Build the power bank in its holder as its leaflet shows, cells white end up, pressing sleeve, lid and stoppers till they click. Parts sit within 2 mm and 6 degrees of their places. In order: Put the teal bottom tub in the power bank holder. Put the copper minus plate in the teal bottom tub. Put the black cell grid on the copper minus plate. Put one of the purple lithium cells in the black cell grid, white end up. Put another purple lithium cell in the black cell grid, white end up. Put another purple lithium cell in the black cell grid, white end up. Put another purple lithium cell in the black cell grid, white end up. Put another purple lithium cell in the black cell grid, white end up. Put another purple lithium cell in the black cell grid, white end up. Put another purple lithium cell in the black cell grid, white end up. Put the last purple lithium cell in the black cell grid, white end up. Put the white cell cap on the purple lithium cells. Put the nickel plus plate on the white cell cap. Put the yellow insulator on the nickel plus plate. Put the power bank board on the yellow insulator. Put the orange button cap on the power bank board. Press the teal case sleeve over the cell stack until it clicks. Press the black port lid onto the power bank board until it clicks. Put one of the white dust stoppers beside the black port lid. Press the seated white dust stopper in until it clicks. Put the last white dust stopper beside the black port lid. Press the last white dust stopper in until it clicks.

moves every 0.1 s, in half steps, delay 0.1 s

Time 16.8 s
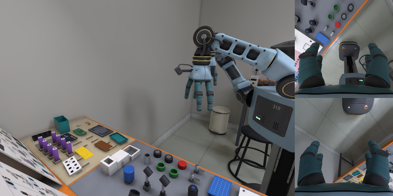C517 R587545470500600500509500400112t519434631i519566631m481566631r481434631e633518524 L550548388500600500491500600112t519566631i519434631m481434631r481566631e617524369

R502498500 L504500499
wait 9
R504496497 L502496498
R502488498e498488498 L502486498e496492503
R502474498e498474498 L502474498e498476500
R502458500e498458500 L504458499e500458498
R504444499e498446498 L504444499e497452505
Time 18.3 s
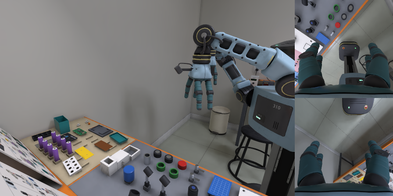C517 R587543470500600500509500400112t519434631i519566631m481566631r481434631e633516524 L549546388500600500491500600112t519566631i519434631m481434631r481566631e617523369

R504430499e499440494 L504430499e492454513
R502430498e499438494 L502432500e492452513
R502432498e497438494 L504432497e491450511
R502436498e497440496 L504436497e495448507
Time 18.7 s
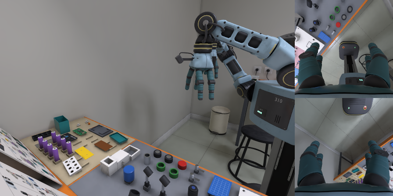C517 R587534470500600500509500400112t519434631i519566631m481566631r481434631e633508524 L550537388500600500491500600112t519566631i519434631m481434631r481566631e617515370

R502440500e498442500 L504440497e498444502
R504442499e498442500 L504442499e498444500
R502442500e498442500 L504442499e498442500
R502440498e498440498 L504442499e498444502
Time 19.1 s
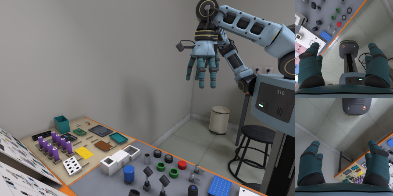C517 R587524470500600500509500400112t519434631i519566631m481566631r481434631e633498524 L550527388500600500491500600112t519566631i519434631m481434631r481566631e616506371

R502440498e498442498 L504442499e498444502
R504442497e498442498 L504442499e498444502
R504442499e498442500 L504442497e498444502
R504442499e498442500 L504442497e498444500
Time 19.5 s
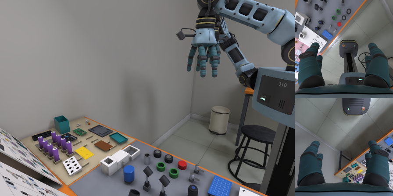C517 R587517470500600500509500400112t519434631i519566631m481566631r481434631e633489524 L550519388500600500491500600112t519566631i519434631m481434631r481566631e616497371

R502440500e498442498 L502442498e496446501
R502442500e498440498 L502442500e498444498
R502448498e498442502 L504448499e503436492
R502458498e498450502 L504460499e506440487
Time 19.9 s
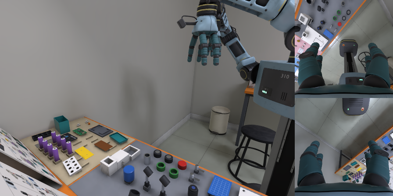C517 R587507470500600500509500400112t519434631i519566631m481566631r481434631e633480524 L549509388500600500491500600112t519566631i519434631m481434631r481566631e616488371

L504474497e505460489
Le501482496
hold
hold
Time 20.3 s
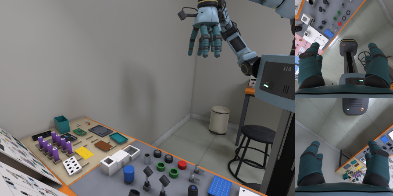C517 R587502470500600500509500400112t519434631i519566631m481566631r481434631e633474524 L550505388500600500491500600112t519566631i519434631m481434631r481566631e617480369

hold
hold
L538498481e531470445
L572500466e560454393
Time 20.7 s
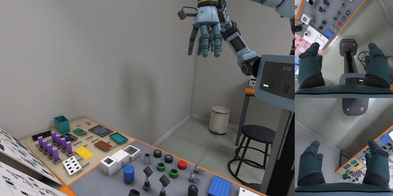C517 R587502470500600500509500400112t519434631i519566631m481566631r481434631e633474524 L550504388500600500491500600112t519566631i519434631m481434631r481566631e617480369

L610498448e584454351
L633496439e594468348
L643494436e595492352
L645496436e594506364
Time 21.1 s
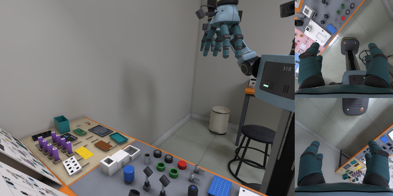C517 R587501470500600500509500400112t519434631i519566631m481566631r481434631e633474524 L565505380499600499491500600112t519566631i519434631m481434631r481566631e628473350

L645496436e594518378
L642498434e592530388
L639498436e581544400
L629498440
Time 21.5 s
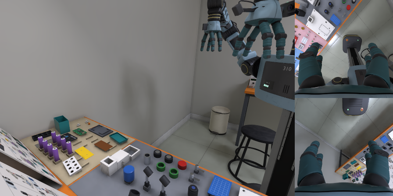C517 R587501470500600500509500400112t519434631i519566631m481566631r481434631e633474524 L586504370498600500491500600112t519566631i519434631m481434631r481566631e643475330

L595500455
hold
hold
hold
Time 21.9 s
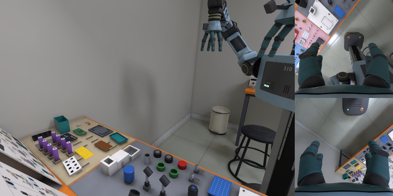C517 R587501470500600500509500400112t519434631i519566631m481566631r481434631e633474524 L600504363498600500491500600112t519566631i519434631m481434631r481566631e653481318

L504498501
R504498501
hold
hold
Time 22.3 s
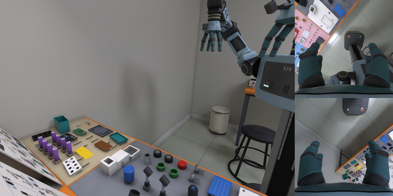C517 R587501470500600500509500400112t519434631i519566631m481566631r481434631e633474524 L600504363500600500491500600112t519566631i519434631m481434631r481566631e653481318

L504498499
L504498501
hold
L504498501
hold
L504498499
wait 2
R502500500
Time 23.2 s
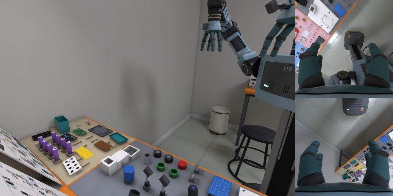C517 R587501470500600500509500400112t519434631i519566631m481566631r481434631e633474524 L601504363500600500491500600112t519566631i519434631m481434631r481566631e653481318

R501504492496496499500
R501514478488492498500
R502526457477484495500
R505538435464478491500e483516508
R510546412452472488500e479520511
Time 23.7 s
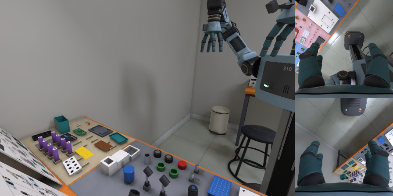C517 R587503467502600495512495401112t519434631i519566631m481566631r481434631e632475525 L601504363500600500491500600112t519566631i519434631m481434631r481566631e654481318

R517550391437470484500e474528516
R525546371423470482500e469538521
R529536359410474480500e465546525
R532520352400482477500e463554527
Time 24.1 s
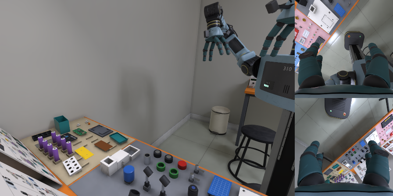C517 R589511451511594469526467409112t519434631i519566631m481566631r481434631e628478526 L601504363500600500491500600112t519566631i519434631m481434631r481566631e654481318

R528502353392496477500e464562531
R515484363389512473500e464568533
R492474380391532471500e468574535
R463476406399552468500e473578536
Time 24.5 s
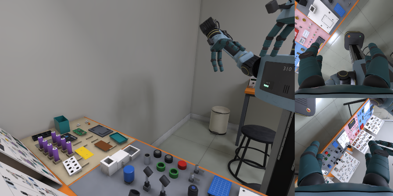C517 R593512427524564427525423441112t519434631i519566631m481566631r481434631e623486530 L601504363500600500491500600112t519566631i519434631m481434631r481566631e654481318

R433492437412574464500e479584539
R407520468432590459500e483586539
R387552499455604454500e486582530
R374576523479610448500e484570518
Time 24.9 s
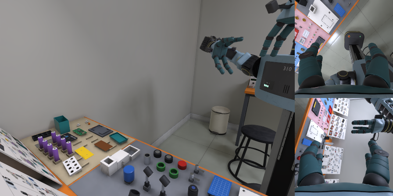C517 R585509413504517402497402482112t519434631i519566631m481566631r481434631e619498535 L601504363500600500491500600112t519566631i519434631m481434631r481566631e654481318

R372588538501610445500e478550503
R385598546524604438500e470526484
R414610552543594431500e460518471
R458618558557578428500e456512462
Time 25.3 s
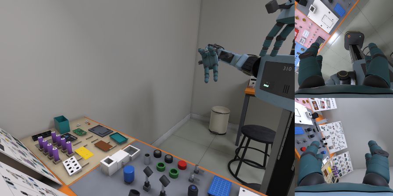C517 R564519417454516413465406501112t519434631i519566631m481566631r481434631e616506537 L601504363500600500491500600112t519566631i519434631m481434631r481566631e654481318

R507624562568560422500e456508458
R553620565574542421500e457506455
R592606566578524421500e459506455
R616584567576508423500e462510457
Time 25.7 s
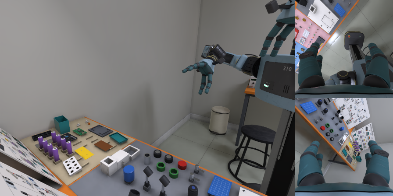C517 R559539427442559445431428495112t519434631i519566631m481566631r481434631e610508531 L601504363500600500491500600112t519566631i519434631m481434631r481566631e654481318

R628562567573496427500e466510460
R628540567568486434500e468512460
R620520562561480441500e473508465
R603504556549478449500e478508471
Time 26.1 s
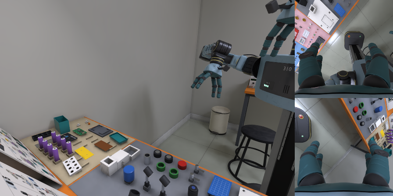C517 R575550436466590471411459478112t519434631i519566631m481566631r481434631e605510526 L601504363500600500491500600112t519566631i519434631m481434631r481566631e654481318

R583496547541478458500e481510476
R562494538530482468500
R540494525519488479500
R522494515
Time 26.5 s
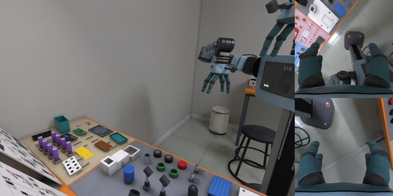C517 R592552445495600495408493460112t519434631i519566631m481566631r481434631e602511523 L601504363500600500491500600112t519566631i519434631m481434631r481566631e654481318

hold
R506498503504498497500
hold
hold
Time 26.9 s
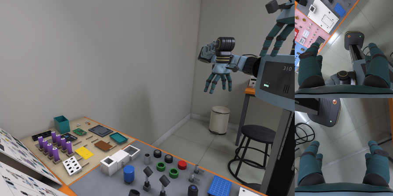C517 R595551447500600499409499458112t519434631i519566631m481566631r481434631e601511522 L601504363500600500491500600112t519566631i519434631m481434631r481566631e654481318

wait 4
R504498501
hold
hold
R502500502
hold
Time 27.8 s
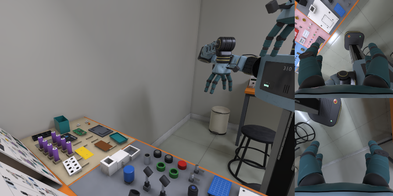C517 R595551447500600500410500457112t519434631i519566631m481566631r481434631e601511522 L601504363500600500491500600112t519566631i519434631m481434631r481566631e654481318

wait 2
B504498502
B510496506
B517493510
B524490514
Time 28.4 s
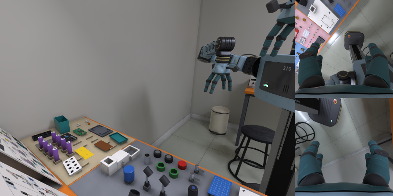C517 R595551447500600500410500457112t519434631i519566631m481566631r481434631e599511522 L601504363499600500491500600112t519566631i519434631m481434631r481566631e652481318

B531487518
B537484521
B542482524
B547481527
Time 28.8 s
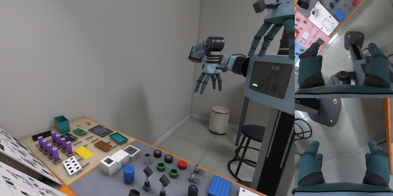C517 R580551446500600500412500452112t519434631i519566631m481566631r481434631e582511521 L590504363500600500485500599112t519566631i519434631m481434631r481566631e645481321

B552479530
B556477532
B559476534
B561476536
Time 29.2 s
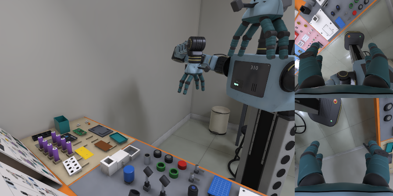C517 R556551444500600500417500445112t519434631i519566631m481566631r481434631e552511519 L574504362500600500477500597112t519566631i519434631m481434631r481566631e632481325

B563475537
B564474537
B565474537
B564474536
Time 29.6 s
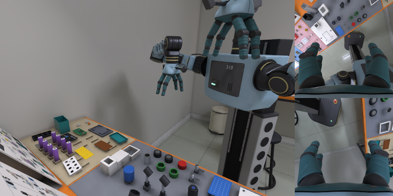C517 R528551439500600500423500436112t519434631i519566631m481566631r481434631e516511512 L555504358500600500467500594112t519566631i519434631m481434631r481566631e617481328

B562475535
B559476534
B557477533
B553478531
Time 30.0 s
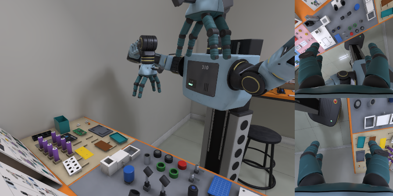C517 R500551430500600500430500428112t519434631i519566631m481566631r481434631e481511502 L535504353500600500457500590112t519566631i519434631m481434631r481566631e600481329

B549480528
B544482525
B538484522
B532487519
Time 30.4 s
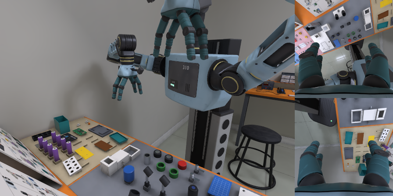C517 R479551421500600500436500423112t519434631i519566631m481566631r481434631e453511491 L520504347500600500450500586112t519566631i519434631m481434631r481566631e587481329

B526489515
B519492511
B512495507
hold
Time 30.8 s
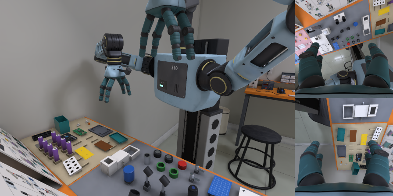C517 R469551416500600500440500420112t519434631i519566631m481566631r481434631e439511484 L513504344500600500446500584112t519566631i519434631m481434631r481566631e580481329

hold
hold
hold
hold
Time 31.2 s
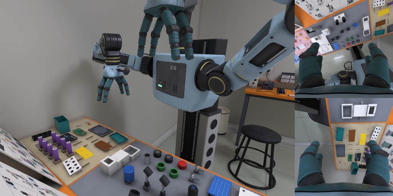C517 R467551415500600500440500420112t519434631i519566631m481566631r481434631e437511483 L512504343500600500445500584112t519566631i519434631m481434631r481566631e580481328

hold
hold
hold
hold
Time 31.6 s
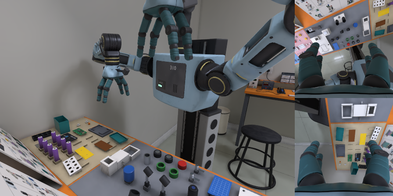C517 R467551415500600500440500420112t519434631i519566631m481566631r481434631e438511483 L512504343500600500445500584112t519566631i519434631m481434631r481566631e579481328

B503498500
B510491500
B518485500
B519484500
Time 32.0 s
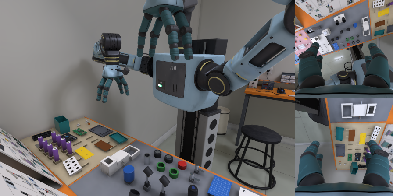C517 R466551415499600500440500420112t519434631i519566631m481566631r481434631e435511484 L511504343499600500445500584112t519566631i519434631m481434631r481566631e577481329

B512490500
hold
hold
hold
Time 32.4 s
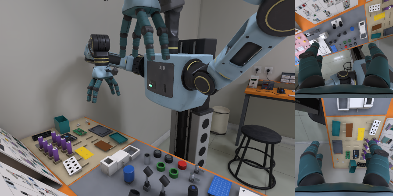C517 R456552416501600500440500420112t519434631i519566631m481566631r481434631e428511485 L500504345501600500445501584112t519566631i519434631m481434631r481566631e570481329

hold
hold
hold
hold
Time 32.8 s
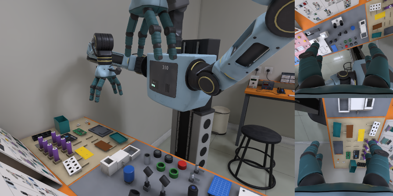C517 R458551416500600500440500420112t519434631i519566631m481566631r481434631e429511484 L503504344500600500445500584112t519566631i519434631m481434631r481566631e571481329

hold
hold
hold
hold
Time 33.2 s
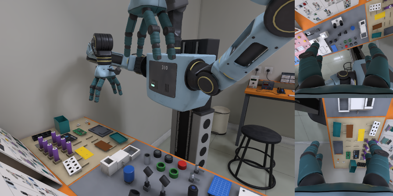C517 R459551416500600500440500420112t519434631i519566631m481566631r481434631e429511484 L503504344500600500445500584112t519566631i519434631m481434631r481566631e571481329

hold
hold
hold
hold
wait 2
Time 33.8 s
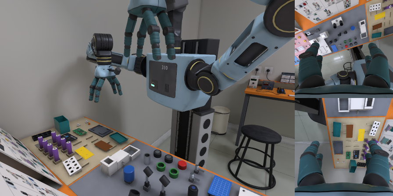C517 R458551416500600500440500420112t519434631i519566631m481566631r481434631e429511484 L503504344500600500445500584112t519566631i519434631m481434631r481566631e571481329

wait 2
R502478502t500503500i500496500m500497500r500504500
R503454504500502500500t500512500i500488500m500488500r500512500
R507422507500504500500t500512500i500488500m500488500r500512500
R514412512500506500500t500511500i500489500m500489500r500511500e514450500
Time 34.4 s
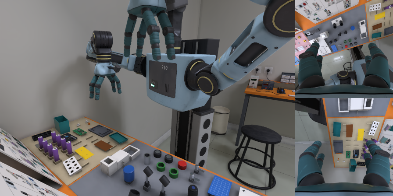C517 R458548416500600500440500420100t519442632i519559632m481559632r481441632e429510484 L503504344500600500445500584112t519566631i519434631m481434631r481566631e571481329

R523462519500506500500t500511500i500489500m500489500r500511500e512460513
R530530524500506500500t500511496i500489498m500489498r500511498e505488524
R530590526500508500500t500511490i500489492m500489493r500511492
R526622527500508500500t500517482i500487486m500487486r500513486
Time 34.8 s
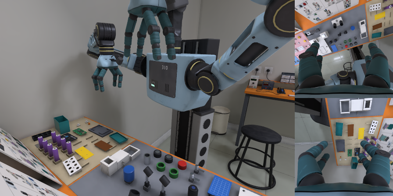C517 R462543418500600500437500422072t519457629i519545631m481545631r481455631e431504486 L503504344500600500445500584112t519566631i519434631m481434631r481566631e571481329

R521634523500508498500t500514485i500485483m500485483r500515483
R521638519500506498500t500508491i500488486m500487486r500512486
R518638516500506498500t500503500i500492497m500492497r500508497
R516640514500506500500t500501499i500497497m500497497r500503497
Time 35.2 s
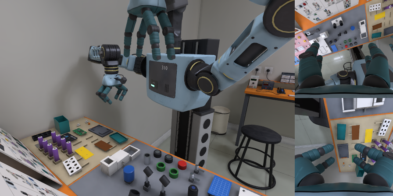C517 R465564421500600501434500425041t519472613i519529614m481529614r481471614e429512488 L503504344500600500445500584112t519566631i519434631m481434631r481566631e571481329

R514640512498508500500t500506497i500492497m500492497r500508497
R512640511498508500500t500512492i500483490m500483490r500517490
R509636509498506500500t500501499i500498498m500498498r500502498
R507628507498506500500t500497500i500504499m500504499r500496499
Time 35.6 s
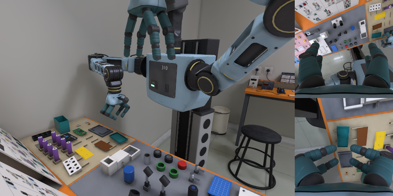C517 R466583423500600501432501427026t519478610i519521610m481521611r481479610e428522488 L503504344500600500445500584112t519566631i519434631m481434631r481566631e571481329

R505608505t500493503i500510503m500510503r500490503
R503586504498504500500
R500562502m500504501
R500542502t500499500
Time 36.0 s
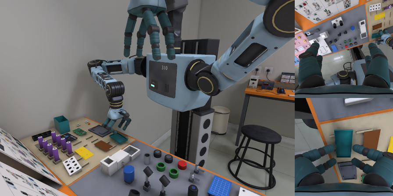C517 R467603423500600500429501429036t519474611i519526611m481526611r481474611e428531487 L503504344500600500445500584112t519566631i519434631m481434631r481566631e571481329

R500524500
hold
R502504502
hold
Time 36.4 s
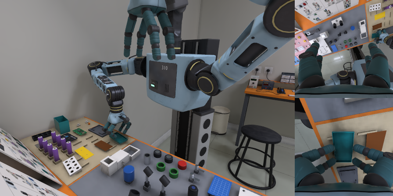C517 R467607423500600500429500429037t519473611i519527611m481527611r481473611e428534487 L503504344500600500445500584112t519566631i519434631m481434631r481566631e571481329

hold
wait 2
R500502502
R500506502
R502510502
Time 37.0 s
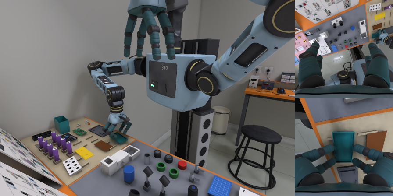C517 R467607423500600500429500429037t519473611i519527611m481527611r481473611e428534487 L503504344500600500445500584112t519566631i519434631m481434631r481566631e571481329

R502512502500500502500
R502512502
R502512502
R502512502
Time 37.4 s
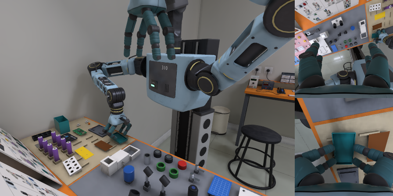C517 R467609424500600500429500429037t519473611i519527611m481527611r481473611e428535486 L503504344500600500445500584112t519566631i519434631m481434631r481566631e571481329

R502510502
R500508502
hold
hold
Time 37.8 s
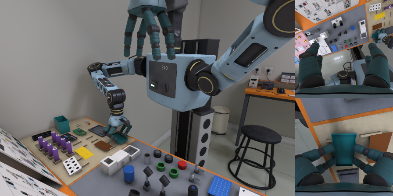C517 R467610424499600500429500429037t519473611i519527611m481527611r481473611e428536486 L503504344500600500445500584112t519566631i519434631m481434631r481566631e571481329

hold
Rt500503498i500497498m500497498r500503498
hold
Rt500503498i500497498m500497498r500503498
Rt500501500i500499500m500499500r500501500
Rt500503499i500496499m500496499r500504499
Rt500505498i500492497m500492497r500508497
Rt500506497i500490495m500490495r500510495
hold
R500498502
R500490502
R497482505e499484504
R487474512
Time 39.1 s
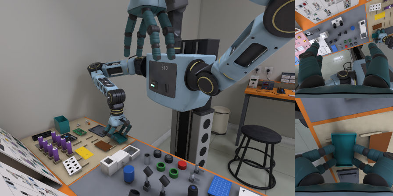C517 R467610424499600500429500429035t519475610i519526610m481526610r481475610e428536486 L503504344500600500445500584112t519566631i519434631m481434631r481566631e571481329

R469472524502496500500
R447474542504492499500
R423476557504488499500
R405476570506486499500
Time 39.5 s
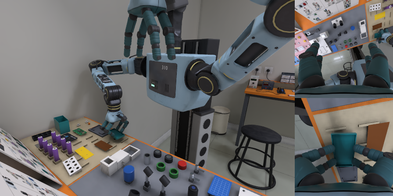C517 R462606427500600501431501428035t519475610i519526610m481526610r481475610e428532491 L503504344500600500445500584112t519566631i519434631m481434631r481566631e571481329

R396478577506484499500
R394480579508484499500
R407490571508484499500
R427504557506488499500
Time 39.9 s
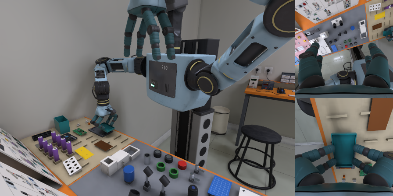C517 R446603439501600504437503422035t519475610i519526610m481526610r481475610e433529508 L503504344500600500445500584112t519566631i519434631m481434631r481566631e571481329

R451516537504492499500
R475524522
R489522510
hold
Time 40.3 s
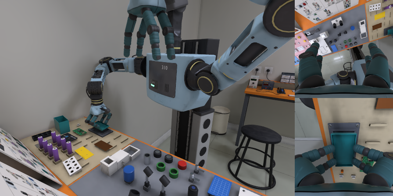C517 R439605445501600506441505420035t519475610i519526610m481526610r481475610e437528515 L503504344500600500445500584112t519566631i519434631m481434631r481566631e571481329

hold
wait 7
R502500502
R502504502500498502500
R502506502
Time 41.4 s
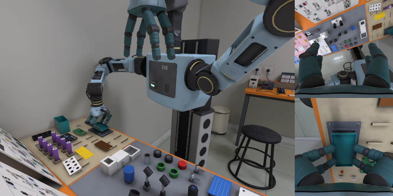C517 R438606445501600506441505420035t519475610i519526610m481526610r481475610e437529515 L503504344500600500445500584112t519566631i519434631m481434631r481566631e571481329

R504508501
R504506501
R502506502
R502506502
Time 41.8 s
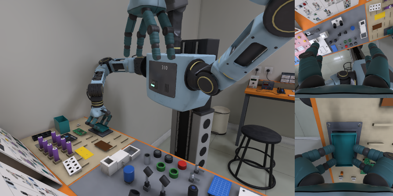C517 R439608445500600506441505419035t519475610i519526610m481526610r481475610e437529515 L503504344500600500445500584112t519566631i519434631m481434631r481566631e571481329

Re497496494
R502504500
R502502498
R502502498498500500500
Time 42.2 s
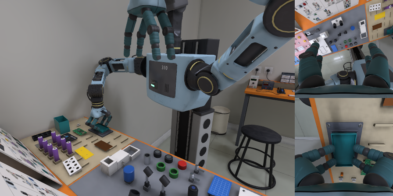C517 R439608445500600506441505419035t519475610i519526610m481526610r481475610e436529514 L503504344500600500445500584112t519566631i519434631m481434631r481566631e571481329

R502504498494500501500
R502506500492500501500
R502506502490500501500
hold
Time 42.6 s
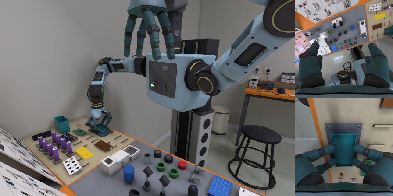C517 R439609445500600504441503419035t519475610i519526610m481526610r481475610e437529515 L503504344500600500445500584112t519566631i519434631m481434631r481566631e571481329

R501506504494500503500
hold
R502506502
hold
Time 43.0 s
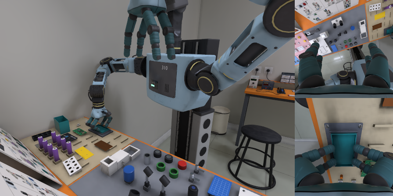C517 R439610445499600501441500419035t519475610i519526610m481526610r481475610e438529517 L503504344500600500445500584112t519566631i519434631m481434631r481566631e570481329

R502502500
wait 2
Rt500503499i500495498m500495498r500505498
R502500502500500500500t500500501i500500501m500501500r500501500
Rt500499501i500501501m500501501r500499501
hold
Ri500501501
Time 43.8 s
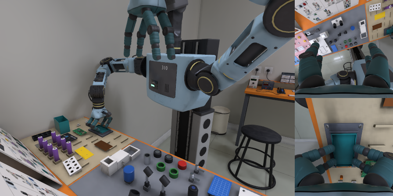C517 R439610445499600500441500419036t519474610i519526611m481527611r481474611e438530517 L503504344500600500445500584112t519566631i519434631m481434631r481566631e570481329

Rr500499501
R500496500t500499501
R500488500i500501501r500499501
R505480491
R509474477
R517474451
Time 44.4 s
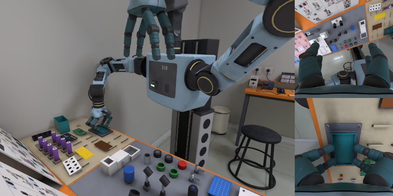C517 R439609444499600500441500419038t519473611i519527611m481527611r481473612e438529517 L503504344500600500445500584112t519566631i519434631m481434631r481566631e570481329

R526478424
R532484399
R538488384500500498500e454500375
R542492377e463504364
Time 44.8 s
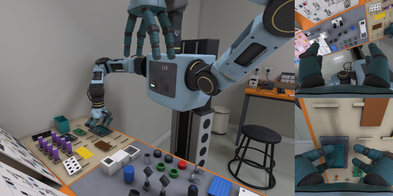C517 R442606433499600501441500419038t519473611i519527612m481527611r481473612e433529507 L503504344500600500445500584112t519566631i519434631m481434631r481566631e570481329

R542494381e474504368
R536504398e485510389
R528514423e493512418
R517522451
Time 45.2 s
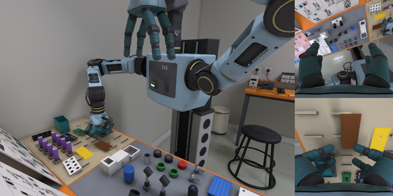C517 R448605415500600501441501419038t519473611i519527612m481527611r481473612e428530487 L503504344500600500445500584112t519566631i519434631m481434631r481566631e571481329

R511526474
R505522489
hold
hold
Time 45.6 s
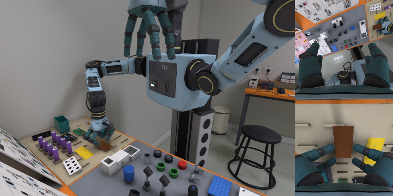C517 R449609410500600501441500419038t519473611i519527612m481527611r481473612e427532480 L503504344500600500445500584112t519566631i519434631m481434631r481566631e571481329

hold
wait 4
R500502502t500501499i500498499m500498499r500501499
R501506504t500503499i500495498m500495498r500505498
R501510504t500501499i500498499m500498499r500501499
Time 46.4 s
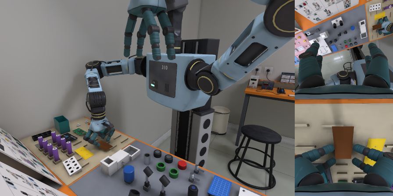C517 R449610410500600500441500419037t519473611i519527611m481527611r481473612e428532480 L503504344500600500445500584112t519566631i519434631m481434631r481566631e571481329

R503512504t500503498i500495498m500496498r500505498
R503512504498502500500t500499500i500502500m500502500r500498500
R502514502i500502500r500498500
R500512502
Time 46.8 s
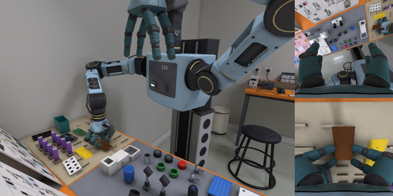C517 R449611411500600500441500419031t519476610i519523610m481523609r481477610e428533480 L503504344500600500445500584112t519566631i519434631m481434631r481566631e571481329

R500510502
R500508502
hold
hold
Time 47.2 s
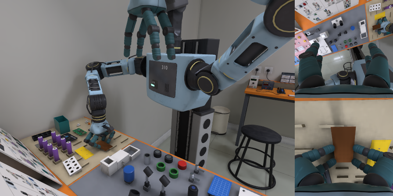C517 R449613411500600500441500419035t519474610i519525610m481525610r481474610e428534480 L503504344500600500445500584112t519566631i519434631m481434631r481566631e571481329

hold
Ri500496499m500496499
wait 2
Rt500502499i500498499m500499499r500503499
Rt500504498i500497498m500497498r500506497
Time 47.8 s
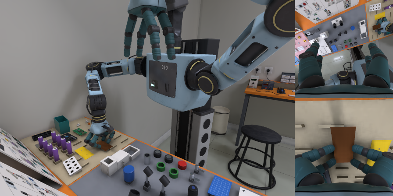C517 R449613411500600500441500419032t519474610i519523609m481523609r481474610e428534480 L503504344500600500445500584112t519566631i519434631m481434631r481566631e571481329

Rt500504498i500496498m500496498r500507497
R502498502t500504498i500495498m500494498
R502490502t500503499m500494498r500505498
R499480508i500495498
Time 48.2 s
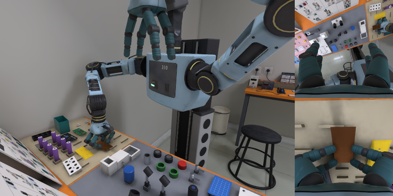C517 R449613411500600500441500419029t519477608i519522608m481522609r481477608e428534480 L503504344500600500445500584112t519566631i519434631m481434631r481566631e571481329

R493472519500500502500
R486466542503498506500i500495498
R475464570506498513500
R465464596511498519500e505466578
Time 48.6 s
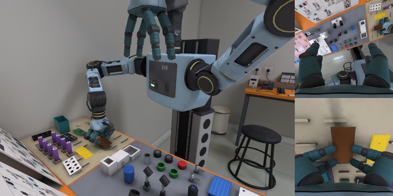C517 R448609414498600500441499419028t519477609i519522609m481522609r481477609e428533483 L503504344500600500445500584112t519566631i519434631m481434631r481566631e571481329

R458464617511500523500e513466597
R453464626513500524500e521466606
R451466630514500526500
R458476617513500524500
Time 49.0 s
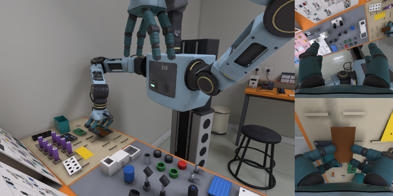C517 R441604431487599505442496419028t519477609i519521609m481521609r481477609e429528497 L503504344500600500445500584112t519566631i519434631m481434631r481566631e571481329

R467490595511500519500
R477506566510500513500
R487518538
R495520519505500505500
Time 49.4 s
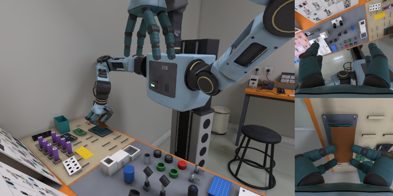C517 R436602446477597510443495418028t519477609i519521609m481521609r481477609e435526511 L503504345500600500445500584112t519566631i519434631m481434631r481566631e571481329

hold
hold
R502502502
hold
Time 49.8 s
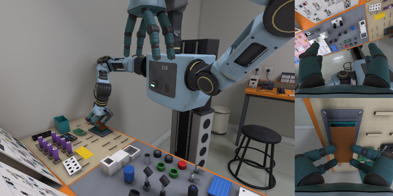C517 R435604447476596511443495418028t519477609i519521609m481521609r481477609e435527512 L503504344500600500445500584112t519566631i519434631m481434631r481566631e570481329

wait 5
R500500500
R500504500
R500506500
R500506500498500498500
R500506500
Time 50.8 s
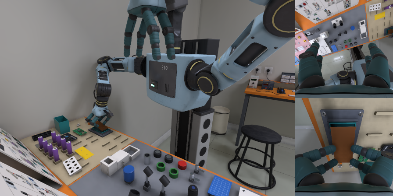C517 R435605447476596511443495418028t519477609i519521609m481521609r481478609e435527512 L503504344500600500445500584112t519566631i519434631m481434631r481566631e571481329

R500506500
R500506502
hold
R502504502
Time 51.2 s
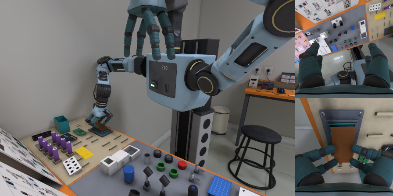C517 R435606447476597511443495418028t519477609i519521609m481521609r481478609e435528512 L503504344500600500445500584112t519566631i519434631m481434631r481566631e571481329

R502504502502502500500
R504504501504502497500
R502504502506502497500
R502504500505502495500
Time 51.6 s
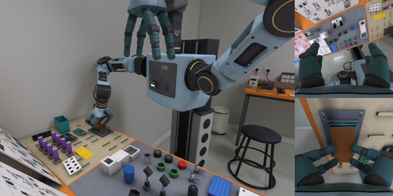C517 R435607447477597511442495418028t519477609i519521609m481521609r481478609e435528512 L503504344500600500445500584112t519566631i519434631m481434631r481566631e571481329

R502506500506502497500
R504506499
R504506499
R504504499
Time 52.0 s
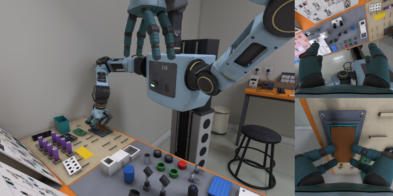C517 R435608447479597514441499419028t519477609i519521609m481521609r481478609e434528510 L503504344500600500445500584112t519566631i519434631m481434631r481566631e571481329

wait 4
R502500500t500504498i500495497m500494497
Rt500502499i500497498m500497498r500503499
Rt500500501i500501500m500501500r500499500
Rt500498501i500503501m500503501r500497501
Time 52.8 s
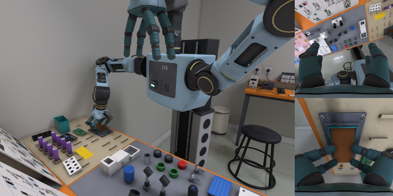C517 R436609447479597515441499419028t519477609i519521609m481521609r481478609e434529509 L503504344500600500445500584112t519566631i519434631m481434631r481566631e571481329

Ri500504501m500504501
R500500502500500500500t500497501i500504501m500504501r500497501
Rm500502500
Ri500501500
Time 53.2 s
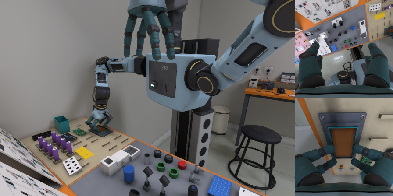C517 R435609447479597515441500419033t519475610i519525610m481525610r481475610e434529509 L503504344500600500445500584112t519566631i519434631m481434631r481566631e571481329

hold
R502498500
hold
R502494500t500501500
R502488502
R502484502
R502482502
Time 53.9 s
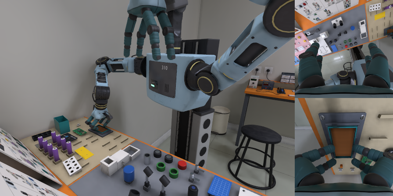C517 R436608447479597515441500419034t519475610i519525610m481525610r481475610e434528509 L503504344500600500445500584112t519566631i519434631m481434631r481566631e571481329

hold
R500492500
Rt500499500
hold
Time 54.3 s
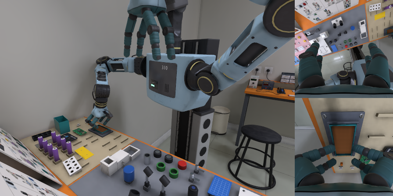C517 R436606447479597515441500419034t519475610i519525610m481525610r481475610e434528510 L503504344500600500445500584112t519566631i519434631m481434631r481566631e571481329

hold
R502498502
hold
R496488501t500489509i500513510m500513510r500487510
R488470498498502498500t500485517i500514517m500514517r500486517
R462452491497502494500t500488515
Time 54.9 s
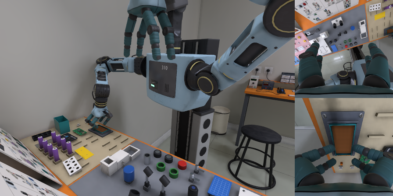C517 R435605447479597515441500419039t519472612i519528612m481528612r481472612e434528510 L503504344500600500445500584112t519566631i519434631m481434631r481566631e571481329

R433442483495504493500t500493508i500508509m500508509r500492509
R404440475493506493500t500497503e500474498
R383442470493508491500e494474487
R372444465493508491500m500501501r500499501e489474475
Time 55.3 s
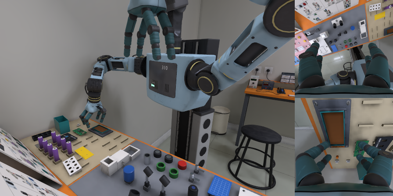C517 R427598445483598513440500420067t519458627i519541627m481541627r481458627e435525511 L503504344500600500445500584112t519566631i519434631m481434631r481566631e571481329

R368446466491506491500
R366448464491506493500
R366450466491506493500
R364456464491506493500
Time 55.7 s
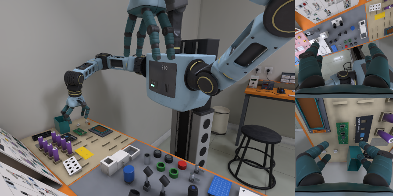C517 R407590439489599510437500423068t519458628i519542628m481542628r481457628e433522507 L503504344500600500445500584112t519566631i519434631m481434631r481566631e571481329

R364466464491506493500
R364488464491508493500e477502404
R366514466491508493500e478514388
R383548470493508493500
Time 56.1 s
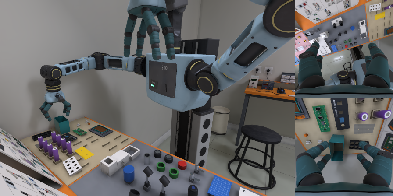C517 R386584434494600506434501425068t519458628i519542628m481542628r481457628e429521496 L503504344500600500445500584112t519566631i519434631m481434631r481566631e571481329

R408578476493506495500
R437594484494504497500
R465590493494504499500
R484574498
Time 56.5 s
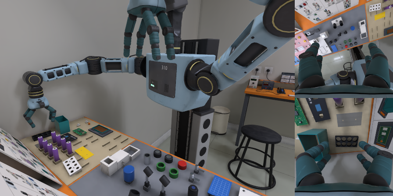C517 R369593429500600502431501427068t519458628i519542628m481542628r481457628e427527478 L503504344500600500445500584112t519566631i519434631m481434631r481566631e571481329

R496556501498502500500
R500538502
hold
hold
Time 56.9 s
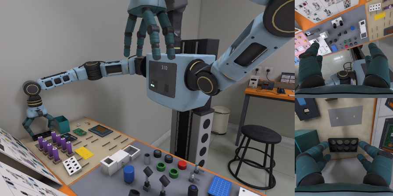C517 R367603429501600500430501428068t519458628i519542628m481542628r481457628e428532473 L503504344500600500445500584112t519566631i519434631m481434631r481566631e571481329

hold
hold
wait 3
R502500502
R502504502
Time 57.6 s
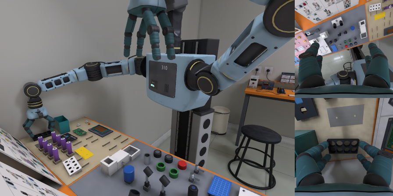C517 R367605429500600500430500428068t519458628i519542628m481542628r481457628e428533473 L503504344500600500445500584112t519566631i519434631m481434631r481566631e571481329

R505508503
R505512503500502502500
R505512503
R503514504
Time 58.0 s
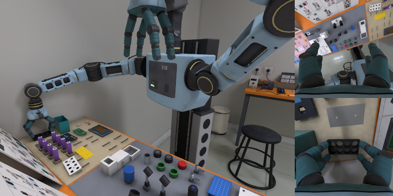C517 R367606429500600500430500429068t519458628i519542628m481542628r481457628e428534473 L503504344500600500445500584112t519566631i519434631m481434631r481566631e571481329

R502512502
R502510502
hold
R502506502
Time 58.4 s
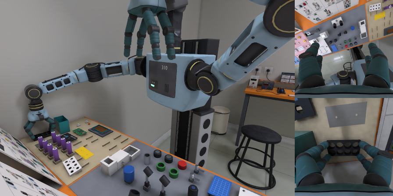C517 R367608430500600500430500429068t519458628i519542628m481542628r481457628e428534473 L503504344500600500445500584112t519566631i519434631m481434631r481566631e571481329

hold
hold
Rt500502497i500498497m500498497r500502497
Rt500504500i500493500m500493500r500507500
Rt500508499i500487499m500487499r500513499
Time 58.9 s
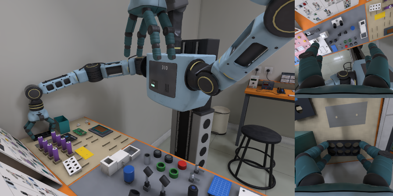C517 R367608430500600500430500429067t519459626i519542626m481542627r481458627e428535473 L503504344500600500445500584112t519566631i519434631m481434631r481566631e571481329

Rt500510499i500484498m500484498r500516498
R502502502i500486497m500486497r500514497
R502496502
R502486502t500509499r500513498
R502468502t500508499i500487498m500487498
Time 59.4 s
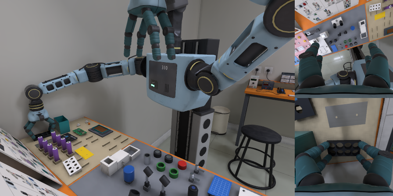C517 R367608430500600500430500429064t519460626i519540626m481540626r481460626e428535473 L503504344500600500445500584112t519566631i519434631m481434631r481566631e571481329

R506448501i500488498r500512498
R515420504t500507499m500488498e494456531
R529396506r500511499e495440551
R552384513i500489499m500489499
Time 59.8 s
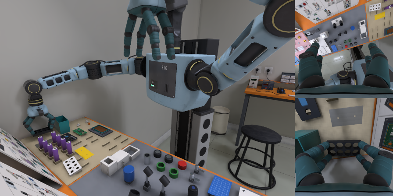C517 R368600430499600500430500429064t519460626i519540626m481540626r481460626e427531476 L503504344500600500445500584112t519566631i519434631m481434631r481566631e571481329

R579386519
R608406525t500506499r500510499
R625432531500502498500i500490499
R621460530500514498500
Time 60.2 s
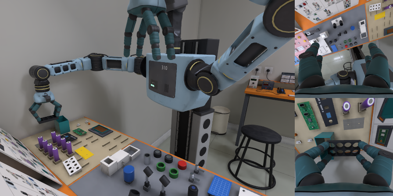C517 R380583432498600500430499429064t519460626i519540626m481540626r481460626e428522490 L503504344500600500445500584112t519566631i519434631m481434631r481566631e571481329

R607480526502530498500
R590496520502542498500m500490499
R581502517504550497500r500509499
R577508518504552497500e513498533
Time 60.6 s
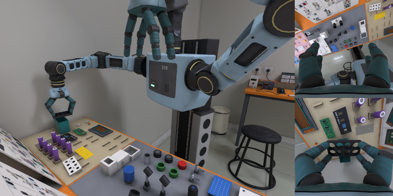C517 R396580436498600500420499440064t519460626i519540626m481540626r481460626e431520503 L503504344500600500445500584112t519566631i519434631m481434631r481566631e571481329

R575510518502554500500e512496529
R575512518502554500500
R573512516502556500500
R575514516502554500500
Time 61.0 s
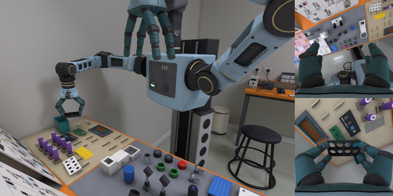C517 R407582438498600502406499465064t519460626i519540626m481540626r481460626e433520508 L503504344500600500445500584112t519566631i519434631m481434631r481566631e571481329

R573514516502554500500
R573514516502554500500
R573514516502554500500
R571516516502554500500
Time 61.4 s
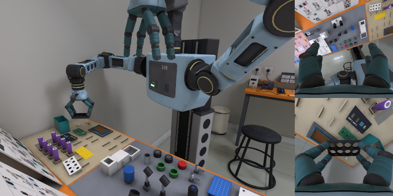C517 R418584440498600504400498494064t519460626i519540626m481540626r481460626e435521512 L503504344500600500445500584112t519566631i519434631m481434631r481566631e571481329

R571518516502554500500
R569524515502554500500
R567530515502554500500
R562536514502554500500
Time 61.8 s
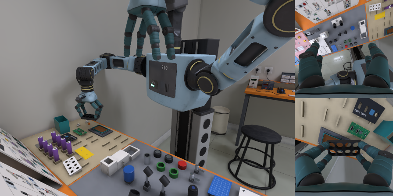C517 R429587443499600505403498522064t519460626i519540626m481540626r481460626e437522515 L503504344500600500445500584112t519566631i519434631m481434631r481566631e571481329

R556544512502552500500
R546550510502552500500
R531554508502548500500e495512493
R519550505502534500500e495508491
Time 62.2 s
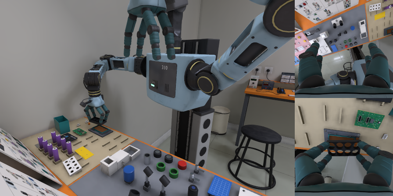C517 R437594444500600506413497549064t519460626i519540626m481540626r481460626e437525516 L503504344500600500445500584112t519566631i519434631m481434631r481566631e571481329

R510540503
R506526503
hold
hold
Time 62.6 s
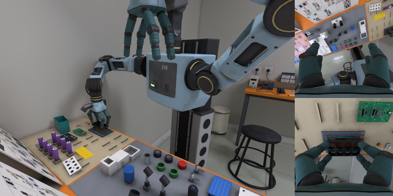C517 R439600445501600507419497558064t519460626i519540626m481540626r481460626e437526515 L503504344500600500445500584112t519566631i519434631m481434631r481566631e571481329

hold
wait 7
R500498498
hold
hold
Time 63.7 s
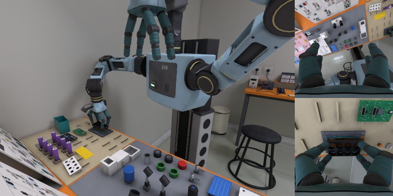C517 R439601445501600507419497558064t519460626i519540626m481540626r481460626e437526515 L503504344500600500445500584112t519566631i519434631m481434631r481566631e571481329

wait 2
R502500502
R502502502
R502504502
R502506500500502500500
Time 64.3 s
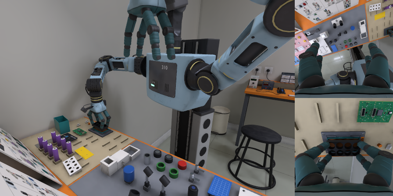C517 R438601445501600507419497558064t519460626i519540626m481540626r481460626e436526515 L503504344500600500445500584112t519566631i519434631m481434631r481566631e571481329

R502508500
hold
R502506502
R502504502
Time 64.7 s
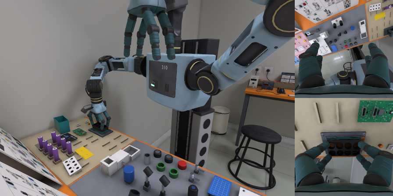C517 R439602445501600507419497559064t519460626i519540626m481540626r481460626e436526514 L503504344500600500445500584112t519566631i519434631m481434631r481566631e571481329

R502504502
R502504500
R502504498
R502504498496500501500
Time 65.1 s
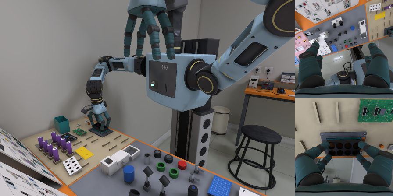C517 R439603445502600507419497559064t519460626i519540626m481540626r481460626e436527514 L503504344500600500445500584112t519566631i519434631m481434631r481566631e571481329

R502504500492500501500
R502504502490500501500
R501506504490500501500
hold
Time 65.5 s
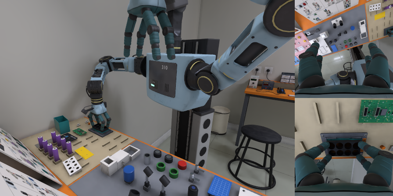C517 R439604445501600504419499559064t519460626i519540626m481540626r481460626e437527516 L503504344500600500445500584112t519566631i519434631m481434631r481566631e571481329

R500506502496500501500
R500504502
R500504502
hold
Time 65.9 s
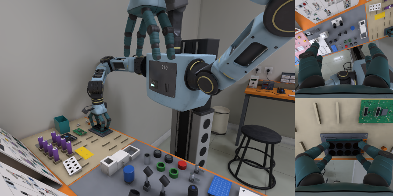C517 R439604445501600501419500559064t519460626i519540626m481540626r481460626e438527517 L503504344500600500445500584112t519566631i519434631m481434631r481566631e571481329

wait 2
Rt500504500i500493499m500493499r500507499
R502496500t500501500i500498500m500498500r500502500
R502490500t500499502i500501502m500501502r500499502
R502484500t500498505i500503505m500503505r500498505
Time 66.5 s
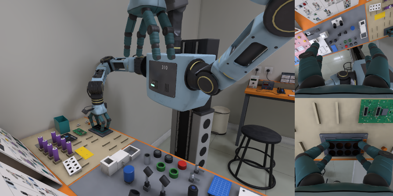C517 R439605445501600501419500559064t519460626i519540626m481540626r481460626e438527517 L503504344500600500445500584112t519566631i519434631m481434631r481566631e571481329

R502482502
R500482502t500498502m500502502r500498502
R500486502i500501501
Rt500499500r500499500
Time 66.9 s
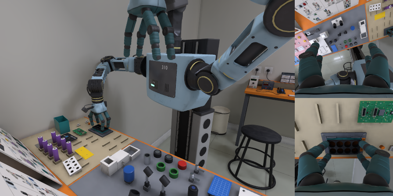C517 R439602445501600501419500559069t519457631i519543631m481543631r481458631e439527518 L503504344500600500445500584112t519566631i519434631m481434631r481566631e571481329

R502496500r500499500
hold
hold
hold
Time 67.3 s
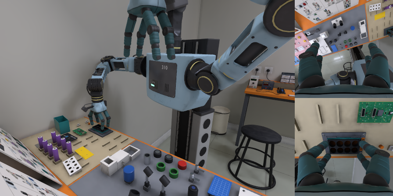C517 R438601445501600501419500559071t519456631i519544631m481543630r481457631e439527518 L503504344500600500445500584112t519566631i519434631m481434631r481566631e571481329

R483494490500492500500t500507491i500488485m500488485r500512485
R463490479502482500500t500515482i500485482m500485482r500515482
R436482462504470499500t500514484i500487484m500487484r500513484
R421478452506460499500t500509488i500492489m500492489r500508489
R409476444508454499500t500508493i500493493m500492493r500507493e464482426 Le498500500
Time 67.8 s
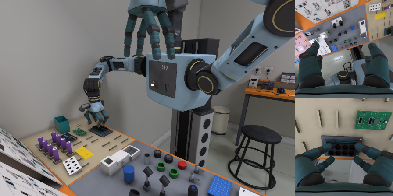C517 R435601443501600502416500555047t519468618i519531618m481531618r481469618e437526515 L503504344500600500445500584112t519566631i519434631m481434631r481566631e571481329

R405474442508452499500t500508496i500493495m500493496r500507496
R401474441506452501500t500510499i500491498m500491498r500509498
R401472441506452501500t500505500i500494499m500494499r500506499
R401472441506452501500t500505500i500495500m500495500r500505500
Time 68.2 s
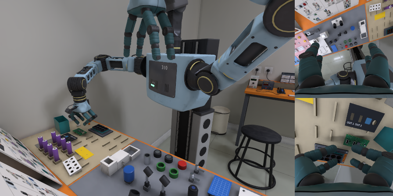C517 R419597434502600507405499531025t519480609i519521609m481521609r481479609e431524504 L503504344500600500445500584112t519566631i519434631m481434631r481566631e571481329

R403474441506450499500t500501499i500498499m500499499r500502499
R403476441506452499500t500503498i500496498m500496498r500504498e485494403
R407480444506452501500t500501499i500499499m500499499r500501499e489494403
R421492452506460501500t500503499i500496498m500496498r500504498
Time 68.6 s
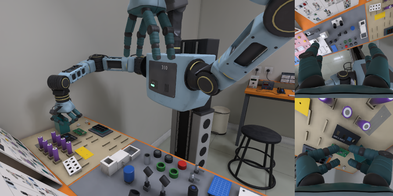C517 R404593425501599511400500505016t519485608i519517608m481516608r481484608e428523490 L503504344500600500445500584112t519566631i519434631m481434631r481566631e571481329

R440506464504468501500t500499501i500501501m500501501r500499501
R463518479t500501500i500498500m500498500r500502500
R481522491t500499502i500500502m500501502r500499502
Rt500499501i500500501
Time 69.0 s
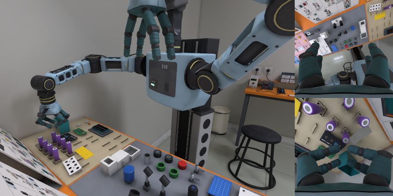C517 R393593418499599513401501486013t519486608i519515608m481515608r481485608e427523478 L503504344500600500445500584112t519566631i519434631m481434631r481566631e571481329

R498510502
hold
hold
R502500502500500502500
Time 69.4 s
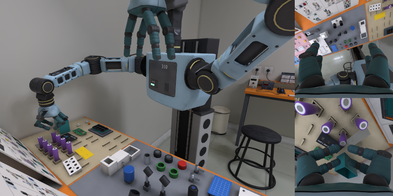C517 R392595418498599513401500485014t519485609i519515609m481515609r481485609e427525477 L503504344500600500445500584112t519566631i519434631m481434631r481566631e571481329

hold
hold
hold
R502500502
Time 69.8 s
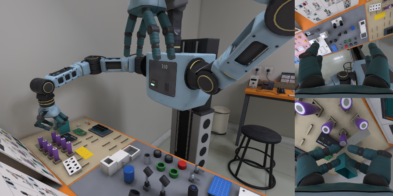C517 R392595418498599514401500485014t519485609i519515609m481515609r481485609e427525477 L503504344500600500445500584112t519566631i519434631m481434631r481566631e571481329

R502504502
R502508502
R502510502500498500500
R502510502
R502512502
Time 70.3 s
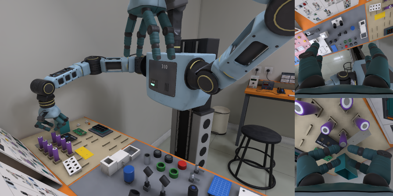C517 R392597418498599514401500484014t519485609i519515609m481515609r481485609e427525477 L503504344500600500445500584112t519566631i519434631m481434631r481566631e571481329

R502512502
R502510502
R502508502
hold
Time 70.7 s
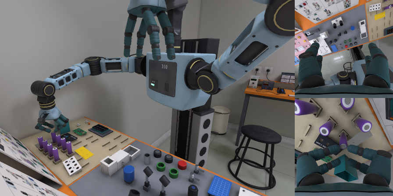C517 R392598418498599514401500484014t519485609i519515609m481515609r481485609e427526477 L503504344500600500445500584112t519566631i519434631m481434631r481566631e571481329

hold
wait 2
Rt500505500i500495500m500495500r500505500
hold
Rt500505500i500495500m500495500r500505500
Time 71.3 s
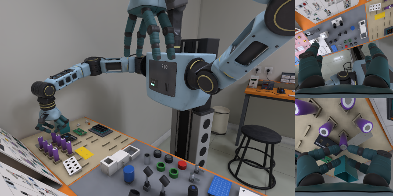C517 R392599418498599514401500484012t519486609i519514609m481514609r481486609e427526477 L503504344500600500445500584112t519566631i519434631m481434631r481566631e571481329

Rt500499500i500501500m500495500r500505500
Rt500499499m500495500r500505500
Rm500495500r500505500
Rt500502499i500497499m500499499r500501499
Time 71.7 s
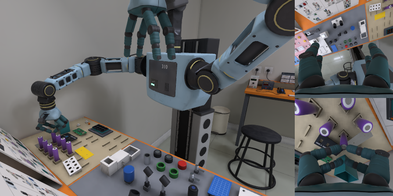C517 R392599418498599514401500484009t519488609i519512609m481508609r481492609e427526477 L503504344500600500445500584112t519566631i519434631m481434631r481566631e571481329

Rt500504498i500495497m500498497r500502497
R502494502
R502488502i500495497r500503497
R502476502t500504498i500494497m500497498
R502464502r500503497
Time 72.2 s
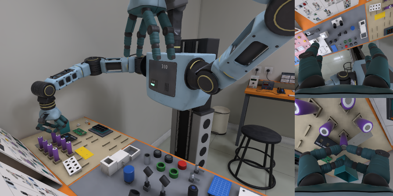C517 R392599418498599514401500484008t519488609i519512609m481507608r481494608e427526477 L503504344500600500445500584112t519566631i519434631m481434631r481566631e571481329

R512448511502500500500t500505497i500493495m500496497r500504497
R530434526504500499500
R553432545506500501500t500506496i500491494m500495496r500505496e504460558
R578444568508500501500
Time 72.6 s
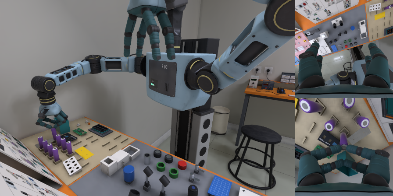C517 R393592419497599514401500484008t519488609i519512609m481506607r481494607e427523480 L503504344500600500445500584112t519566631i519434631m481434631r481566631e571481329

R597462586510502501500i500490493m500494496r500506496
R606480594510502501500
R610490598512502498500
R613498600512500498500
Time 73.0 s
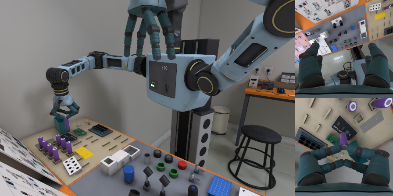C517 R406585430496598518401499484008t519488609i519512610m481506607r481494607e429519493 L503504344500600500445500584112t519566631i519434631m481434631r481566631e571481329

R612500598512500498500t500507495i500489492r500506495e528504585
R610504596512500498500e531504580
R596508584
R578518566508502499500
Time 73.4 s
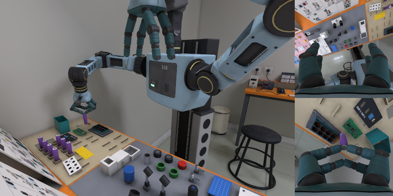C517 R423585445495597523401499484008t519488609i519512610m481506607r481494607e433519508 L503504344500600500445500584112t519566631i519434631m481434631r481566631e571481329

R552526543
R530530524
R514526512
R507516505502500500500
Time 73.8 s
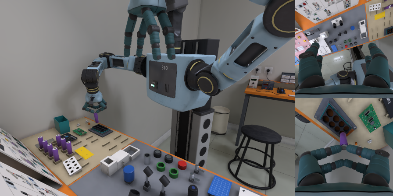C517 R432588453495597526401499485008t519488609i519512610m481506607r481494607e436521514 L503504344500600500445500584112t519566631i519434631m481434631r481566631e570481329

hold
hold
hold
hold
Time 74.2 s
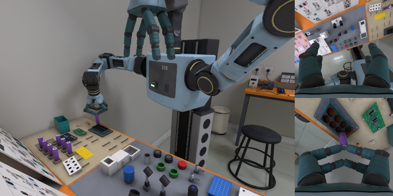C517 R433590454496596527401500485008t519488609i519512610m481506607r481494607e436522514 L503504344500600500445500584112t519566631i519434631m481434631r481566631e570481329

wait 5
R500502502
R499504504
R499506504
R499506504
R501506504
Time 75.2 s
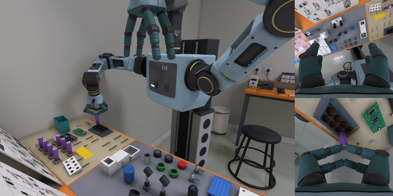C517 R433591454496596527401500484008t519488609i519512610m481506607r481494607e436522514 L503504344500600500445500584112t519566631i519434631m481434631r481566631e571481329

R500506502
R502506502
hold
R502504500498500500500
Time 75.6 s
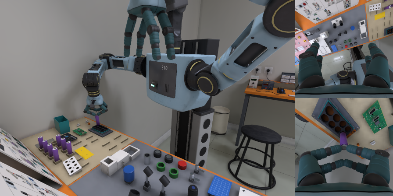C517 R433592455496596527401500485008t519488609i519512610m481506607r481494607e436522514 L503504344500600500445500584112t519566631i519434631m481434631r481566631e571481329

R500504500494500499500
R499504504488500498500
R499504510484500498500
R502506514481500497500
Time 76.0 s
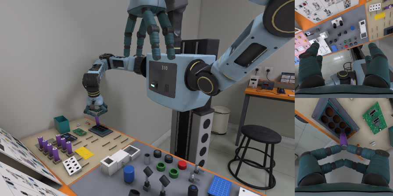C517 R433592454496597525401500485008t519488609i519512610m481506607r481494607e437523516 L503504344500600500445500584112t519566631i519434631m481434631r481566631e571481329

R504508514484500498500
R504510512488500498500
R505512507492500499500
R505512503
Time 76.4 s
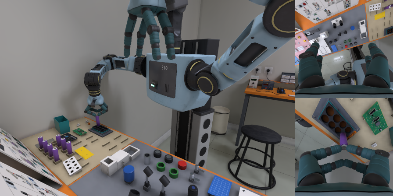C517 R433594456497599516401500485008t519488609i519512610m481506607r481494607e441524522 L503504345500600500445500584112t519566631i519434631m481434631r481566631e571481329

R504510501
R504506501t500506496i500488491
hold
hold
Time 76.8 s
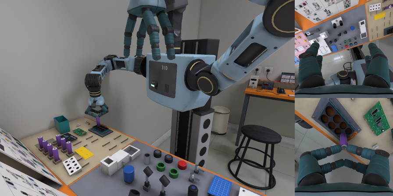C517 R433596456498599514401500485008t519488609i519512610m481506607r481494607e442525523 L503504344500600500445500584112t519566631i519434631m481434631r481566631e570481329

R502500500
hold
hold
hold
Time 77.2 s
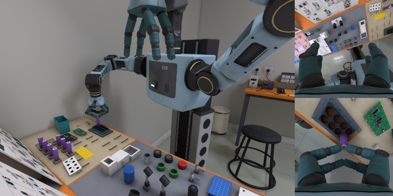C517 R433596456498599514401500485008t519488609i519512609m481506607r481494607e442525523 L503504344500600500445500584112t519566631i519434631m481434631r481566631e570481329

Rt500504498i500493496m500497498r500504498
Rt500501500i500499500m500499500r500501500
Rt500498500i500502500m500502500r500498500
Rt500496500i500504500m500504500r500496500
Rt500496500i500505500
Rt500497500i500502500
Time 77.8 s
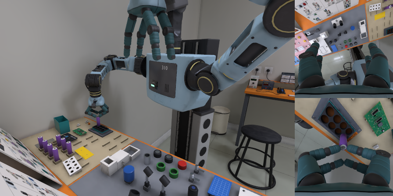C517 R433596456498599514401500485013t519486609i519514610m481509608r481492608e442525523 L503504344500600500445500584112t519566631i519434631m481434631r481566631e570481329

Rt500500499m500504500r500495500
Rt500501500m500505501r500495501
R502494502
R500484500
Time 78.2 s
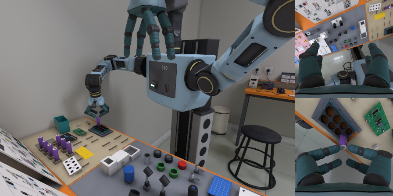C517 R433596456498599514401500485015t519485609i519516610m481513608r481487608e442525523 L503504344500600500445500584112t519566631i519434631m481434631r481566631e570481329

R493474493
R479464477
R457464455
R432470429e454472428
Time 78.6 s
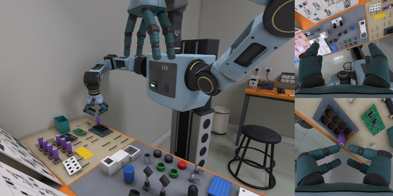C517 R431592455498599514401500484014t519485609i519516610m481514608r481486609e442524523 L503504345500600500445500584112t519566631i519434631m481434631r481566631e570481329

R412480407
R399488395r500499501
R394492389
R394494387
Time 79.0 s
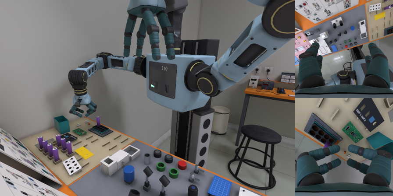C517 R418589441499599514401501485014t519485609i519516610m481514608r481485609e434521509 L503504344500600500445500584112t519566631i519434631m481434631r481566631e570482330

R394494387
R391494386
R392496388e488508356
R394502389e501512348
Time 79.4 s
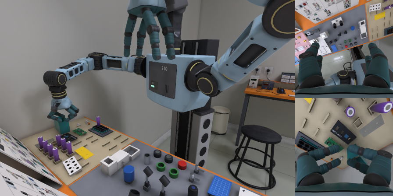C517 R400588424499599515401501485014t519485609i519516610m481514608r481485609e428520489 L503504344500600500445500584112t519566631i519434631m481434631r481566631e570482330

R406510402
R427524421
R452534448
R474538473
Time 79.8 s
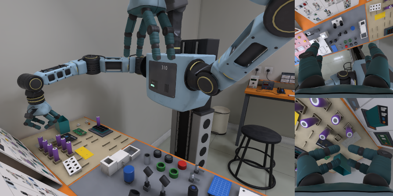C517 R386590409499599514401502485014t519485609i519516610m481514608r481485609e428523466 L503504344500600500445500584112t519566631i519434631m481434631r481566631e571481329

R488532489
hold
hold
R500504502
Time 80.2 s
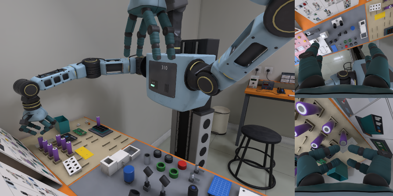C517 R384595407498599514401500485014t519485609i519516610m481514608r481485609e430527460 L503504344500600500445500584112t519566631i519434631m481434631r481566631e571481329

hold
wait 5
R503498504
hold
hold
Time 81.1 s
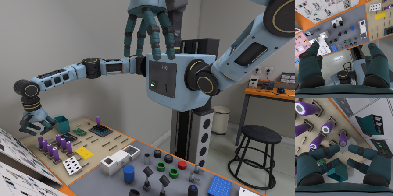C517 R384595407498599514401500485014t519485609i519516610m481514608r481485609e430527460 L503504344500600500445500584112t519566631i519434631m481434631r481566631e571481329

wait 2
R503502504
R503506504
R503510506
R505510505500500498500
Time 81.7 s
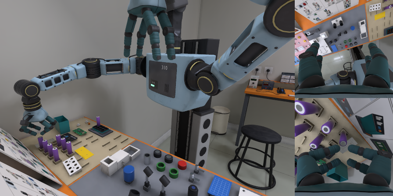C517 R384595407498599514401500485014t519485609i519516610m481514608r481485609e430527460 L503504344500600500445500584112t519566631i519434631m481434631r481566631e571481329

R505512505
R503512504
R503512504
R502508502
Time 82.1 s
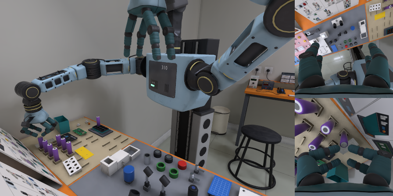C517 R384597407498599514401501485014t519485609i519516610m481514608r481485609e430528460 L503504344500600500445500584112t519566631i519434631m481434631r481566631e571481329

R502506502
hold
hold
hold
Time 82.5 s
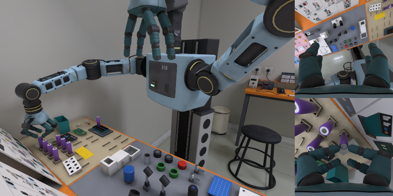C517 R384599407499599514401501484014t519485609i519516610m481514608r481485609e430529460 L503504344500600500445500584112t519566631i519434631m481434631r481566631e571481329

hold
Rt500505500i500494500m500496501r500505500
hold
Rt500505500i500494500m500495501r500505500
Rt500499500i500500499m500495500r500505500
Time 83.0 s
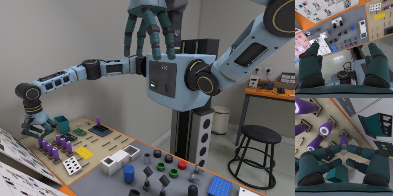C517 R384599407498599514401501484008t519488610i519512610m481511609r481489609e430529460 L503504344500600500445500584112t519566631i519434631m481434631r481566631e571481329

Rm500495500r500505500
Rm500495500r500505500
Rt500504498i500495497m500498497r500502497
Rm500498497r500502497
R502496502
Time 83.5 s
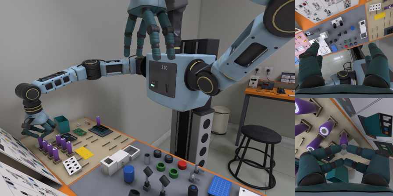C517 R384599407499599514401501484008t519488609i519512609m481507609r481493609e430529460 L503504344500600500445500584112t519566631i519434631m481434631r481566631e571481329

R502490502t500504498i500494498m500497498r500502498
R502478502t500505497i500493496m500497497r500503497
R503466504t500504497i500494496m500498498r500502498
R510452511i500494496
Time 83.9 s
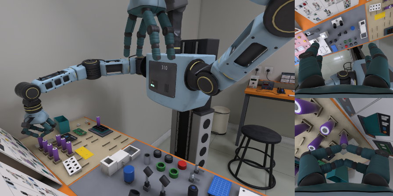C517 R384597407498599514401501485008t519489610i519512610m481506608r481494607e430528460 L503504344500600500445500584112t519566631i519434631m481434631r481566631e571481329

R526442527502500502500
R549440546504500501500t500504498e484458573
R572450567506500501500i500493496e485458597
R590462584508500501500t500505497i500492495m500497498r500503498e491462612
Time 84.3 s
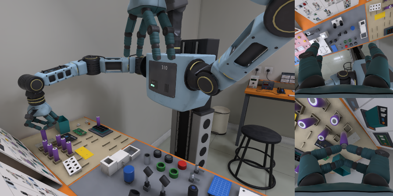C517 R388589411497599515401500484008t519489610i519512610m481506607r481494607e428524467 L503504344500600500445500584112t519566631i519434631m481434631r481566631e571481329

R602476595508500499500i500491494m500496497r500504497e497472613
R606484598510500499500t500506496i500490494m500495497r500505497e505478610
R608488598510500499500t500507495i500490493m500494496r500506496
R608490598510500499500i500489492m500494495r500506495
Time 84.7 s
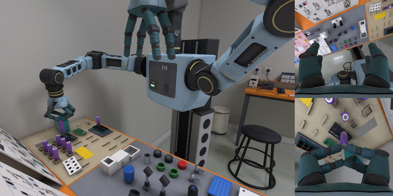C517 R403585425496598519401499484008t519489610i519512610m481506607r481494607e428518485 L503504344500600500445500584112t519566631i519434631m481434631r481566631e571481329

R608488598510502499500
R606492598510502499500
R602498595510502499500
R590508582
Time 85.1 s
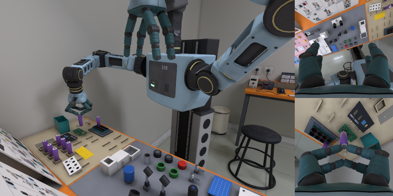C517 R419584440495597523401499484007t519489610i519512610m481506607r481494607e431518500 L503504344500600500445500584112t519566631i519434631m481434631r481566631e571481329

R569522561508500499500e517508548
R546532540
R525534521
R512528511t500505496i500491494m500497498r500503498
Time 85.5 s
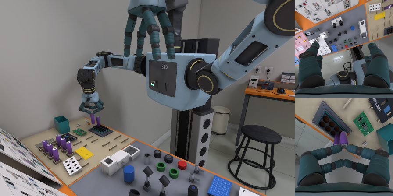C517 R429587449495596526401499484007t519489610i519512610m481506607r481494607e434519509 L503504345500600500445500584112t519566631i519434631m481434631r481566631e571481329

Rt500504498i500494496m500499500r500501500
hold
hold
hold
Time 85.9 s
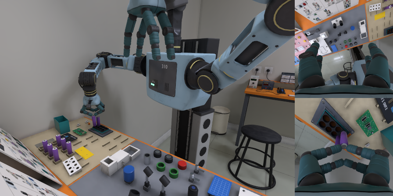C517 R430590450495596527401500484008t519489610i519512610m481506608r481494608e434520510 L503504344500600500445500584112t519566631i519434631m481434631r481566631e571481329

R502500500
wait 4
R502500502
R503502506
R503504508
R503504510
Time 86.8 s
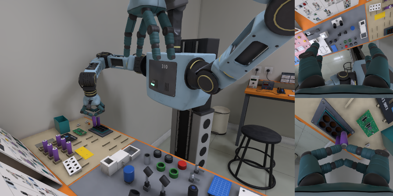C517 R430590450495596527401500484008t519489610i519512610m481506608r481494608e434520510 L503504344500600500445500584112t519566631i519434631m481434631r481566631e571481329

R503504510
R503506508
hold
R500506502
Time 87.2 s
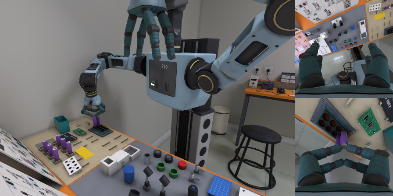C517 R431591451495596527401500484008t519489610i519512610m481506608r481494608e434521511 L503504344500600500445500584112t519566631i519434631m481434631r481566631e571481329

hold
R502504500498500498500
R502504502494500499500
R501504504488500498500
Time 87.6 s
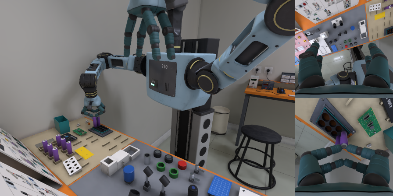C517 R430592451496596526401500484008t519489610i519512610m481506608r481494608e434521511 L503504344500600500445500584112t519566631i519434631m481434631r481566631e571481329

R501506508484500498500
R500506512481500497500
R500508512484500498500
R499510510488500498500
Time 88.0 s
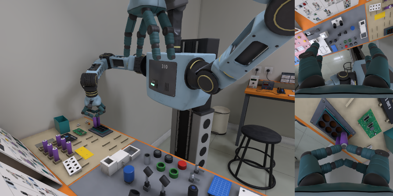C517 R430593452497598518401500484008t519489610i519512610m481506608r481494608e437522515 L503504344500600500445500584112t519566631i519434631m481434631r481566631e571481329

R499512506492500499500
R500512502
hold
R502506500
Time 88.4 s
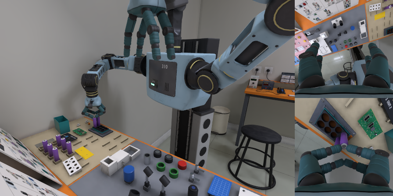C517 R430595453498599514401500484008t519489610i519512610m481506608r481494608e439523519 L503504344500600500445500584112t519566631i519434631m481434631r481566631e571481329

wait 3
Rt500503498i500495497
R500500502t500501499i500498499m500499500r500501500
Rt500499500i500501500m500501500r500499500
Rt500497500i500503500m500503500r500497500
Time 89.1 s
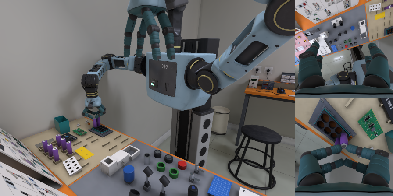C517 R430596453498599514401500484008t519488610i519512610m481507608r481493608e439523519 L503504344500600500445500584112t519566631i519434631m481434631r481566631e571481329

Rt500495500i500505500m500505500r500495500
Ri500505500
Ri500501500
Rm500503500r500497500
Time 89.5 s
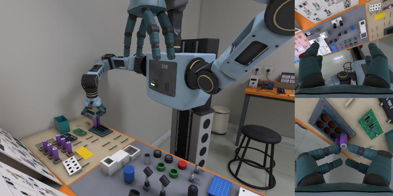C517 R430596453498599514401500484017t519484610i519517610m481511608r481489608e439523519 L503504344500600500445500584112t519566631i519434631m481434631r481566631e571481329

Rt500501500r500497500
R502492500m500502500
R500482498i500499499m500502500
R492474485
R479472469t500500499r500499500
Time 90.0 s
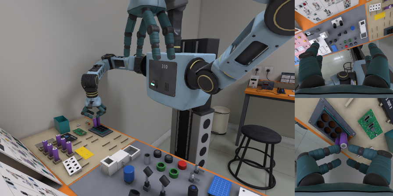C517 R430595453498599514401500484015t519484610i519516610m481514608r481486608e439523519 L503504344500600500445500584112t519566631i519434631m481434631r481566631e571481329

R462478441
R444484417
R431490398m500500501e454482397
R426492389
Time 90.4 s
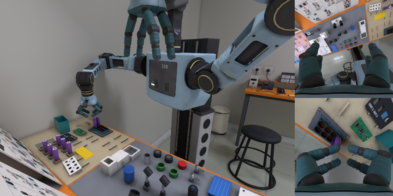C517 R425592446498599514401500484015t519485609i519515609m481515609r481485609e435522512 L503504345500600500445500584112t519566631i519434631m481434631r481566631e571481329

R424492385
R423492383
R426496387
R429500393
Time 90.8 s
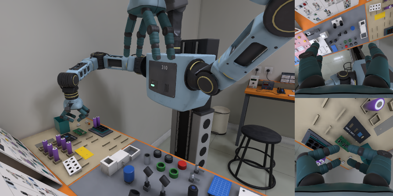C517 R413591429499599515401501484015t519485609i519515609m481515609r481485609e429520494 L503504344500600500445500584112t519566631i519434631m481434631r481566631e571481329

R443508411
R457518435
R474524461
R487526482e503506475
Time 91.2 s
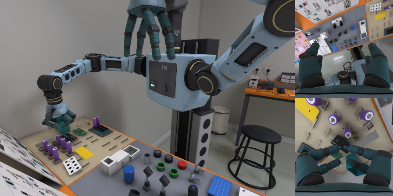C517 R403592414499599515401501484015t519485609i519515609m481515609r481485609e427522477 L503504344500600500445500584112t519566631i519434631m481434631r481566631e571481329

R495520495
hold
hold
hold
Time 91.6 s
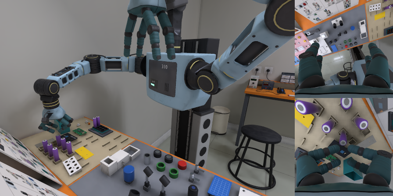C517 R401595411498599514401500484015t519485609i519515609m481515609r481485609e427523474 L503504344500600500445500584112t519566631i519434631m481434631r481566631e571481329

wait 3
R502500502
R502504502500502500500
R503508504
R505512503
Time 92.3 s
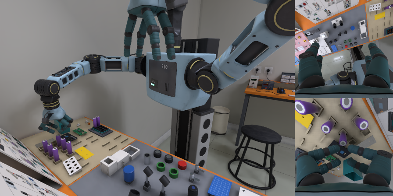C517 R401595411498599514401500484015t519485609i519515609m481515609r481485609e427523474 L503504344500600500445500584112t519566631i519434631m481434631r481566631e571481329

R505512503
R504514501
R502514502
hold
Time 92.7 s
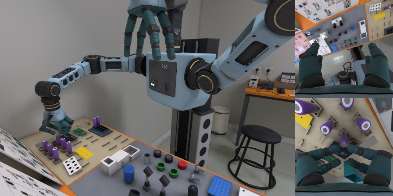C517 R401597412498599514401500485015t519485609i519515609m481515609r481485609e427524474 L503504344500600500445500584112t519566631i519434631m481434631r481566631e571481329

R500508502
hold
hold
hold
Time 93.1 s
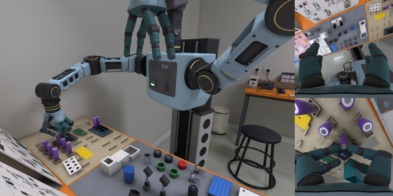C517 R401599412498599514401500485015t519485609i519515609m481515609r481485609e427525474 L503504344500600500445500584112t519566631i519434631m481434631r481566631e571481329

R502498502
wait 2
Rt500505501i500495500m500495500r500504501
Rt500505501
Rt500505500i500495500m500495500r500505501
Rt500500499i500501500m500495500r500505500
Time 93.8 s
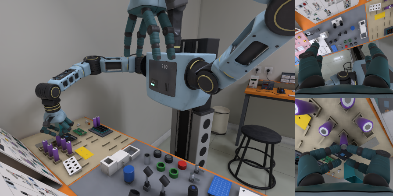C517 R401599412498599514401500485010t519487609i519513609m481513609r481487609e427524474 L503504344500600500445500584112t519566631i519434631m481434631r481566631e571481329

Ri500500499m500495499r500505499
Rm500495499r500505499
Rt500503499i500496498m500498498r500502498
Rt500504498i500495497m500498497r500502497
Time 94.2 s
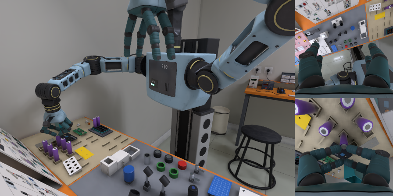C517 R401599412498599514401500485008t519488609i519512609m481506608r481493608e427525474 L503504344500600500445500584112t519566631i519434631m481434631r481566631e571481329

Rr500502497
R500494502i500494497m500497498r500503498
R500484502t500504498m500497498r500503498
R502470502t500505497i500493496m500496498r500504498
R505454503
R518434516502500500500t500506496i500491494m500495496r500505496
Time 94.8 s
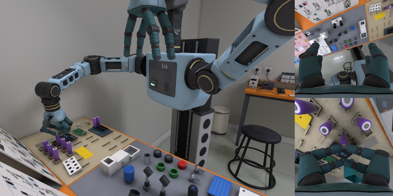C517 R401598412498599514401500485008t519488609i519512609m481506608r481493608e427524474 L503504344500600500445500584112t519566631i519434631m481434631r481566631e571481329

R535420532504500501500
R562424554506500501500i500490493m500494496r500506496
R583440575508500501500e504466576
R601464591510500501500t500507495i500489492m500494495r500507495e508476586
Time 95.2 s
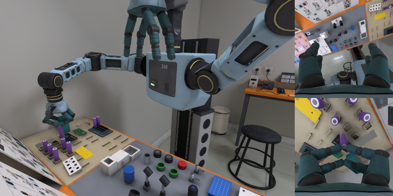C517 R405587415497599515401499485008t519489609i519512610m481505607r481494607e427519480 L503504344500600500445500584112t519566631i519434631m481434631r481566631e571481329

R609484600512500500500e512484585
R615498603512500500500
R613504605512500498500
R608508608512502498500
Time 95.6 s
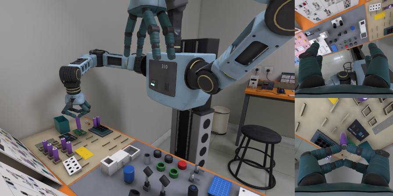C517 R421583429496598520401499484008t519489609i519512610m481505607r481494607e429516494 L503504344500600500445500584112t519566631i519434631m481434631r481566631e571481329

R596512608510502499500
R567522594510502499500
R536530574508500499500
R514534546
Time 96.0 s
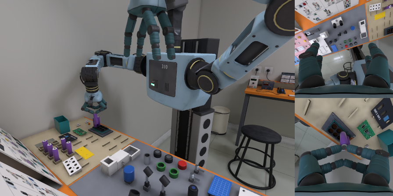C517 R436584445495597524401499485008t519489609i519512610m481505607r481494607e433518507 L503504344500600500445500584112t519566631i519434631m481434631r481566631e571481329

R506532525
R504524512
hold
hold
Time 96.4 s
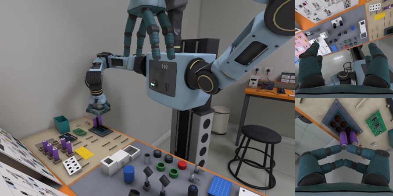C517 R438589451496596527401500484008t519489609i519513610m481505607r481494607e434521511 L503504344500600500445500584112t519566631i519434631m481434631r481566631e571481329

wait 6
R500500500
R498502502
R499504504
R497506508
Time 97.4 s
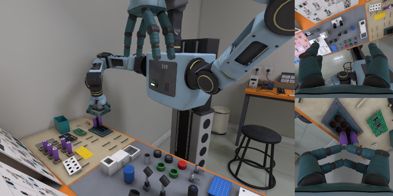C517 R438590451496596527401500484008t519489609i519513610m481505607r481494607e434521511 L503504344500600500445500584112t519566631i519434631m481434631r481566631e571481329

R499506508
R499506506
hold
R500504502
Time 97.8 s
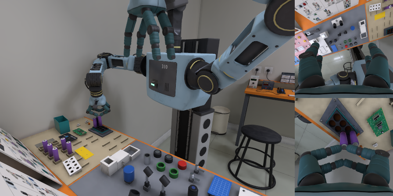C517 R437591452496596527401500485008t519489609i519513610m481505607r481494607e435521512 L503504344500600500445500584112t519566631i519434631m481434631r481566631e571481329

R502504500
R502504500498500500500
R500504500494500499500
R499504506488500498500
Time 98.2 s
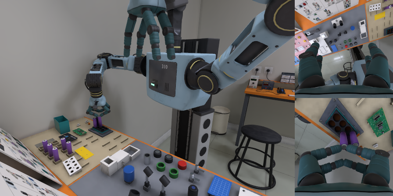C517 R437592452496596527401500484008t519489609i519513610m481505607r481494607e435522512 L503504344500600500445500584112t519566631i519434631m481434631r481566631e571481329

R499506510484500498500
R500506512482500499500
R502508512484500498500
R503510508488500498500
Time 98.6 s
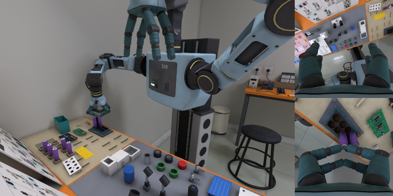C517 R437593453497598520401500484008t519489609i519513610m481505607r481494607e438523517 L503504344500600500445500584112t519566631i519434631m481434631r481566631e571481329

R505512505492500499500
R505512503t500506496i500488491
R504510501
hold
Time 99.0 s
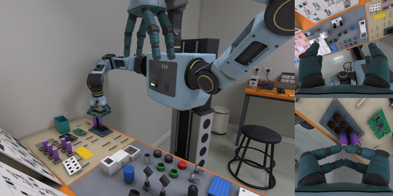C517 R437595454498599514401500484008t519489609i519512610m481505607r481494607e440524520 L503504344500600500445500584112t519566631i519434631m481434631r481566631e571481329

hold
hold
R502502502
hold
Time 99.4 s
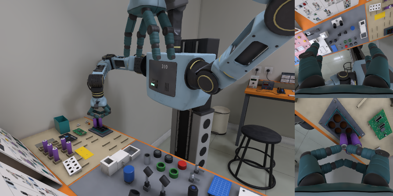C517 R437596454497599514401500484008t519488609i519512610m481505607r481494607e440524520 L503504344500600500445500584112t519566631i519434631m481434631r481566631e571481329

Rt500504498i500493495m500497497r500504497
Rt500501500i500499500m500499500r500501500
Rt500498500i500502500m500502500r500498500
Rt500496500i500505500m500504500r500496500
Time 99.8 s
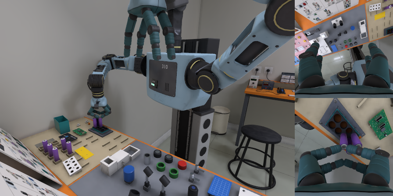C517 R437596454497599514401500484008t519488609i519512609m481506607r481494607e440524521 L503504344500600500445500584112t519566631i519434631m481434631r481566631e571481329

Rt500495500r500496499
Rt500497500i500502500
hold
Rt500501500
R502494500
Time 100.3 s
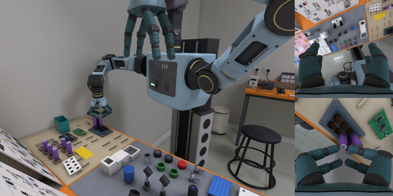C517 R437596454498599514401500484016t519484609i519516609m481510608r481489607e440524520 L503504344500600500445500584112t519566631i519434631m481434631r481566631e571481329

R500484500
R495472491e495488493
R481464476m500504501r500497501e487480480
R461464451i500499500m500505501r500496502
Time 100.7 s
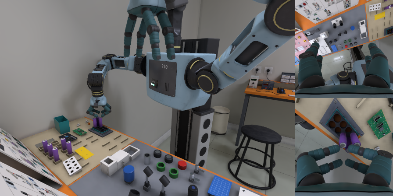C517 R437594453498599514401500484015t519485609i519516609m481510608r481489607e440524520 L503504344500600500445500584112t519566631i519434631m481434631r481566631e571481329

R439472424
R422480400
R410486387
R405492380498500500500
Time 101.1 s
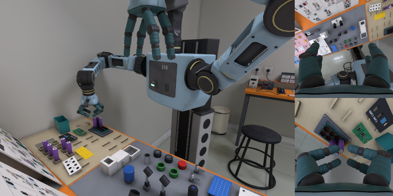C517 R427590442498599515401500485014t519485609i519515609m481515609r481486609e435520511 L503504344500600500445500584112t519566631i519434631m481434631r481566631e571481329

R404494378e466490373
R404494378
R404494378
R405498380
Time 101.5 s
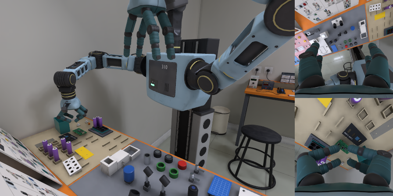C517 R412589423499599515401501485014t519485609i519515609m481515609r481485609e428518491 L503504344500600500445500584112t519566631i519434631m481434631r481566631e571481329

R405502380
R415512393
R434524416
R458534445
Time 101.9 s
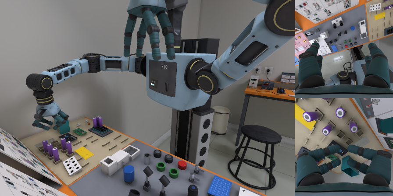C517 R397589405499599514401502485014t519485609i519515609m481515609r481485609e428521469 L503504344500600500445500584112t519566631i519434631m481434631r481566631e571481329

R478538473
R490532489
hold
hold
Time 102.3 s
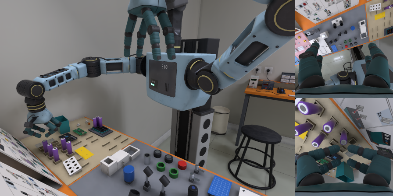C517 R393594400498599514401501485014t519485609i519515609m481515609r481485609e430525459 L503504344500600500445500584112t519566631i519434631m481434631r481566631e571481329

hold
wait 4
R500500502
R501504504
R503508504
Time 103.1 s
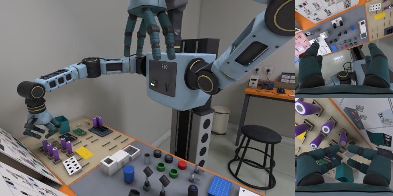C517 R393595400498599514401500485014t519485609i519515609m481515609r481485609e431526459 L503504344500600500445500584112t519566631i519434631m481434631r481566631e571481329

R503510504
R503512504e501500492
R503512504
R503512504
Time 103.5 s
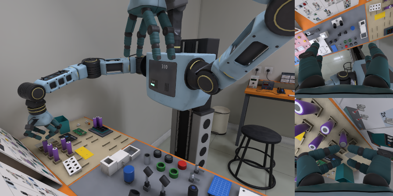C517 R393597400498599514401500485014t519485609i519515609m481515609r481485609e431527459 L503504344500600500445500584112t519566631i519434631m481434631r481566631e571481329

R502510502
R502508502
hold
hold
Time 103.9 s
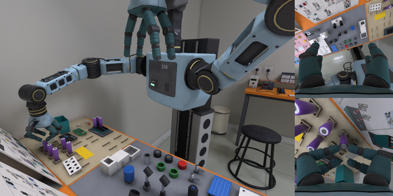C517 R393599400498599514401500485014t519485609i519515609m481515609r481485609e431527458 L503504344500600500445500584112t519566631i519434631m481434631r481566631e571481329

hold
Rt500505500i500495500m500496500r500505500
hold
Rt500505500i500495500m500496500r500505500
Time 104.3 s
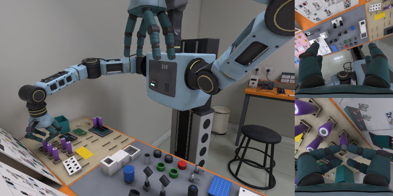C517 R393599400498599514401500485010t519487609i519513609m481513609r481487609e431527458 L503504344500600500445500584112t519566631i519434631m481434631r481566631e571481329

Rt500499500i500501500m500495501r500505500
Rr500505500
Rm500495500r500505500
Rt500501499i500498499m500499499r500501499
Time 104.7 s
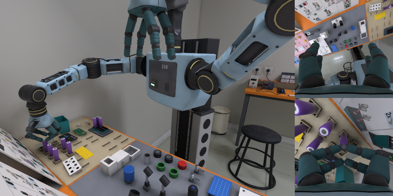C517 R393599400498599514401500485009t519487609i519513609m481508609r481493609e431527458 L503504344500600500445500584112t519566631i519434631m481434631r481566631e571481329

Rt500504498i500495497m500497497r500503497
hold
R501492504
R501486504i500495497m500497498
R500472502t500504498i500494497r500503498
R505460505t500504497i500493496m500495497r500504497
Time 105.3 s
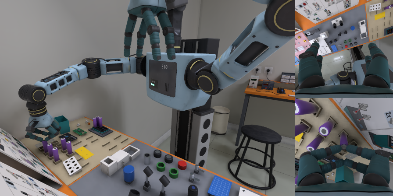C517 R393599400498599514401500485008t519488609i519512609m481507608r481494608e431526459 L503504344500600500445500584112t519566631i519434631m481434631r481566631e571481329

R519446520502500500500
R535438538504500499500t500505496i500492494m500494496r500505496
R555440563506500499500
R574450585508500501500t500506496i500490493m500494495r500506495
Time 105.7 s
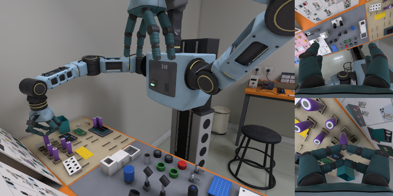C517 R395592402498599514401500485008t519488609i519512609m481506608r481495608e429523463 L503504344500600500445500584112t519566631i519434631m481434631r481566631e571481329

R586464599508500501500e491464608
R593474606510500501500i500489492m500493494r500507495
R598480610510500499500
R598484610510500499500
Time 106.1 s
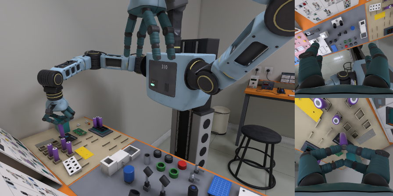C517 R407585416496598518401499484008t519488609i519512609m481506607r481495607e428517479 L503504344500600500445500584112t519566631i519434631m481434631r481566631e571481329

R598484610510502499500
R598486610510502499500
R595496606510502499500e522498586
R588510599510500499500
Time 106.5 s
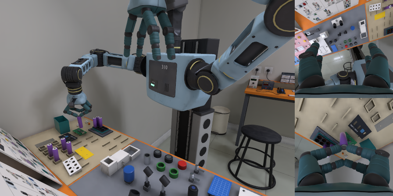C517 R421582432495598522401499484008t519488609i519512609m481506607r481495607e429516496 L503504344500600500445500584112t519566631i519434631m481434631r481566631e571481329

R571526577
R550538554508500497500
R528540528
R514536514
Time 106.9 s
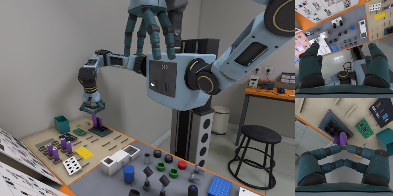C517 R433585445495597525401499484008t519488609i519512609m481506607r481495607e433517506 L503504344500600500445500584112t519566631i519434631m481434631r481566631e571481329

R507524505502500500500
hold
hold
hold
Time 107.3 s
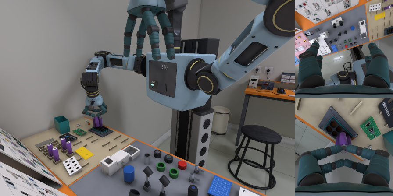C517 R435590447496596527401500484008t519488609i519512609m481506607r481495607e432519506 L503504344500600500445500584112t519566631i519434631m481434631r481566631e571481329

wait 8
R500500502
R499502504
R497504506
R497506506
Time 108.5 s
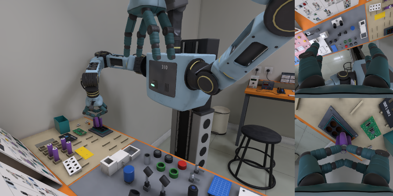C517 R434590447496596527401500484008t519488609i519512609m481506607r481495607e432519506 L503504344500600500445500584112t519566631i519434631m481434631r481566631e571481329

R497508506
hold
R500506502
R500504502
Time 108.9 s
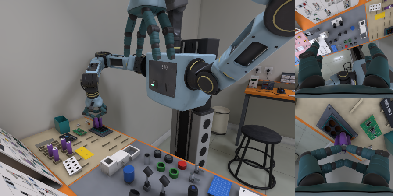C517 R434592448496596527401500484008t519488609i519512609m481506607r481495607e433519507 L503504344500600500445500584112t519566631i519434631m481434631r481566631e571481329

R500504500
R500502500498500500500
R500504502494500499500
R501504506488500498500
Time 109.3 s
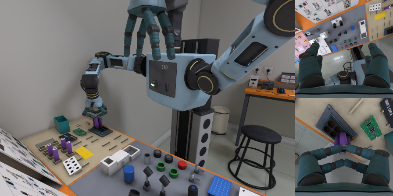C517 R434592448496596527401500484008t519488609i519512609m481506607r481495607e433520507 L503504344500600500445500584112t519566631i519434631m481434631r481566631e571481329

R499506510482500499500
R502506512479500497500
R504508512484500498500
R505510509488500498500
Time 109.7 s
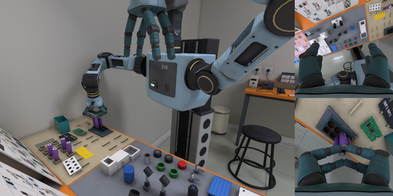C517 R433593449497598518401500484008t519488609i519512609m481506607r481495607e435521512 L503504344500600500445500584112t519566631i519434631m481434631r481566631e571481329

R505512507
R505512503
R504510501
hold
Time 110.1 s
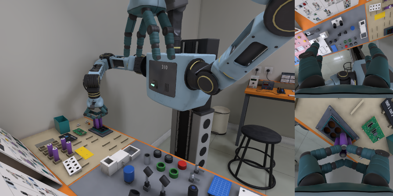C517 R434595449498599514401500484008t519488609i519512609m481506607r481495607e437522516 L503504344500600500445500584112t519566631i519434631m481434631r481566631e571481329

hold
R502502502
hold
hold
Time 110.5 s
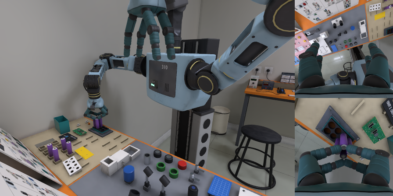C517 R434596449498599514401500484008t519488609i519512609m481506607r481495607e437522516 L503504344500600500445500584112t519566631i519434631m481434631r481566631e571481329

hold
Rt500503498i500494496m500497498r500503498
Rt500501500i500500501m500499500r500499500
Rt500498500i500502500m500502500r500498500
Rt500496500i500505500m500504500r500496500
hold
Rt500497500i500502500
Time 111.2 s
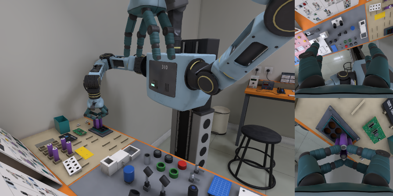C517 R434596449498599514401500484011t519486609i519514609m481508608r481492608e437522516 L503504344500600500445500584112t519566631i519434631m481434631r481566631e571481329

hold
R502498500i500499500
R502494500
R502484500
R497476490t500501500m500503500r500496500
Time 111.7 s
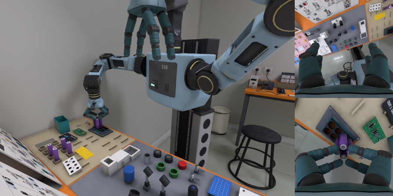C517 R434596449498599514401500484016t519483609i519515609m481510608r481490608e437522516 L503504344500600500445500584112t519566631i519434631m481434631r481566631e571481329

R488472473m500504501r500495501
R475476449m500504501e473480451
R459482421t500501500e463478420
R448488398e459478395
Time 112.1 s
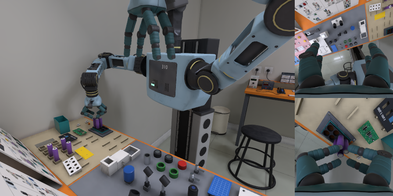C517 R432592445498599514401500484015t519484609i519515609m481514609r481486608e436521513 L503504345500600500445500584112t519566631i519434631m481434631r481566631e571481329

R440492385
R437492378
R436492374
R438494375
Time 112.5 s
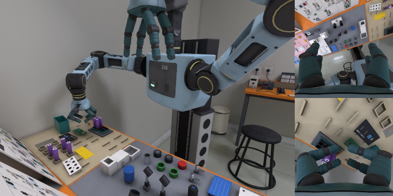C517 R422591428499599515401501484014t519485609i519515609m481515609r481486608e429518496 L503504344500600500445500584112t519566631i519434631m481434631r481566631e571481329

R441496379
R449502396
R461514421496500503500
R475522449
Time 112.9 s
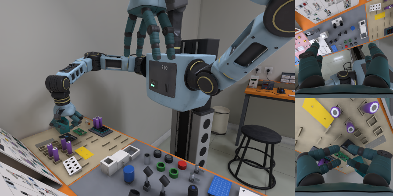C517 R414591412499599515401501485014t519485609i519515609m481515609r481486608e427519477 L503504344500600500445500584112t519566631i519434631m481434631r481566631e571481329

R486526474e503508465
R492524489e502508484
Re501504494
R500508500
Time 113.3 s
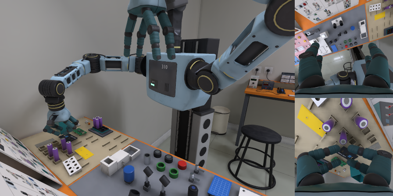C517 R410594405498599514401500485014t519485609i519515609m481515609r481486608e428521470 L503504344500600500445500584112t519566631i519434631m481434631r481566631e571481329

hold
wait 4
R502500502
R502504502
R504508501
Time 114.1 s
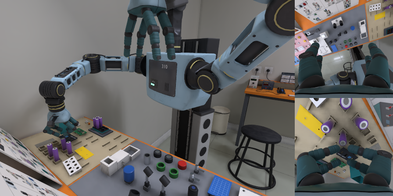C517 R410595405498599514401500484014t519485609i519515609m481515609r481486608e428522470 L503504344500600500445500584112t519566631i519434631m481434631r481566631e571481329

R504512501
R504512501
R503514504
R503512504
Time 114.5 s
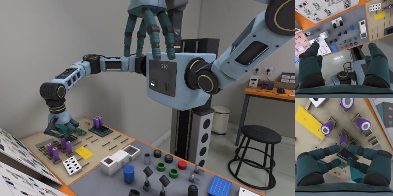C517 R411597405498599514401500484014t519485609i519515609m481515609r481486608e428523470 L503504344500600500445500584112t519566631i519434631m481434631r481566631e571481329

R500510502
R500506502
hold
hold
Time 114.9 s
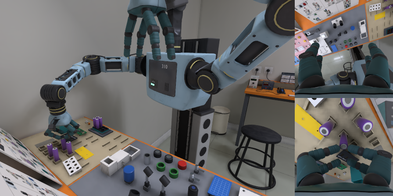C517 R411599405498599514401500484014t519485609i519515609m481515609r481486608e428523469 L503504344500600500445500584112t519566631i519434631m481434631r481566631e571481329

hold
Rt500505500i500495500m500495500r500504500
hold
Rt500505500i500495500m500495500r500504500
Rt500499500i500500499m500495500r500504501
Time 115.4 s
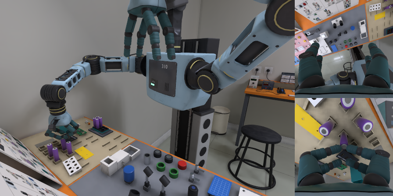C517 R411599405498599514401500484008t519488609i519513610m481511609r481489608e428524469 L503504344500600500445500584112t519566631i519434631m481434631r481566631e571481329

Ri500500499m500495500r500504500
Rm500495500r500505500
Rm500499500r500503500
Rt500503499i500496498m500498498r500502498
R502498502t500503498m500497497r500502497
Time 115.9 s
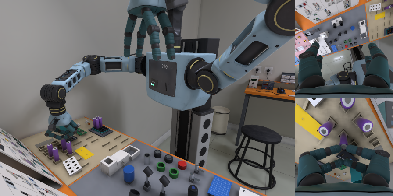C517 R411599405498599514401500484008t519488609i519512609m481506609r481493609e428524469 L503504344500600500445500584112t519566631i519434631m481434631r481566631e571481329

R502492502t500503498i500495498r500503497
R502484502t500504498i500495497m500496497
R502470502i500494496r500504497
R505456505i500493496m500496497
R517438522504500499500t500505496i500492495m500495496r500505496
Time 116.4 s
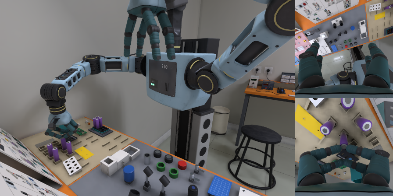C517 R411597405498599514401500484008t519488609i519512609m481505608r481493608e428523470 L503504344500600500445500584112t519566631i519434631m481434631r481566631e571481329

R536430541506500499500e498462541
R558436569508500501500t500506496i500491494m500494496r500506496e498460561
R577452588508500501500e500464577
R589470605510500501500t500506496i500490492m500493495r500507495
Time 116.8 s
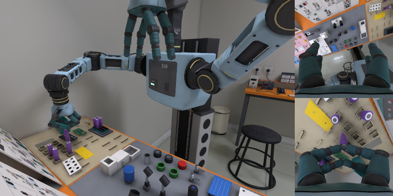C517 R415588409497599515401500484008t519488609i519512610m481505608r481494607e428518475 L503504344500600500445500584112t519566631i519434631m481434631r481566631e571480329

R596484612512500500500
R599492616512500500500
R597498616512502500500
R589500617512502498500
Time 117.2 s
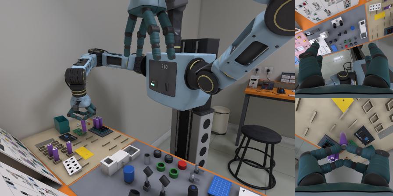C517 R429584425496598520401499484008t519488609i519512609m481505608r481494607e428515489 L503504344500600500445500584112t519566631i519434631m481434631r481566631e571481329

R576504615510502499500
R552516596510500499500e520510570
R528528571508500499500e515510550
R510534543
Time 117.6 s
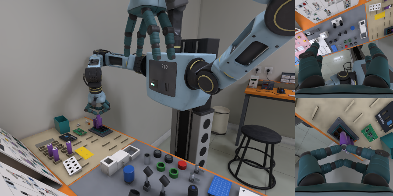C517 R441585442495597524401499485008t519488609i519512609m481505608r481494607e432516503 L503504344500600500445500584112t519566631i519434631m481434631r481566631e571481329

R503532522
R501522510
hold
hold
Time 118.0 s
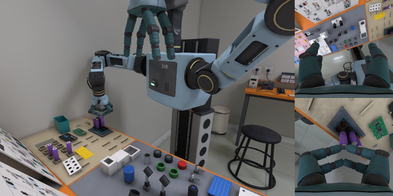C517 R442589448496596527401500484008t519488609i519512609m481505608r481494607e433518506 L503504344500600500445500584112t519566631i519434631m481434631r481566631e571481329

hold
hold
hold
hold
hold
Ri500489491
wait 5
R502500502
R501502504
R501504506
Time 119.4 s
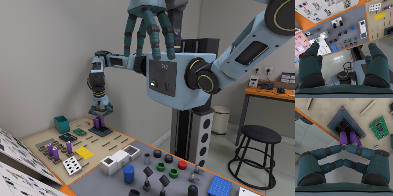C517 R442590448496596527401500484008t519488609i519512609m481505608r481494607e433518506 L503504344500600500445500584112t519566631i519434631m481434631r481566631e571480329

R499506508
R499506508
R501506506
R501506504
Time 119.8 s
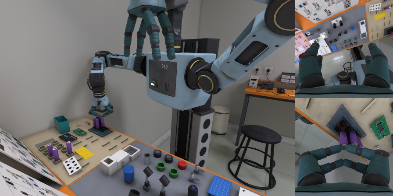C517 R442591449496596527401500484008t519488609i519512609m481505608r481494607e433519507 L503504344500600500445500584112t519566631i519434631m481434631r481566631e571481329

hold
R500504500
R500502498498500500500
R500504500494500499500
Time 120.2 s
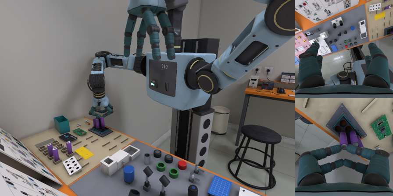C517 R441592449496596527401500484008t519488609i519512609m481505608r481494607e433519507 L503504344500600500445500584112t519566631i519434631m481434631r481566631e571481329

R501504506488500500500
R501506510484500498500
R502506512482500499500
R502508512484500498500
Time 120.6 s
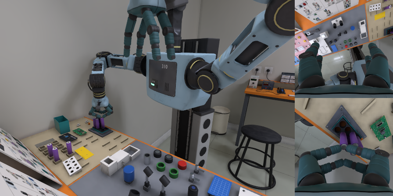C517 R441593449497597522401500484008t519488609i519512609m481505608r481494607e434520511 L503504344500600500445500584112t519566631i519434631m481434631r481566631e571481329

R501510510488500498500
R503512506492500499500
R503512504
R504510501
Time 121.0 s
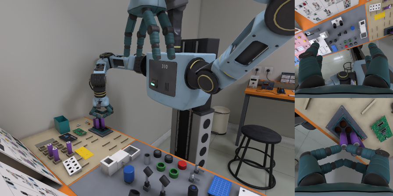C517 R441594451498599515401500484008t519488609i519512609m481505608r481494607e438521516 L503504344500600500445500584112t519566631i519434631m481434631r481566631e571481329

hold
R502504500
hold
hold
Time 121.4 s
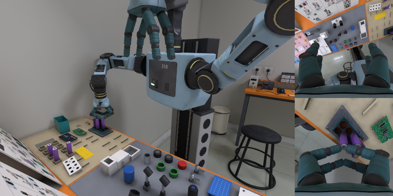C517 R442596451498599514401500484008t519488609i519512609m481505608r481494607e438522517 L503504344500600500445500584112t519566631i519434631m481434631r481566631e571480329

Rt500505498i500491493m500495496r500505496
Rt500502499i500497498m500498499r500502499
Rt500499500i500501500m500501500r500499500
Rt500497500i500504500m500503500r500497500
Rt500495500i500505500m500504500r500496500
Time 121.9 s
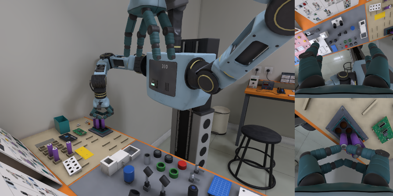C517 R442596451498599514401500484008t519488609i519512609m481506608r481493608e438522517 L503504344500600500445500584112t519566631i519434631m481434631r481566631e571480329

Rt500496500i500503500
Rt500498500i500501500
Rt500501500i500499500
R502498500
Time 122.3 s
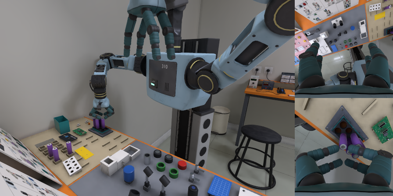C517 R442596451497599514401500484016t519483609i519516609m481509608r481489608e438522517 L503504344500600500445500584112t519566631i519434631m481434631r481566631e571480329

R502488500
R499478496m500504500r500497500
R489466481m500505500
R474462461m500504501r500497501
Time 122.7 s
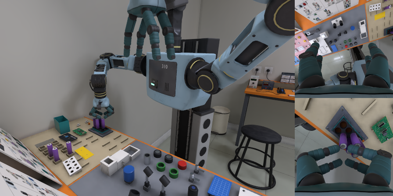C517 R441595450497599514401500484014t519485609i519515609m481510608r481488608e438522517 L503504344500600500445500584112t519566631i519434631m481434631r481566631e571480329

R454468432m500503501r500498501
R434476404e458472403
R423486383
R418490374
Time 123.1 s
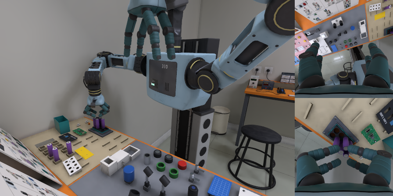C517 R435590442498599514401500484014t519485609i519515609m481515609r481486609e434519509 L503504344500600500445500584112t519566631i519434631m481434631r481566631e571480329

R415494370498500500500
R415494370
R415496370
R415496370e499510363
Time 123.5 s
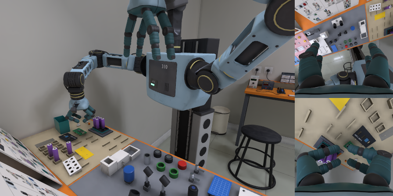C517 R422589423499599515401501485014t519485609i519515609m481515609r481485609e428517489 L503504344500600500445500584112t519566631i519434631m481434631r481566631e571481329

R416500372e511510359
R419504378
R434518402
R454530428
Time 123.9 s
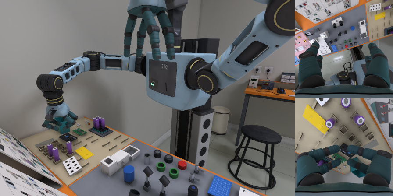C517 R409589403499599515401502485014t519485609i519515609m481515609r481485609e429519467 L503504344500600500445500584112t519566631i519434631m481434631r481566631e571481329

R472538459
R485534482
R493524495
R498514500
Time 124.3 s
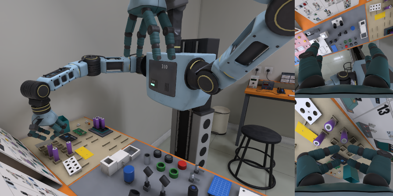C517 R402593394499599514401501485014t519485609i519515609m481515609r481485609e432523455 L503504344500600500445500584112t519566631i519434631m481434631r481566631e571481329

hold
hold
hold
hold
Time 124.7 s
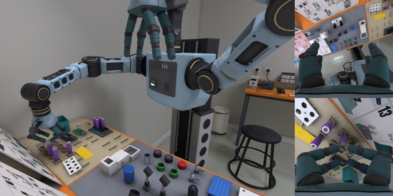C517 R402595393498599514401500485014t519485609i519515609m481515609r481485609e432524455 L503504344500600500445500584112t519566631i519434631m481434631r481566631e571481329

hold
R503500504
R503504504
R503508504
R505512503
R505512503
R503514504
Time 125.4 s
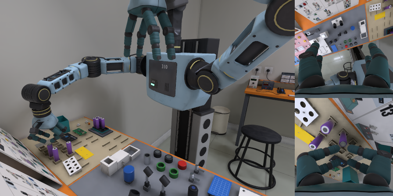C517 R402596394498599514401500485014t519485609i519515609m481515609r481485609e432525455 L503504344500600500445500584112t519566631i519434631m481434631r481566631e571481329

R503512504
R501510504
R502506502
hold
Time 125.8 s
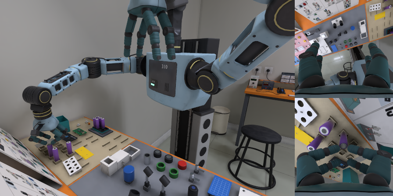C517 R402598394498599514401500485014t519485609i519515609m481515609r481485609e432526455 L503504344500600500445500584112t519566631i519434631m481434631r481566631e571481329

hold
hold
Rt500505500i500495500m500495500r500505500
hold
Rt500505500i500495500m500495500r500505500
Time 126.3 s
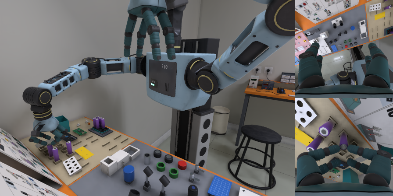C517 R403599394498599514401500485012t519486609i519514609m481514609r481486609e432526455 L503504344500600500445500584112t519566631i519434631m481434631r481566631e571481329

Rt500499500i500501500m500495500r500505500
Rm500495500r500505500
Ri500500499m500495500r500505500
Rt500502499i500497499m500499499r500501499
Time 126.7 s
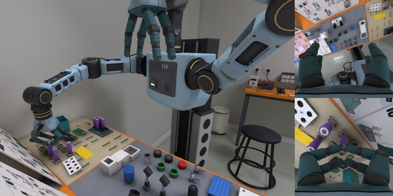C517 R403599394498599514401500485009t519488609i519513609m481508609r481493609e432526455 L503504344500600500445500584112t519566631i519434631m481434631r481566631e571481329

Rt500504498i500495497m500498497r500502497
hold
R500494502i500495497m500497497
R500486502t500504498i500494497r500503498
R501472504i500494496m500497497
R505458507t500505497i500493495m500496497r500504497
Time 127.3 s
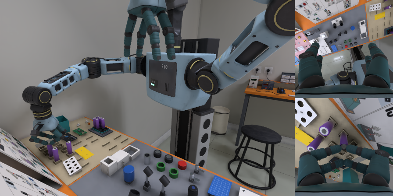C517 R402598394498599514401500485008t519488609i519512609m481506608r481494608e432526455 L503504344500600500445500584112t519566631i519434631m481434631r481566631e571481329

R517444524502500500500
R532436544t500506496i500491494m500495496r500505496e485454553
R550442570506500501500
R565452594508500501500
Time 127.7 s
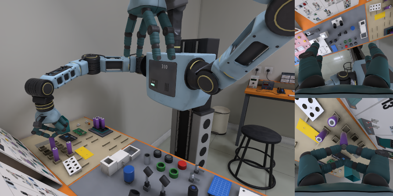C517 R405590397497599514401500484008t519488609i519512609m481506607r481494607e430522460 L503504344500600500445500584112t519566631i519434631m481434631r481566631e571481329

R578466608510500501500t500507496i500490493m500494496r500506496
R583474616
R585480617510500499500
R585482619510500499500e504482600
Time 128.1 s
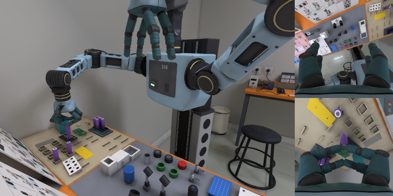C517 R416585413496598518401499484008t519488609i519512609m481506607r481495607e428516475 L503504344500600500445500584112t519566631i519434631m481434631r481566631e571481329

R587484619510500499500
R585488619510502499500
R582498614510502499500
R577512604510502499500
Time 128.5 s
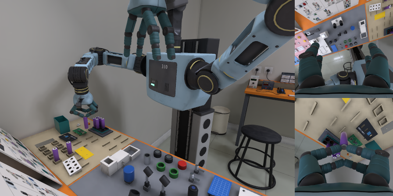C517 R429582431495598522401499484008t519488609i519512609m481506607r481495607e429513492 L503504344500600500445500584112t519566631i519434631m481434631r481566631e571481329

R560526581510500499500
R542538553
R522540529506500499500
R512534514
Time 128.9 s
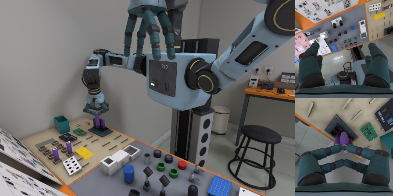C517 R438586443496597526401500484008t519488609i519512609m481506607r481495607e431516502 L503504344500600500445500584112t519566631i519434631m481434631r481566631e571481329

R505522505
hold
hold
hold
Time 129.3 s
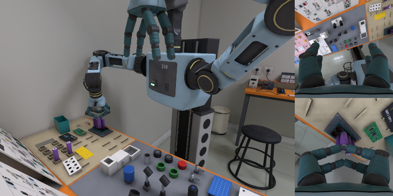C517 R439590444496596527401500484008t519488609i519512609m481506607r481495607e431517502 L503504344500600500445500584112t519566631i519434631m481434631r481566631e571481329

R502500502
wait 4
R500500502
R501502504
R501504506
R501506508
R501506508
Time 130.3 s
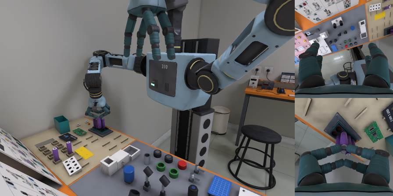C517 R439590444496596527401500484008t519488609i519512609m481506607r481495607e431518502 L503504344500600500445500584112t519566631i519434631m481434631r481566631e571481329

R501506506
R503506504
R502506502
R502504500498500500500
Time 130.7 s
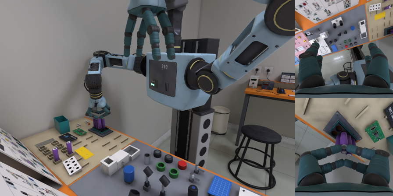C517 R439592445496596527401500484008t519488609i519512609m481506607r481495607e431518503 L503504344500600500445500584112t519566631i519434631m481434631r481566631e571481329

hold
R500502502494500499500
R501504506488500498500
R499506510482500499500
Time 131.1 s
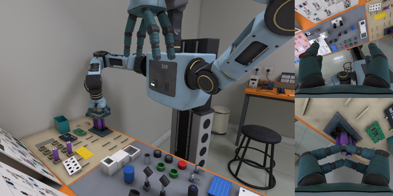C517 R439592445496596526401500484008t519488609i519512609m481506607r481495607e431519503 L503504344500600500445500584112t519566631i519434631m481434631r481566631e571481329

R500508512481500497500
R499510510484500498500
R499512508488500498500
R499512506
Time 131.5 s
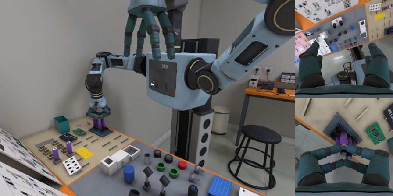C517 R439593446497598518401500484008t519488609i519512609m481506607r481495607e434520510 L503504344500600500445500584112t519566631i519434631m481434631r481566631e571481329

R500510502e503498504
R502508502
R502506500
hold
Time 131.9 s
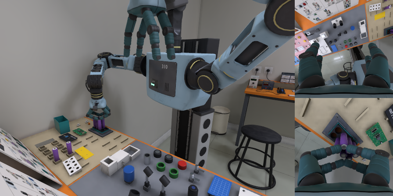C517 R438596446498599514401500484008t519488609i519512609m481506607r481495607e435520512 L503504344500600500445500584112t519566631i519434631m481434631r481566631e571481329

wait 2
Rt500505497i500491495m500495497r500505497
Rt500502499i500497498m500498499r500502499
Rt500499500i500501500m500501500r500499500
Rt500496500i500504500m500503500r500497500
Rt500495500i500505500m500504499r500496499
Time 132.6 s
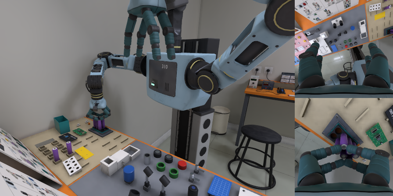C517 R438596446498599514401500484008t519488609i519512609m481507608r481494608e435520512 L503504344500600500445500584112t519566631i519434631m481434631r481566631e571481329

Ri500504500
Rt500499500i500501500m500505501r500494501
Rt500501500i500499500m500505502
hold
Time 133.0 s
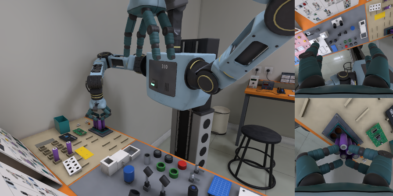C517 R438596446498599514401500484017t519484609i519517609m481511607r481489607e435520512 L503504344500600500445500584112t519566631i519434631m481434631r481566631e571481329

R500490500r500498501
R499482496
R493474481r500499501
R486472459
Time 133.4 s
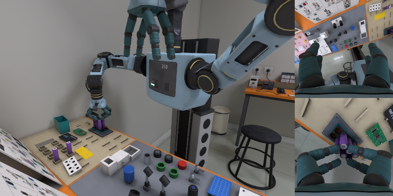C517 R438595446498599514401500484014t519485609i519516609m481514609r481486608e435520512 L503504344500600500445500584112t519566631i519434631m481434631r481566631e571481329

R474478429
R464484402
R458490383
R454492371e473488375
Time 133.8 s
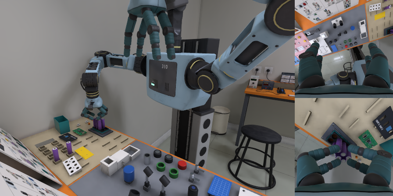C517 R435592437498599514401500484014t519485609i519515609m481514609r481486609e431518503 L503504344500600500445500584112t519566631i519434631m481434631r481566631e571481329

R453494367e482490367
R453494365
R454496369
R455498377
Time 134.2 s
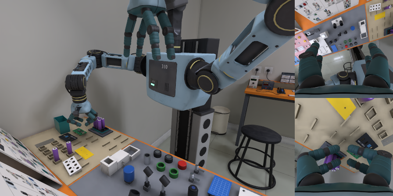C517 R428591420499599515401501484014t519485609i519515609m481515609r481485609e428517483 L503504344500600500445500584112t519566631i519434631m481434631r481566631e571481329

R464508400
R474518427
R484526458
R491526479
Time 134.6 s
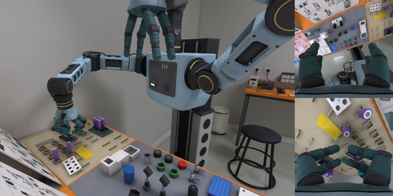C517 R421592401499599515401501485014t519485609i519515609m481515609r481485609e429519467 L503504344500600500445500584112t519566631i519434631m481434631r481566631e571481329

R497520494
hold
hold
hold
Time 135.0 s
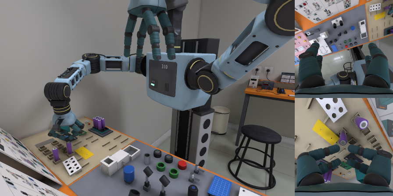C517 R420595398498599514401500484014t519485609i519515609m481515609r481485609e429521464 L503504344500600500445500584112t519566631i519434631m481434631r481566631e571481329

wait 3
R500502502
R502504502
R502508502
R504510501
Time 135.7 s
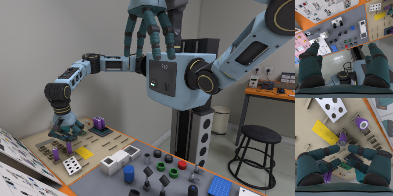C517 R419596398498599514401500484014t519485609i519515609m481515609r481485609e429521464 L503504344500600500445500584112t519566631i519434631m481434631r481566631e571481329

R504512501
R502514502
R502514502
R500512502
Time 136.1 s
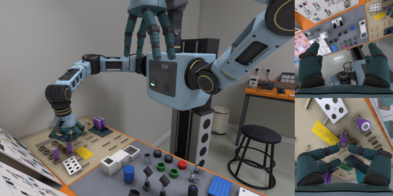C517 R420597398498599514401500484014t519485609i519515609m481515609r481485609e429522464 L503504344500600500445500584112t519566631i519434631m481434631r481566631e571481329

R500508502498500500500
hold
hold
hold
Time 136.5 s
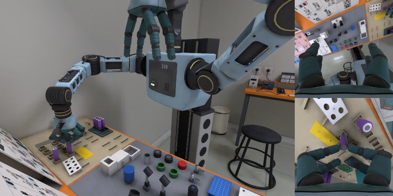C517 R420599398498599514401500484014t519485609i519515609m481515609r481485609e429523464 L503504344500600500445500584112t519566631i519434631m481434631r481566631e571481329

R502498502t500505500i500495500m500495500r500505500
hold
Rt500505500i500495500m500495500r500505500
Rt500499499i500500499m500495500r500505500
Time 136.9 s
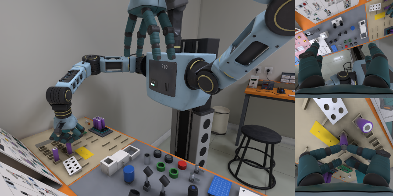C517 R420599398498599513401500484009t519488610i519513610m481511609r481489609e429523464 L503504344500600500445500584112t519566631i519434631m481434631r481566631e571481329

Rt500499499m500495500r500505500
Rm500495500r500505500
Rt500503499i500496498m500498498r500502498
Rt500504498i500495498m500498497r500502497
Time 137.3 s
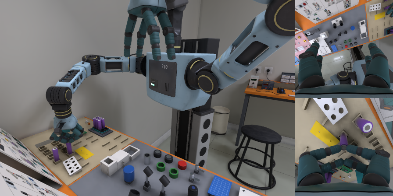C517 R420599398498599513401500484009t519488609i519513609m481507610r481493610e429523464 L503504344500600500445500584112t519566631i519434631m481434631r481566631e571481329

Ri500495498
R500492502t500504498i500494497m500497497r500503497
R500484502i500493496
R501468504t500505497m500496497r500504497
R505454507i500492495e499474508
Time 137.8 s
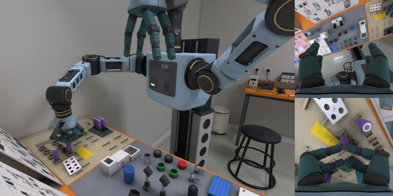C517 R420598398498599513401500484008t519488609i519512609m481506608r481494608e429523464 L503504344500600500445500584112t519566631i519434631m481434631r481566631e571481329

R515434522502500500500t500506496i500491494r500505496e498460516
R528420541506500501500m500495496e497454535
R546426570508500501500i500490493m500494496r500506496e494460559
R564442596510500501500e495464577
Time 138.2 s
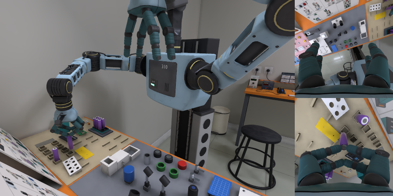C517 R421590400497599514401500484008t519488609i519512609m481506607r481494607e429518467 L503504344500600500445500584112t519566631i519434631m481434631r481566631e571481329

R574466615510500501500t500507495i500489492m500494495r500506495
R582484624510500501500
R584498628512502500500
R584504628512502500500
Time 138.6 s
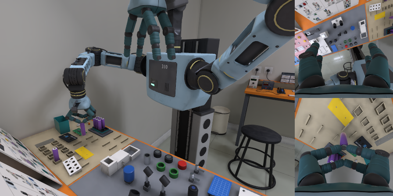C517 R432583415496598518401499484008t519488609i519512609m481506607r481494607e428513480 L503504344500600500445500584112t519566631i519434631m481434631r481566631e571481329

R576508629512502500500e512500587
R566512626512500498500
R545522605510500499500
R525532577508500499500
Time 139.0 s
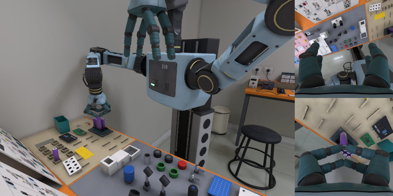C517 R443584435495597523401499484008t519488609i519512609m481506607r481494607e430513495 L503504344500600500445500584112t519566631i519434631m481434631r481566631e571481329

R511536547
R503532524
R501522510
hold
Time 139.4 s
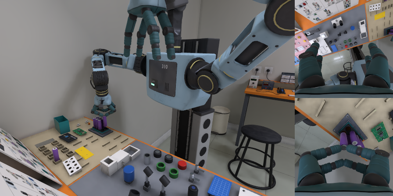C517 R446589444496596526401500484008t519488609i519512609m481506607r481494607e431516502 L503504344500600500445500584112t519566631i519434631m481434631r481566631e571481329

hold
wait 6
R500500502
R498504502
R499508504
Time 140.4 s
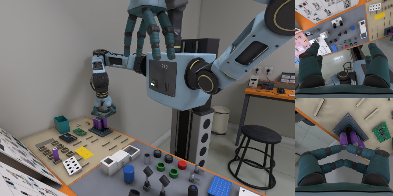C517 R446590445496596526401500484008t519488609i519512609m481506607r481494607e431516502 L503504344500600500445500584112t519566631i519434631m481434631r481566631e571481329

R499510504
hold
R500506502
hold
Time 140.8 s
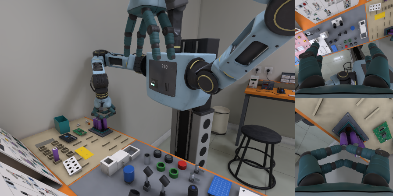C517 R446592445496596527401500484008t519488609i519512609m481506607r481494607e431517502 L503504344500600500445500584112t519566631i519434631m481434631r481566631e571481329

R500504500498500500500
R500504500494500499500
R501504504490500497500
R501506508484500498500
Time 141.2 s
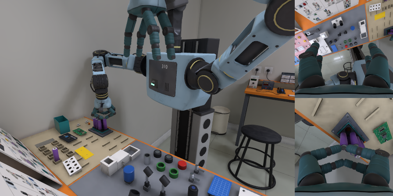C517 R446592445496597526401500484008t519488609i519512609m481506607r481494607e431517502 L503504344500600500445500584112t519566631i519434631m481434631r481566631e571481329

R502506512481500497500
R502508514484500498500
R502510512488500498500
R501512508492500499500
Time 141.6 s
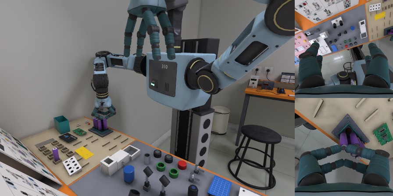C517 R446593446497598517401500484008t519488609i519512609m481506607r481494607e434519509 L503504344500600500445500584112t519566631i519434631m481434631r481566631e571481329

R503512504
R502510502
hold
R502504500
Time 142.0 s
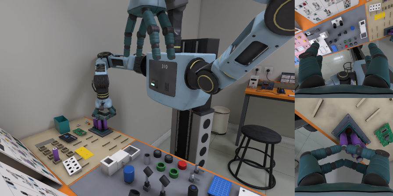C517 R446595447498599514401500484008t519488609i519512609m481506607r481494607e435520512 L503504344500600500445500584112t519566631i519434631m481434631r481566631e571481329

hold
hold
hold
Rt500504498i500493495m500496498r500504498
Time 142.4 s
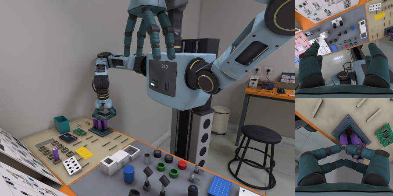C517 R446596447498599514401500484008t519488609i519512609m481506607r481494607e435520512 L503504344500600500445500584112t519566631i519434631m481434631r481566631e571481329

Rt500501500i500499500m500499500r500501500
Rt500498500i500502500m500502500r500498500
Rt500496500i500504500m500504499r500496499
Rt500495500i500505500
Rt500497500i500502500
Rt500500499m500504501r500496501
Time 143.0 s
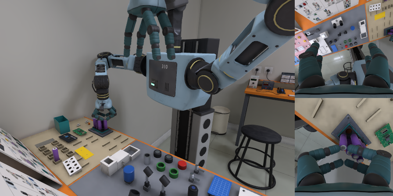C517 R446596447498599514401500484014t519485609i519515609m481509607r481491607e435520512 L503504344500600500445500584112t519566631i519434631m481434631r481566631e571481329

Rt500501500i500499500r500496501
R500496502
R500486502m500502500
R497474492m500502501r500498501
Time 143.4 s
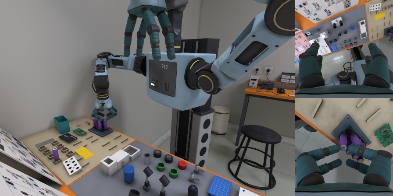C517 R446596447498599514401500484015t519485609i519516609m481512607r481488608e435520512 L503504344500600500445500584112t519566631i519434631m481434631r481566631e571481329

R489464475m500502501
R473464449
R454470417e470472417
R441480391
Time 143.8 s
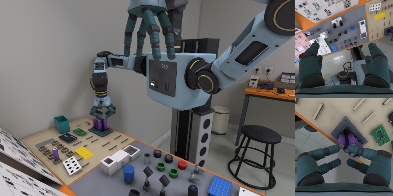C517 R444592444498599514401500484014t519485609i519515609m481514608r481486609e434519510 L503504345500600500445500584112t519566631i519434631m481434631r481566631e571481329

R432486374
R427490367
R427494365
R427494363e492504370
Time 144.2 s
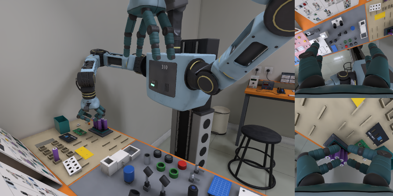C517 R434589427498599515401501485014t519485609i519515609m481514608r481486609e429516492 L503504344500600500445500584112t519566631i519434631m481434631r481566631e571481329

R427496363e502506368
R427496363e512512367
R427500367e523518362
R435510378
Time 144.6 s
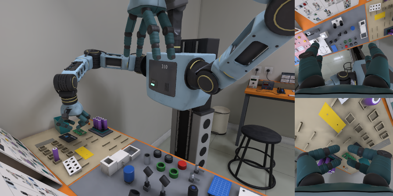C517 R422588405499599515401501485014t519485609i519515609m481514609r481486609e428516472 L503504344500600500445500584112t519566631i519434631m481434631r481566631e571480329

R448524404
R465534434
R479536465
R490532487
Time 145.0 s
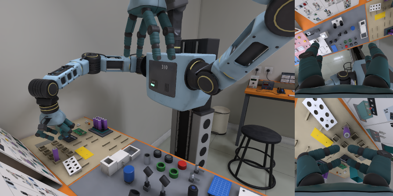C517 R413591389499599515401501485014t519485609i519515609m481514609r481486609e433521453 L503504344500600500445500584112t519566631i519434631m481434631r481566631e571481329

hold
hold
R500504502
hold
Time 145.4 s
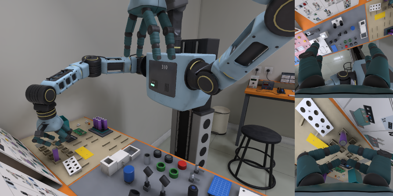C517 R411595387498599514401500484014t519485609i519515609m481514609r481486609e434523451 L503504344500600500445500584112t519566631i519434631m481434631r481566631e571481329

hold
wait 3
R503504504
R503508504
R503510504
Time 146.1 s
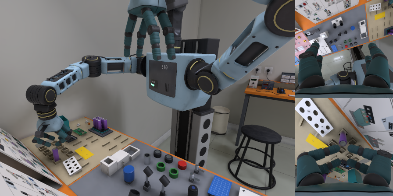C517 R411595387498599514401500484014t519485609i519515609m481514609r481486609e434524451 L503504344500600500445500584112t519566631i519434631m481434631r481566631e571481329

R503512504
R502514502
R502514502
R502512502
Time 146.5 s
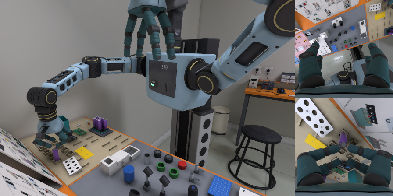C517 R412597387498599514401500484014t519485609i519515609m481514609r481486609e434525451 L503504344500600500445500584112t519566631i519434631m481434631r481566631e571481329

hold
hold
hold
hold
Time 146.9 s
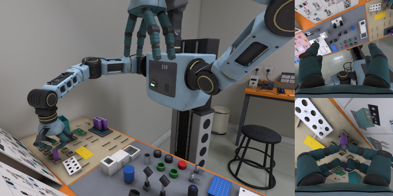C517 R412599387498599514401500484014t519485609i519515609m481514609r481486609e434525451 L503504344500600500445500584112t519566631i519434631m481434631r481566631e571481329

Rt500505500i500495500m500496501r500505501
hold
Rt500505500i500495500m500495500r500505500
Rt500499500i500501500m500495500r500505500
Ri500500499m500495500r500505500
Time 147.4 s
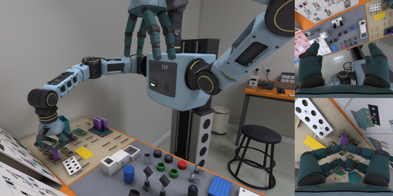C517 R412599387498599514401500484008t519488610i519512610m481510609r481490609e434525451 L503504344500600500445500584112t519566631i519434631m481434631r481566631e571481329

Rm500495500r500505500
Rt500503498i500497498m500498498r500502498
Rt500504498i500495498m500498497r500502497
R501498504i500495498m500498497
R501490504t500504498i500494497m500497497r500503497
R501482504t500505497i500494496r500504497
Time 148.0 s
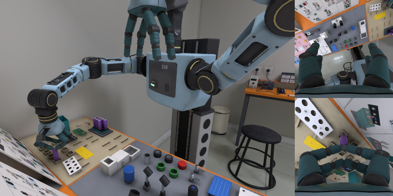C517 R412599387498599514401500484008t519488609i519512609m481507608r481494608e434525451 L503504344500600500445500584112t519566631i519434631m481434631r481566631e571481329

R500468502i500493495m500496497
R508456511
R520444530502500500500t500506496i500491494m500495496r500505496e488460530
R538440553504500499500e481452555
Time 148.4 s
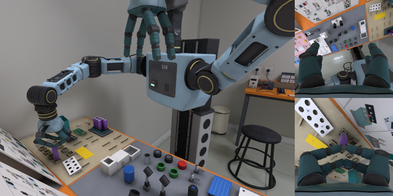C517 R412595387498599514401500484008t519488609i519512609m481506608r481494608e433524452 L503504344500600500445500584112t519566631i519434631m481434631r481566631e571481329

R554448581506500499500i500490493m500494496r500506496
R567462602508500499500
R574476615508500499500t500507495i500489492m500493495r500507495
R579484620510500501500
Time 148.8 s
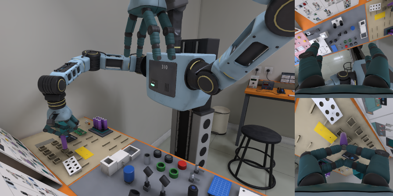C517 R419587397497599516401499484008t519488609i519512610m481506607r481495607e430516463 L503504344500600500445500584112t519566631i519434631m481434631r481566631e571481329

R581490622510500501500
R582490624510500501500e496486591
R582490624510500499500e502486589
R577492623510500499500e506488588
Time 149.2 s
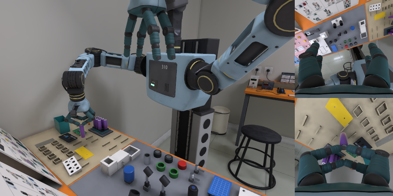C517 R431585415496598519401499484008t519488609i519512610m481506607r481495607e428514478 L503504344500600500445500584112t519566631i519434631m481434631r481566631e571481329

R567496622510502499500
R552504612510502499500
R530518589
R514530561508500499500
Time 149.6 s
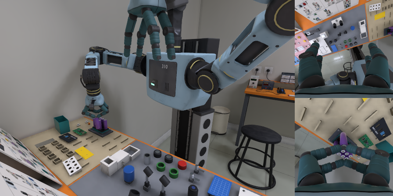C517 R441584433495597523401499484008t519488609i519512610m481506607r481495607e429512493 L503504344500600500445500584112t519566631i519434631m481434631r481566631e571481329

R507534533
R502528516
R503518506
hold
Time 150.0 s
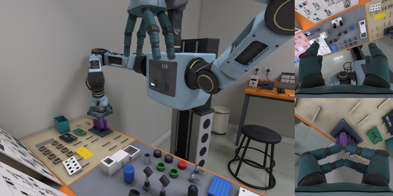C517 R443589440496596526401500484008t519488609i519512610m481506607r481495607e430515498 L503504344500600500445500584112t519566631i519434631m481434631r481566631e571480329

R502502502
hold
hold
hold
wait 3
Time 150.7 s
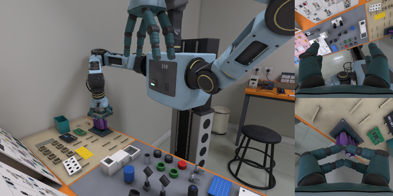C517 R443590441496596527401500484008t519488609i519512610m481506607r481495607e430515498 L503504344500600500445500584112t519566631i519434631m481434631r481566631e571480329

R500500502
R500502502
R499506504
R499506504
R499506504
R501506504
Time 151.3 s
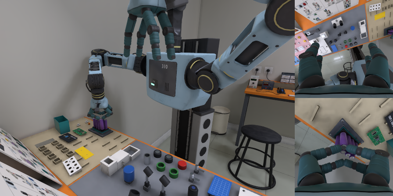C517 R443591441496596527401500484008t519488609i519512610m481506607r481495607e430516498 L503504344500600500445500584112t519566631i519434631m481434631r481566631e571480329

R500506502
R502506502
hold
R500504500498500500500
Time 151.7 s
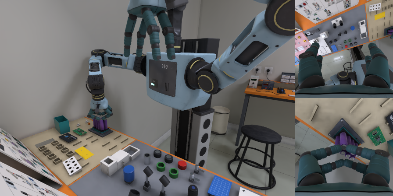C517 R443592441496596527401500484008t519488609i519512610m481506607r481495607e430516498 L503504344500600500445500584112t519566631i519434631m481434631r481566631e571480329

R500502500494500499500
R499504504488500498500
R501506510484500498500
R502506512482500499500t500506496i500488491
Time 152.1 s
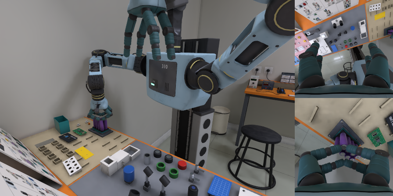C517 R442593441497597523401500484008t519488609i519512610m481506607r481495607e430517499 L503504344500600500445500584112t519566631i519434631m481434631r481566631e571480329

R502508512484500498500
R501510510488500498500
R501512508492500497500
R503512504
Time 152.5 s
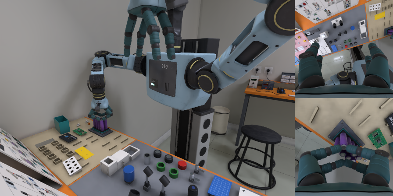C517 R442594443497599516401500484008t519488609i519512609m481506607r481495607e433518506 L503504344500600500445500584112t519566631i519434631m481434631r481566631e571480329

R504510501
R504506501498500500500
R502504502
hold
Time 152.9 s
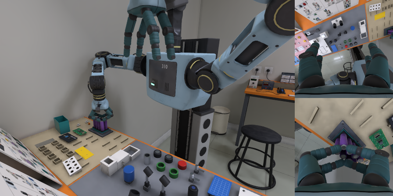C517 R443596443498599514401501484008t519488609i519512609m481506607r481495607e433519508 L503504344500600500445500584112t519566631i519434631m481434631r481566631e571480329

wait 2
Rt500506497i500490492m500495496r500506496
Rt500502499i500496497m500498498r500502498
Rt500499500i500501500m500501500r500499500
Rt500497500i500503500m500503500r500497500
Rt500495500i500505500m500504500r500495500
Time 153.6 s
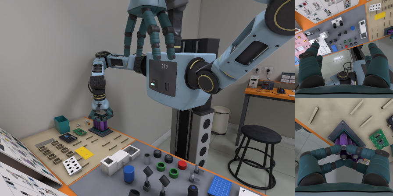C517 R443596443498599513401500484008t519488609i519512609m481507607r481494608e433519508 L503504344500600500445500584112t519566631i519434631m481434631r481566631e571480329

Rt500486501i500513501m500516501r500484501
Rt500486502m500516502r500483502
Rt500492501m500513502
Rt500498500r500493501
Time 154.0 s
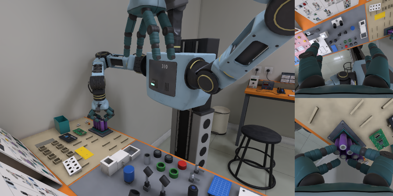C517 R443596443498599513401500484030t519476610i519522610m481519609r481481609e433519508 L503504344500600500445500584112t519566631i519434631m481434631r481566631e571480329

hold
hold
hold
R502496500
R502488500
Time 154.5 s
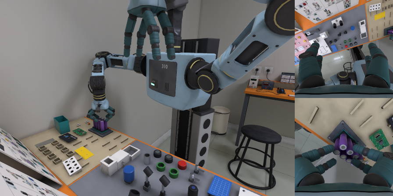C517 R443596443498599513401500484036t519474610i519526610m481525610r481475610e433519508 L503504344500600500445500584112t519566631i519434631m481434631r481566631e571480329

R502478498
R497472480500496500500m500501500
R494470456500492498500e486478454
R487482421501482494500
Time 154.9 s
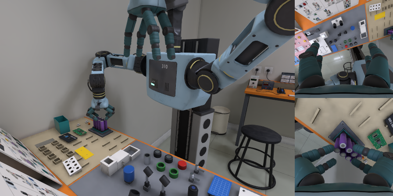C517 R442593442498599513401500483036t519474610i519526610m481525610r481475610e433519508 L503504344500600500445500584112t519566631i519434631m481434631r481566631e571480329

R482496387501474492500
R479510366501468490500
R477518352498464488500
R479522347498464488500
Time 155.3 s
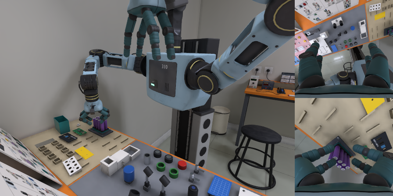C517 R439592425501599515405505471036t519474610i519526610m481526610r481475610e429516492 L503504344500600500445500584112t519566631i519434631m481434631r481566631e571481329

R479522345496462488500
R479524345496462488500e518526352
R479524347496462488500
R477528350496464488500
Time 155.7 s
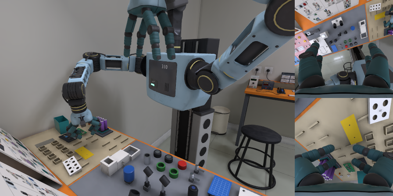C517 R435596401505599516413512453036t519474610i519526610m481526610r481475610e428520469 L503504344500600500445500584112t519566631i519434631m481434631r481566631e571481329

R478532354497464490500
R483540379497468492500
R490546411495474493500
R495546448495482497500
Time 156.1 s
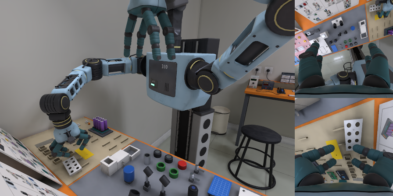C517 R432601380509598517424518438036t519474610i519526610m481526610r481475610e436526446 L503504344500600500445500584112t519566631i519434631m481434631r481566631e571481329

R497540476
R497528492
R498516500
hold
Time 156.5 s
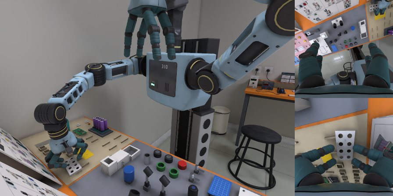C517 R431607375509598516428518433036t519474610i519526610m481526610r481475610e442532439 L503504344500600500445500584112t519566631i519434631m481434631r481566631e571481329

hold
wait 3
R501500504
R501504504
R501506504
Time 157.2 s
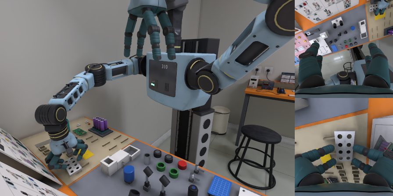C517 R431608375509598516428517433036t519474610i519526610m481526610r481475610e442533439 L503504344500600500445500584112t519566631i519434631m481434631r481566631e571481329

R501508504
R501510504
R501510504
R501510504
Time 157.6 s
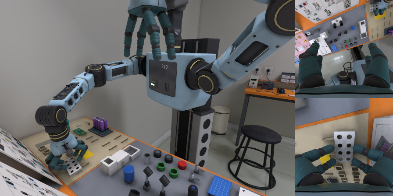C517 R431609375509598516428517433036t519474610i519526610m481526610r481475610e442533439 L503504344500600500445500584112t519566631i519434631m481434631r481566631e571481329

R501512504
R501512504
R500510502
R500508502
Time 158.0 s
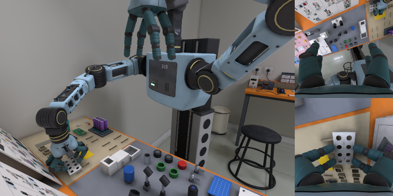C517 R431611375509598516428517433036t519474610i519526610m481526610r481475610e442534438 L503504344500600500445500584112t519566631i519434631m481434631r481566631e571481329

hold
hold
hold
Rt500502498m500497499r500503499
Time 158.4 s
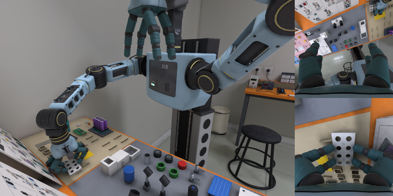C517 R431612375509598516428517433035t519474610i519526610m481526610r481475610e443535438 L503504344500600500445500584112t519566631i519434631m481434631r481566631e571481329

Rt500501500m500496499r500504499
Rr500505499
Rt500499501m500495500r500505500
Rt500501499i500499499m500499499r500501499
Rt500503498i500495498m500495498r500505498
Rt500506497i500492496m500492495r500508495
Ri500492496m500491495r500510495
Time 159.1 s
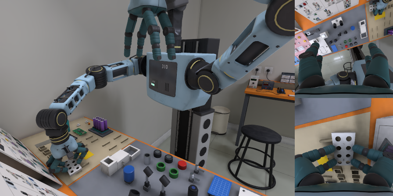C517 R431612375509598516428517433031t519476609i519523609m481523609r481476609e443535438 L503504344500600500445500584112t519566631i519434631m481434631r481566631e571481329

Ri500493497
R501496504
R501488504
R502476512
R503464522498500502500e475470526
R505456548496498503500e456458559
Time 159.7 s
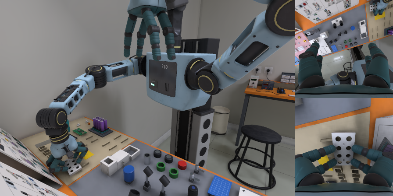C517 R431611375509598516428517433031t519476609i519523609m481523609r481476609e442534439 L503504344500600500445500584112t519566631i519434631m481434631r481566631e571481329

R507452578494496503500e442450589
R509452608494492501500e436448620
R512454630492490501500
R515456641492490501500
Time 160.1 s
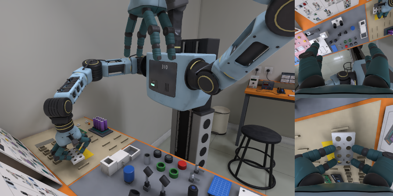C517 R432604384506599513429513431031t519476609i519523609m481523609r481476609e434527451 L503504344500600500445500584112t519566631i519434631m481434631r481566631e571481329

R516458647492490503500
R516458647492490501500
R516460647492490501500
R516460647492490501500e512476660
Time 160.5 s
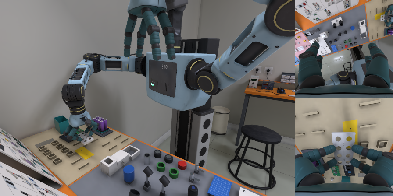C517 R434597406503600508433508427031t519476609i519523609m481523609r481476609e427521475 L503504344500600500445500584112t519566631i519434631m481434631r481566631e571481329

R516460647492490503500
R516462645494488503500
R517464641494490503500
R514478619496490501500
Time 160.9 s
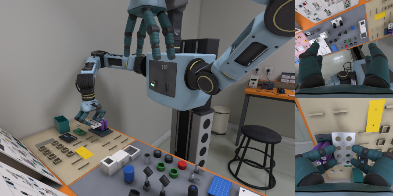C517 R436591428501600503437503423031t519476609i519523609m481523609r481476609e431518501 L503504344500600500445500584112t519566631i519434631m481434631r481566631e571481329

R513494593496494501500
R508512559498496500500
R504522532
R502520514
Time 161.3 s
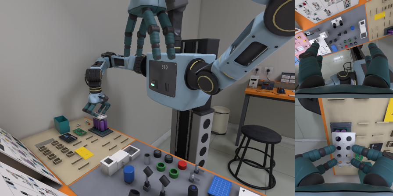C517 R438589444500600499440499420031t519476609i519523609m481523609r481476609e440521519 L503504345500600500445500584112t519566631i519434631m481434631r481566631e571481329

hold
hold
hold
hold
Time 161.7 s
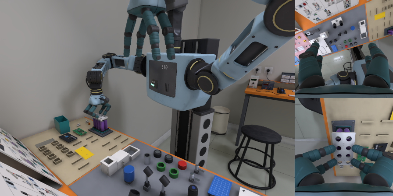C517 R438592445500600500440500420031t519476609i519523609m481523609r481476609e440522521 L503504344500600500445500584112t519566631i519434631m481434631r481566631e571481329

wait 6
R502502502
R504506501500498502500
R504508501
R504510501
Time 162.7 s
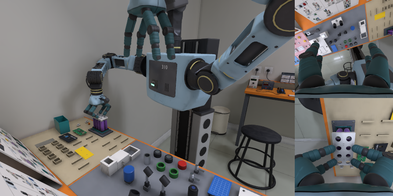C517 R438592446500600500440500420031t519476609i519523609m481523609r481476609e440522521 L503504344500600500445500584112t519566631i519434631m481434631r481566631e571481329

R502508500
R502506500
R500506500
hold
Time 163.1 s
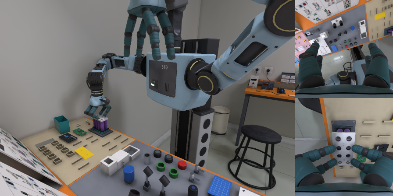C517 R438594445500600500441500419031t519476609i519523609m481523609r481476609e440522520 L503504344500600500445500584112t519566631i519434631m481434631r481566631e571481329

R502506502
R502510502
R502510502
R502508500
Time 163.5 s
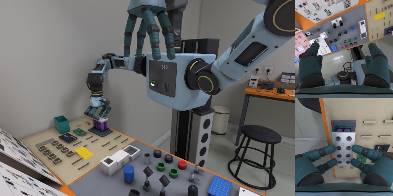C517 R438595446500600500441500419031t519476609i519523609m481523609r481476609e440522520 L503504344500600500445500584112t519566631i519434631m481434631r481566631e571481329

R502504500
hold
hold
hold
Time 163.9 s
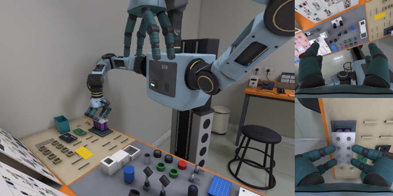C517 R438596445500600500441500419031t519476609i519523609m481523609r481476609e440523520 L503504344500600500445500584112t519566631i519434631m481434631r481566631e571481329

Rt500503499i500496499m500494497r500506498
Rt500501500i500499500m500499500r500501500
Rt500499500i500502500m500502500r500499500
Rt500497501i500503501m500503501r500497501
Rt500494504i500506504m500506504r500494504
Rt500487514i500512513m500512513r500487514
Rt500488514i500512513m500512513
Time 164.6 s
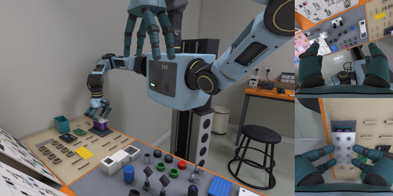C517 R438596445500600500441500419036t519474610i519526610m481526611r481474610e440523520 L503504344500600500445500584112t519566631i519434631m481434631r481566631e571481329

Rt500489510i500511510m500511510r500488511
Rt500496503i500506504m500506504r500494504
hold
Rt500500499
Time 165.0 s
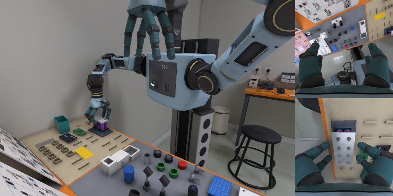C517 R438596445500600500441500419063t519460625i519539623m481539624r481460624e440523520 L503504344500600500445500584112t519566631i519434631m481434631r481566631e571481329

hold
R500494502
R500484502
R496472499
R485460492502502502500
R461454481503502504500
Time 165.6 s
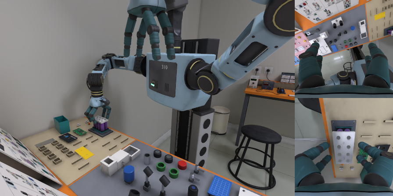C517 R438594446500600500441500419064t519460624i519540624m481540624r481459624e440522520 L503504344500600500445500584112t519566631i519434631m481434631r481566631e571481329

R431458467505502505500e474472457
R401468455505502507500e465472436
R381480446507502509500e461470425
R373490441507504509500
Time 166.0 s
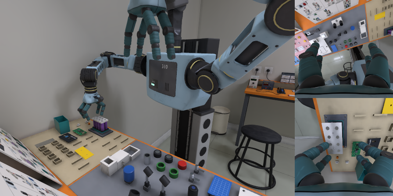C517 R429588442498600502440500420064t519460624i519540624m481540624r481459624e437519515 L503504344500600500445500584112t519566631i519434631m481434631r481566631e571480329

R368496437506504511500
R366498438506504511500
R366504438506502511500
R366512440506502511500
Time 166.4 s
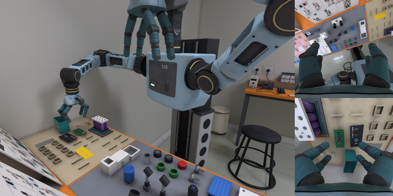C517 R409587433494600506438501421064t519460624i519540624m481540624r481459624e431517502 L503504344500600500445500584112t519566631i519434631m481434631r481566631e571481329

R368524439506502511500e482512385
R377542442506502513500
R392564450506502513500
R416580461506502513500
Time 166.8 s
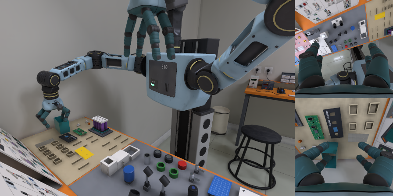C517 R390589425491599510437502422064t519460624i519540624m481540624r481459624e428518484 L503504344500600500445500584112t519566631i519434631m481434631r481566631e571481329

R444582475504502512500
R470572486
R485556496
R496540501
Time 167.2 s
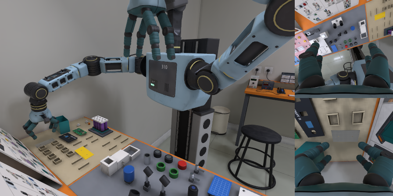C517 R377602418486598513436501423064t519460624i519540624m481540624r481459624e428526471 L503504344500600500445500584112t519566631i519434631m481434631r481566631e571481329

hold
R500512502500500502500
hold
hold
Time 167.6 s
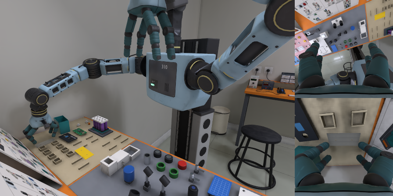C517 R376607418484598513436500423064t519460624i519540624m481540624r481459624e428529470 L503504344500600500445500584112t519566631i519434631m481434631r481566631e571481329

hold
R502498502
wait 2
R502500502
R502504502
R502508502
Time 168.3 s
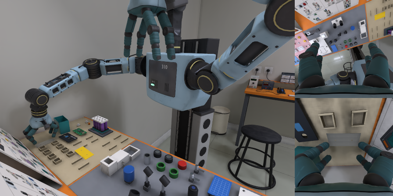C517 R376607418484598513436500423064t519460624i519540624m481540624r481459624e428529469 L503504344500600500445500584112t519566631i519434631m481434631r481566631e571481329

R502512502
R502512502
R502512500
R500512500
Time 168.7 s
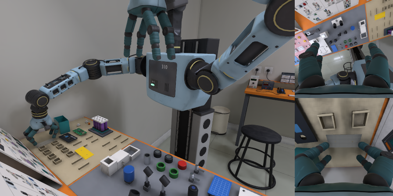C517 R376609418484598514436500423064t519460624i519540624m481540624r481459624e428530469 L503504344500600500445500584112t519566631i519434631m481434631r481566631e571481329

R502510502
R502508502
hold
hold
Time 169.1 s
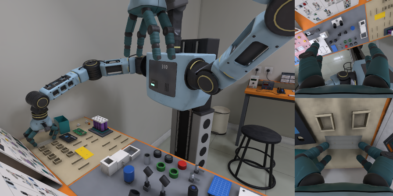C517 R376610418484598513436500423064t519460623i519540623m481540624r481459624e428531469 L503504344500600500445500584112t519566631i519434631m481434631r481566631e571481329

hold
Rt500502500i500498500m500498500r500502500
Rt500505499i500492499m500492499r500508499
Rt500509499i500486498m500487498r500514498
Rt500511498i500484497m500486497r500515497
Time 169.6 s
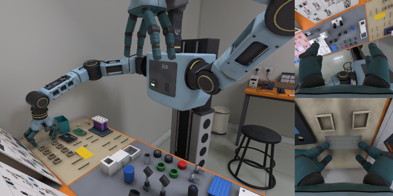C517 R376610418484598513436500423061t518462623i519539623m481536623r481464624e428531468 L503504344500600500445500584112t519566631i519434631m481434631r481566631e571481329

R502502502
R502496502t500509498r500505498
R502484502500502502500i500485497m500498499
R505468503500506502500e496478503
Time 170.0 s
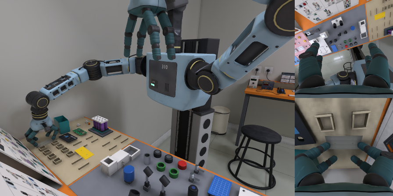C517 R376610418484598513436500423059t518462623i519538623m481525621r481476621e428531468 L503504344500600500445500584112t519566631i519434631m481434631r481566631e571481329

R509450505500514500500
R517432510500528500500
R530422516500538500500
R543420520500546500500
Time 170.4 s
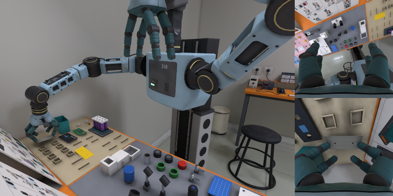C517 R377603419485598514430500429059t518462623i519538623m481524620r481476621e428527470 L503504344500600500445500584112t519566631i519434631m481434631r481566631e571481329

R554424527500550500500
R565434531500552498500
R574442536500552498500e501464552
R580452539502552498500e503468552
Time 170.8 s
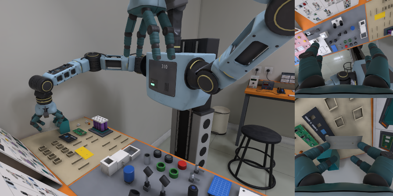C517 R386592422489598517414499449059t518462623i519538623m481524620r481476621e427520478 L503504344500600500445500584112t519566631i519434631m481434631r481566631e571481329

R584460541502552498500e505472554
R589470542502554498500
R591476544502554498500
R591480544502554498500
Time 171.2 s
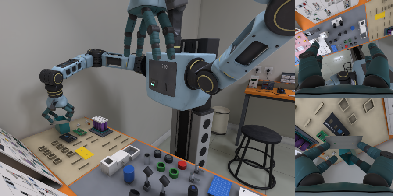C517 R398586428494598520403499475059t518462623i519538623m481524620r481476621e428515487 L503504344500600500445500584112t519566631i519434631m481434631r481566631e571481329

R591484544502552498500
R591486544500552498500
R591488546500552498500e513496553
R593490546500552498500e515496552
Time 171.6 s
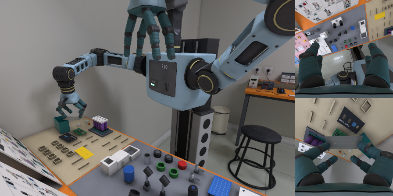C517 R412583435499598520400499502059t518462623i519538623m481524620r481476621e430515496 L503504344500600500445500584112t519566631i519434631m481434631r481566631e571481329

R593490546502552498500
R593490544502552498500
R591492544502554498500
R591496544500554498500
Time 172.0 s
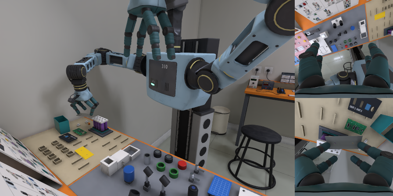C517 R424582441504598520403499526059t518462623i519538623m481524620r481476621e432514504 L503504344500600500445500584112t519566631i519434631m481434631r481566631e571481329

R587504543500550498500
R572518537500544498500
R554528527502536498500
R532534516
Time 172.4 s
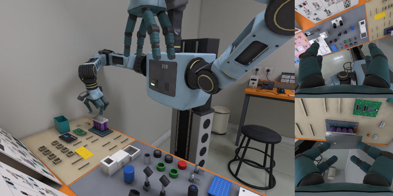C517 R439583447510598517415499553059t518462623i519538623m481524620r481476621e436516513 L503504344500600500445500584112t519566631i519434631m481434631r481566631e571481329

R517530508
hold
hold
hold
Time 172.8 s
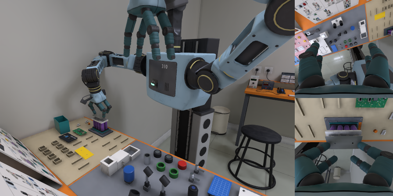C517 R441587449512598517419499559059t518462623i519538623m481524620r481476621e436518514 L503504344500600500445500584112t519566631i519434631m481434631r481566631e571480329

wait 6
R502500500
R502504498500502498500
R500508498
R500508498502502498500
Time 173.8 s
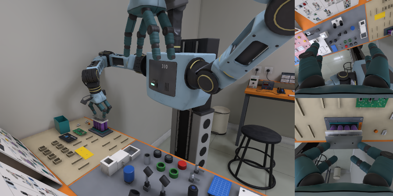C517 R442588449512598517419500559059t518462623i519538623m481524620r481476621e436518514 L503504344500600500445500584112t519566631i519434631m481434631r481566631e571480329

R502508500
R502506502
R502506502
hold
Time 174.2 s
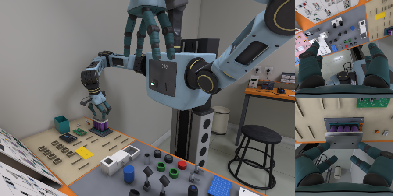C517 R441589448514597518420500560059t518462623i519538623m481524620r481476621e436519513 L503504344500600500445500584112t519566631i519434631m481434631r481566631e571480329

R502504500
R502506500
hold
R500504502
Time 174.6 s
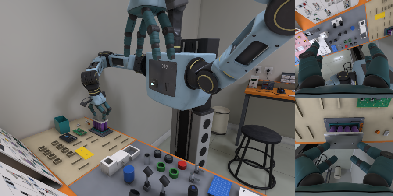C517 R442590448514597518420500560059t518462622i519538623m481524620r481476621e436519513 L503504344500600500445500584112t519566631i519434631m481434631r481566631e571480329

hold
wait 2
R502498500t500507498i500488497r500499500
R502496500t500503499i500495499
Rt500499501i500501501m500500501r500500501
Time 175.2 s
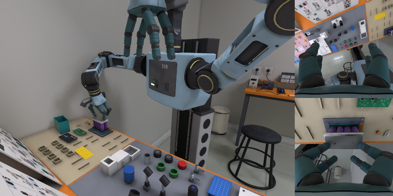C517 R441591448514597518420500560059t518462622i519538623m481524620r481476621e436519513 L503504344500600500445500584112t519566631i519434631m481434631r481566631e571480329

Rt500498505i500502505m500502505r500499505
hold
Rt500498503i500502503m500507505r500493505
Rm500510503r500490503
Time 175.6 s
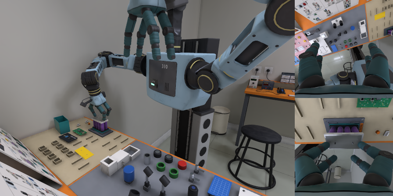C517 R441590448513597518420500560063t518460626i519540626m481526624r481475624e436519513 L503504344500600500445500584112t519566631i519434631m481434631r481566631e571480329

R502498502i500501500
R502494502
R502488502i500502500
R500482502i500501500m500503500r500497500e502486502
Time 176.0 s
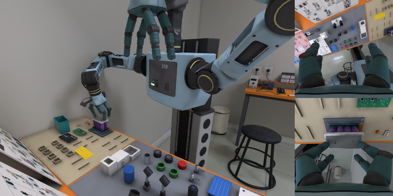C517 R441590448513597518420500560065t518459627i519540627m481535627r481466627e436519513 L503504344500600500445500584112t519566631i519434631m481434631r481566631e571480329

R502482500t500499500m500505500r500495500e500488502
R502486500m500505500r500495500
Rm500504500r500496500
Rr500497500
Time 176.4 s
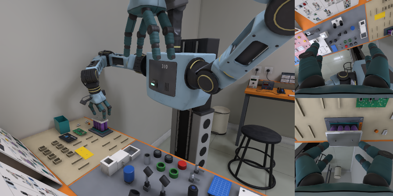C517 R441587448513598518420500560066t518459627i519541627m481539627r481462627e436518513 L503504344500600500445500584112t519566631i519434631m481434631r481566631e571480329

Rm500502500
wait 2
R500492488498486500500t500510489i500486485m500486485r500513485e494506489 Le495508505
R500486472496472501500t500514485
R500492456496460499500t500512486i500489486m500489486r500511486
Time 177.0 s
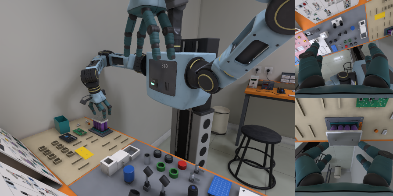C517 R441587448513597518420500559065t518459627i519541627m481541627r481460627e436518513 L503504344500600500445500584112t519566631i519434631m481434631r481566631e571480329

R500502443496454499500t500504494i500498496m500498496r500502496
R499512437496450499500t500501499i500497498m500497498r500503498
R499518436494450501500t500502498i500498498m500498498r500502498
R499520437494450501500
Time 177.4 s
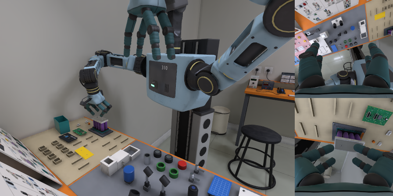C517 R441587440510598519408502539039t518473612i519527613m481527613r481472613e432517505 L503504344500600500445500584112t519566631i519434631m481434631r481566631e571481329

R499522437494450501500i500499498m500499498r500502498
R497522438494450499500t500502499i500497498m500497498r500503498
R497522436494450499500t500500499i500500499m500500499r500501499e488498431
R497522438494450499500t500502499i500497499m500497499r500503499e491502435
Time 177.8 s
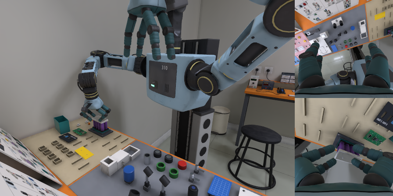C517 R440590430505598518401502513033t518475610i519525610m481525610r481475610e429518494 L503504344500600500445500584112t519566631i519434631m481434631r481566631e571481330

R499522437494450501500t500499500i500501500m500501500r500499500e493504436
R499522437494450501500e495506438
R497522438492450501500
R497522438492450499500
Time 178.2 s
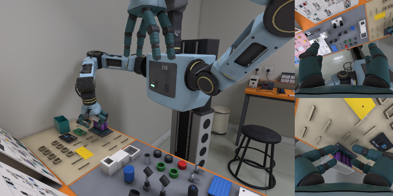C517 R439594420501599517401503486033t518475609i519524610m481524609r481476610e428518484 L503504344500600500445500584112t519566631i519434631m481434631r481566631e571481329

R497522438494450499500
R497522438494450499500
R497522438494450501500
R497524438494450501500
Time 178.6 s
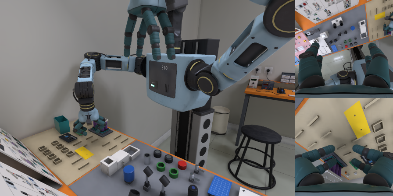C517 R439597410497599514408503460034t518475609i519525610m481525609r481475610e428520475 L503504344500600500445500584112t519566631i519434631m481434631r481566631e571481330

R498526440494450501500
R498528442492450501500
R499534446492450499500
R498538454494452501500
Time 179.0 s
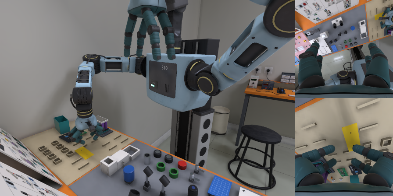C517 R438601401494599510422502437034t518475609i519525610m481525609r481475610e428523467 L503504344500600500445500584112t519566631i519434631m481434631r481566631e571481330

R499544466494458501500e508518469
R499540480496470501500e505516481
R501536490
hold
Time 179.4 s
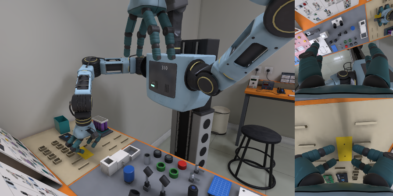C517 R437608394493600506439500421034t518475609i519525610m481525609r481475610e430526461 L503504344500600500445500584112t519566631i519434631m481434631r481566631e571481330

R500512500
hold
hold
hold
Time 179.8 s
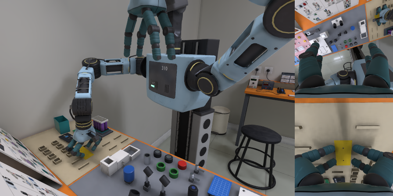C517 R438611393493600505441500419034t518475609i519525610m481525609r481475610e430527461 L503504344500600500445500584112t519566631i519434631m481434631r481566631e571482330

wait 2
R500500502
R503506504
R503510504
R505512503500502500500
R504514501
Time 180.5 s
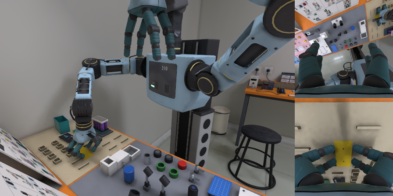C517 R438612394493600505441500419034t518475609i519525610m481525609r481475610e430528461 L503504344500600500445500584112t519566631i519434631m481434631r481566631e571482330

R504514501
R502514502
R502510502
R500506502
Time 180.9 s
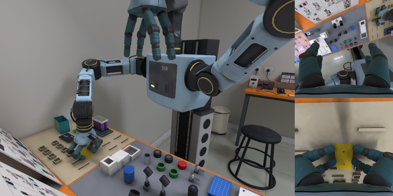C517 R438614393493600505441500420034t518475609i519525610m481525609r481475610e430529460 L503504344500600500445500584112t519566631i519434631m481434631r481566631e571482330

hold
hold
R500502502
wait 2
R500502502500500502500t500505500i500495500m500495500r500504500
hold
Rr500504500
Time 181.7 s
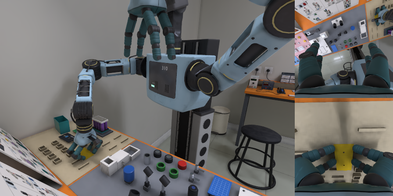C517 R438614393493600505441500420032t518476609i519524609m481524609r481476610e430530460 L503504344500600500445500584112t519566631i519434631m481434631r481566631e571482330

Rt500501499i500498499m500498499r500502499
Rt500502498i500496497m500496497r500504497
Rr500503497
R500498502t500504498i500495497m500495497r500504497
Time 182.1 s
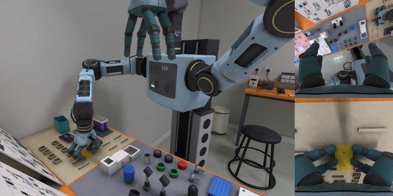C517 R438614393492600505441500420029t518477609i519523609m481522609r481478609e430530460 L503504344500600500445500584112t519566631i519434631m481434631r481566631e571482330

R500490502t500504499i500495498r500504498
R501478508
R502462518498500500500
R503450540498500498500
R506438570497500496500
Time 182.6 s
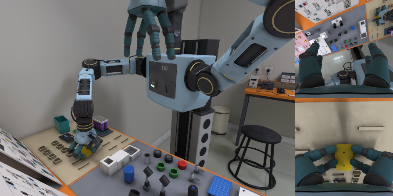C517 R438612394492600505441499420028t518478609i519522609m481521609r481478609e430528461 L503504344500600500445500584112t519566631i519434631m481434631r481566631e571482330

R507432598497500494500e484456603
R511430622497500494500
R513430636497500492500
R513432641497500492500
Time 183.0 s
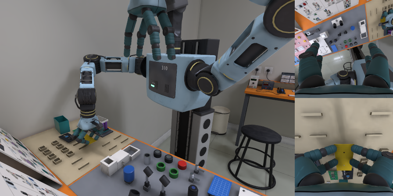C517 R439602406494600503441498419027t518479609i519522608m481521609r481479609e427522476 L503504344500600500445500584112t519566631i519434631m481434631r481566631e571481330

R514434643499500492500
R514436643499500492500
R514452627499500492500
R511478606
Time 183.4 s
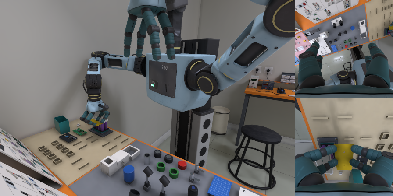C517 R441592428497600500441498419026t518479609i519521608m481521608r481479609e431519501 L503504344500600500445500584112t519566631i519434631m481434631r481566631e571481329

R508504574
R506520542
R503522520
hold
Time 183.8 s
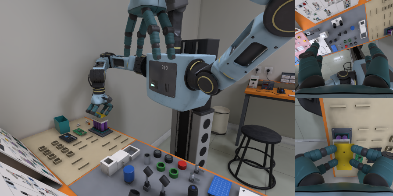C517 R442590441499600499441499419026t518479609i519521608m481520608r481479609e438521517 L503504345500600500445500584112t519566631i519434631m481434631r481566631e571481329

R503508504
hold
hold
hold
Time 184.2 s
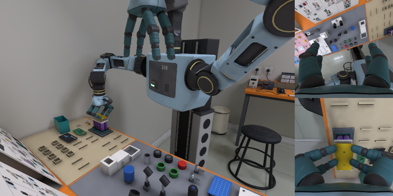C517 R442592442500600500441500419026t518479609i519521608m481520608r481479609e438522517 L503504344500600500445500584112t519566631i519434631m481434631r481566631e571481329

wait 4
R500500502
R500506502500500498500
R499508504502500498500
R501510504
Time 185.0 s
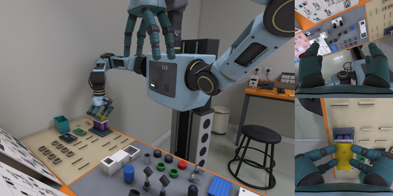C517 R442593442500600500441500419026t518479609i519521608m481520608r481479609e438522517 L503504344500600500445500584112t519566631i519434631m481434631r481566631e571481329

R500508502
R502506502
R502506502
R502506502
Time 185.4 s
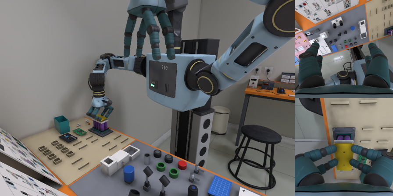C517 R442594443501600501441501419026t518479609i519521608m481520608r481479609e438522517 L503504344500600500445500584112t519566631i519434631m481434631r481566631e571481329

hold
R500504500
R500504500
R502504500
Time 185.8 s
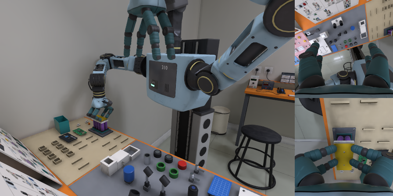C517 R442595443501600501441501419026t518479609i519521608m481520608r481479609e438523517 L503504344500600500445500584112t519566631i519434631m481434631r481566631e571481329

hold
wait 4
R500500500
hold
hold
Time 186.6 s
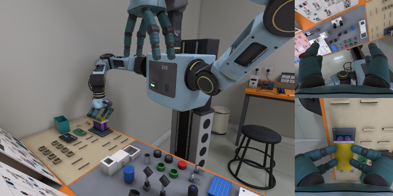C517 R442595443501600501441501419026t518479609i519521608m481520608r481479609e437523516 L503504344500600500445500584112t519566631i519434631m481434631r481566631e571481329

hold
Rt500502499m500497499
Rt500499500i500499500m500501500r500501500
Rt500496501i500503501m500504501r500497501
Rt500495502i500505502m500506502r500495502
Ri500505502m500506502
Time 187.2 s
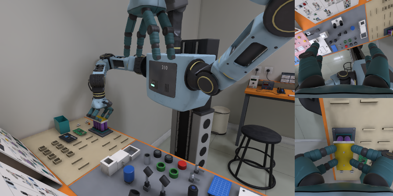C517 R442596442501600501441501419028t518478609i519522609m481521609r481478609e437523516 L503504344500600500445500584112t519566631i519434631m481434631r481566631e571481329

Rm500503501r500496501
hold
Rr500499500
R502494500
R500484500
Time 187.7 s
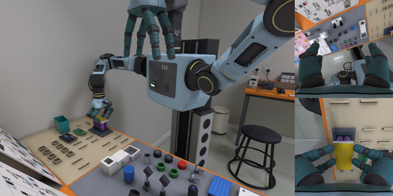C517 R442596442501600501441501419036t518474611i519526611m481526610r481474611e437523516 L503504344500600500445500584112t519566631i519434631m481434631r481566631e571481329

R490472499
R472464500
R439466500e502484502
R405474497e497484494
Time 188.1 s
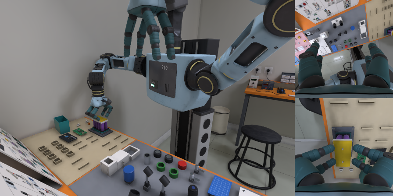C517 R440592442501600501441501419036t518474611i519526611m481526610r481474611e438522517 L503504344500600500445500584112t519566631i519434631m481434631r481566631e571481329

R376490497
R364510495498502502500
R370538496
R391570497
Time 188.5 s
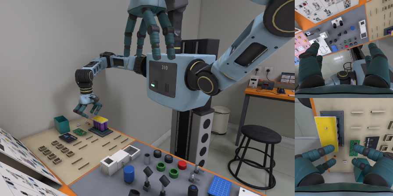C517 R424590442502600501441501419036t518474611i519526611m481526610r481474611e437520515 L503504344500600500445500584112t519566631i519434631m481434631r481566631e571481329

R421588501
R454590500
R478576501e491516477
R492556501
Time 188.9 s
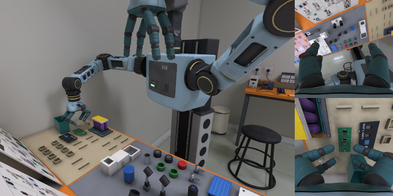C517 R409601441502600500440501420036t518474611i519526611m481526610r481474611e434523510 L503504344500600500445500584112t519566631i519434631m481434631r481566631e571481329

R498538502
hold
hold
hold
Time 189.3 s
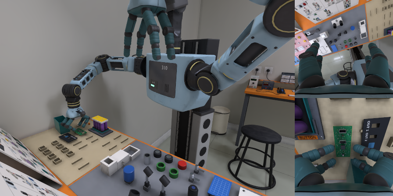C517 R408609442501600500440500420036t518474611i519526611m481526610r481474611e433525508 L503504344500600500445500584112t519566631i519434631m481434631r481566631e571481329

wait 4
R502500500t500501499i500498499m500498499r500502499
R504504501t500503499i500495498m500495498r500505498
R504508501t500501500i500499500m500499500r500501500
R504512501t500502498i500497498m500497498r500503498
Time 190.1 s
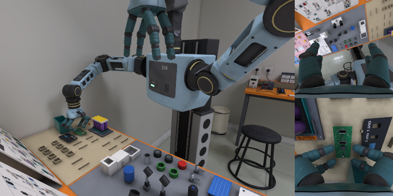C517 R408609442500600500440500420033t518475610i519525610m481524609r481475610e433525508 L503504344500600500445500584112t519566631i519434631m481434631r481566631e571481329

R504512501t500500499i500501500m500501500r500499500
R504514501
R502512502i500501500r500499500
R502510502
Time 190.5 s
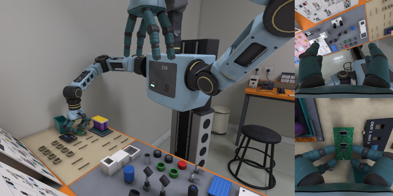C517 R409612442500600500440500420031t518476609i519524609m481523609r481476609e433526507 L503504344500600500445500584112t519566631i519434631m481434631r481566631e571481329

hold
hold
hold
R502500500
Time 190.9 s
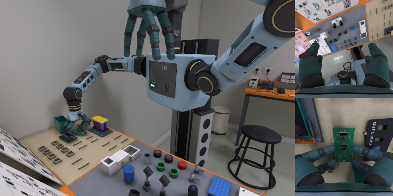C517 R409613442500600500440500420032t518476609i519524609m481524609r481476609e433526507 L503504344500600500445500584112t519566631i519434631m481434631r481566631e571481329

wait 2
Rt500505500i500495500m500495500r500505500
hold
Rt500503500i500497500m500498500r500503500
Ri500497498m500497498r500503498
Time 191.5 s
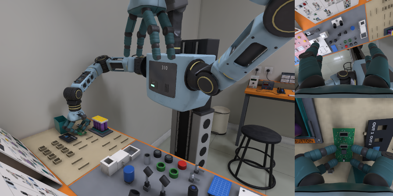C517 R409613442500600500440500420027t518478610i519522610m481522610r481478609e433526507 L503504344500600500445500584112t519566631i519434631m481434631r481566631e571481329

Rt500503498i500494497m500494497r500505497
hold
R500498502
R500490502t500503498m500495497
R502476502
R504460501
R508436501
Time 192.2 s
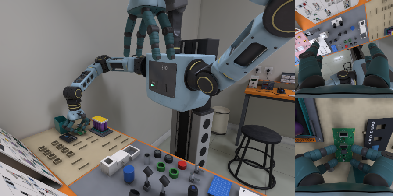C517 R409611442500600500440500420027t518478609i519522609m481522609r481478609e433526508 L503504344500600500445500584112t519566631i519434631m481434631r481566631e571481329

R517408504
R537392507
R564388513
R594406519e529482550
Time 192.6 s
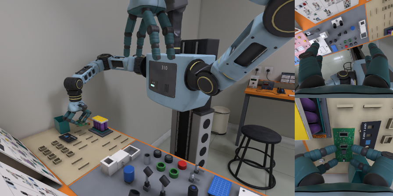C517 R412598442500600499440499420027t518478609i519522609m481522609r481478609e435523512 L503504344500600500445500584112t519566631i519434631m481434631r481566631e571481329

R619436526e533486552
R621468526e528498545
R606496524e523504533
R575514516502498498500
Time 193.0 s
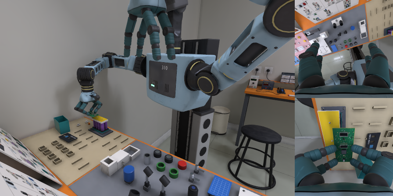C517 R428588446499600499440499420027t518478609i519522609m481522609r481478609e440521520 L503504344500600500445500584112t519566631i519434631m481434631r481566631e571481329

R544526510
R521524505
R510516503
hold
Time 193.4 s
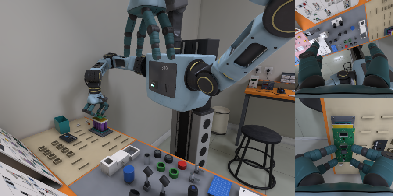C517 R435591447500600500441500419027t518478609i519522609m481522609r481478609e441522522 L503504344500600500445500584112t519566631i519434631m481434631r481566631e570481330

hold
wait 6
R502502500
R502506500498500502500
R504508499
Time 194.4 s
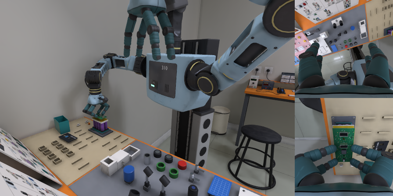C517 R436592447500600500441500419027t518478609i519522609m481522609r481478609e441522522 L503504344500600500445500584112t519566631i519434631m481434631r481566631e570481330

R504510501
R502508502
R502506502
R502506502
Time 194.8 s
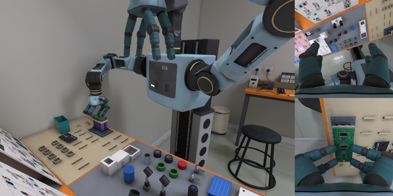C517 R436593447499600499441499419027t518478609i519522609m481522609r481478609e441523522 L503504344500600500445500584112t519566631i519434631m481434631r481566631e570481330

hold
R502504500
R502504500
R500504500
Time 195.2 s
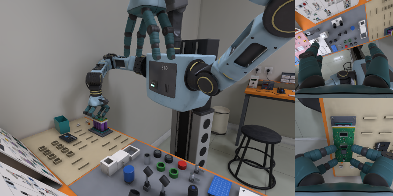C517 R436594447499600499441499419027t518478609i519522609m481522609r481478609e441523522 L503504344500600500445500584112t519566631i519434631m481434631r481566631e570481330

hold
hold
R502500502
hold
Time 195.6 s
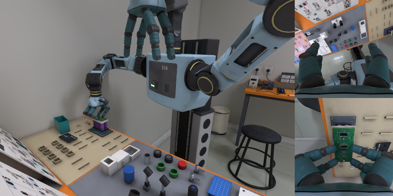C517 R436595447499600499441499419027t518478609i519522609m481522609r481478609e441523522 L503504344500600500445500584112t519566631i519434631m481434631r481566631e570481330

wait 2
Rt500502499i500497498m500497498r500503498
Rt500499500i500499500m500499500r500499500
Rt500498500i500502500m500502500r500498500
Rt500497500i500503500m500503500r500497500
Rt500498500r500498500
hold
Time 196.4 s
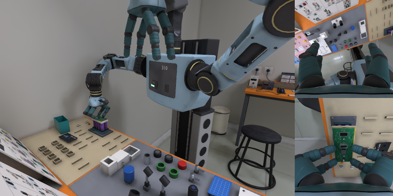C517 R436595447499600499441499419030t518476609i519523609m481523609r481477609e441523522 L503504344500600500445500584112t519566631i519434631m481434631r481566631e570481330

R502494500
R500486500
R493476507498504500500
R480470517498512498500
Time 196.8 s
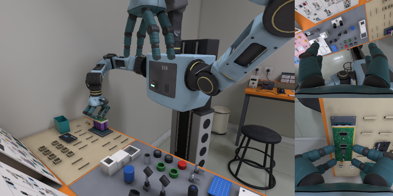C517 R436594447499600499441499419033t518475609i519525609m481525609r481476609e441523522 L503504344500600500445500584112t519566631i519434631m481434631r481566631e570481330

R462472530495522497500
R443484542493532493500
R430502550493540491500
R426522553491546491500
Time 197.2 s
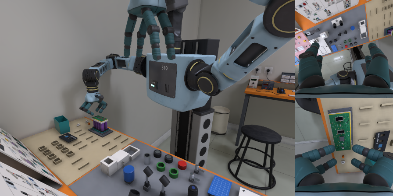C517 R430590451501600496432498427033t518475609i519525609m481525609r481476609e445524526 L503504344500600500445500584112t519566631i519434631m481434631r481566631e571481330

R432542548491548493500
R445562540491548493500
R464572529493544493500
R478572519493538495500
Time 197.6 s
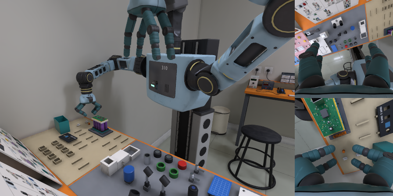C517 R419597458505599491416499446033t518475609i519525609m481525609r481476609e449526531 L503504344500600500445500584112t519566631i519434631m481434631r481566631e571481330

R489562510495528497500
R497548505
R500532502
hold
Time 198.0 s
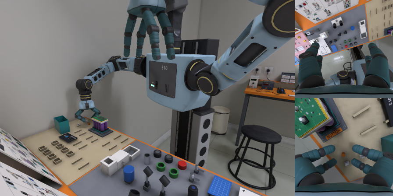C517 R417606460506599488409500459033t518475609i519525609m481525609r481476609e449527530 L503504344500600500445500584112t519566631i519434631m481434631r481566631e571481330

hold
hold
hold
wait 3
R502500500t500511500i500489500m500489500r500510500
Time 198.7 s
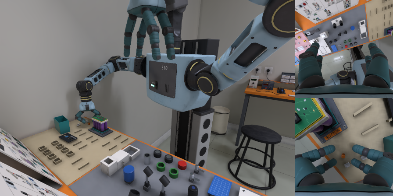C517 R417608460505599488409500459033t518475609i519525609m481525609r481476609e449527530 L503504344500600500445500584112t519566631i519434631m481434631r481566631e570481330

R502504502t500502499i500497499m500497499r500503499
R504508501t500503500i500496500m500496500r500504500
R504510501t500505500i500495500m500495500r500505500
R504512501t500505500i500495500m500495500r500505500
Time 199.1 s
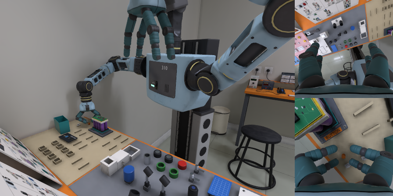C517 R417609460506599488409500460023t518480609i519519609m481519609r481481609e449527530 L503504344500600500445500584112t519566631i519434631m481434631r481566631e570481330

R502514502t500503500i500498500m500498500r500502500
R502514502t500502499i500497498m500497498r500503498
Rt500501500i500499500m500499500r500501500
R502506500t500502499i500497499m500497499r500503499
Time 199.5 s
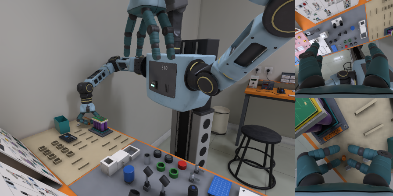C517 R418611460506599488409500460013t518485609i519515609m481515608r481485608e448528530 L503504344500600500445500584112t519566631i519434631m481434631r481566631e570481330

Rt500503499i500495498m500495498r500505498
Rt500500501i500500501m500500501r500500501
Rt500499501i500501501
hold
hold
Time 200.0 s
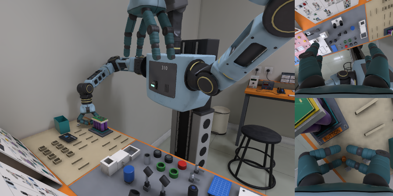C517 R418612460505599488409500460011t519486609i519513609m481513609r481487609e448528529 L503504344500600500445500584112t519566631i519434631m481434631r481566631e570481330

Rt500505500i500495500m500495500r500505500
hold
Rt500505500i500495500m500495500r500505500
Rt500505500i500495500m500495500r500505500
Rt500505500i500495500m500495500r500505500
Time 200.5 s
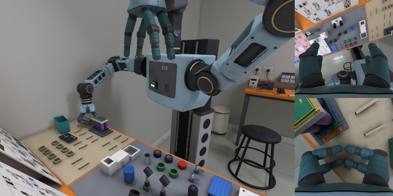C517 R418612460505599488409500459002t519491609i519509609m481509609r481491609e448528529 L503504344500600500445500584112t519566631i519434631m481434631r481566631e570481330

Rt500500499i500499499m500498498r500502498
R502496500t500500498i500499498m500498497
R502490500r500502497
R502478500i500498498m500496497r500504497
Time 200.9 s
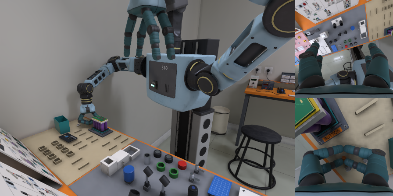C517 R418612460505599488409500459000t518493608i519507608m481508609r481491609e448528529 L503504344500600500445500584112t519566631i519434631m481434631r481566631e570481330

R502466500
R507448495i500500499m500498498r500502498
R515428490
R529412476
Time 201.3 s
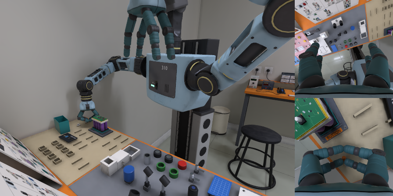C517 R418606460505599487409500460000t519493608i519507608m481509609r481491609e449527530 L503504344500600500445500584112t519566631i519434631m481434631r481566631e570481330

R547402461i500499500
R563404447t500502499i500496498m500495497r500505497
R574416437500500498500t500504497i500493495m500492494r500508494
R572438438t500503498i500495497m500493495r500507495e474480473
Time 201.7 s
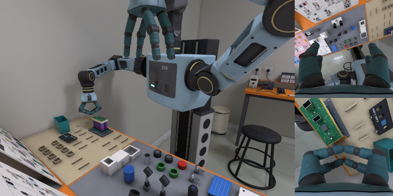C517 R425592454505599487409499460000t519494608i519506607m481508609r481491609e450526531 L503504344500600500445500584112t519566631i519434631m481434631r481566631e570481330

R563466447t500499501i500500501m500498499r500502499e474482471
R545490463t500499501i500501501e478486475
R528508480t500499500i500501500e486494484
R513514490e493496493
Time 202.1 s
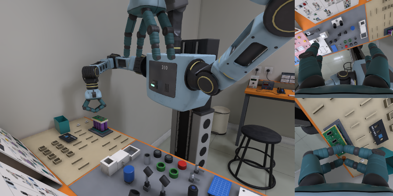C517 R433587446505599488409500460000t519493609i519507608m481508609r481491609e446524527 L503504344500600500445500584112t519566631i519434631m481434631r481566631e571481329

Rt500502499i500498499m500496498r500504498
R502506500t500504497i500495496m500493495r500507495
Rt500505497i500493495m500491494r500509494
Rt500501500i500498499m500496497r500505497
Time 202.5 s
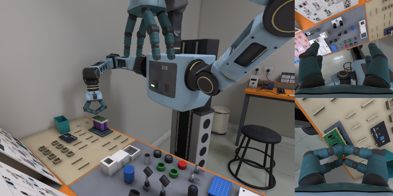C517 R434588445506599487409500460000t519494608i519506608m481508609r481491609e445523526 L503504344500600500445500584112t519566631i519434631m481434631r481566631e571481330

Rt500499501i500501501m500498499r500502499
Rm500498498r500502498
hold
Ri500499499
Rt500502498i500496497m500495496r500506496
Rt500504497i500493495m500492494r500509494
Rt500503498i500495497m500493496r500507495
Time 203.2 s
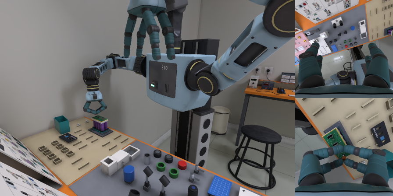C517 R434588445506599487409500460000t519493608i519507608m481508609r481491609e445523526 L503504344500600500445500584112t519566631i519434631m481434631r481566631e571481330

Rt500500501i500501501m500498499r500502499
hold
Rt500499500i500501500
R502502500502502500500t500500499i500499499
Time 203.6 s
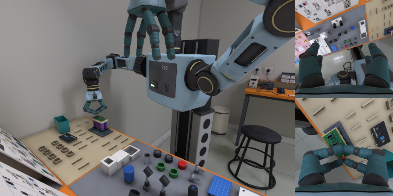C517 R434588445506599487409500460000t519493609i519507608m481508609r481491609e445523526 L503504344500600500445500584112t519566631i519434631m481434631r481566631e571481330

R504506499506502499500t500501498i500498498m500496497r500504497
R504508499510502499500t500504498i500495496m500493495r500507495
R504510499t500505497i500493495m500491493r500509493
R502508502t500501500i500498499m500496497r500505497
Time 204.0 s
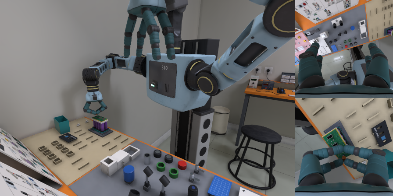C517 R434589445506599490408502460000t519493607i519506607m481508609r481491609e444523525 L503504344500600500445500584112t519566631i519434631m481434631r481566631e571481330

R502506502t500499501i500501501m500498499r500502499
R502504502r500502498
R502504502
hold
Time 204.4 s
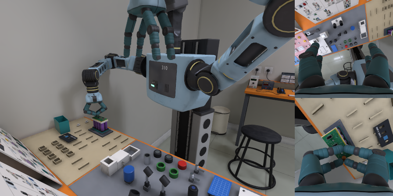C517 R434590445507599492408503461000t519493608i519507608m481508609r481491609e443523524 L503504344500600500445500584112t519566631i519434631m481434631r481566631e571481330

Rt500502498i500496497m500495496r500505496
Rt500504497i500493495m500492494r500508494
R502500500t500504497m500491493r500509494
Rt500501500i500499499m500495497r500505497
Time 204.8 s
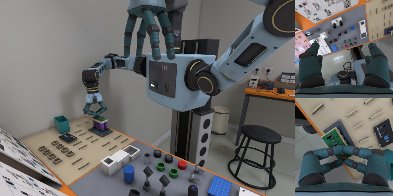C517 R434591445507599492408503461000t519494607i519505607m481508609r481491609e443523524 L503504344500600500445500584112t519566631i519434631m481434631r481566631e571481330

Rt500499501i500501501m500498499r500502499
Ri500502500m500498498
Ri500501500
Rt500501499i500499499m500496497r500504498
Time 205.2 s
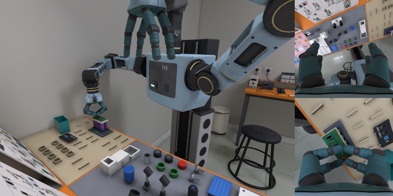C517 R434591445507599492408503461000t519493608i519507608m481509609r481491609e443523524 L503504344500600500445500584112t519566631i519434631m481434631r481566631e571481330

Rt500503497i500494496m500493495r500507495
Rt500505496i500493495m500491493r500509493
Rt500503498i500495497m500493495r500507495
Rt500499501i500501501m500498498r500502498
hold
R502502502
hold
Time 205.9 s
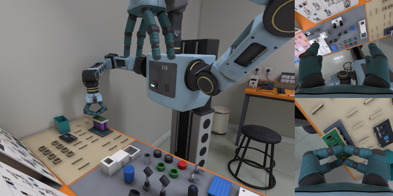C517 R434591445507599492408503461000t519493608i519507608m481508609r481491609e443523524 L503504344500600500445500584112t519566631i519434631m481434631r481566631e571481330

R502504502t500502499i500497498m500495497r500505497
R500504500t500504497i500494495m500492494r500509494
Rt500505497i500493495m500491494
Rt500501499i500498499m500495497r500505497
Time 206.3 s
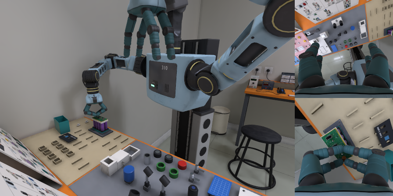C517 R434592445507599492408503461000t519494607i519505607m481508609r481491609e443523524 L503504344500600500445500584112t519566631i519434631m481434631r481566631e571481330

Rt500499501i500502501m500498499r500502498
hold
Rt500499500
Rt500501499i500499499m500496498r500504498
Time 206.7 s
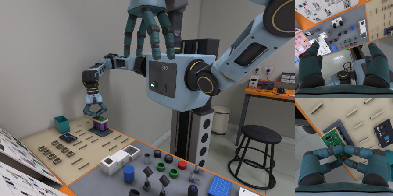C517 R434592445507599492408503461000t519493608i519507608m481508609r481491609e443523524 L503504344500600500445500584112t519566631i519434631m481434631r481566631e571481330

Rt500503498i500495497m500493496r500507496
Rt500501500i500497499m500496498r500504498
R502498502t500489508i500510508m500508506r500492506
Rt500475512i500523511m500523511r500477511
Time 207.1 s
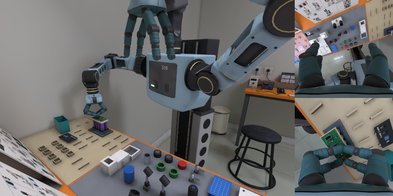C517 R434592445507599492408503461000t519493608i519506608m481508609r481491609e443523524 L503504344500600500445500584112t519566631i519434631m481434631r481566631e571481330

Rt500471512i500531513m500527511r500473511
Rt500477507m500524508r500477508
Rt500478505r500487503
R504508501500500500500t500481504i500506501
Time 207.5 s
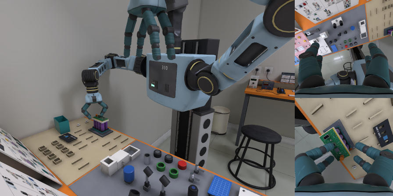C517 R434590445507599491408503461048t519470619i519535621m481535621r481465621e443523524 L503504344500600500445500584112t519566631i519434631m481434631r481566631e571481329

Rt500483503
Rt500496501m500501500
Rt500505500i500501500
R502492500t500506499
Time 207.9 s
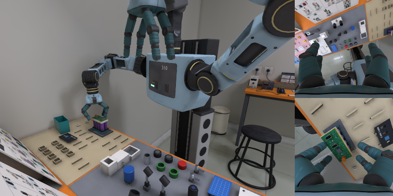C517 R434592445507599491408503461067t518455623i519538622m481539622r481462622e443523524 L503504344500600500445500584112t519566631i519434631m481434631r481566631e570481329

R500484500t500505499
R490476501500498500500
R472474502500494502500t500501500
R444476502502490502500
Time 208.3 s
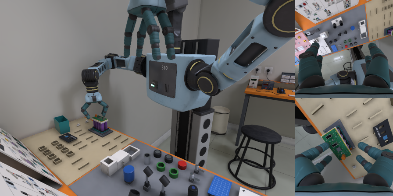C517 R434589445507599491408503460062t519461622i519539622m481539622r481462622e443523524 L503504344500600500445500584112t519566631i519434631m481434631r481566631e571481330

R413484502505482503500
R389492501505476505500
R373496501505472507500
R365498502505470509500
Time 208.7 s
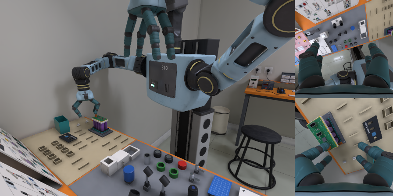C517 R420587445506600494412503452062t519461622i519539622m481539622r481462622e441522521 L503504344500600500445500584112t519566631i519434631m481434631r481566631e571481330

R361500503505468509500e469488448
R363500505505468509500e467484440
R369502504505470509500
R385508504505474509500
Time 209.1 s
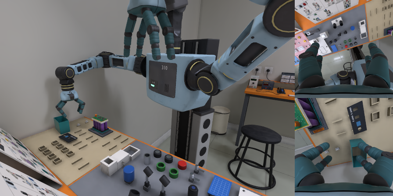C517 R399587446504600497422502438062t519461622i519539622m481539622r481462622e436520514 L503504344500600500445500584112t519566631i519434631m481434631r481566631e571481329

R413518502503478508500
R444524502
R470526502501492506500
R488522502
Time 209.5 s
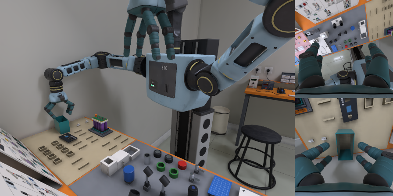C517 R386590446502600499429501430062t519461622i519539622m481539622r481462622e432520506 L503504344500600500445500584112t519566631i519434631m481434631r481566631e571481330

R496514501
hold
hold
hold
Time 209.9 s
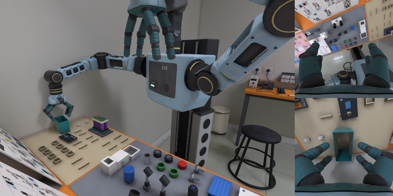C517 R384593447500600500429500429062t519461622i519539622m481539622r481462622e432521505 L503504344500600500445500584112t519566631i519434631m481434631r481566631e571481330

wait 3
R502502500
R502506502
R502510502
R502512502502498500500
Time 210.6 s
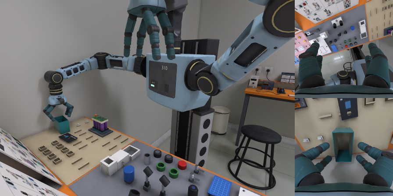C517 R384593447500600500429500429062t519461622i519539622m481539622r481462622e432521505 L503504344500600500445500584112t519566631i519434631m481434631r481566631e571481330

R502512502
R502512500
R502512500500500500500
R502514502
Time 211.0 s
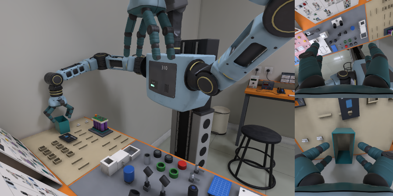C517 R384595447500600500430501428062t519461622i519539622m481539622r481462622e432521504 L503504344500600500445500584112t519566631i519434631m481434631r481566631e571481330

R502514502
R502512502
R502512502
R502512500
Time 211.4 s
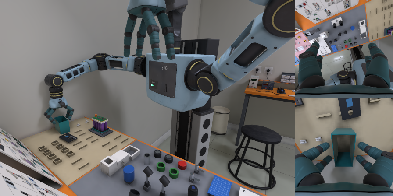C517 R385598447500600500430501429062t519461622i519539622m481539622r481462622e431522504 L503504344500600500445500584112t519566631i519434631m481434631r481566631e571481330

R502512500
R502512500
R502510502
R502508502
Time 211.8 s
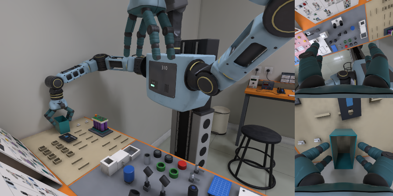C517 R384600447500600500430500429062t519461622i519539622m481539622r481462622e431523503 L503504344500600500445500584112t519566631i519434631m481434631r481566631e571481330

R502506502
hold
hold
hold
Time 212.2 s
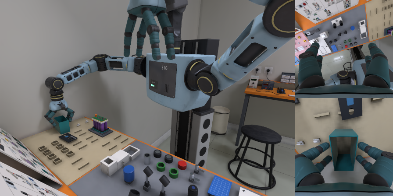C517 R385601447500600500430500429062t519461622i519539622m481539622r481462622e431523503 L503504344500600500445500584112t519566631i519434631m481434631r481566631e571481330

hold
Rt500507494i500493494m500493494r500507494
hold
Rt500507494i500494494m500494494r500506494
Rt500506494i500494494m500494494r500505494
Rm500495495r500505495
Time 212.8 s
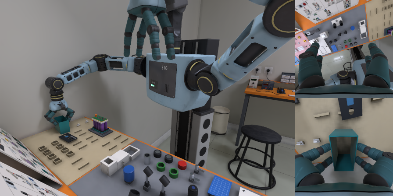C517 R385601447500600500430500429048t518468616i519532616m481532617r481468616e431523503 L503504344500600500445500584112t519566631i519434631m481434631r481566631e571481330

Rt500501500i500497500m500497500r500503500
R502498500t500505500i500490498m500491499r500508499
Rt500509497i500484494m500484495r500515495
R502494500t500511496i500482493m500483493r500517493
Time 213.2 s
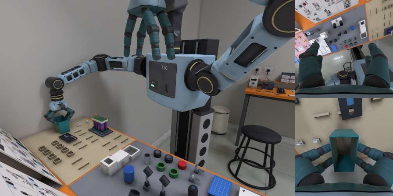C517 R385601447500600500430500429045t519470614i519531615m481531615r481470615e431523503 L503504344500600500445500584112t519566631i519434631m481434631r481566631e571481330

R502488500
R506476501
R512464500
R528448500502498500500
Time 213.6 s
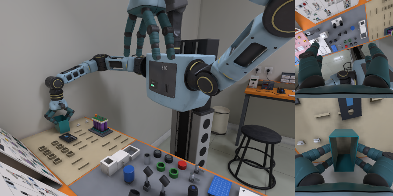C517 R385600447500600500430500429043t519471614i519530615m481530615r481470615e431523504 L503504344500600500445500584112t519566631i519434631m481434631r481566631e571481330

R552434497504496499500
R580426495504492499500e517474536
R606426493506492499500e519474538
R624430495508490497500e522474539
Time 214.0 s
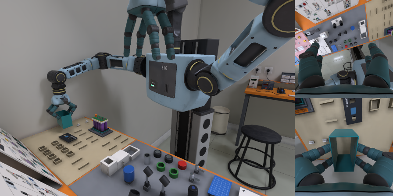C517 R391591446500600501431501427043t519471614i519530615m481530615r481470615e433520508 L503504344500600500445500584112t519566631i519434631m481434631r481566631e571481330

R634434494508490497500
R638436493508490497500
R638438493508490497500
R639440495508490497500
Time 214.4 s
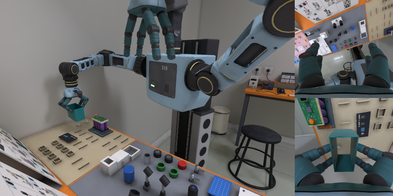C517 R410580445500600504435503424043t519471614i519530615m481530615r481470615e437517514 L503504344500600500445500584112t519566631i519434631m481434631r481566631e571481330

R637444495507490495500
R621460495507492495500
R596486497505494495500
R566508497
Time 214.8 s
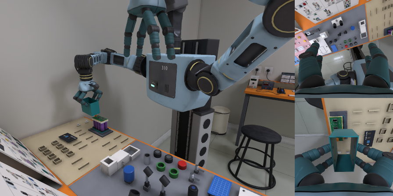C517 R430572444500600508439506421043t519471614i519530615m481530615r481470615e438515515 L503504344500600500445500584112t519566631i519434631m481434631r481566631e570481330

R538522499504498497500
R518522501502498498500
hold
R504506501
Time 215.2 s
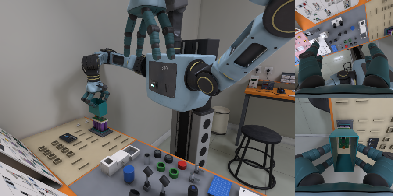C517 R438574443501600510441509420043t519471614i519530615m481530615r481470615e437515514 L503504344500600500445500584112t519566631i519434631m481434631r481566631e570481330

hold
hold
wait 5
R502502500
R502506500
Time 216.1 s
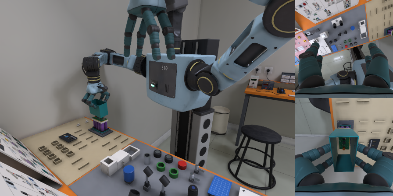C517 R439575443502600510441509420043t519471614i519530615m481530615r481470615e437515514 L503504344500600500445500584112t519566631i519434631m481434631r481566631e570481330

R502510500
R502514502
R502514502
R502514500
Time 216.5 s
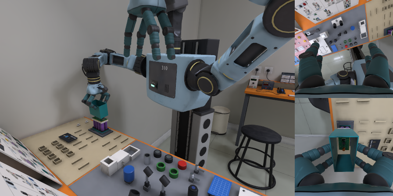C517 R439576443502600510441509420043t519471614i519530615m481530615r481470615e437516514 L503504344500600500445500584112t519566631i519434631m481434631r481566631e570481330

R502514500
R502514500
R502514500
R502514500500500502500e498496498
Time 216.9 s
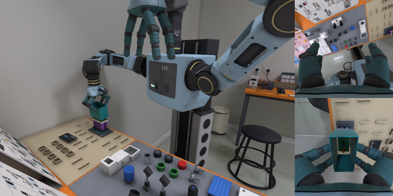C517 R439578443502600510441509420043t519471614i519530615m481530615r481470615e437516514 L503504344500600500445500584112t519566631i519434631m481434631r481566631e570481330

R502514502
R502512502
hold
R500504502
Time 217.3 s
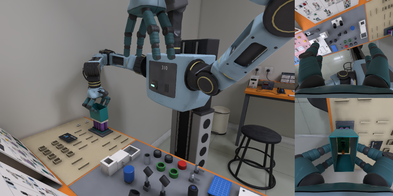C517 R439581443501599510441509420043t519471614i519530615m481530615r481470615e436516513 L503504344500600500445500584112t519566631i519434631m481434631r481566631e571481330

R501502504
R501502506
R501502508496500501500
R501502508492500501500
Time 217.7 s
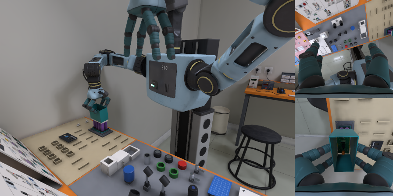C517 R439582443501599510441509420043t519471614i519530615m481530615r481470615e436517514 L503504344500600500445500584112t519566631i519434631m481434631r481566631e571481329

R501504508488500502500
R503506508484500502500
R503506508486500502500
R503506506488500502500
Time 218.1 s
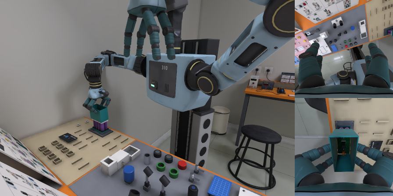C517 R439582444500600505441504420043t519471614i519530615m481530615r481471615e439518518 L503504344500600500445500584112t519566631i519434631m481434631r481566631e571481329

R502508502
R502510500
R502512500
R502514502
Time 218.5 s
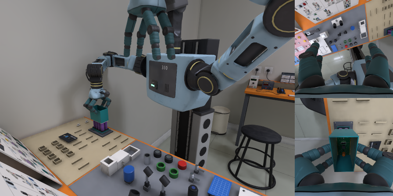C517 R439584445500600500441500419043t519471614i519530615m481530615r481471615e441520521 L503504344500600500445500584112t519566631i519434631m481434631r481566631e571481329

R502514502
R502514502
R502514502
R502514502
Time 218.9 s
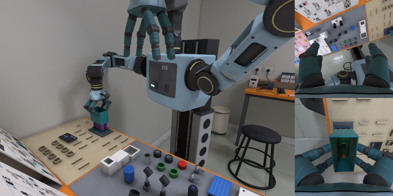C517 R439586445500600500441499419043t519471614i519530615m481530615r481471615e441520521 L503504344500600500445500584112t519566631i519434631m481434631r481566631e571481329

R502514502
R502514500
R502514500
R502514500
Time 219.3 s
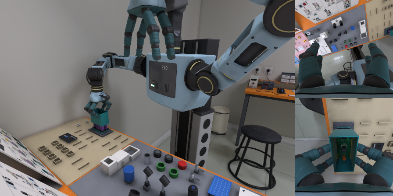C517 R439588445500600500441500419043t519471614i519530615m481530615r481471615e440521520 L503504344500600500445500584112t519566631i519434631m481434631r481566631e571481329

R502514502
R502514502
R502514502
R502514502
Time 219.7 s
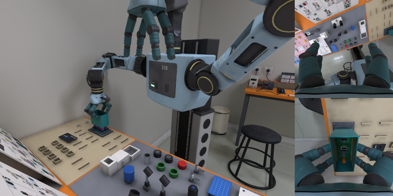C517 R439590445500600500441500419043t519471614i519530615m481530615r481471615e440522520 L503504344500600500445500584112t519566631i519434631m481434631r481566631e571481329

R502514502
R502516502
hold
R502508500
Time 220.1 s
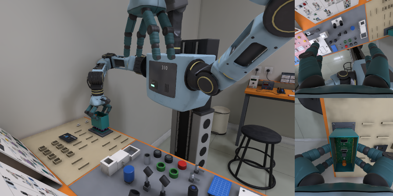C517 R439593445500600500441500419043t519471614i519530615m481530615r481471615e440522520 L503504344500600500445500584112t519566631i519434631m481434631r481566631e571481329

hold
hold
hold
hold
R500502502
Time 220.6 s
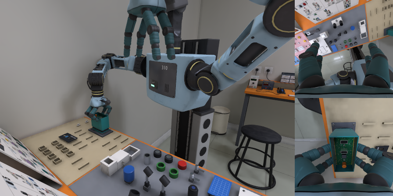C517 R439594445500600500441500419043t519471614i519530615m481530615r481471615e440522520 L503504344500600500445500584112t519566631i519434631m481434631r481566631e571481329

R500504502500502502500
R500506502t500510497i500483492r500516494
hold
R502504500
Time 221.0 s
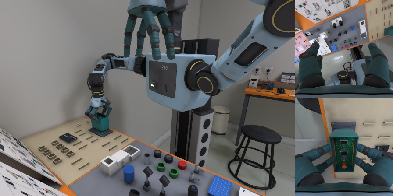C517 R439595445499600500440499420043t519471614i519530615m481530615r481471615e440523520 L503504344500600500445500584112t519566631i519434631m481434631r481566631e571481329

R502504500
R502504500
R502506502
R502508502
R502510502
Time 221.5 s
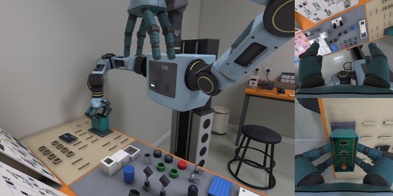C517 R439596445499600500440499420043t519471614i519530615m481530615r481471615e439523519 L503504344500600500445500584112t519566631i519434631m481434631r481566631e571481329

R502498500
R502498502
hold
hold
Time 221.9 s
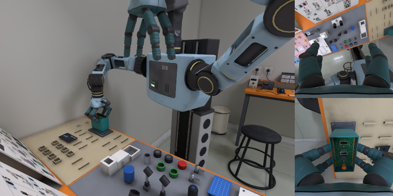C517 R439596445499600500440500420043t519471614i519530615m481530615r481471615e439523519 L503504344500600500445500584112t519566631i519434631m481434631r481566631e571481329

hold
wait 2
R502500502498500500500
R502502502496500499500
R502502500497500496500
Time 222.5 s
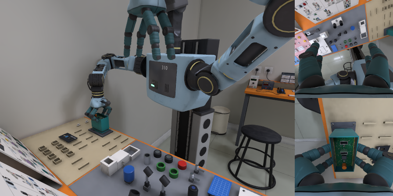C517 R439595445499600500440499420043t519471614i519530615m481530615r481471615e440523520 L503504344500600500445500584112t519566631i519434631m481434631r481566631e571481329

R502502500499500496500
R500502500504500497500
R500500500506500499500
R502498500506500501500
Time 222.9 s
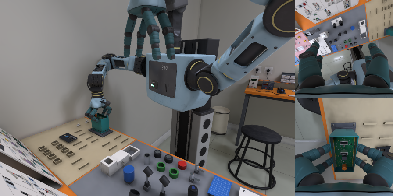C517 R439596445501600499440500420043t519470614i519530615m481530615r481471615e440523520 L503504344500600500445500584112t519566631i519434631m481434631r481566631e571481329

R502498500505500505500
R502498500501500506500
R502500502499500506500
R502500502495500505500
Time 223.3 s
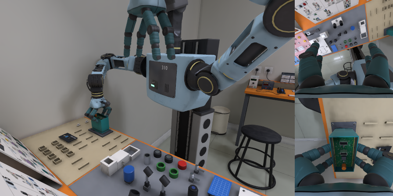C517 R439596445499600502440501420043t519470614i519530615m481530615r481470615e439523518 L503504344500600500445500584112t519566631i519434631m481434631r481566631e571481329

R502500502494500503500
R502500502494500499500
R500500502495500497500
R500500500497500494500
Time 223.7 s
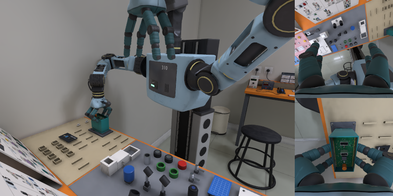C517 R439596445498600499440498420043t519470614i519530615m481530615r481470615e440523520 L503504344500600500445500584112t519566631i519434631m481434631r481566631e571481329

R500498500501500494500
R502500500502500498500
R502500500502500502500
R504502499
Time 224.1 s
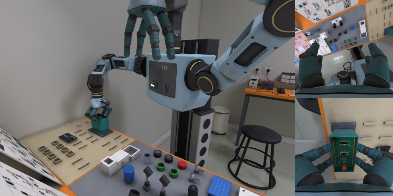C517 R439596445501600499440499420043t519470614i519530615m481530615r481470615e440523520 L503504344500600500445500584112t519566631i519434631m481434631r481566631e571481329

R502504500
R502504502
hold
hold
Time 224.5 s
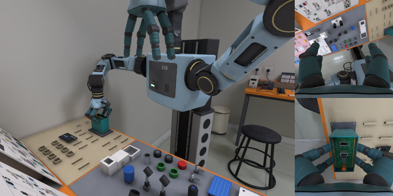C517 R439597445499600500440499420043t519471614i519530615m481530615r481470615e439523519 L503504344500600500445500584112t519566631i519434631m481434631r481566631e571481329

hold
R502506502
R502510502
R502512502
R502516502
R502520502
R502522502
R502522502
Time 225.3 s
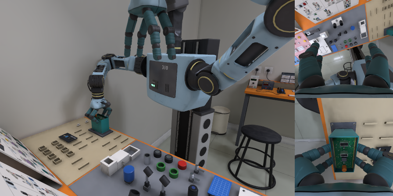C517 R439597445499600499440499420043t519471614i519530614m481530615r481471615e439523519 L503504344500600500445500584112t519566631i519434631m481434631r481566631e570481329

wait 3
R502514502
R502508502
R502502502
R502496502
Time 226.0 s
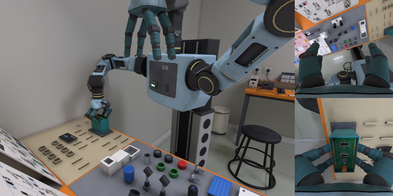C517 R439597445499600499440499420043t519471614i519530614m481530614r481471614e439524519 L503504344500600500445500584112t519566631i519434631m481434631r481566631e570481329

hold
hold
hold
hold
Rt500505498i500491497m500491497r500508497
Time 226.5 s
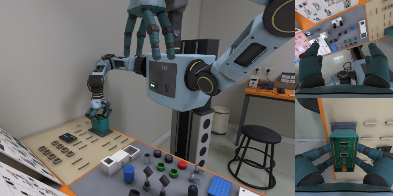C517 R439597445499600500440499420043t519471614i519530614m481530615r481471615e440524520 L503504344500600500445500584112t519566631i519434631m481434631r481566631e571481330

Rt500500499i500500499m500500499r500500499
Rt500496503i500504503m500504503r500496503
Rt500494505i500506505m500505505r500495505
Ri500505504
Rm500502502
R502494500m500501500r500498500
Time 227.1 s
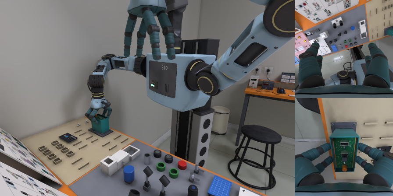C517 R439597445499600499440499420055t519465618i519536618m481535619r481466618e440524520 L503504344500600500445500584112t519566631i519434631m481434631r481566631e571481329

R502486500
R502470500m500501500r500499500
R500454500t500499500
R489438493502498500500
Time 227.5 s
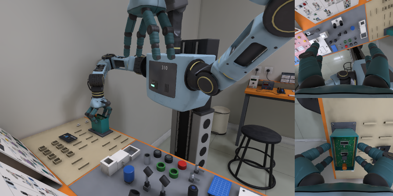C517 R439595445499600500440499420056t519464619i519537619m481536619r481464619e440523520 L503504344500600500445500584112t519566631i519434631m481434631r481566631e571481330

R467426480
R440436464502496500500e479468467
R416462449500496500500
R399494439500496500500
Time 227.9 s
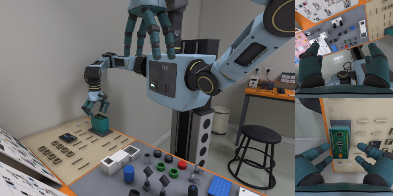C517 R435585443500600500441500419057t519463619i519537619m481536619r481464619e439520518 L503504345500600500445500584112t519566631i519434631m481434631r481566631e571481330

R392522434500496500500
R392544434500496500500
R395560438498496502500
R406576444498496502500
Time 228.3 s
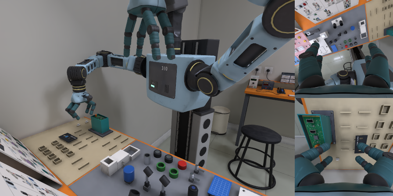C517 R419586433501600501443501418057t519463619i519537619m481536619r481464619e433518507 L503504344500600500445500584112t519566631i519434631m481434631r481566631e570482330

R423588454498494502500e478526426
R443590467
R465582481
R483568490
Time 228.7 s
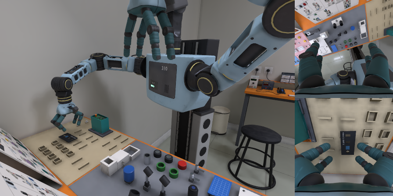C517 R406598425502600501445502417057t519463619i519537619m481536619r481464619e429522494 L503504344500600500445500584112t519566631i519434631m481434631r481566631e571482330

R494550497
R500534500
hold
hold
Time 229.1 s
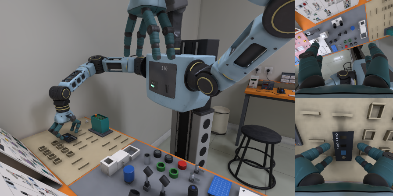C517 R403607424501600501445501416057t519463619i519537619m481536619r481464619e428525491 L503504344500600500445500584112t519566631i519434631m481434631r481566631e571482330

hold
hold
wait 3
Rt500508494i500492494m500492494r500507494
hold
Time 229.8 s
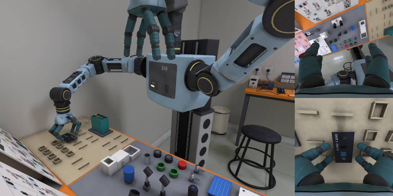C517 R403609424500600500445500416057t519463619i519537619m481536619r481464619e428526491 L503504344500600500445500584112t519566631i519434631m481434631r481566631e571482330

Rt500507494i500493494m500493494r500506494
Rt500502498i500498498m500498498r500502498
Rt500503499i500496499m500496499r500505499
Rt500501499i500498498m500499498r500502498
Rt500504499i500494498m500494498r500506498
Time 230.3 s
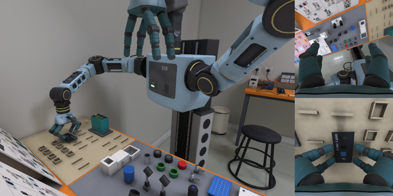C517 R403609424500600500445500416040t519472612i519528613m481528613r481471613e428526491 L503504344500600500445500584112t519566631i519434631m481434631r481566631e571482330

Rt500507496i500489495m500489495r500511495
R502502502t500499500i500501500m500501500r500499500
R502506502
R502510502498498502500
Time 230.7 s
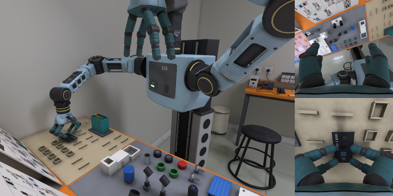C517 R403609424500600500445500416027t519477610i519521610m481521610r481479610e428526491 L503504344500600500445500584112t519566631i519434631m481434631r481566631e571482330

R500512502
R502512502m500501500
R502514502i500501500r500499500
R502514502
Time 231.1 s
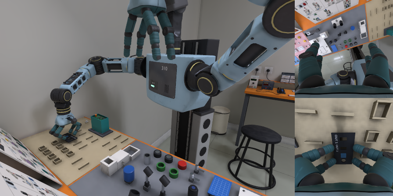C517 R403610424499600500446499416037t519473611i519526612m481527612r481474612e428527491 L503504344500600500445500584112t519566631i519434631m481434631r481566631e571482330

hold
R500506502
hold
hold
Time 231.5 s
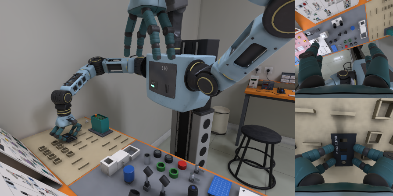C517 R403612424499600500446499416037t519473611i519527612m481527611r481473611e428527491 L503504344500600500445500584112t519566631i519434631m481434631r481566631e571482330

hold
Rt500503498i500497498m500498498r500503498
hold
Rt500503498m500497498r500503498
Rt500501500i500499500m500499500r500501500
Rt500503499i500496498m500496498r500504498
Rt500505498i500492497m500492497r500508497
Rt500506497i500490496m500490496r500510496
hold
R502498502
R502490502
R505480503
R509464505
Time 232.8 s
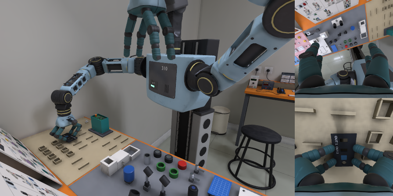C517 R403612424499600500446499416035t519475610i519526610m481526611r481475610e428527491 L503504344500600500445500584112t519566631i519434631m481434631r481566631e570482330

R522450513500502500500
R541434523e510466543
R564424538500504498500
R586420551500506498500
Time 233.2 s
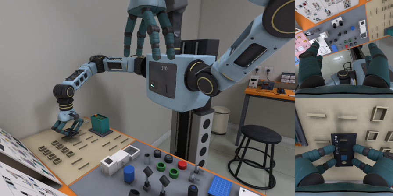C517 R407604426499600499445499416035t519475610i519526610m481526611r481475610e429525495 L503504344500600500445500584112t519566631i519434631m481434631r481566631e571482330

R601422559502506498500
R610424564502506498500
R612430565502506498500
R612434565502506498500
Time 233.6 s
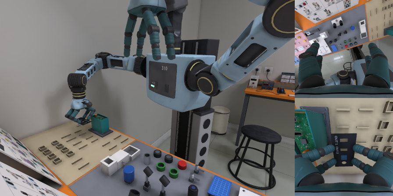C517 R422592435499600499443499418035t519475610i519526610m481526611r481475610e433520507 L503504344500600500445500584112t519566631i519434631m481434631r481566631e571482330

R601454559e537496564
R581480547502504498500
R555504531
R531520518
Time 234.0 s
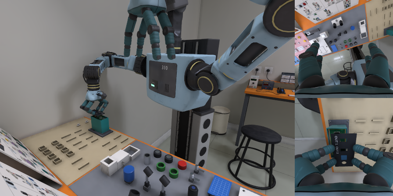C517 R436586443499600499441499420035t519475610i519526610m481526611r481475610e439520519 L503504345500600500445500584112t519566631i519434631m481434631r481566631e571481329

R515522508
hold
hold
hold
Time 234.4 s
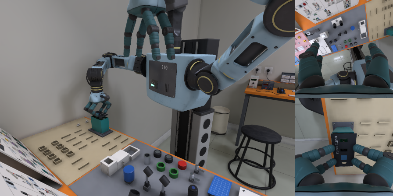C517 R439589445500600500440500420035t519475610i519526610m481526611r481475610e440521520 L503504344500600500445500584112t519566631i519434631m481434631r481566631e571481329

R502500502
R502500502
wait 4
R502500500500500502500
R502504500501498504500
R502508500
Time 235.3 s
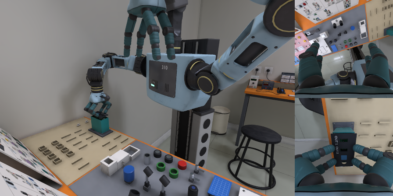C517 R439589445500600500440500420035t519475610i519526610m481526611r481475610e440521520 L503504344500600500445500584112t519566631i519434631m481434631r481566631e571481329

R502510502i500490495m500490494
R502508502
R502508502
hold
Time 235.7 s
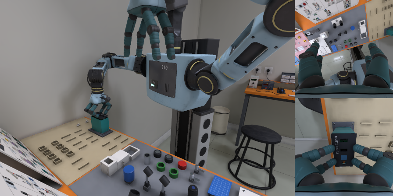C517 R439590445499600500441499419035t519475610i519526610m481526611r481475610e440522520 L503504344500600500445500584112t519566631i519434631m481434631r481566631e571481329

R502506500
hold
hold
hold
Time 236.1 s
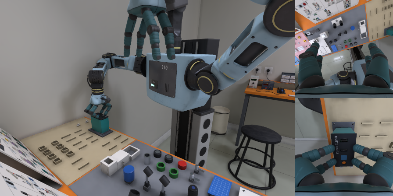C517 R439591445499600500441499419035t519475610i519526610m481526611r481475610e440522520 L503504344500600500445500584112t519566631i519434631m481434631r481566631e571481329

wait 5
R500500502
R500502502
hold
R500502502
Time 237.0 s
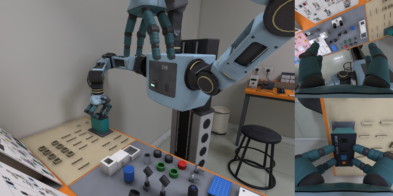C517 R439592445499600500441499419035t519475610i519526610m481526610r481475610e440522520 L503504344500600500445500584112t519566631i519434631m481434631r481566631e571481329

R500502502
R502502502
R502504502
R502508500
R502510500
R502512500
R502516502
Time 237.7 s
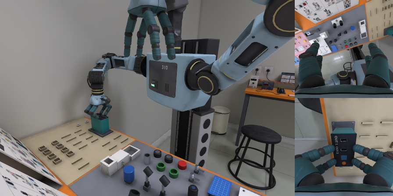C517 R439592445498600500441499419035t519475610i519526610m481526610r481475610e440522520 L503504344500600500445500584112t519566631i519434631m481434631r481566631e571481329

R502518502
hold
hold
hold
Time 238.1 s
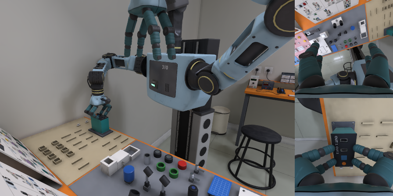C517 R439592445498600500441499419035t519475609i519526610m481526610r481475610e440522520 L503504344500600500445500584112t519566631i519434631m481434631r481566631e570481329

hold
R502512502
R502508502
R502502500
R502500500
R502498500
hold
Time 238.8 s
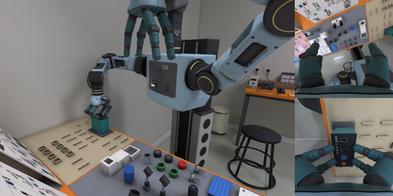C517 R439592445499600500441499419035t519475610i519526610m481526610r481475610e440522520 L503504344500600500445500584112t519566631i519434631m481434631r481566631e570481329

hold
hold
Rt500503499i500495498m500495498r500505498
Rt500500499i500500499m500500499r500500499
Rt500499501i500501501m500501501r500499501
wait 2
Rt500499501
R500496502
R500486502
R495474507
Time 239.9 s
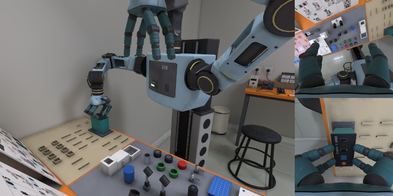C517 R439592445499600500441499419037t519474611i519527611m481527611r481474611e440522520 L503504344500600500445500584112t519566631i519434631m481434631r481566631e571481329

R484464516502500502500
R462468535
R437480555505500503500
R415500574505500505500
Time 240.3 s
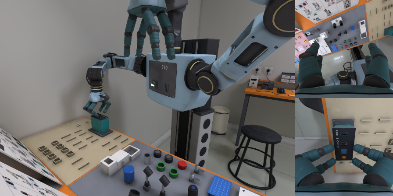C517 R436588447498600500441499419037t519473611i519527611m481527611r481474611e442522522 L503504344500600500445500584112t519566631i519434631m481434631r481566631e571481329

R403516584505500507500
R397530591505500507500
R397540591507500507500
R403552588507500507500
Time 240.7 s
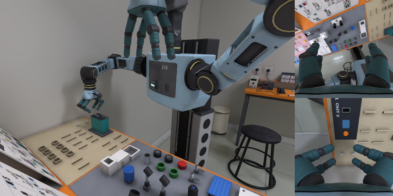C517 R423589458496600502441499419037t519473611i519527611m481527611r481474611e448524530 L503504344500600500445500584112t519566631i519434631m481434631r481566631e571481329

R414566579507500507500
R432574564
R453572543505500505500
R475562524
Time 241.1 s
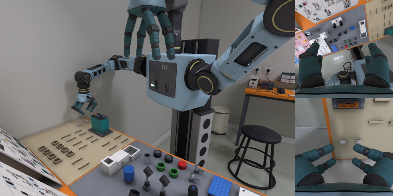C517 R409598471494600505441500419037t519473611i519527611m481527611r481474611e451526532 L503504344500600500445500584112t519566631i519434631m481434631r481566631e571481329

R489548512
R499534504
R500518502
R502508500500500502500
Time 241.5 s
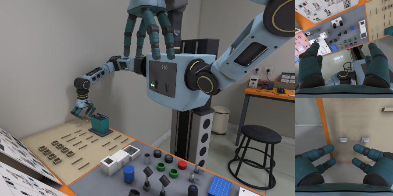C517 R405607474492600506441501419037t519473611i519527611m481527611r481474611e450527531 L503504344500600500445500584112t519566631i519434631m481434631r481566631e571481329

R502502500
R502500500
hold
hold
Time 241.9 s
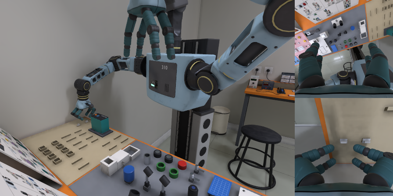C517 R405608474492599506441500419037t519473611i519527611m481527611r481474611e449527531 L503504344500600500445500584112t519566631i519434631m481434631r481566631e571481329

hold
R502500500t500509498i500491498m500491498r500508498
R502504500t500502499i500497499m500497499r500503499
R502508500t500501498i500499498m500499498r500501498
R502510500t500502499i500498499m500498499r500502499
R502510500t500505498i500494497m500494497r500505497
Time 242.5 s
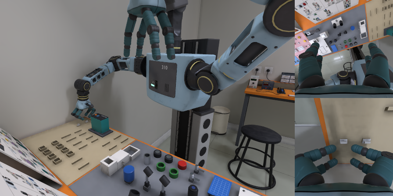C517 R405608474492599506441500419030t519477610i519523610m481523610r481477610e449527531 L503504344500600500445500584112t519566631i519434631m481434631r481566631e571481329

R502512502t500505500i500495500m500495500r500505500
R502512502t500502499i500497499m500497499r500503499
R502512502t500501501i500499501m500499501r500501501
R502512500
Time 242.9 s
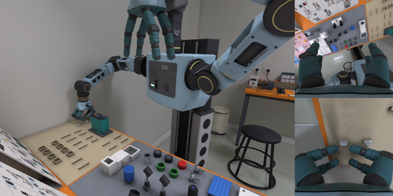C517 R405610474492599506441500419020t519482609i519518609m481518609r481481608e449527530 L503504344500600500445500584112t519566631i519434631m481434631r481566631e571481329

R502512500
R502512500
hold
R502506500
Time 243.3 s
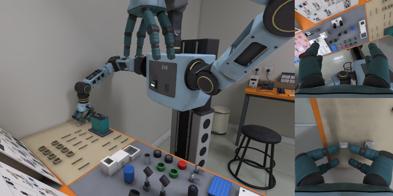C517 R405612474492599506441500419020t519482609i519518609m481518609r481482609e448528530 L503504344500600500445500584112t519566631i519434631m481434631r481566631e571481329

hold
hold
hold
hold
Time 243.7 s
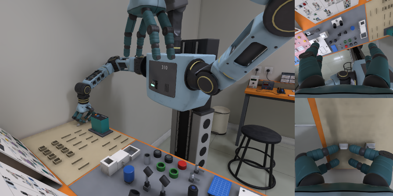C517 R405613474492599506441500419020t519482609i519518609m481518609r481482609e448528529 L503504344500600500445500584112t519566631i519434631m481434631r481566631e571481329

Rt500505500i500495500m500495500r500505500
hold
Rt500505500i500495500m500495500r500505500
Rt500502499i500498499m500498499r500502499
Rt500503497i500495497m500495497r500504497
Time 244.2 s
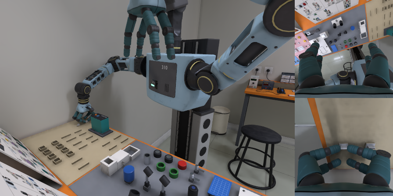C517 R405613474492599506441500419011t519487610i519514609m481513609r481486609e448528529 L503504344500600500445500584112t519566631i519434631m481434631r481566631e571481329

Rt500505496i500492494m500493495r500507495
R502494500
R502486500t500505497i500493496
R502474500500500502500m500498500r500502500
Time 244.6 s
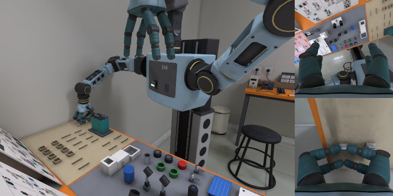C517 R405613474492599506441500419008t519488608i519512608m481507605r481492605e448528529 L503504345500600500445500584112t519566631i519434631m481434631r481566631e571481329

R506460497502500502500t500504498i500494497m500500501r500500501
R516442488506500503500t500503499i500495498
R534422471513500504500i500496498m500502501r500498501
R554408454517500508500t500502499i500497498m500502501r500498501
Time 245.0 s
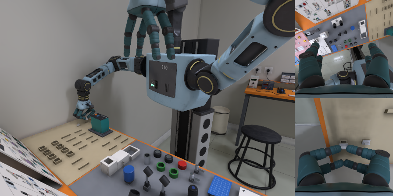C517 R406607473490599508441501419008t519488609i519512609m481507606r481492606e449527530 L503504345500600500445500584112t519566631i519434631m481434631r481566631e571481329

R574404437521500509500i500498499m500503502r500497502
R589406425526500511500t500501500
R598414418528500510500
R603422413528500510500e425466395
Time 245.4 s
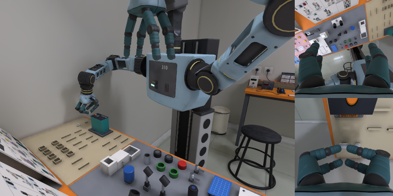C517 R417592463486597518441507419009t519488609i519513609m481510607r481490607e446525527 L503504345500600500445500584112t519566631i519434631m481434631r481566631e571481329

R605432411526500511500t500502499e424460375
R596456420523500509500
R576488439519500507500
R553514460515500504500
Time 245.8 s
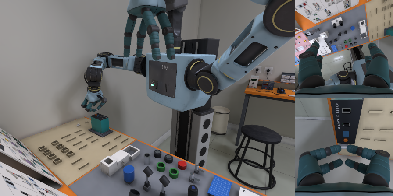C517 R431583450480593531440514421009t519487609i519513609m481510608r481489608e434520511 L503504344500600500445500584112t519566631i519434631m481434631r481566631e571481329

R530528480
R515526492
R506518497
hold
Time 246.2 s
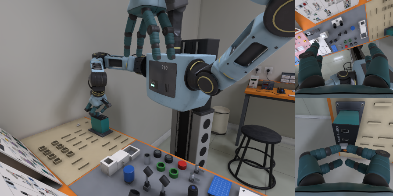C517 R436586447479591536440517422009t519487609i519513609m481510608r481489608e430520500 L503504344500600500445500584112t519566631i519434631m481434631r481566631e571481329

hold
hold
Ri500498499
hold
Rr500499501
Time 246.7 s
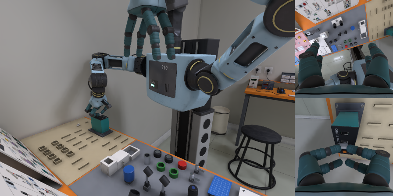C517 R436587446479591536440517422009t519487609i519513609m481510608r481489608e430521499 L503504344500600500445500584112t519566631i519434631m481434631r481566631e571481329

Rm500501500
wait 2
R502502502
R502506502498500498500
R501508504i500497498r500500499
R501508504m500499500
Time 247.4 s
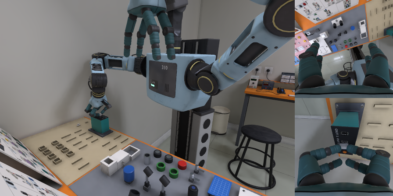C517 R436587446479591536440517422009t519488609i519513609m481511608r481489608e430521499 L503504344500600500445500584112t519566631i519434631m481434631r481566631e571481329

R500506502
R502506502
Rr500501500
R502504500
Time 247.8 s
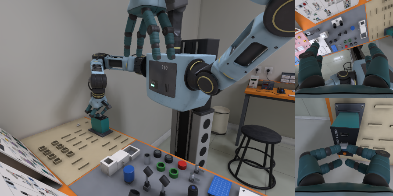C517 R436588447480592535440517422009t519488609i519513609m481510608r481489608e430522500 L503504344500600500445500584112t519566631i519434631m481434631r481566631e571481329

R502502498498500498500
R502502498495500497500
R502504498487500494500r500499500
R500506502474500489500m500501500
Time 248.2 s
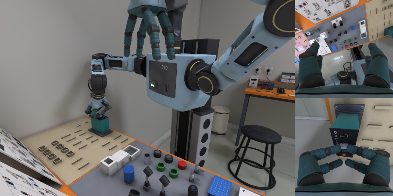C517 R436589446481592534441517421009t519488609i519513609m481510608r481490608e430522500 L503504344500600500445500584112t519566631i519434631m481434631r481566631e571481329

R501508504464500485500
R499510506457500482500
R499508506459500483500
R499506506468500488500m500499500r500501500
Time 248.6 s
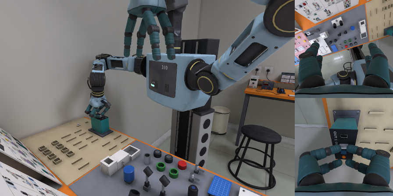C517 R437591446487597520441509419009t519488609i519513609m481511608r481489608e434523510 L503504344500600500445500584112t519566631i519434631m481434631r481566631e571481329

hold
R500502502490500497500i500497498
R502500502496500499500
hold
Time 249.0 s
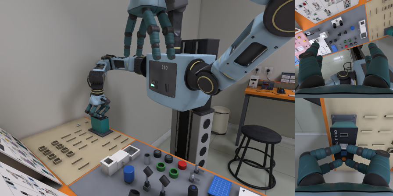C517 R436591447492599506442501419009t519488609i519513609m481510608r481489608e439525519 L503504344500600500445500584112t519566631i519434631m481434631r481566631e571481329

Ri500498499
Rm500501500r500499500
hold
Rt500501499i500499499
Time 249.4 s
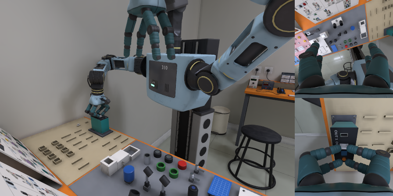C517 R436592447493600505442500419009t519488609i519513609m481510608r481489608e439525519 L503504344500600500445500584112t519566631i519434631m481434631r481566631e571481329

Rt500499500i500499500m500499500r500501500
Rt500498500i500502500m500502500r500498500
Rt500496500i500504500m500504500r500496500
hold
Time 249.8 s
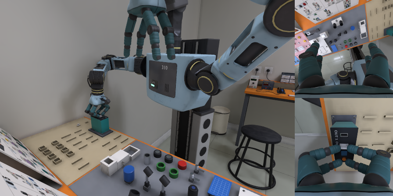C517 R436591447493600505442500419012t519486610i519514609m481511608r481488608e439525519 L503504344500600500445500584112t519566631i519434631m481434631r481566631e571481329

hold
Ri500500499m500502501r500498501
Ri500499500m500502501
R500496500
R502490500500502502500
R502484500
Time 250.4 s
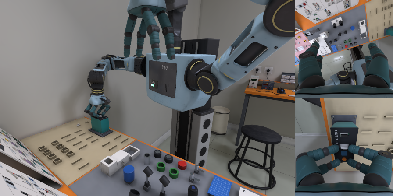C517 R436591447493600505442500419017t519483609i519516609m481516609r481484608e439525519 L503504344500600500445500584112t519566631i519434631m481434631r481566631e571481329

R502482500502502502500
R502484502502502502500i500501500
hold
R502494500
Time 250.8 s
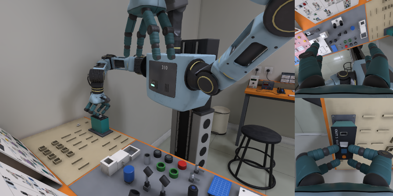C517 R436589447492600506441500419017t519483609i519516609m481516609r481484608e439524519 L503504344500600500445500584112t519566631i519434631m481434631r481566631e571481329

hold
hold
hold
Rt500505500i500495500m500495501r500504501
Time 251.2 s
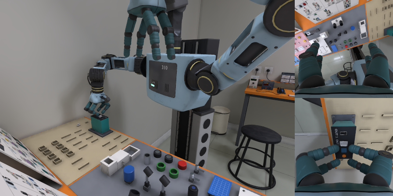C517 R436589446492599506440500420017t519483609i519517609m481516609r481484608e439524519 L503504344500600500445500584112t519566631i519434631m481434631r481566631e571481329

hold
Rt500505499i500495500m500495500r500505500
Rt500505500i500495500m500495500r500505500
Rt500505500i500495500m500495500r500505500
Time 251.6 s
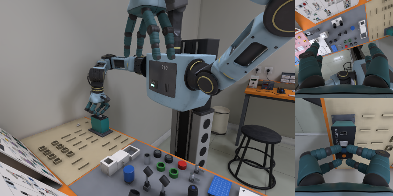C517 R436589446492599506440500420007t519489609i519512609m481511609r481488609e439524519 L503504344500600500445500584112t519566631i519434631m481434631r481566631e571481329

Rt500505500i500495500m500495500r500505500
Rt500505500i500495500m500495500r500505500
Rt500501499i500498499m500498499r500502499
R502500502t500503497i500495496m500495496r500505496
R502504502t500502498i500497497m500496497r500503497
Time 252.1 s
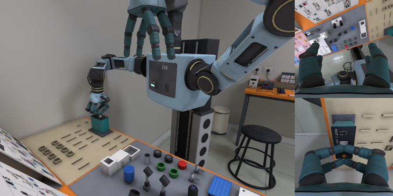C517 R436589446492599506440500420000t519494609i519507609m481506610r481493610e439524519 L503504344500600500445500584112t519566631i519434631m481434631r481566631e571481329

R502508502i500497498r500503498
R502512502
R502514500
R500516500t500503499i500496498m500496497r500504497
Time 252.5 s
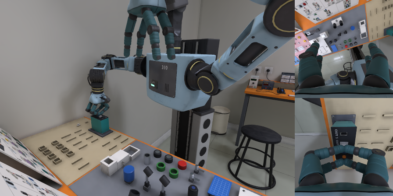C517 R437589447491599506440500420000t519494608i519506608m481506609r481494609e439524519 L503504344500600500445500584112t519566631i519434631m481434631r481566631e571481329

R500516502t500505498i500493496m500492495r500508495
Rt500506497i500491495m500490493r500510493
hold
hold
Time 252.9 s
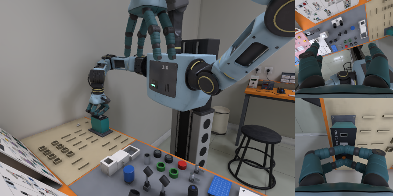C517 R437590446492599506440500420000t519496607i519506607m481505609r481494609e439524519 L503504344500600500445500584112t519566631i519434631m481434631r481566631e571481329

R501508504
R501502504
R500494502
R500488502
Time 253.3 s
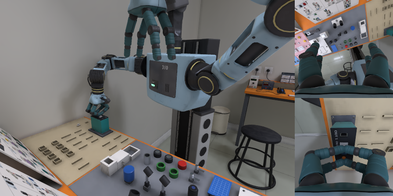C517 R437590446492600506440500420000t519496607i519506607m481505609r481494609e439524519 L503504344500600500445500584112t519566631i519434631m481434631r481566631e570481329

R500486502
Ri500491494
Rm500491493
hold
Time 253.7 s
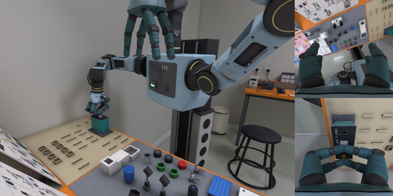C517 R436589447492599506440500420000t519495608i519506608m481505609r481494609e439524519 L503504344500600500445500584112t519566631i519434631m481434631r481566631e571481329

hold
hold
R500488502t500504497i500493495m500493494r500507495
R495480505t500496499i500501498m500501497r500499498
R475480511t500488501i500510500m500511500r500490500
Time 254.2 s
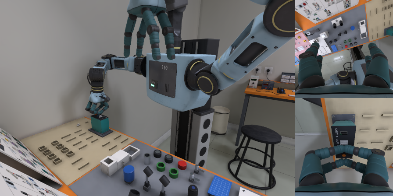C517 R436588447492599506440500420000t519495608i519506608m481505609r481494609e439524519 L503504344500600500445500584112t519566631i519434631m481434631r481566631e571481329

R450490521t500487501i500513501m500514501r500487501
R418510534m500511501r500489501
R393530543
R378546551i500502500m500502500r500498500
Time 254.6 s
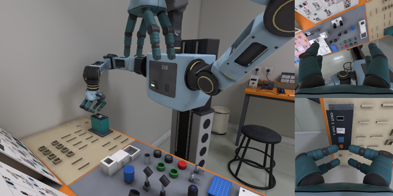C517 R428587450492599506440500420020t519482609i519518609m481518609r481483609e441524521 L503504344500600500445500584112t519566631i519434631m481434631r481566631e571481329

R370556554500498502500e505506509
R370562556t500501500i500499500m500499500e498506500
R378566553e493504491
R403566544
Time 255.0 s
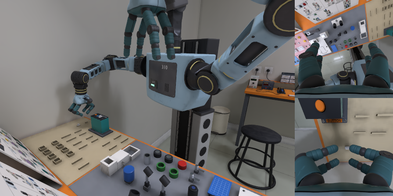C517 R409595458493600506441501419020t519482609i519518609m481518609r481481609e442525523 L503504344500600500445500584112t519566631i519434631m481434631r481566631e571481329

R432564532
R462554517
R481542509
R494526503
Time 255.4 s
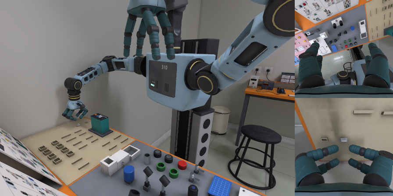C517 R398605463492599506441501419019t519482609i519518609m481518609r481481609e441526521 L503504344500600500445500584112t519566631i519434631m481434631r481566631e571481329

hold
hold
hold
hold
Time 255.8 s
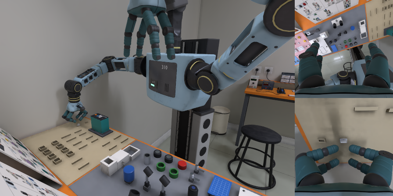C517 R397607463491599506441500419019t519482609i519518609m481518609r481481609e440527520 L503504344500600500445500584112t519566631i519434631m481434631r481566631e571481329

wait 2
R502502500
R502506500
R502510500
R502510502
R502512502
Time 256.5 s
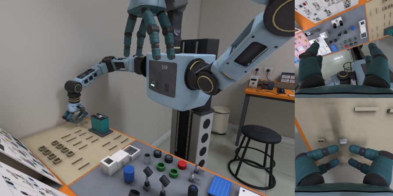C517 R397608463491599506441500419019t519482609i519518609m481518609r481481609e440527520 L503504344500600500445500584112t519566631i519434631m481434631r481566631e571481329

R502512502
R502512500
R502512500
R502512500
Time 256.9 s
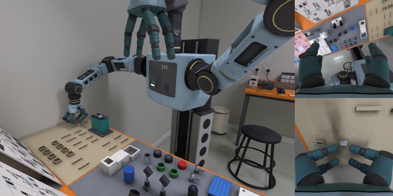C517 R397610463491599506441500419019t519482609i519518609m481518609r481481609e440528520 L503504344500600500445500584112t519566631i519434631m481434631r481566631e571481329

R502512500
R502512502
R502510500
hold
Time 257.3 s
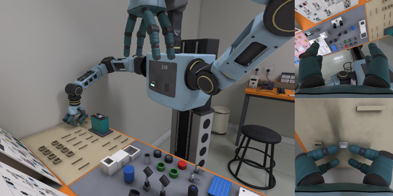C517 R397612463491599506441500419019t519482609i519518609m481518609r481481609e440528519 L503504344500600500445500584112t519566631i519434631m481434631r481566631e571481329

R502502500
hold
hold
Rt500505500i500495500m500495500r500505500
hold
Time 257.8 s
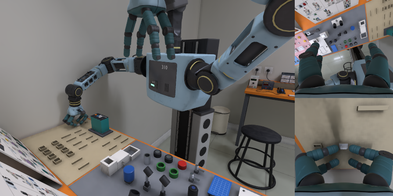C517 R397613463491599506441500419019t519482609i519518609m481518609r481482609e439529519 L503504344500600500445500584112t519566631i519434631m481434631r481566631e571481329

Rt500505500i500495500m500495500r500505500
Rt500501499i500498499m500498499r500502499
Rt500503498i500495497m500496497r500504497
Rt500505496i500492494m500493495r500507495
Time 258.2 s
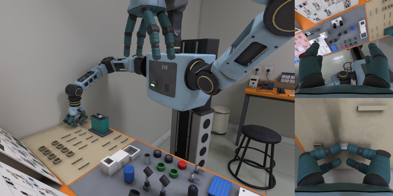C517 R397613463491599506441500419011t519487609i519514609m481512609r481487609e439529519 L503504344500600500445500584112t519566631i519434631m481434631r481566631e571481329

R502496500
R502488500t500506496i500492495m500495497r500505497
R504476499t500505497i500493496m500498500r500502500
R506462499t500505498i500494497m500500501r500500501
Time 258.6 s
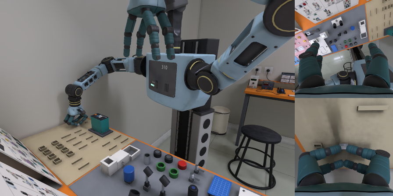C517 R397613463491599506441500419008t519488608i519512608m481506605r481493605e439529519 L503504344500600500445500584112t519566631i519434631m481434631r481566631e571481329

R515444494504500501500t500504499i500495498
R529424488510500503500t500503499i500496498m500502501r500498501
R551412477515500506500t500502499i500497499m500503502r500497502
R576406467519500507500
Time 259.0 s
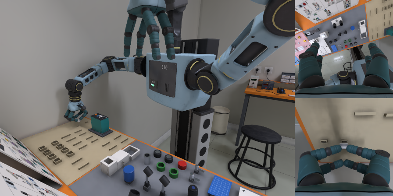C517 R400604462490599509441501419008t519488609i519513609m481508606r481492606e440527521 L503504345500600500445500584112t519566631i519434631m481434631r481566631e571481329

R597410458521500509500t500501500i500498499m500503502r500497502e485476478 Le496500501
R611418452523500509500
R620428449523500509500
R624436447523500507500t500501499i500498499
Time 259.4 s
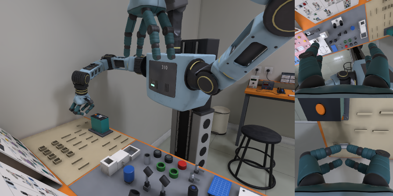C517 R414590455486597519441507419009t519488610i519513610m481510608r481489608e439524519 L503504344500600500445500584112t519566631i519434631m481434631r481566631e571481329

R628446446523500507500m500501501
R626456446521500507500e457474391
R611478454519500507500
R584506466517500506500i500498498m500500499
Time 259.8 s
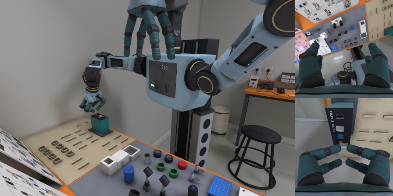C517 R432582447481594530441513420009t519487610i519513610m481511609r481488608e433521507 L503504344500600500445500584112t519566631i519434631m481434631r481566631e571481329

R554526480i500497498m500499499
R531534490t500502499
R514528496r500501499
hold
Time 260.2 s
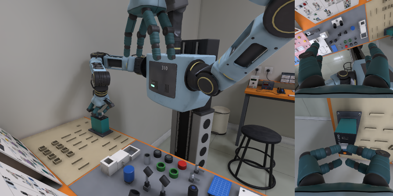C517 R441585443479591535441517421009t519487610i519513609m481511608r481488608e429520495 L503504344500600500445500584112t519566631i519434631m481434631r481566631e570481330

R502508502500500500500
R502502502
hold
hold
Rr500500501
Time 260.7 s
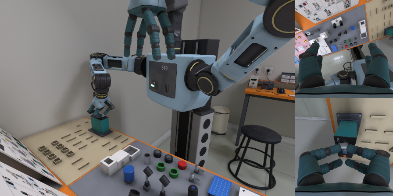C517 R441587443479591536441517421009t519488610i519513609m481511608r481489608e429521494 L503504344500600500445500584112t519566631i519434631m481434631r481566631e571481330

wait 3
Rr500499500
R500504502498502498500i500498499
R500506502497502496500
R500508502497502494500
R500506502
R500506502i500497498
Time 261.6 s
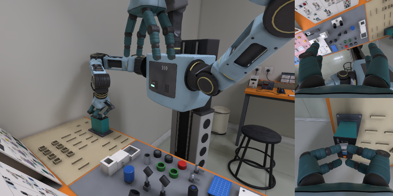C517 R441588443481592535440517422009t519488609i519513610m481511608r481488608e429521495 L503504344500600500445500584112t519566631i519434631m481434631r481566631e571481330

R500506502
hold
R502504500r500501500
hold
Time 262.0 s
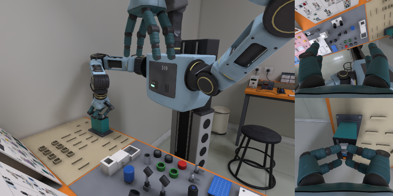C517 R441589443482592535440518422009t519488610i519513609m481511608r481488608e429522496 L503504344500600500445500584112t519566631i519434631m481434631r481566631e571481330

R502502498498500498500
R502502498494500497500
R502504498485500494500
R500506502474500489500r500499500
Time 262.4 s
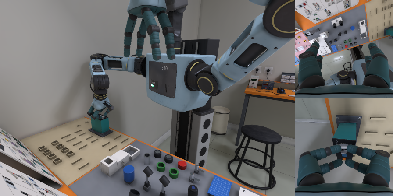C517 R441589443483593534440517422009t519488610i519513609m481511608r481489608e429522496 L503504344500600500445500584112t519566631i519434631m481434631r481566631e571481330

R501508504464500485500i500498499
R499510506457500482500
R499510506459500483500
R499508506470500488500
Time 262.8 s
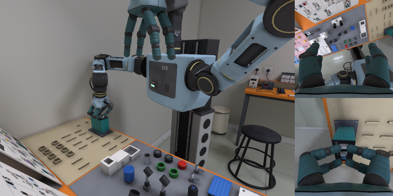C517 R441591443489598518441509420009t519487610i519513609m481511608r481488608e432524506 L503504344500600500445500584112t519566631i519434631m481434631r481566631e571481330

R501504504481500493500r500501500
R500502502
hold
hold
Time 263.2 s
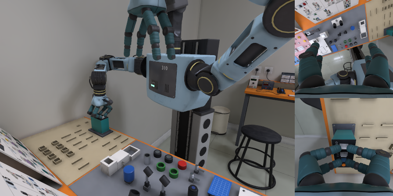C517 R441592443495600505442501419009t519488610i519513609m481511608r481489608e437525515 L503504344500600500445500584112t519566631i519434631m481434631r481566631e570481330

hold
Rt500501499
Ri500499500
Rt500499500i500501500m500501500r500499500
Rt500497500i500504500m500504500r500496500
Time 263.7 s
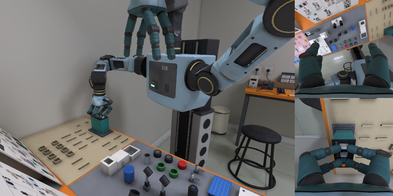C517 R441592443495600504442501419009t519487609i519513609m481511608r481489608e437525516 L503504344500600500445500584112t519566631i519434631m481434631r481566631e570481330

Rt500496500i500504500
hold
Ri500502500m500502500r500498500
Ri500502500
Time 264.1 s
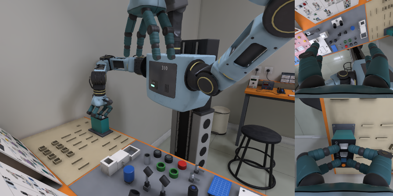C517 R441592443495600504441501419017t519483609i519517609m481514608r481485608e437525516 L503504344500600500445500584112t519566631i519434631m481434631r481566631e570481330

hold
R502492500500502502500i500501500
R502486500503502504500
R502480500503502506500i500499500
R502480500503502506500m500501501
Rr500499501
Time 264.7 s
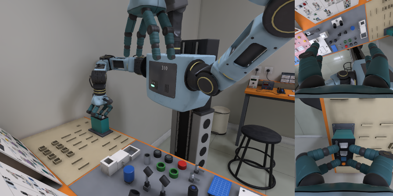C517 R441590443494600505441500419018t519483609i519518609m481515608r481484608e437525515 L503504344500600500445500584112t519566631i519434631m481434631r481566631e570481330

R502492502
R502496502
Rm500501500
hold
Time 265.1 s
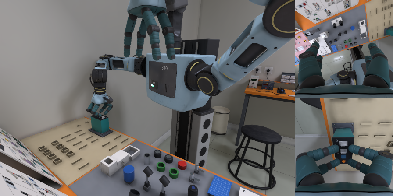C517 R441589443492599506440500420018t519483609i519517609m481516609r481484609e437524515 L503504344500600500445500584112t519566631i519434631m481434631r481566631e570481330

hold
Rt500505500i500495500m500495500r500505500
Rm500495500
Rt500505500i500495500m500495500r500505500
Rt500505500i500495500m500495500r500505500
Rt500505500i500495500m500495500r500505500
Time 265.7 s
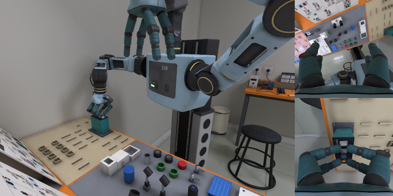C517 R441588443492599506440500420008t519488609i519513609m481512609r481488609e437524515 L503504344500600500445500584112t519566631i519434631m481434631r481566631e570481330

Rt500505500i500495500m500495500r500505500
Rt500505500i500495500m500495500r500505500
Rt500501499i500499499m500499499r500501499
R502502502t500503498i500495497m500496497r500505497
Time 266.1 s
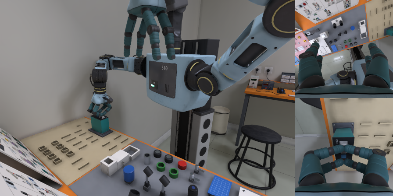C517 R441588443492599506440500420000t519494610i519507610m481507609r481493610e437524515 L503504344500600500445500584112t519566631i519434631m481434631r481566631e570481330

R502506502i500497498m500497498r500503498
R502510502
R500512500t500502499
R500512500t500503498i500496497m500496497r500504497
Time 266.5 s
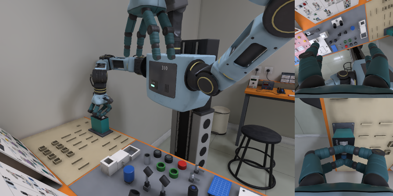C517 R441589443492599506440500420000t519495609i519507609m481506609r481494609e437524515 L503504344500600500445500584112t519566631i519434631m481434631r481566631e570481330

R500516500t500505497i500492495m500493495r500507495
R500516502t500506496i500491494m500490493r500510493
Rt500505497r500509493
hold
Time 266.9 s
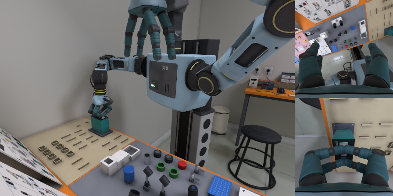C517 R441590443492600506440500420000t519496607i519506607m481505608r481495609e437525515 L503504344500600500445500584112t519566631i519434631m481434631r481566631e570481329

hold
R500506502e497496496
R500500502e499492492
R500494502
R500488502
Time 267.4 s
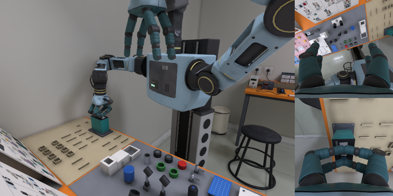C517 R441590443493600505440500420000t519496606i519506606m481505608r481495609e437524515 L503504344500600500445500584112t519566631i519434631m481434631r481566631e570481329

R500486502
hold
hold
Ri500491494
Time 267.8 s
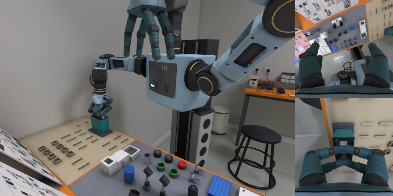C517 R441589443492600506440500420000t519495608i519506608m481505608r481495609e437523515 L503504344500600500445500584112t519566631i519434631m481434631r481566631e570481330

hold
hold
R502488500t500503499i500494497m500494497r500506496
R500478500t500489506i500508505m500508505r500492505
R498460498498500498500t500474511i500526511m500527511r500473511
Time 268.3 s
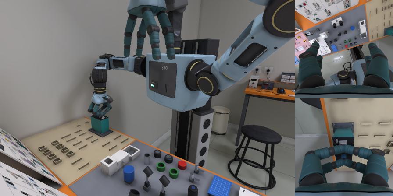C517 R441588443492599506440500420000t519495608i519506608m481505609r481495609e437523515 L503504344500600500445500584112t519566631i519434631m481434631r481566631e570481329

R494444497497500496500t500469510i500532510m500532510r500468510
R486422490495498493500t500477505
R480410485492498489500i500514502
R475418481492498487500i500505501
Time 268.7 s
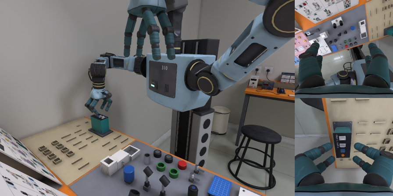C517 R440581442493600505440500420052t519465620i519533619m481533619r481467620e437521516 L503504344500600500445500584112t519566631i519434631m481434631r481566631e570481329

R477440483492498489500t500499500r500498500
R484472488
R493498493
R498508498t500501500
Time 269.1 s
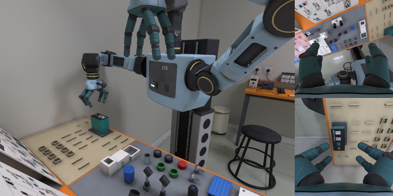C517 R436570440499600501441500419060t519461620i519538620m481538620r481462620e437519516 L503504344500600500445500584112t519566631i519434631m481434631r481566631e570481329

hold
hold
hold
hold
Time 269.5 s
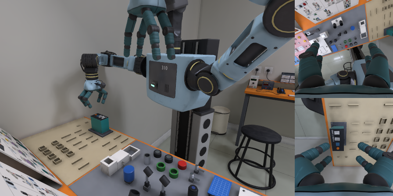C517 R436571439500600500441500419060t519462620i519538620m481538620r481462620e437519515 L503504344500600500445500584112t519566631i519434631m481434631r481566631e571481329

hold
hold
hold
hold
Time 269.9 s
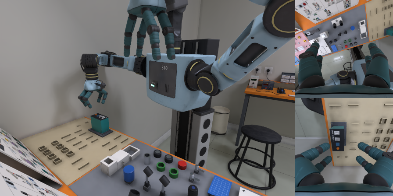C517 R436571439500600500441500419060t519462620i519538620m481538620r481462620e437519515 L503504344500600500445500584112t519566631i519434631m481434631r481566631e571481329

hold
hold
hold
hold
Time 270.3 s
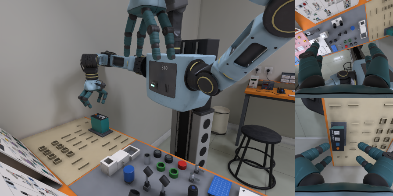C517 R436571439500600500441500419060t519462620i519538620m481538620r481462620e437519515 L503504344500600500445500584112t519566631i519434631m481434631r481566631e571481329

done
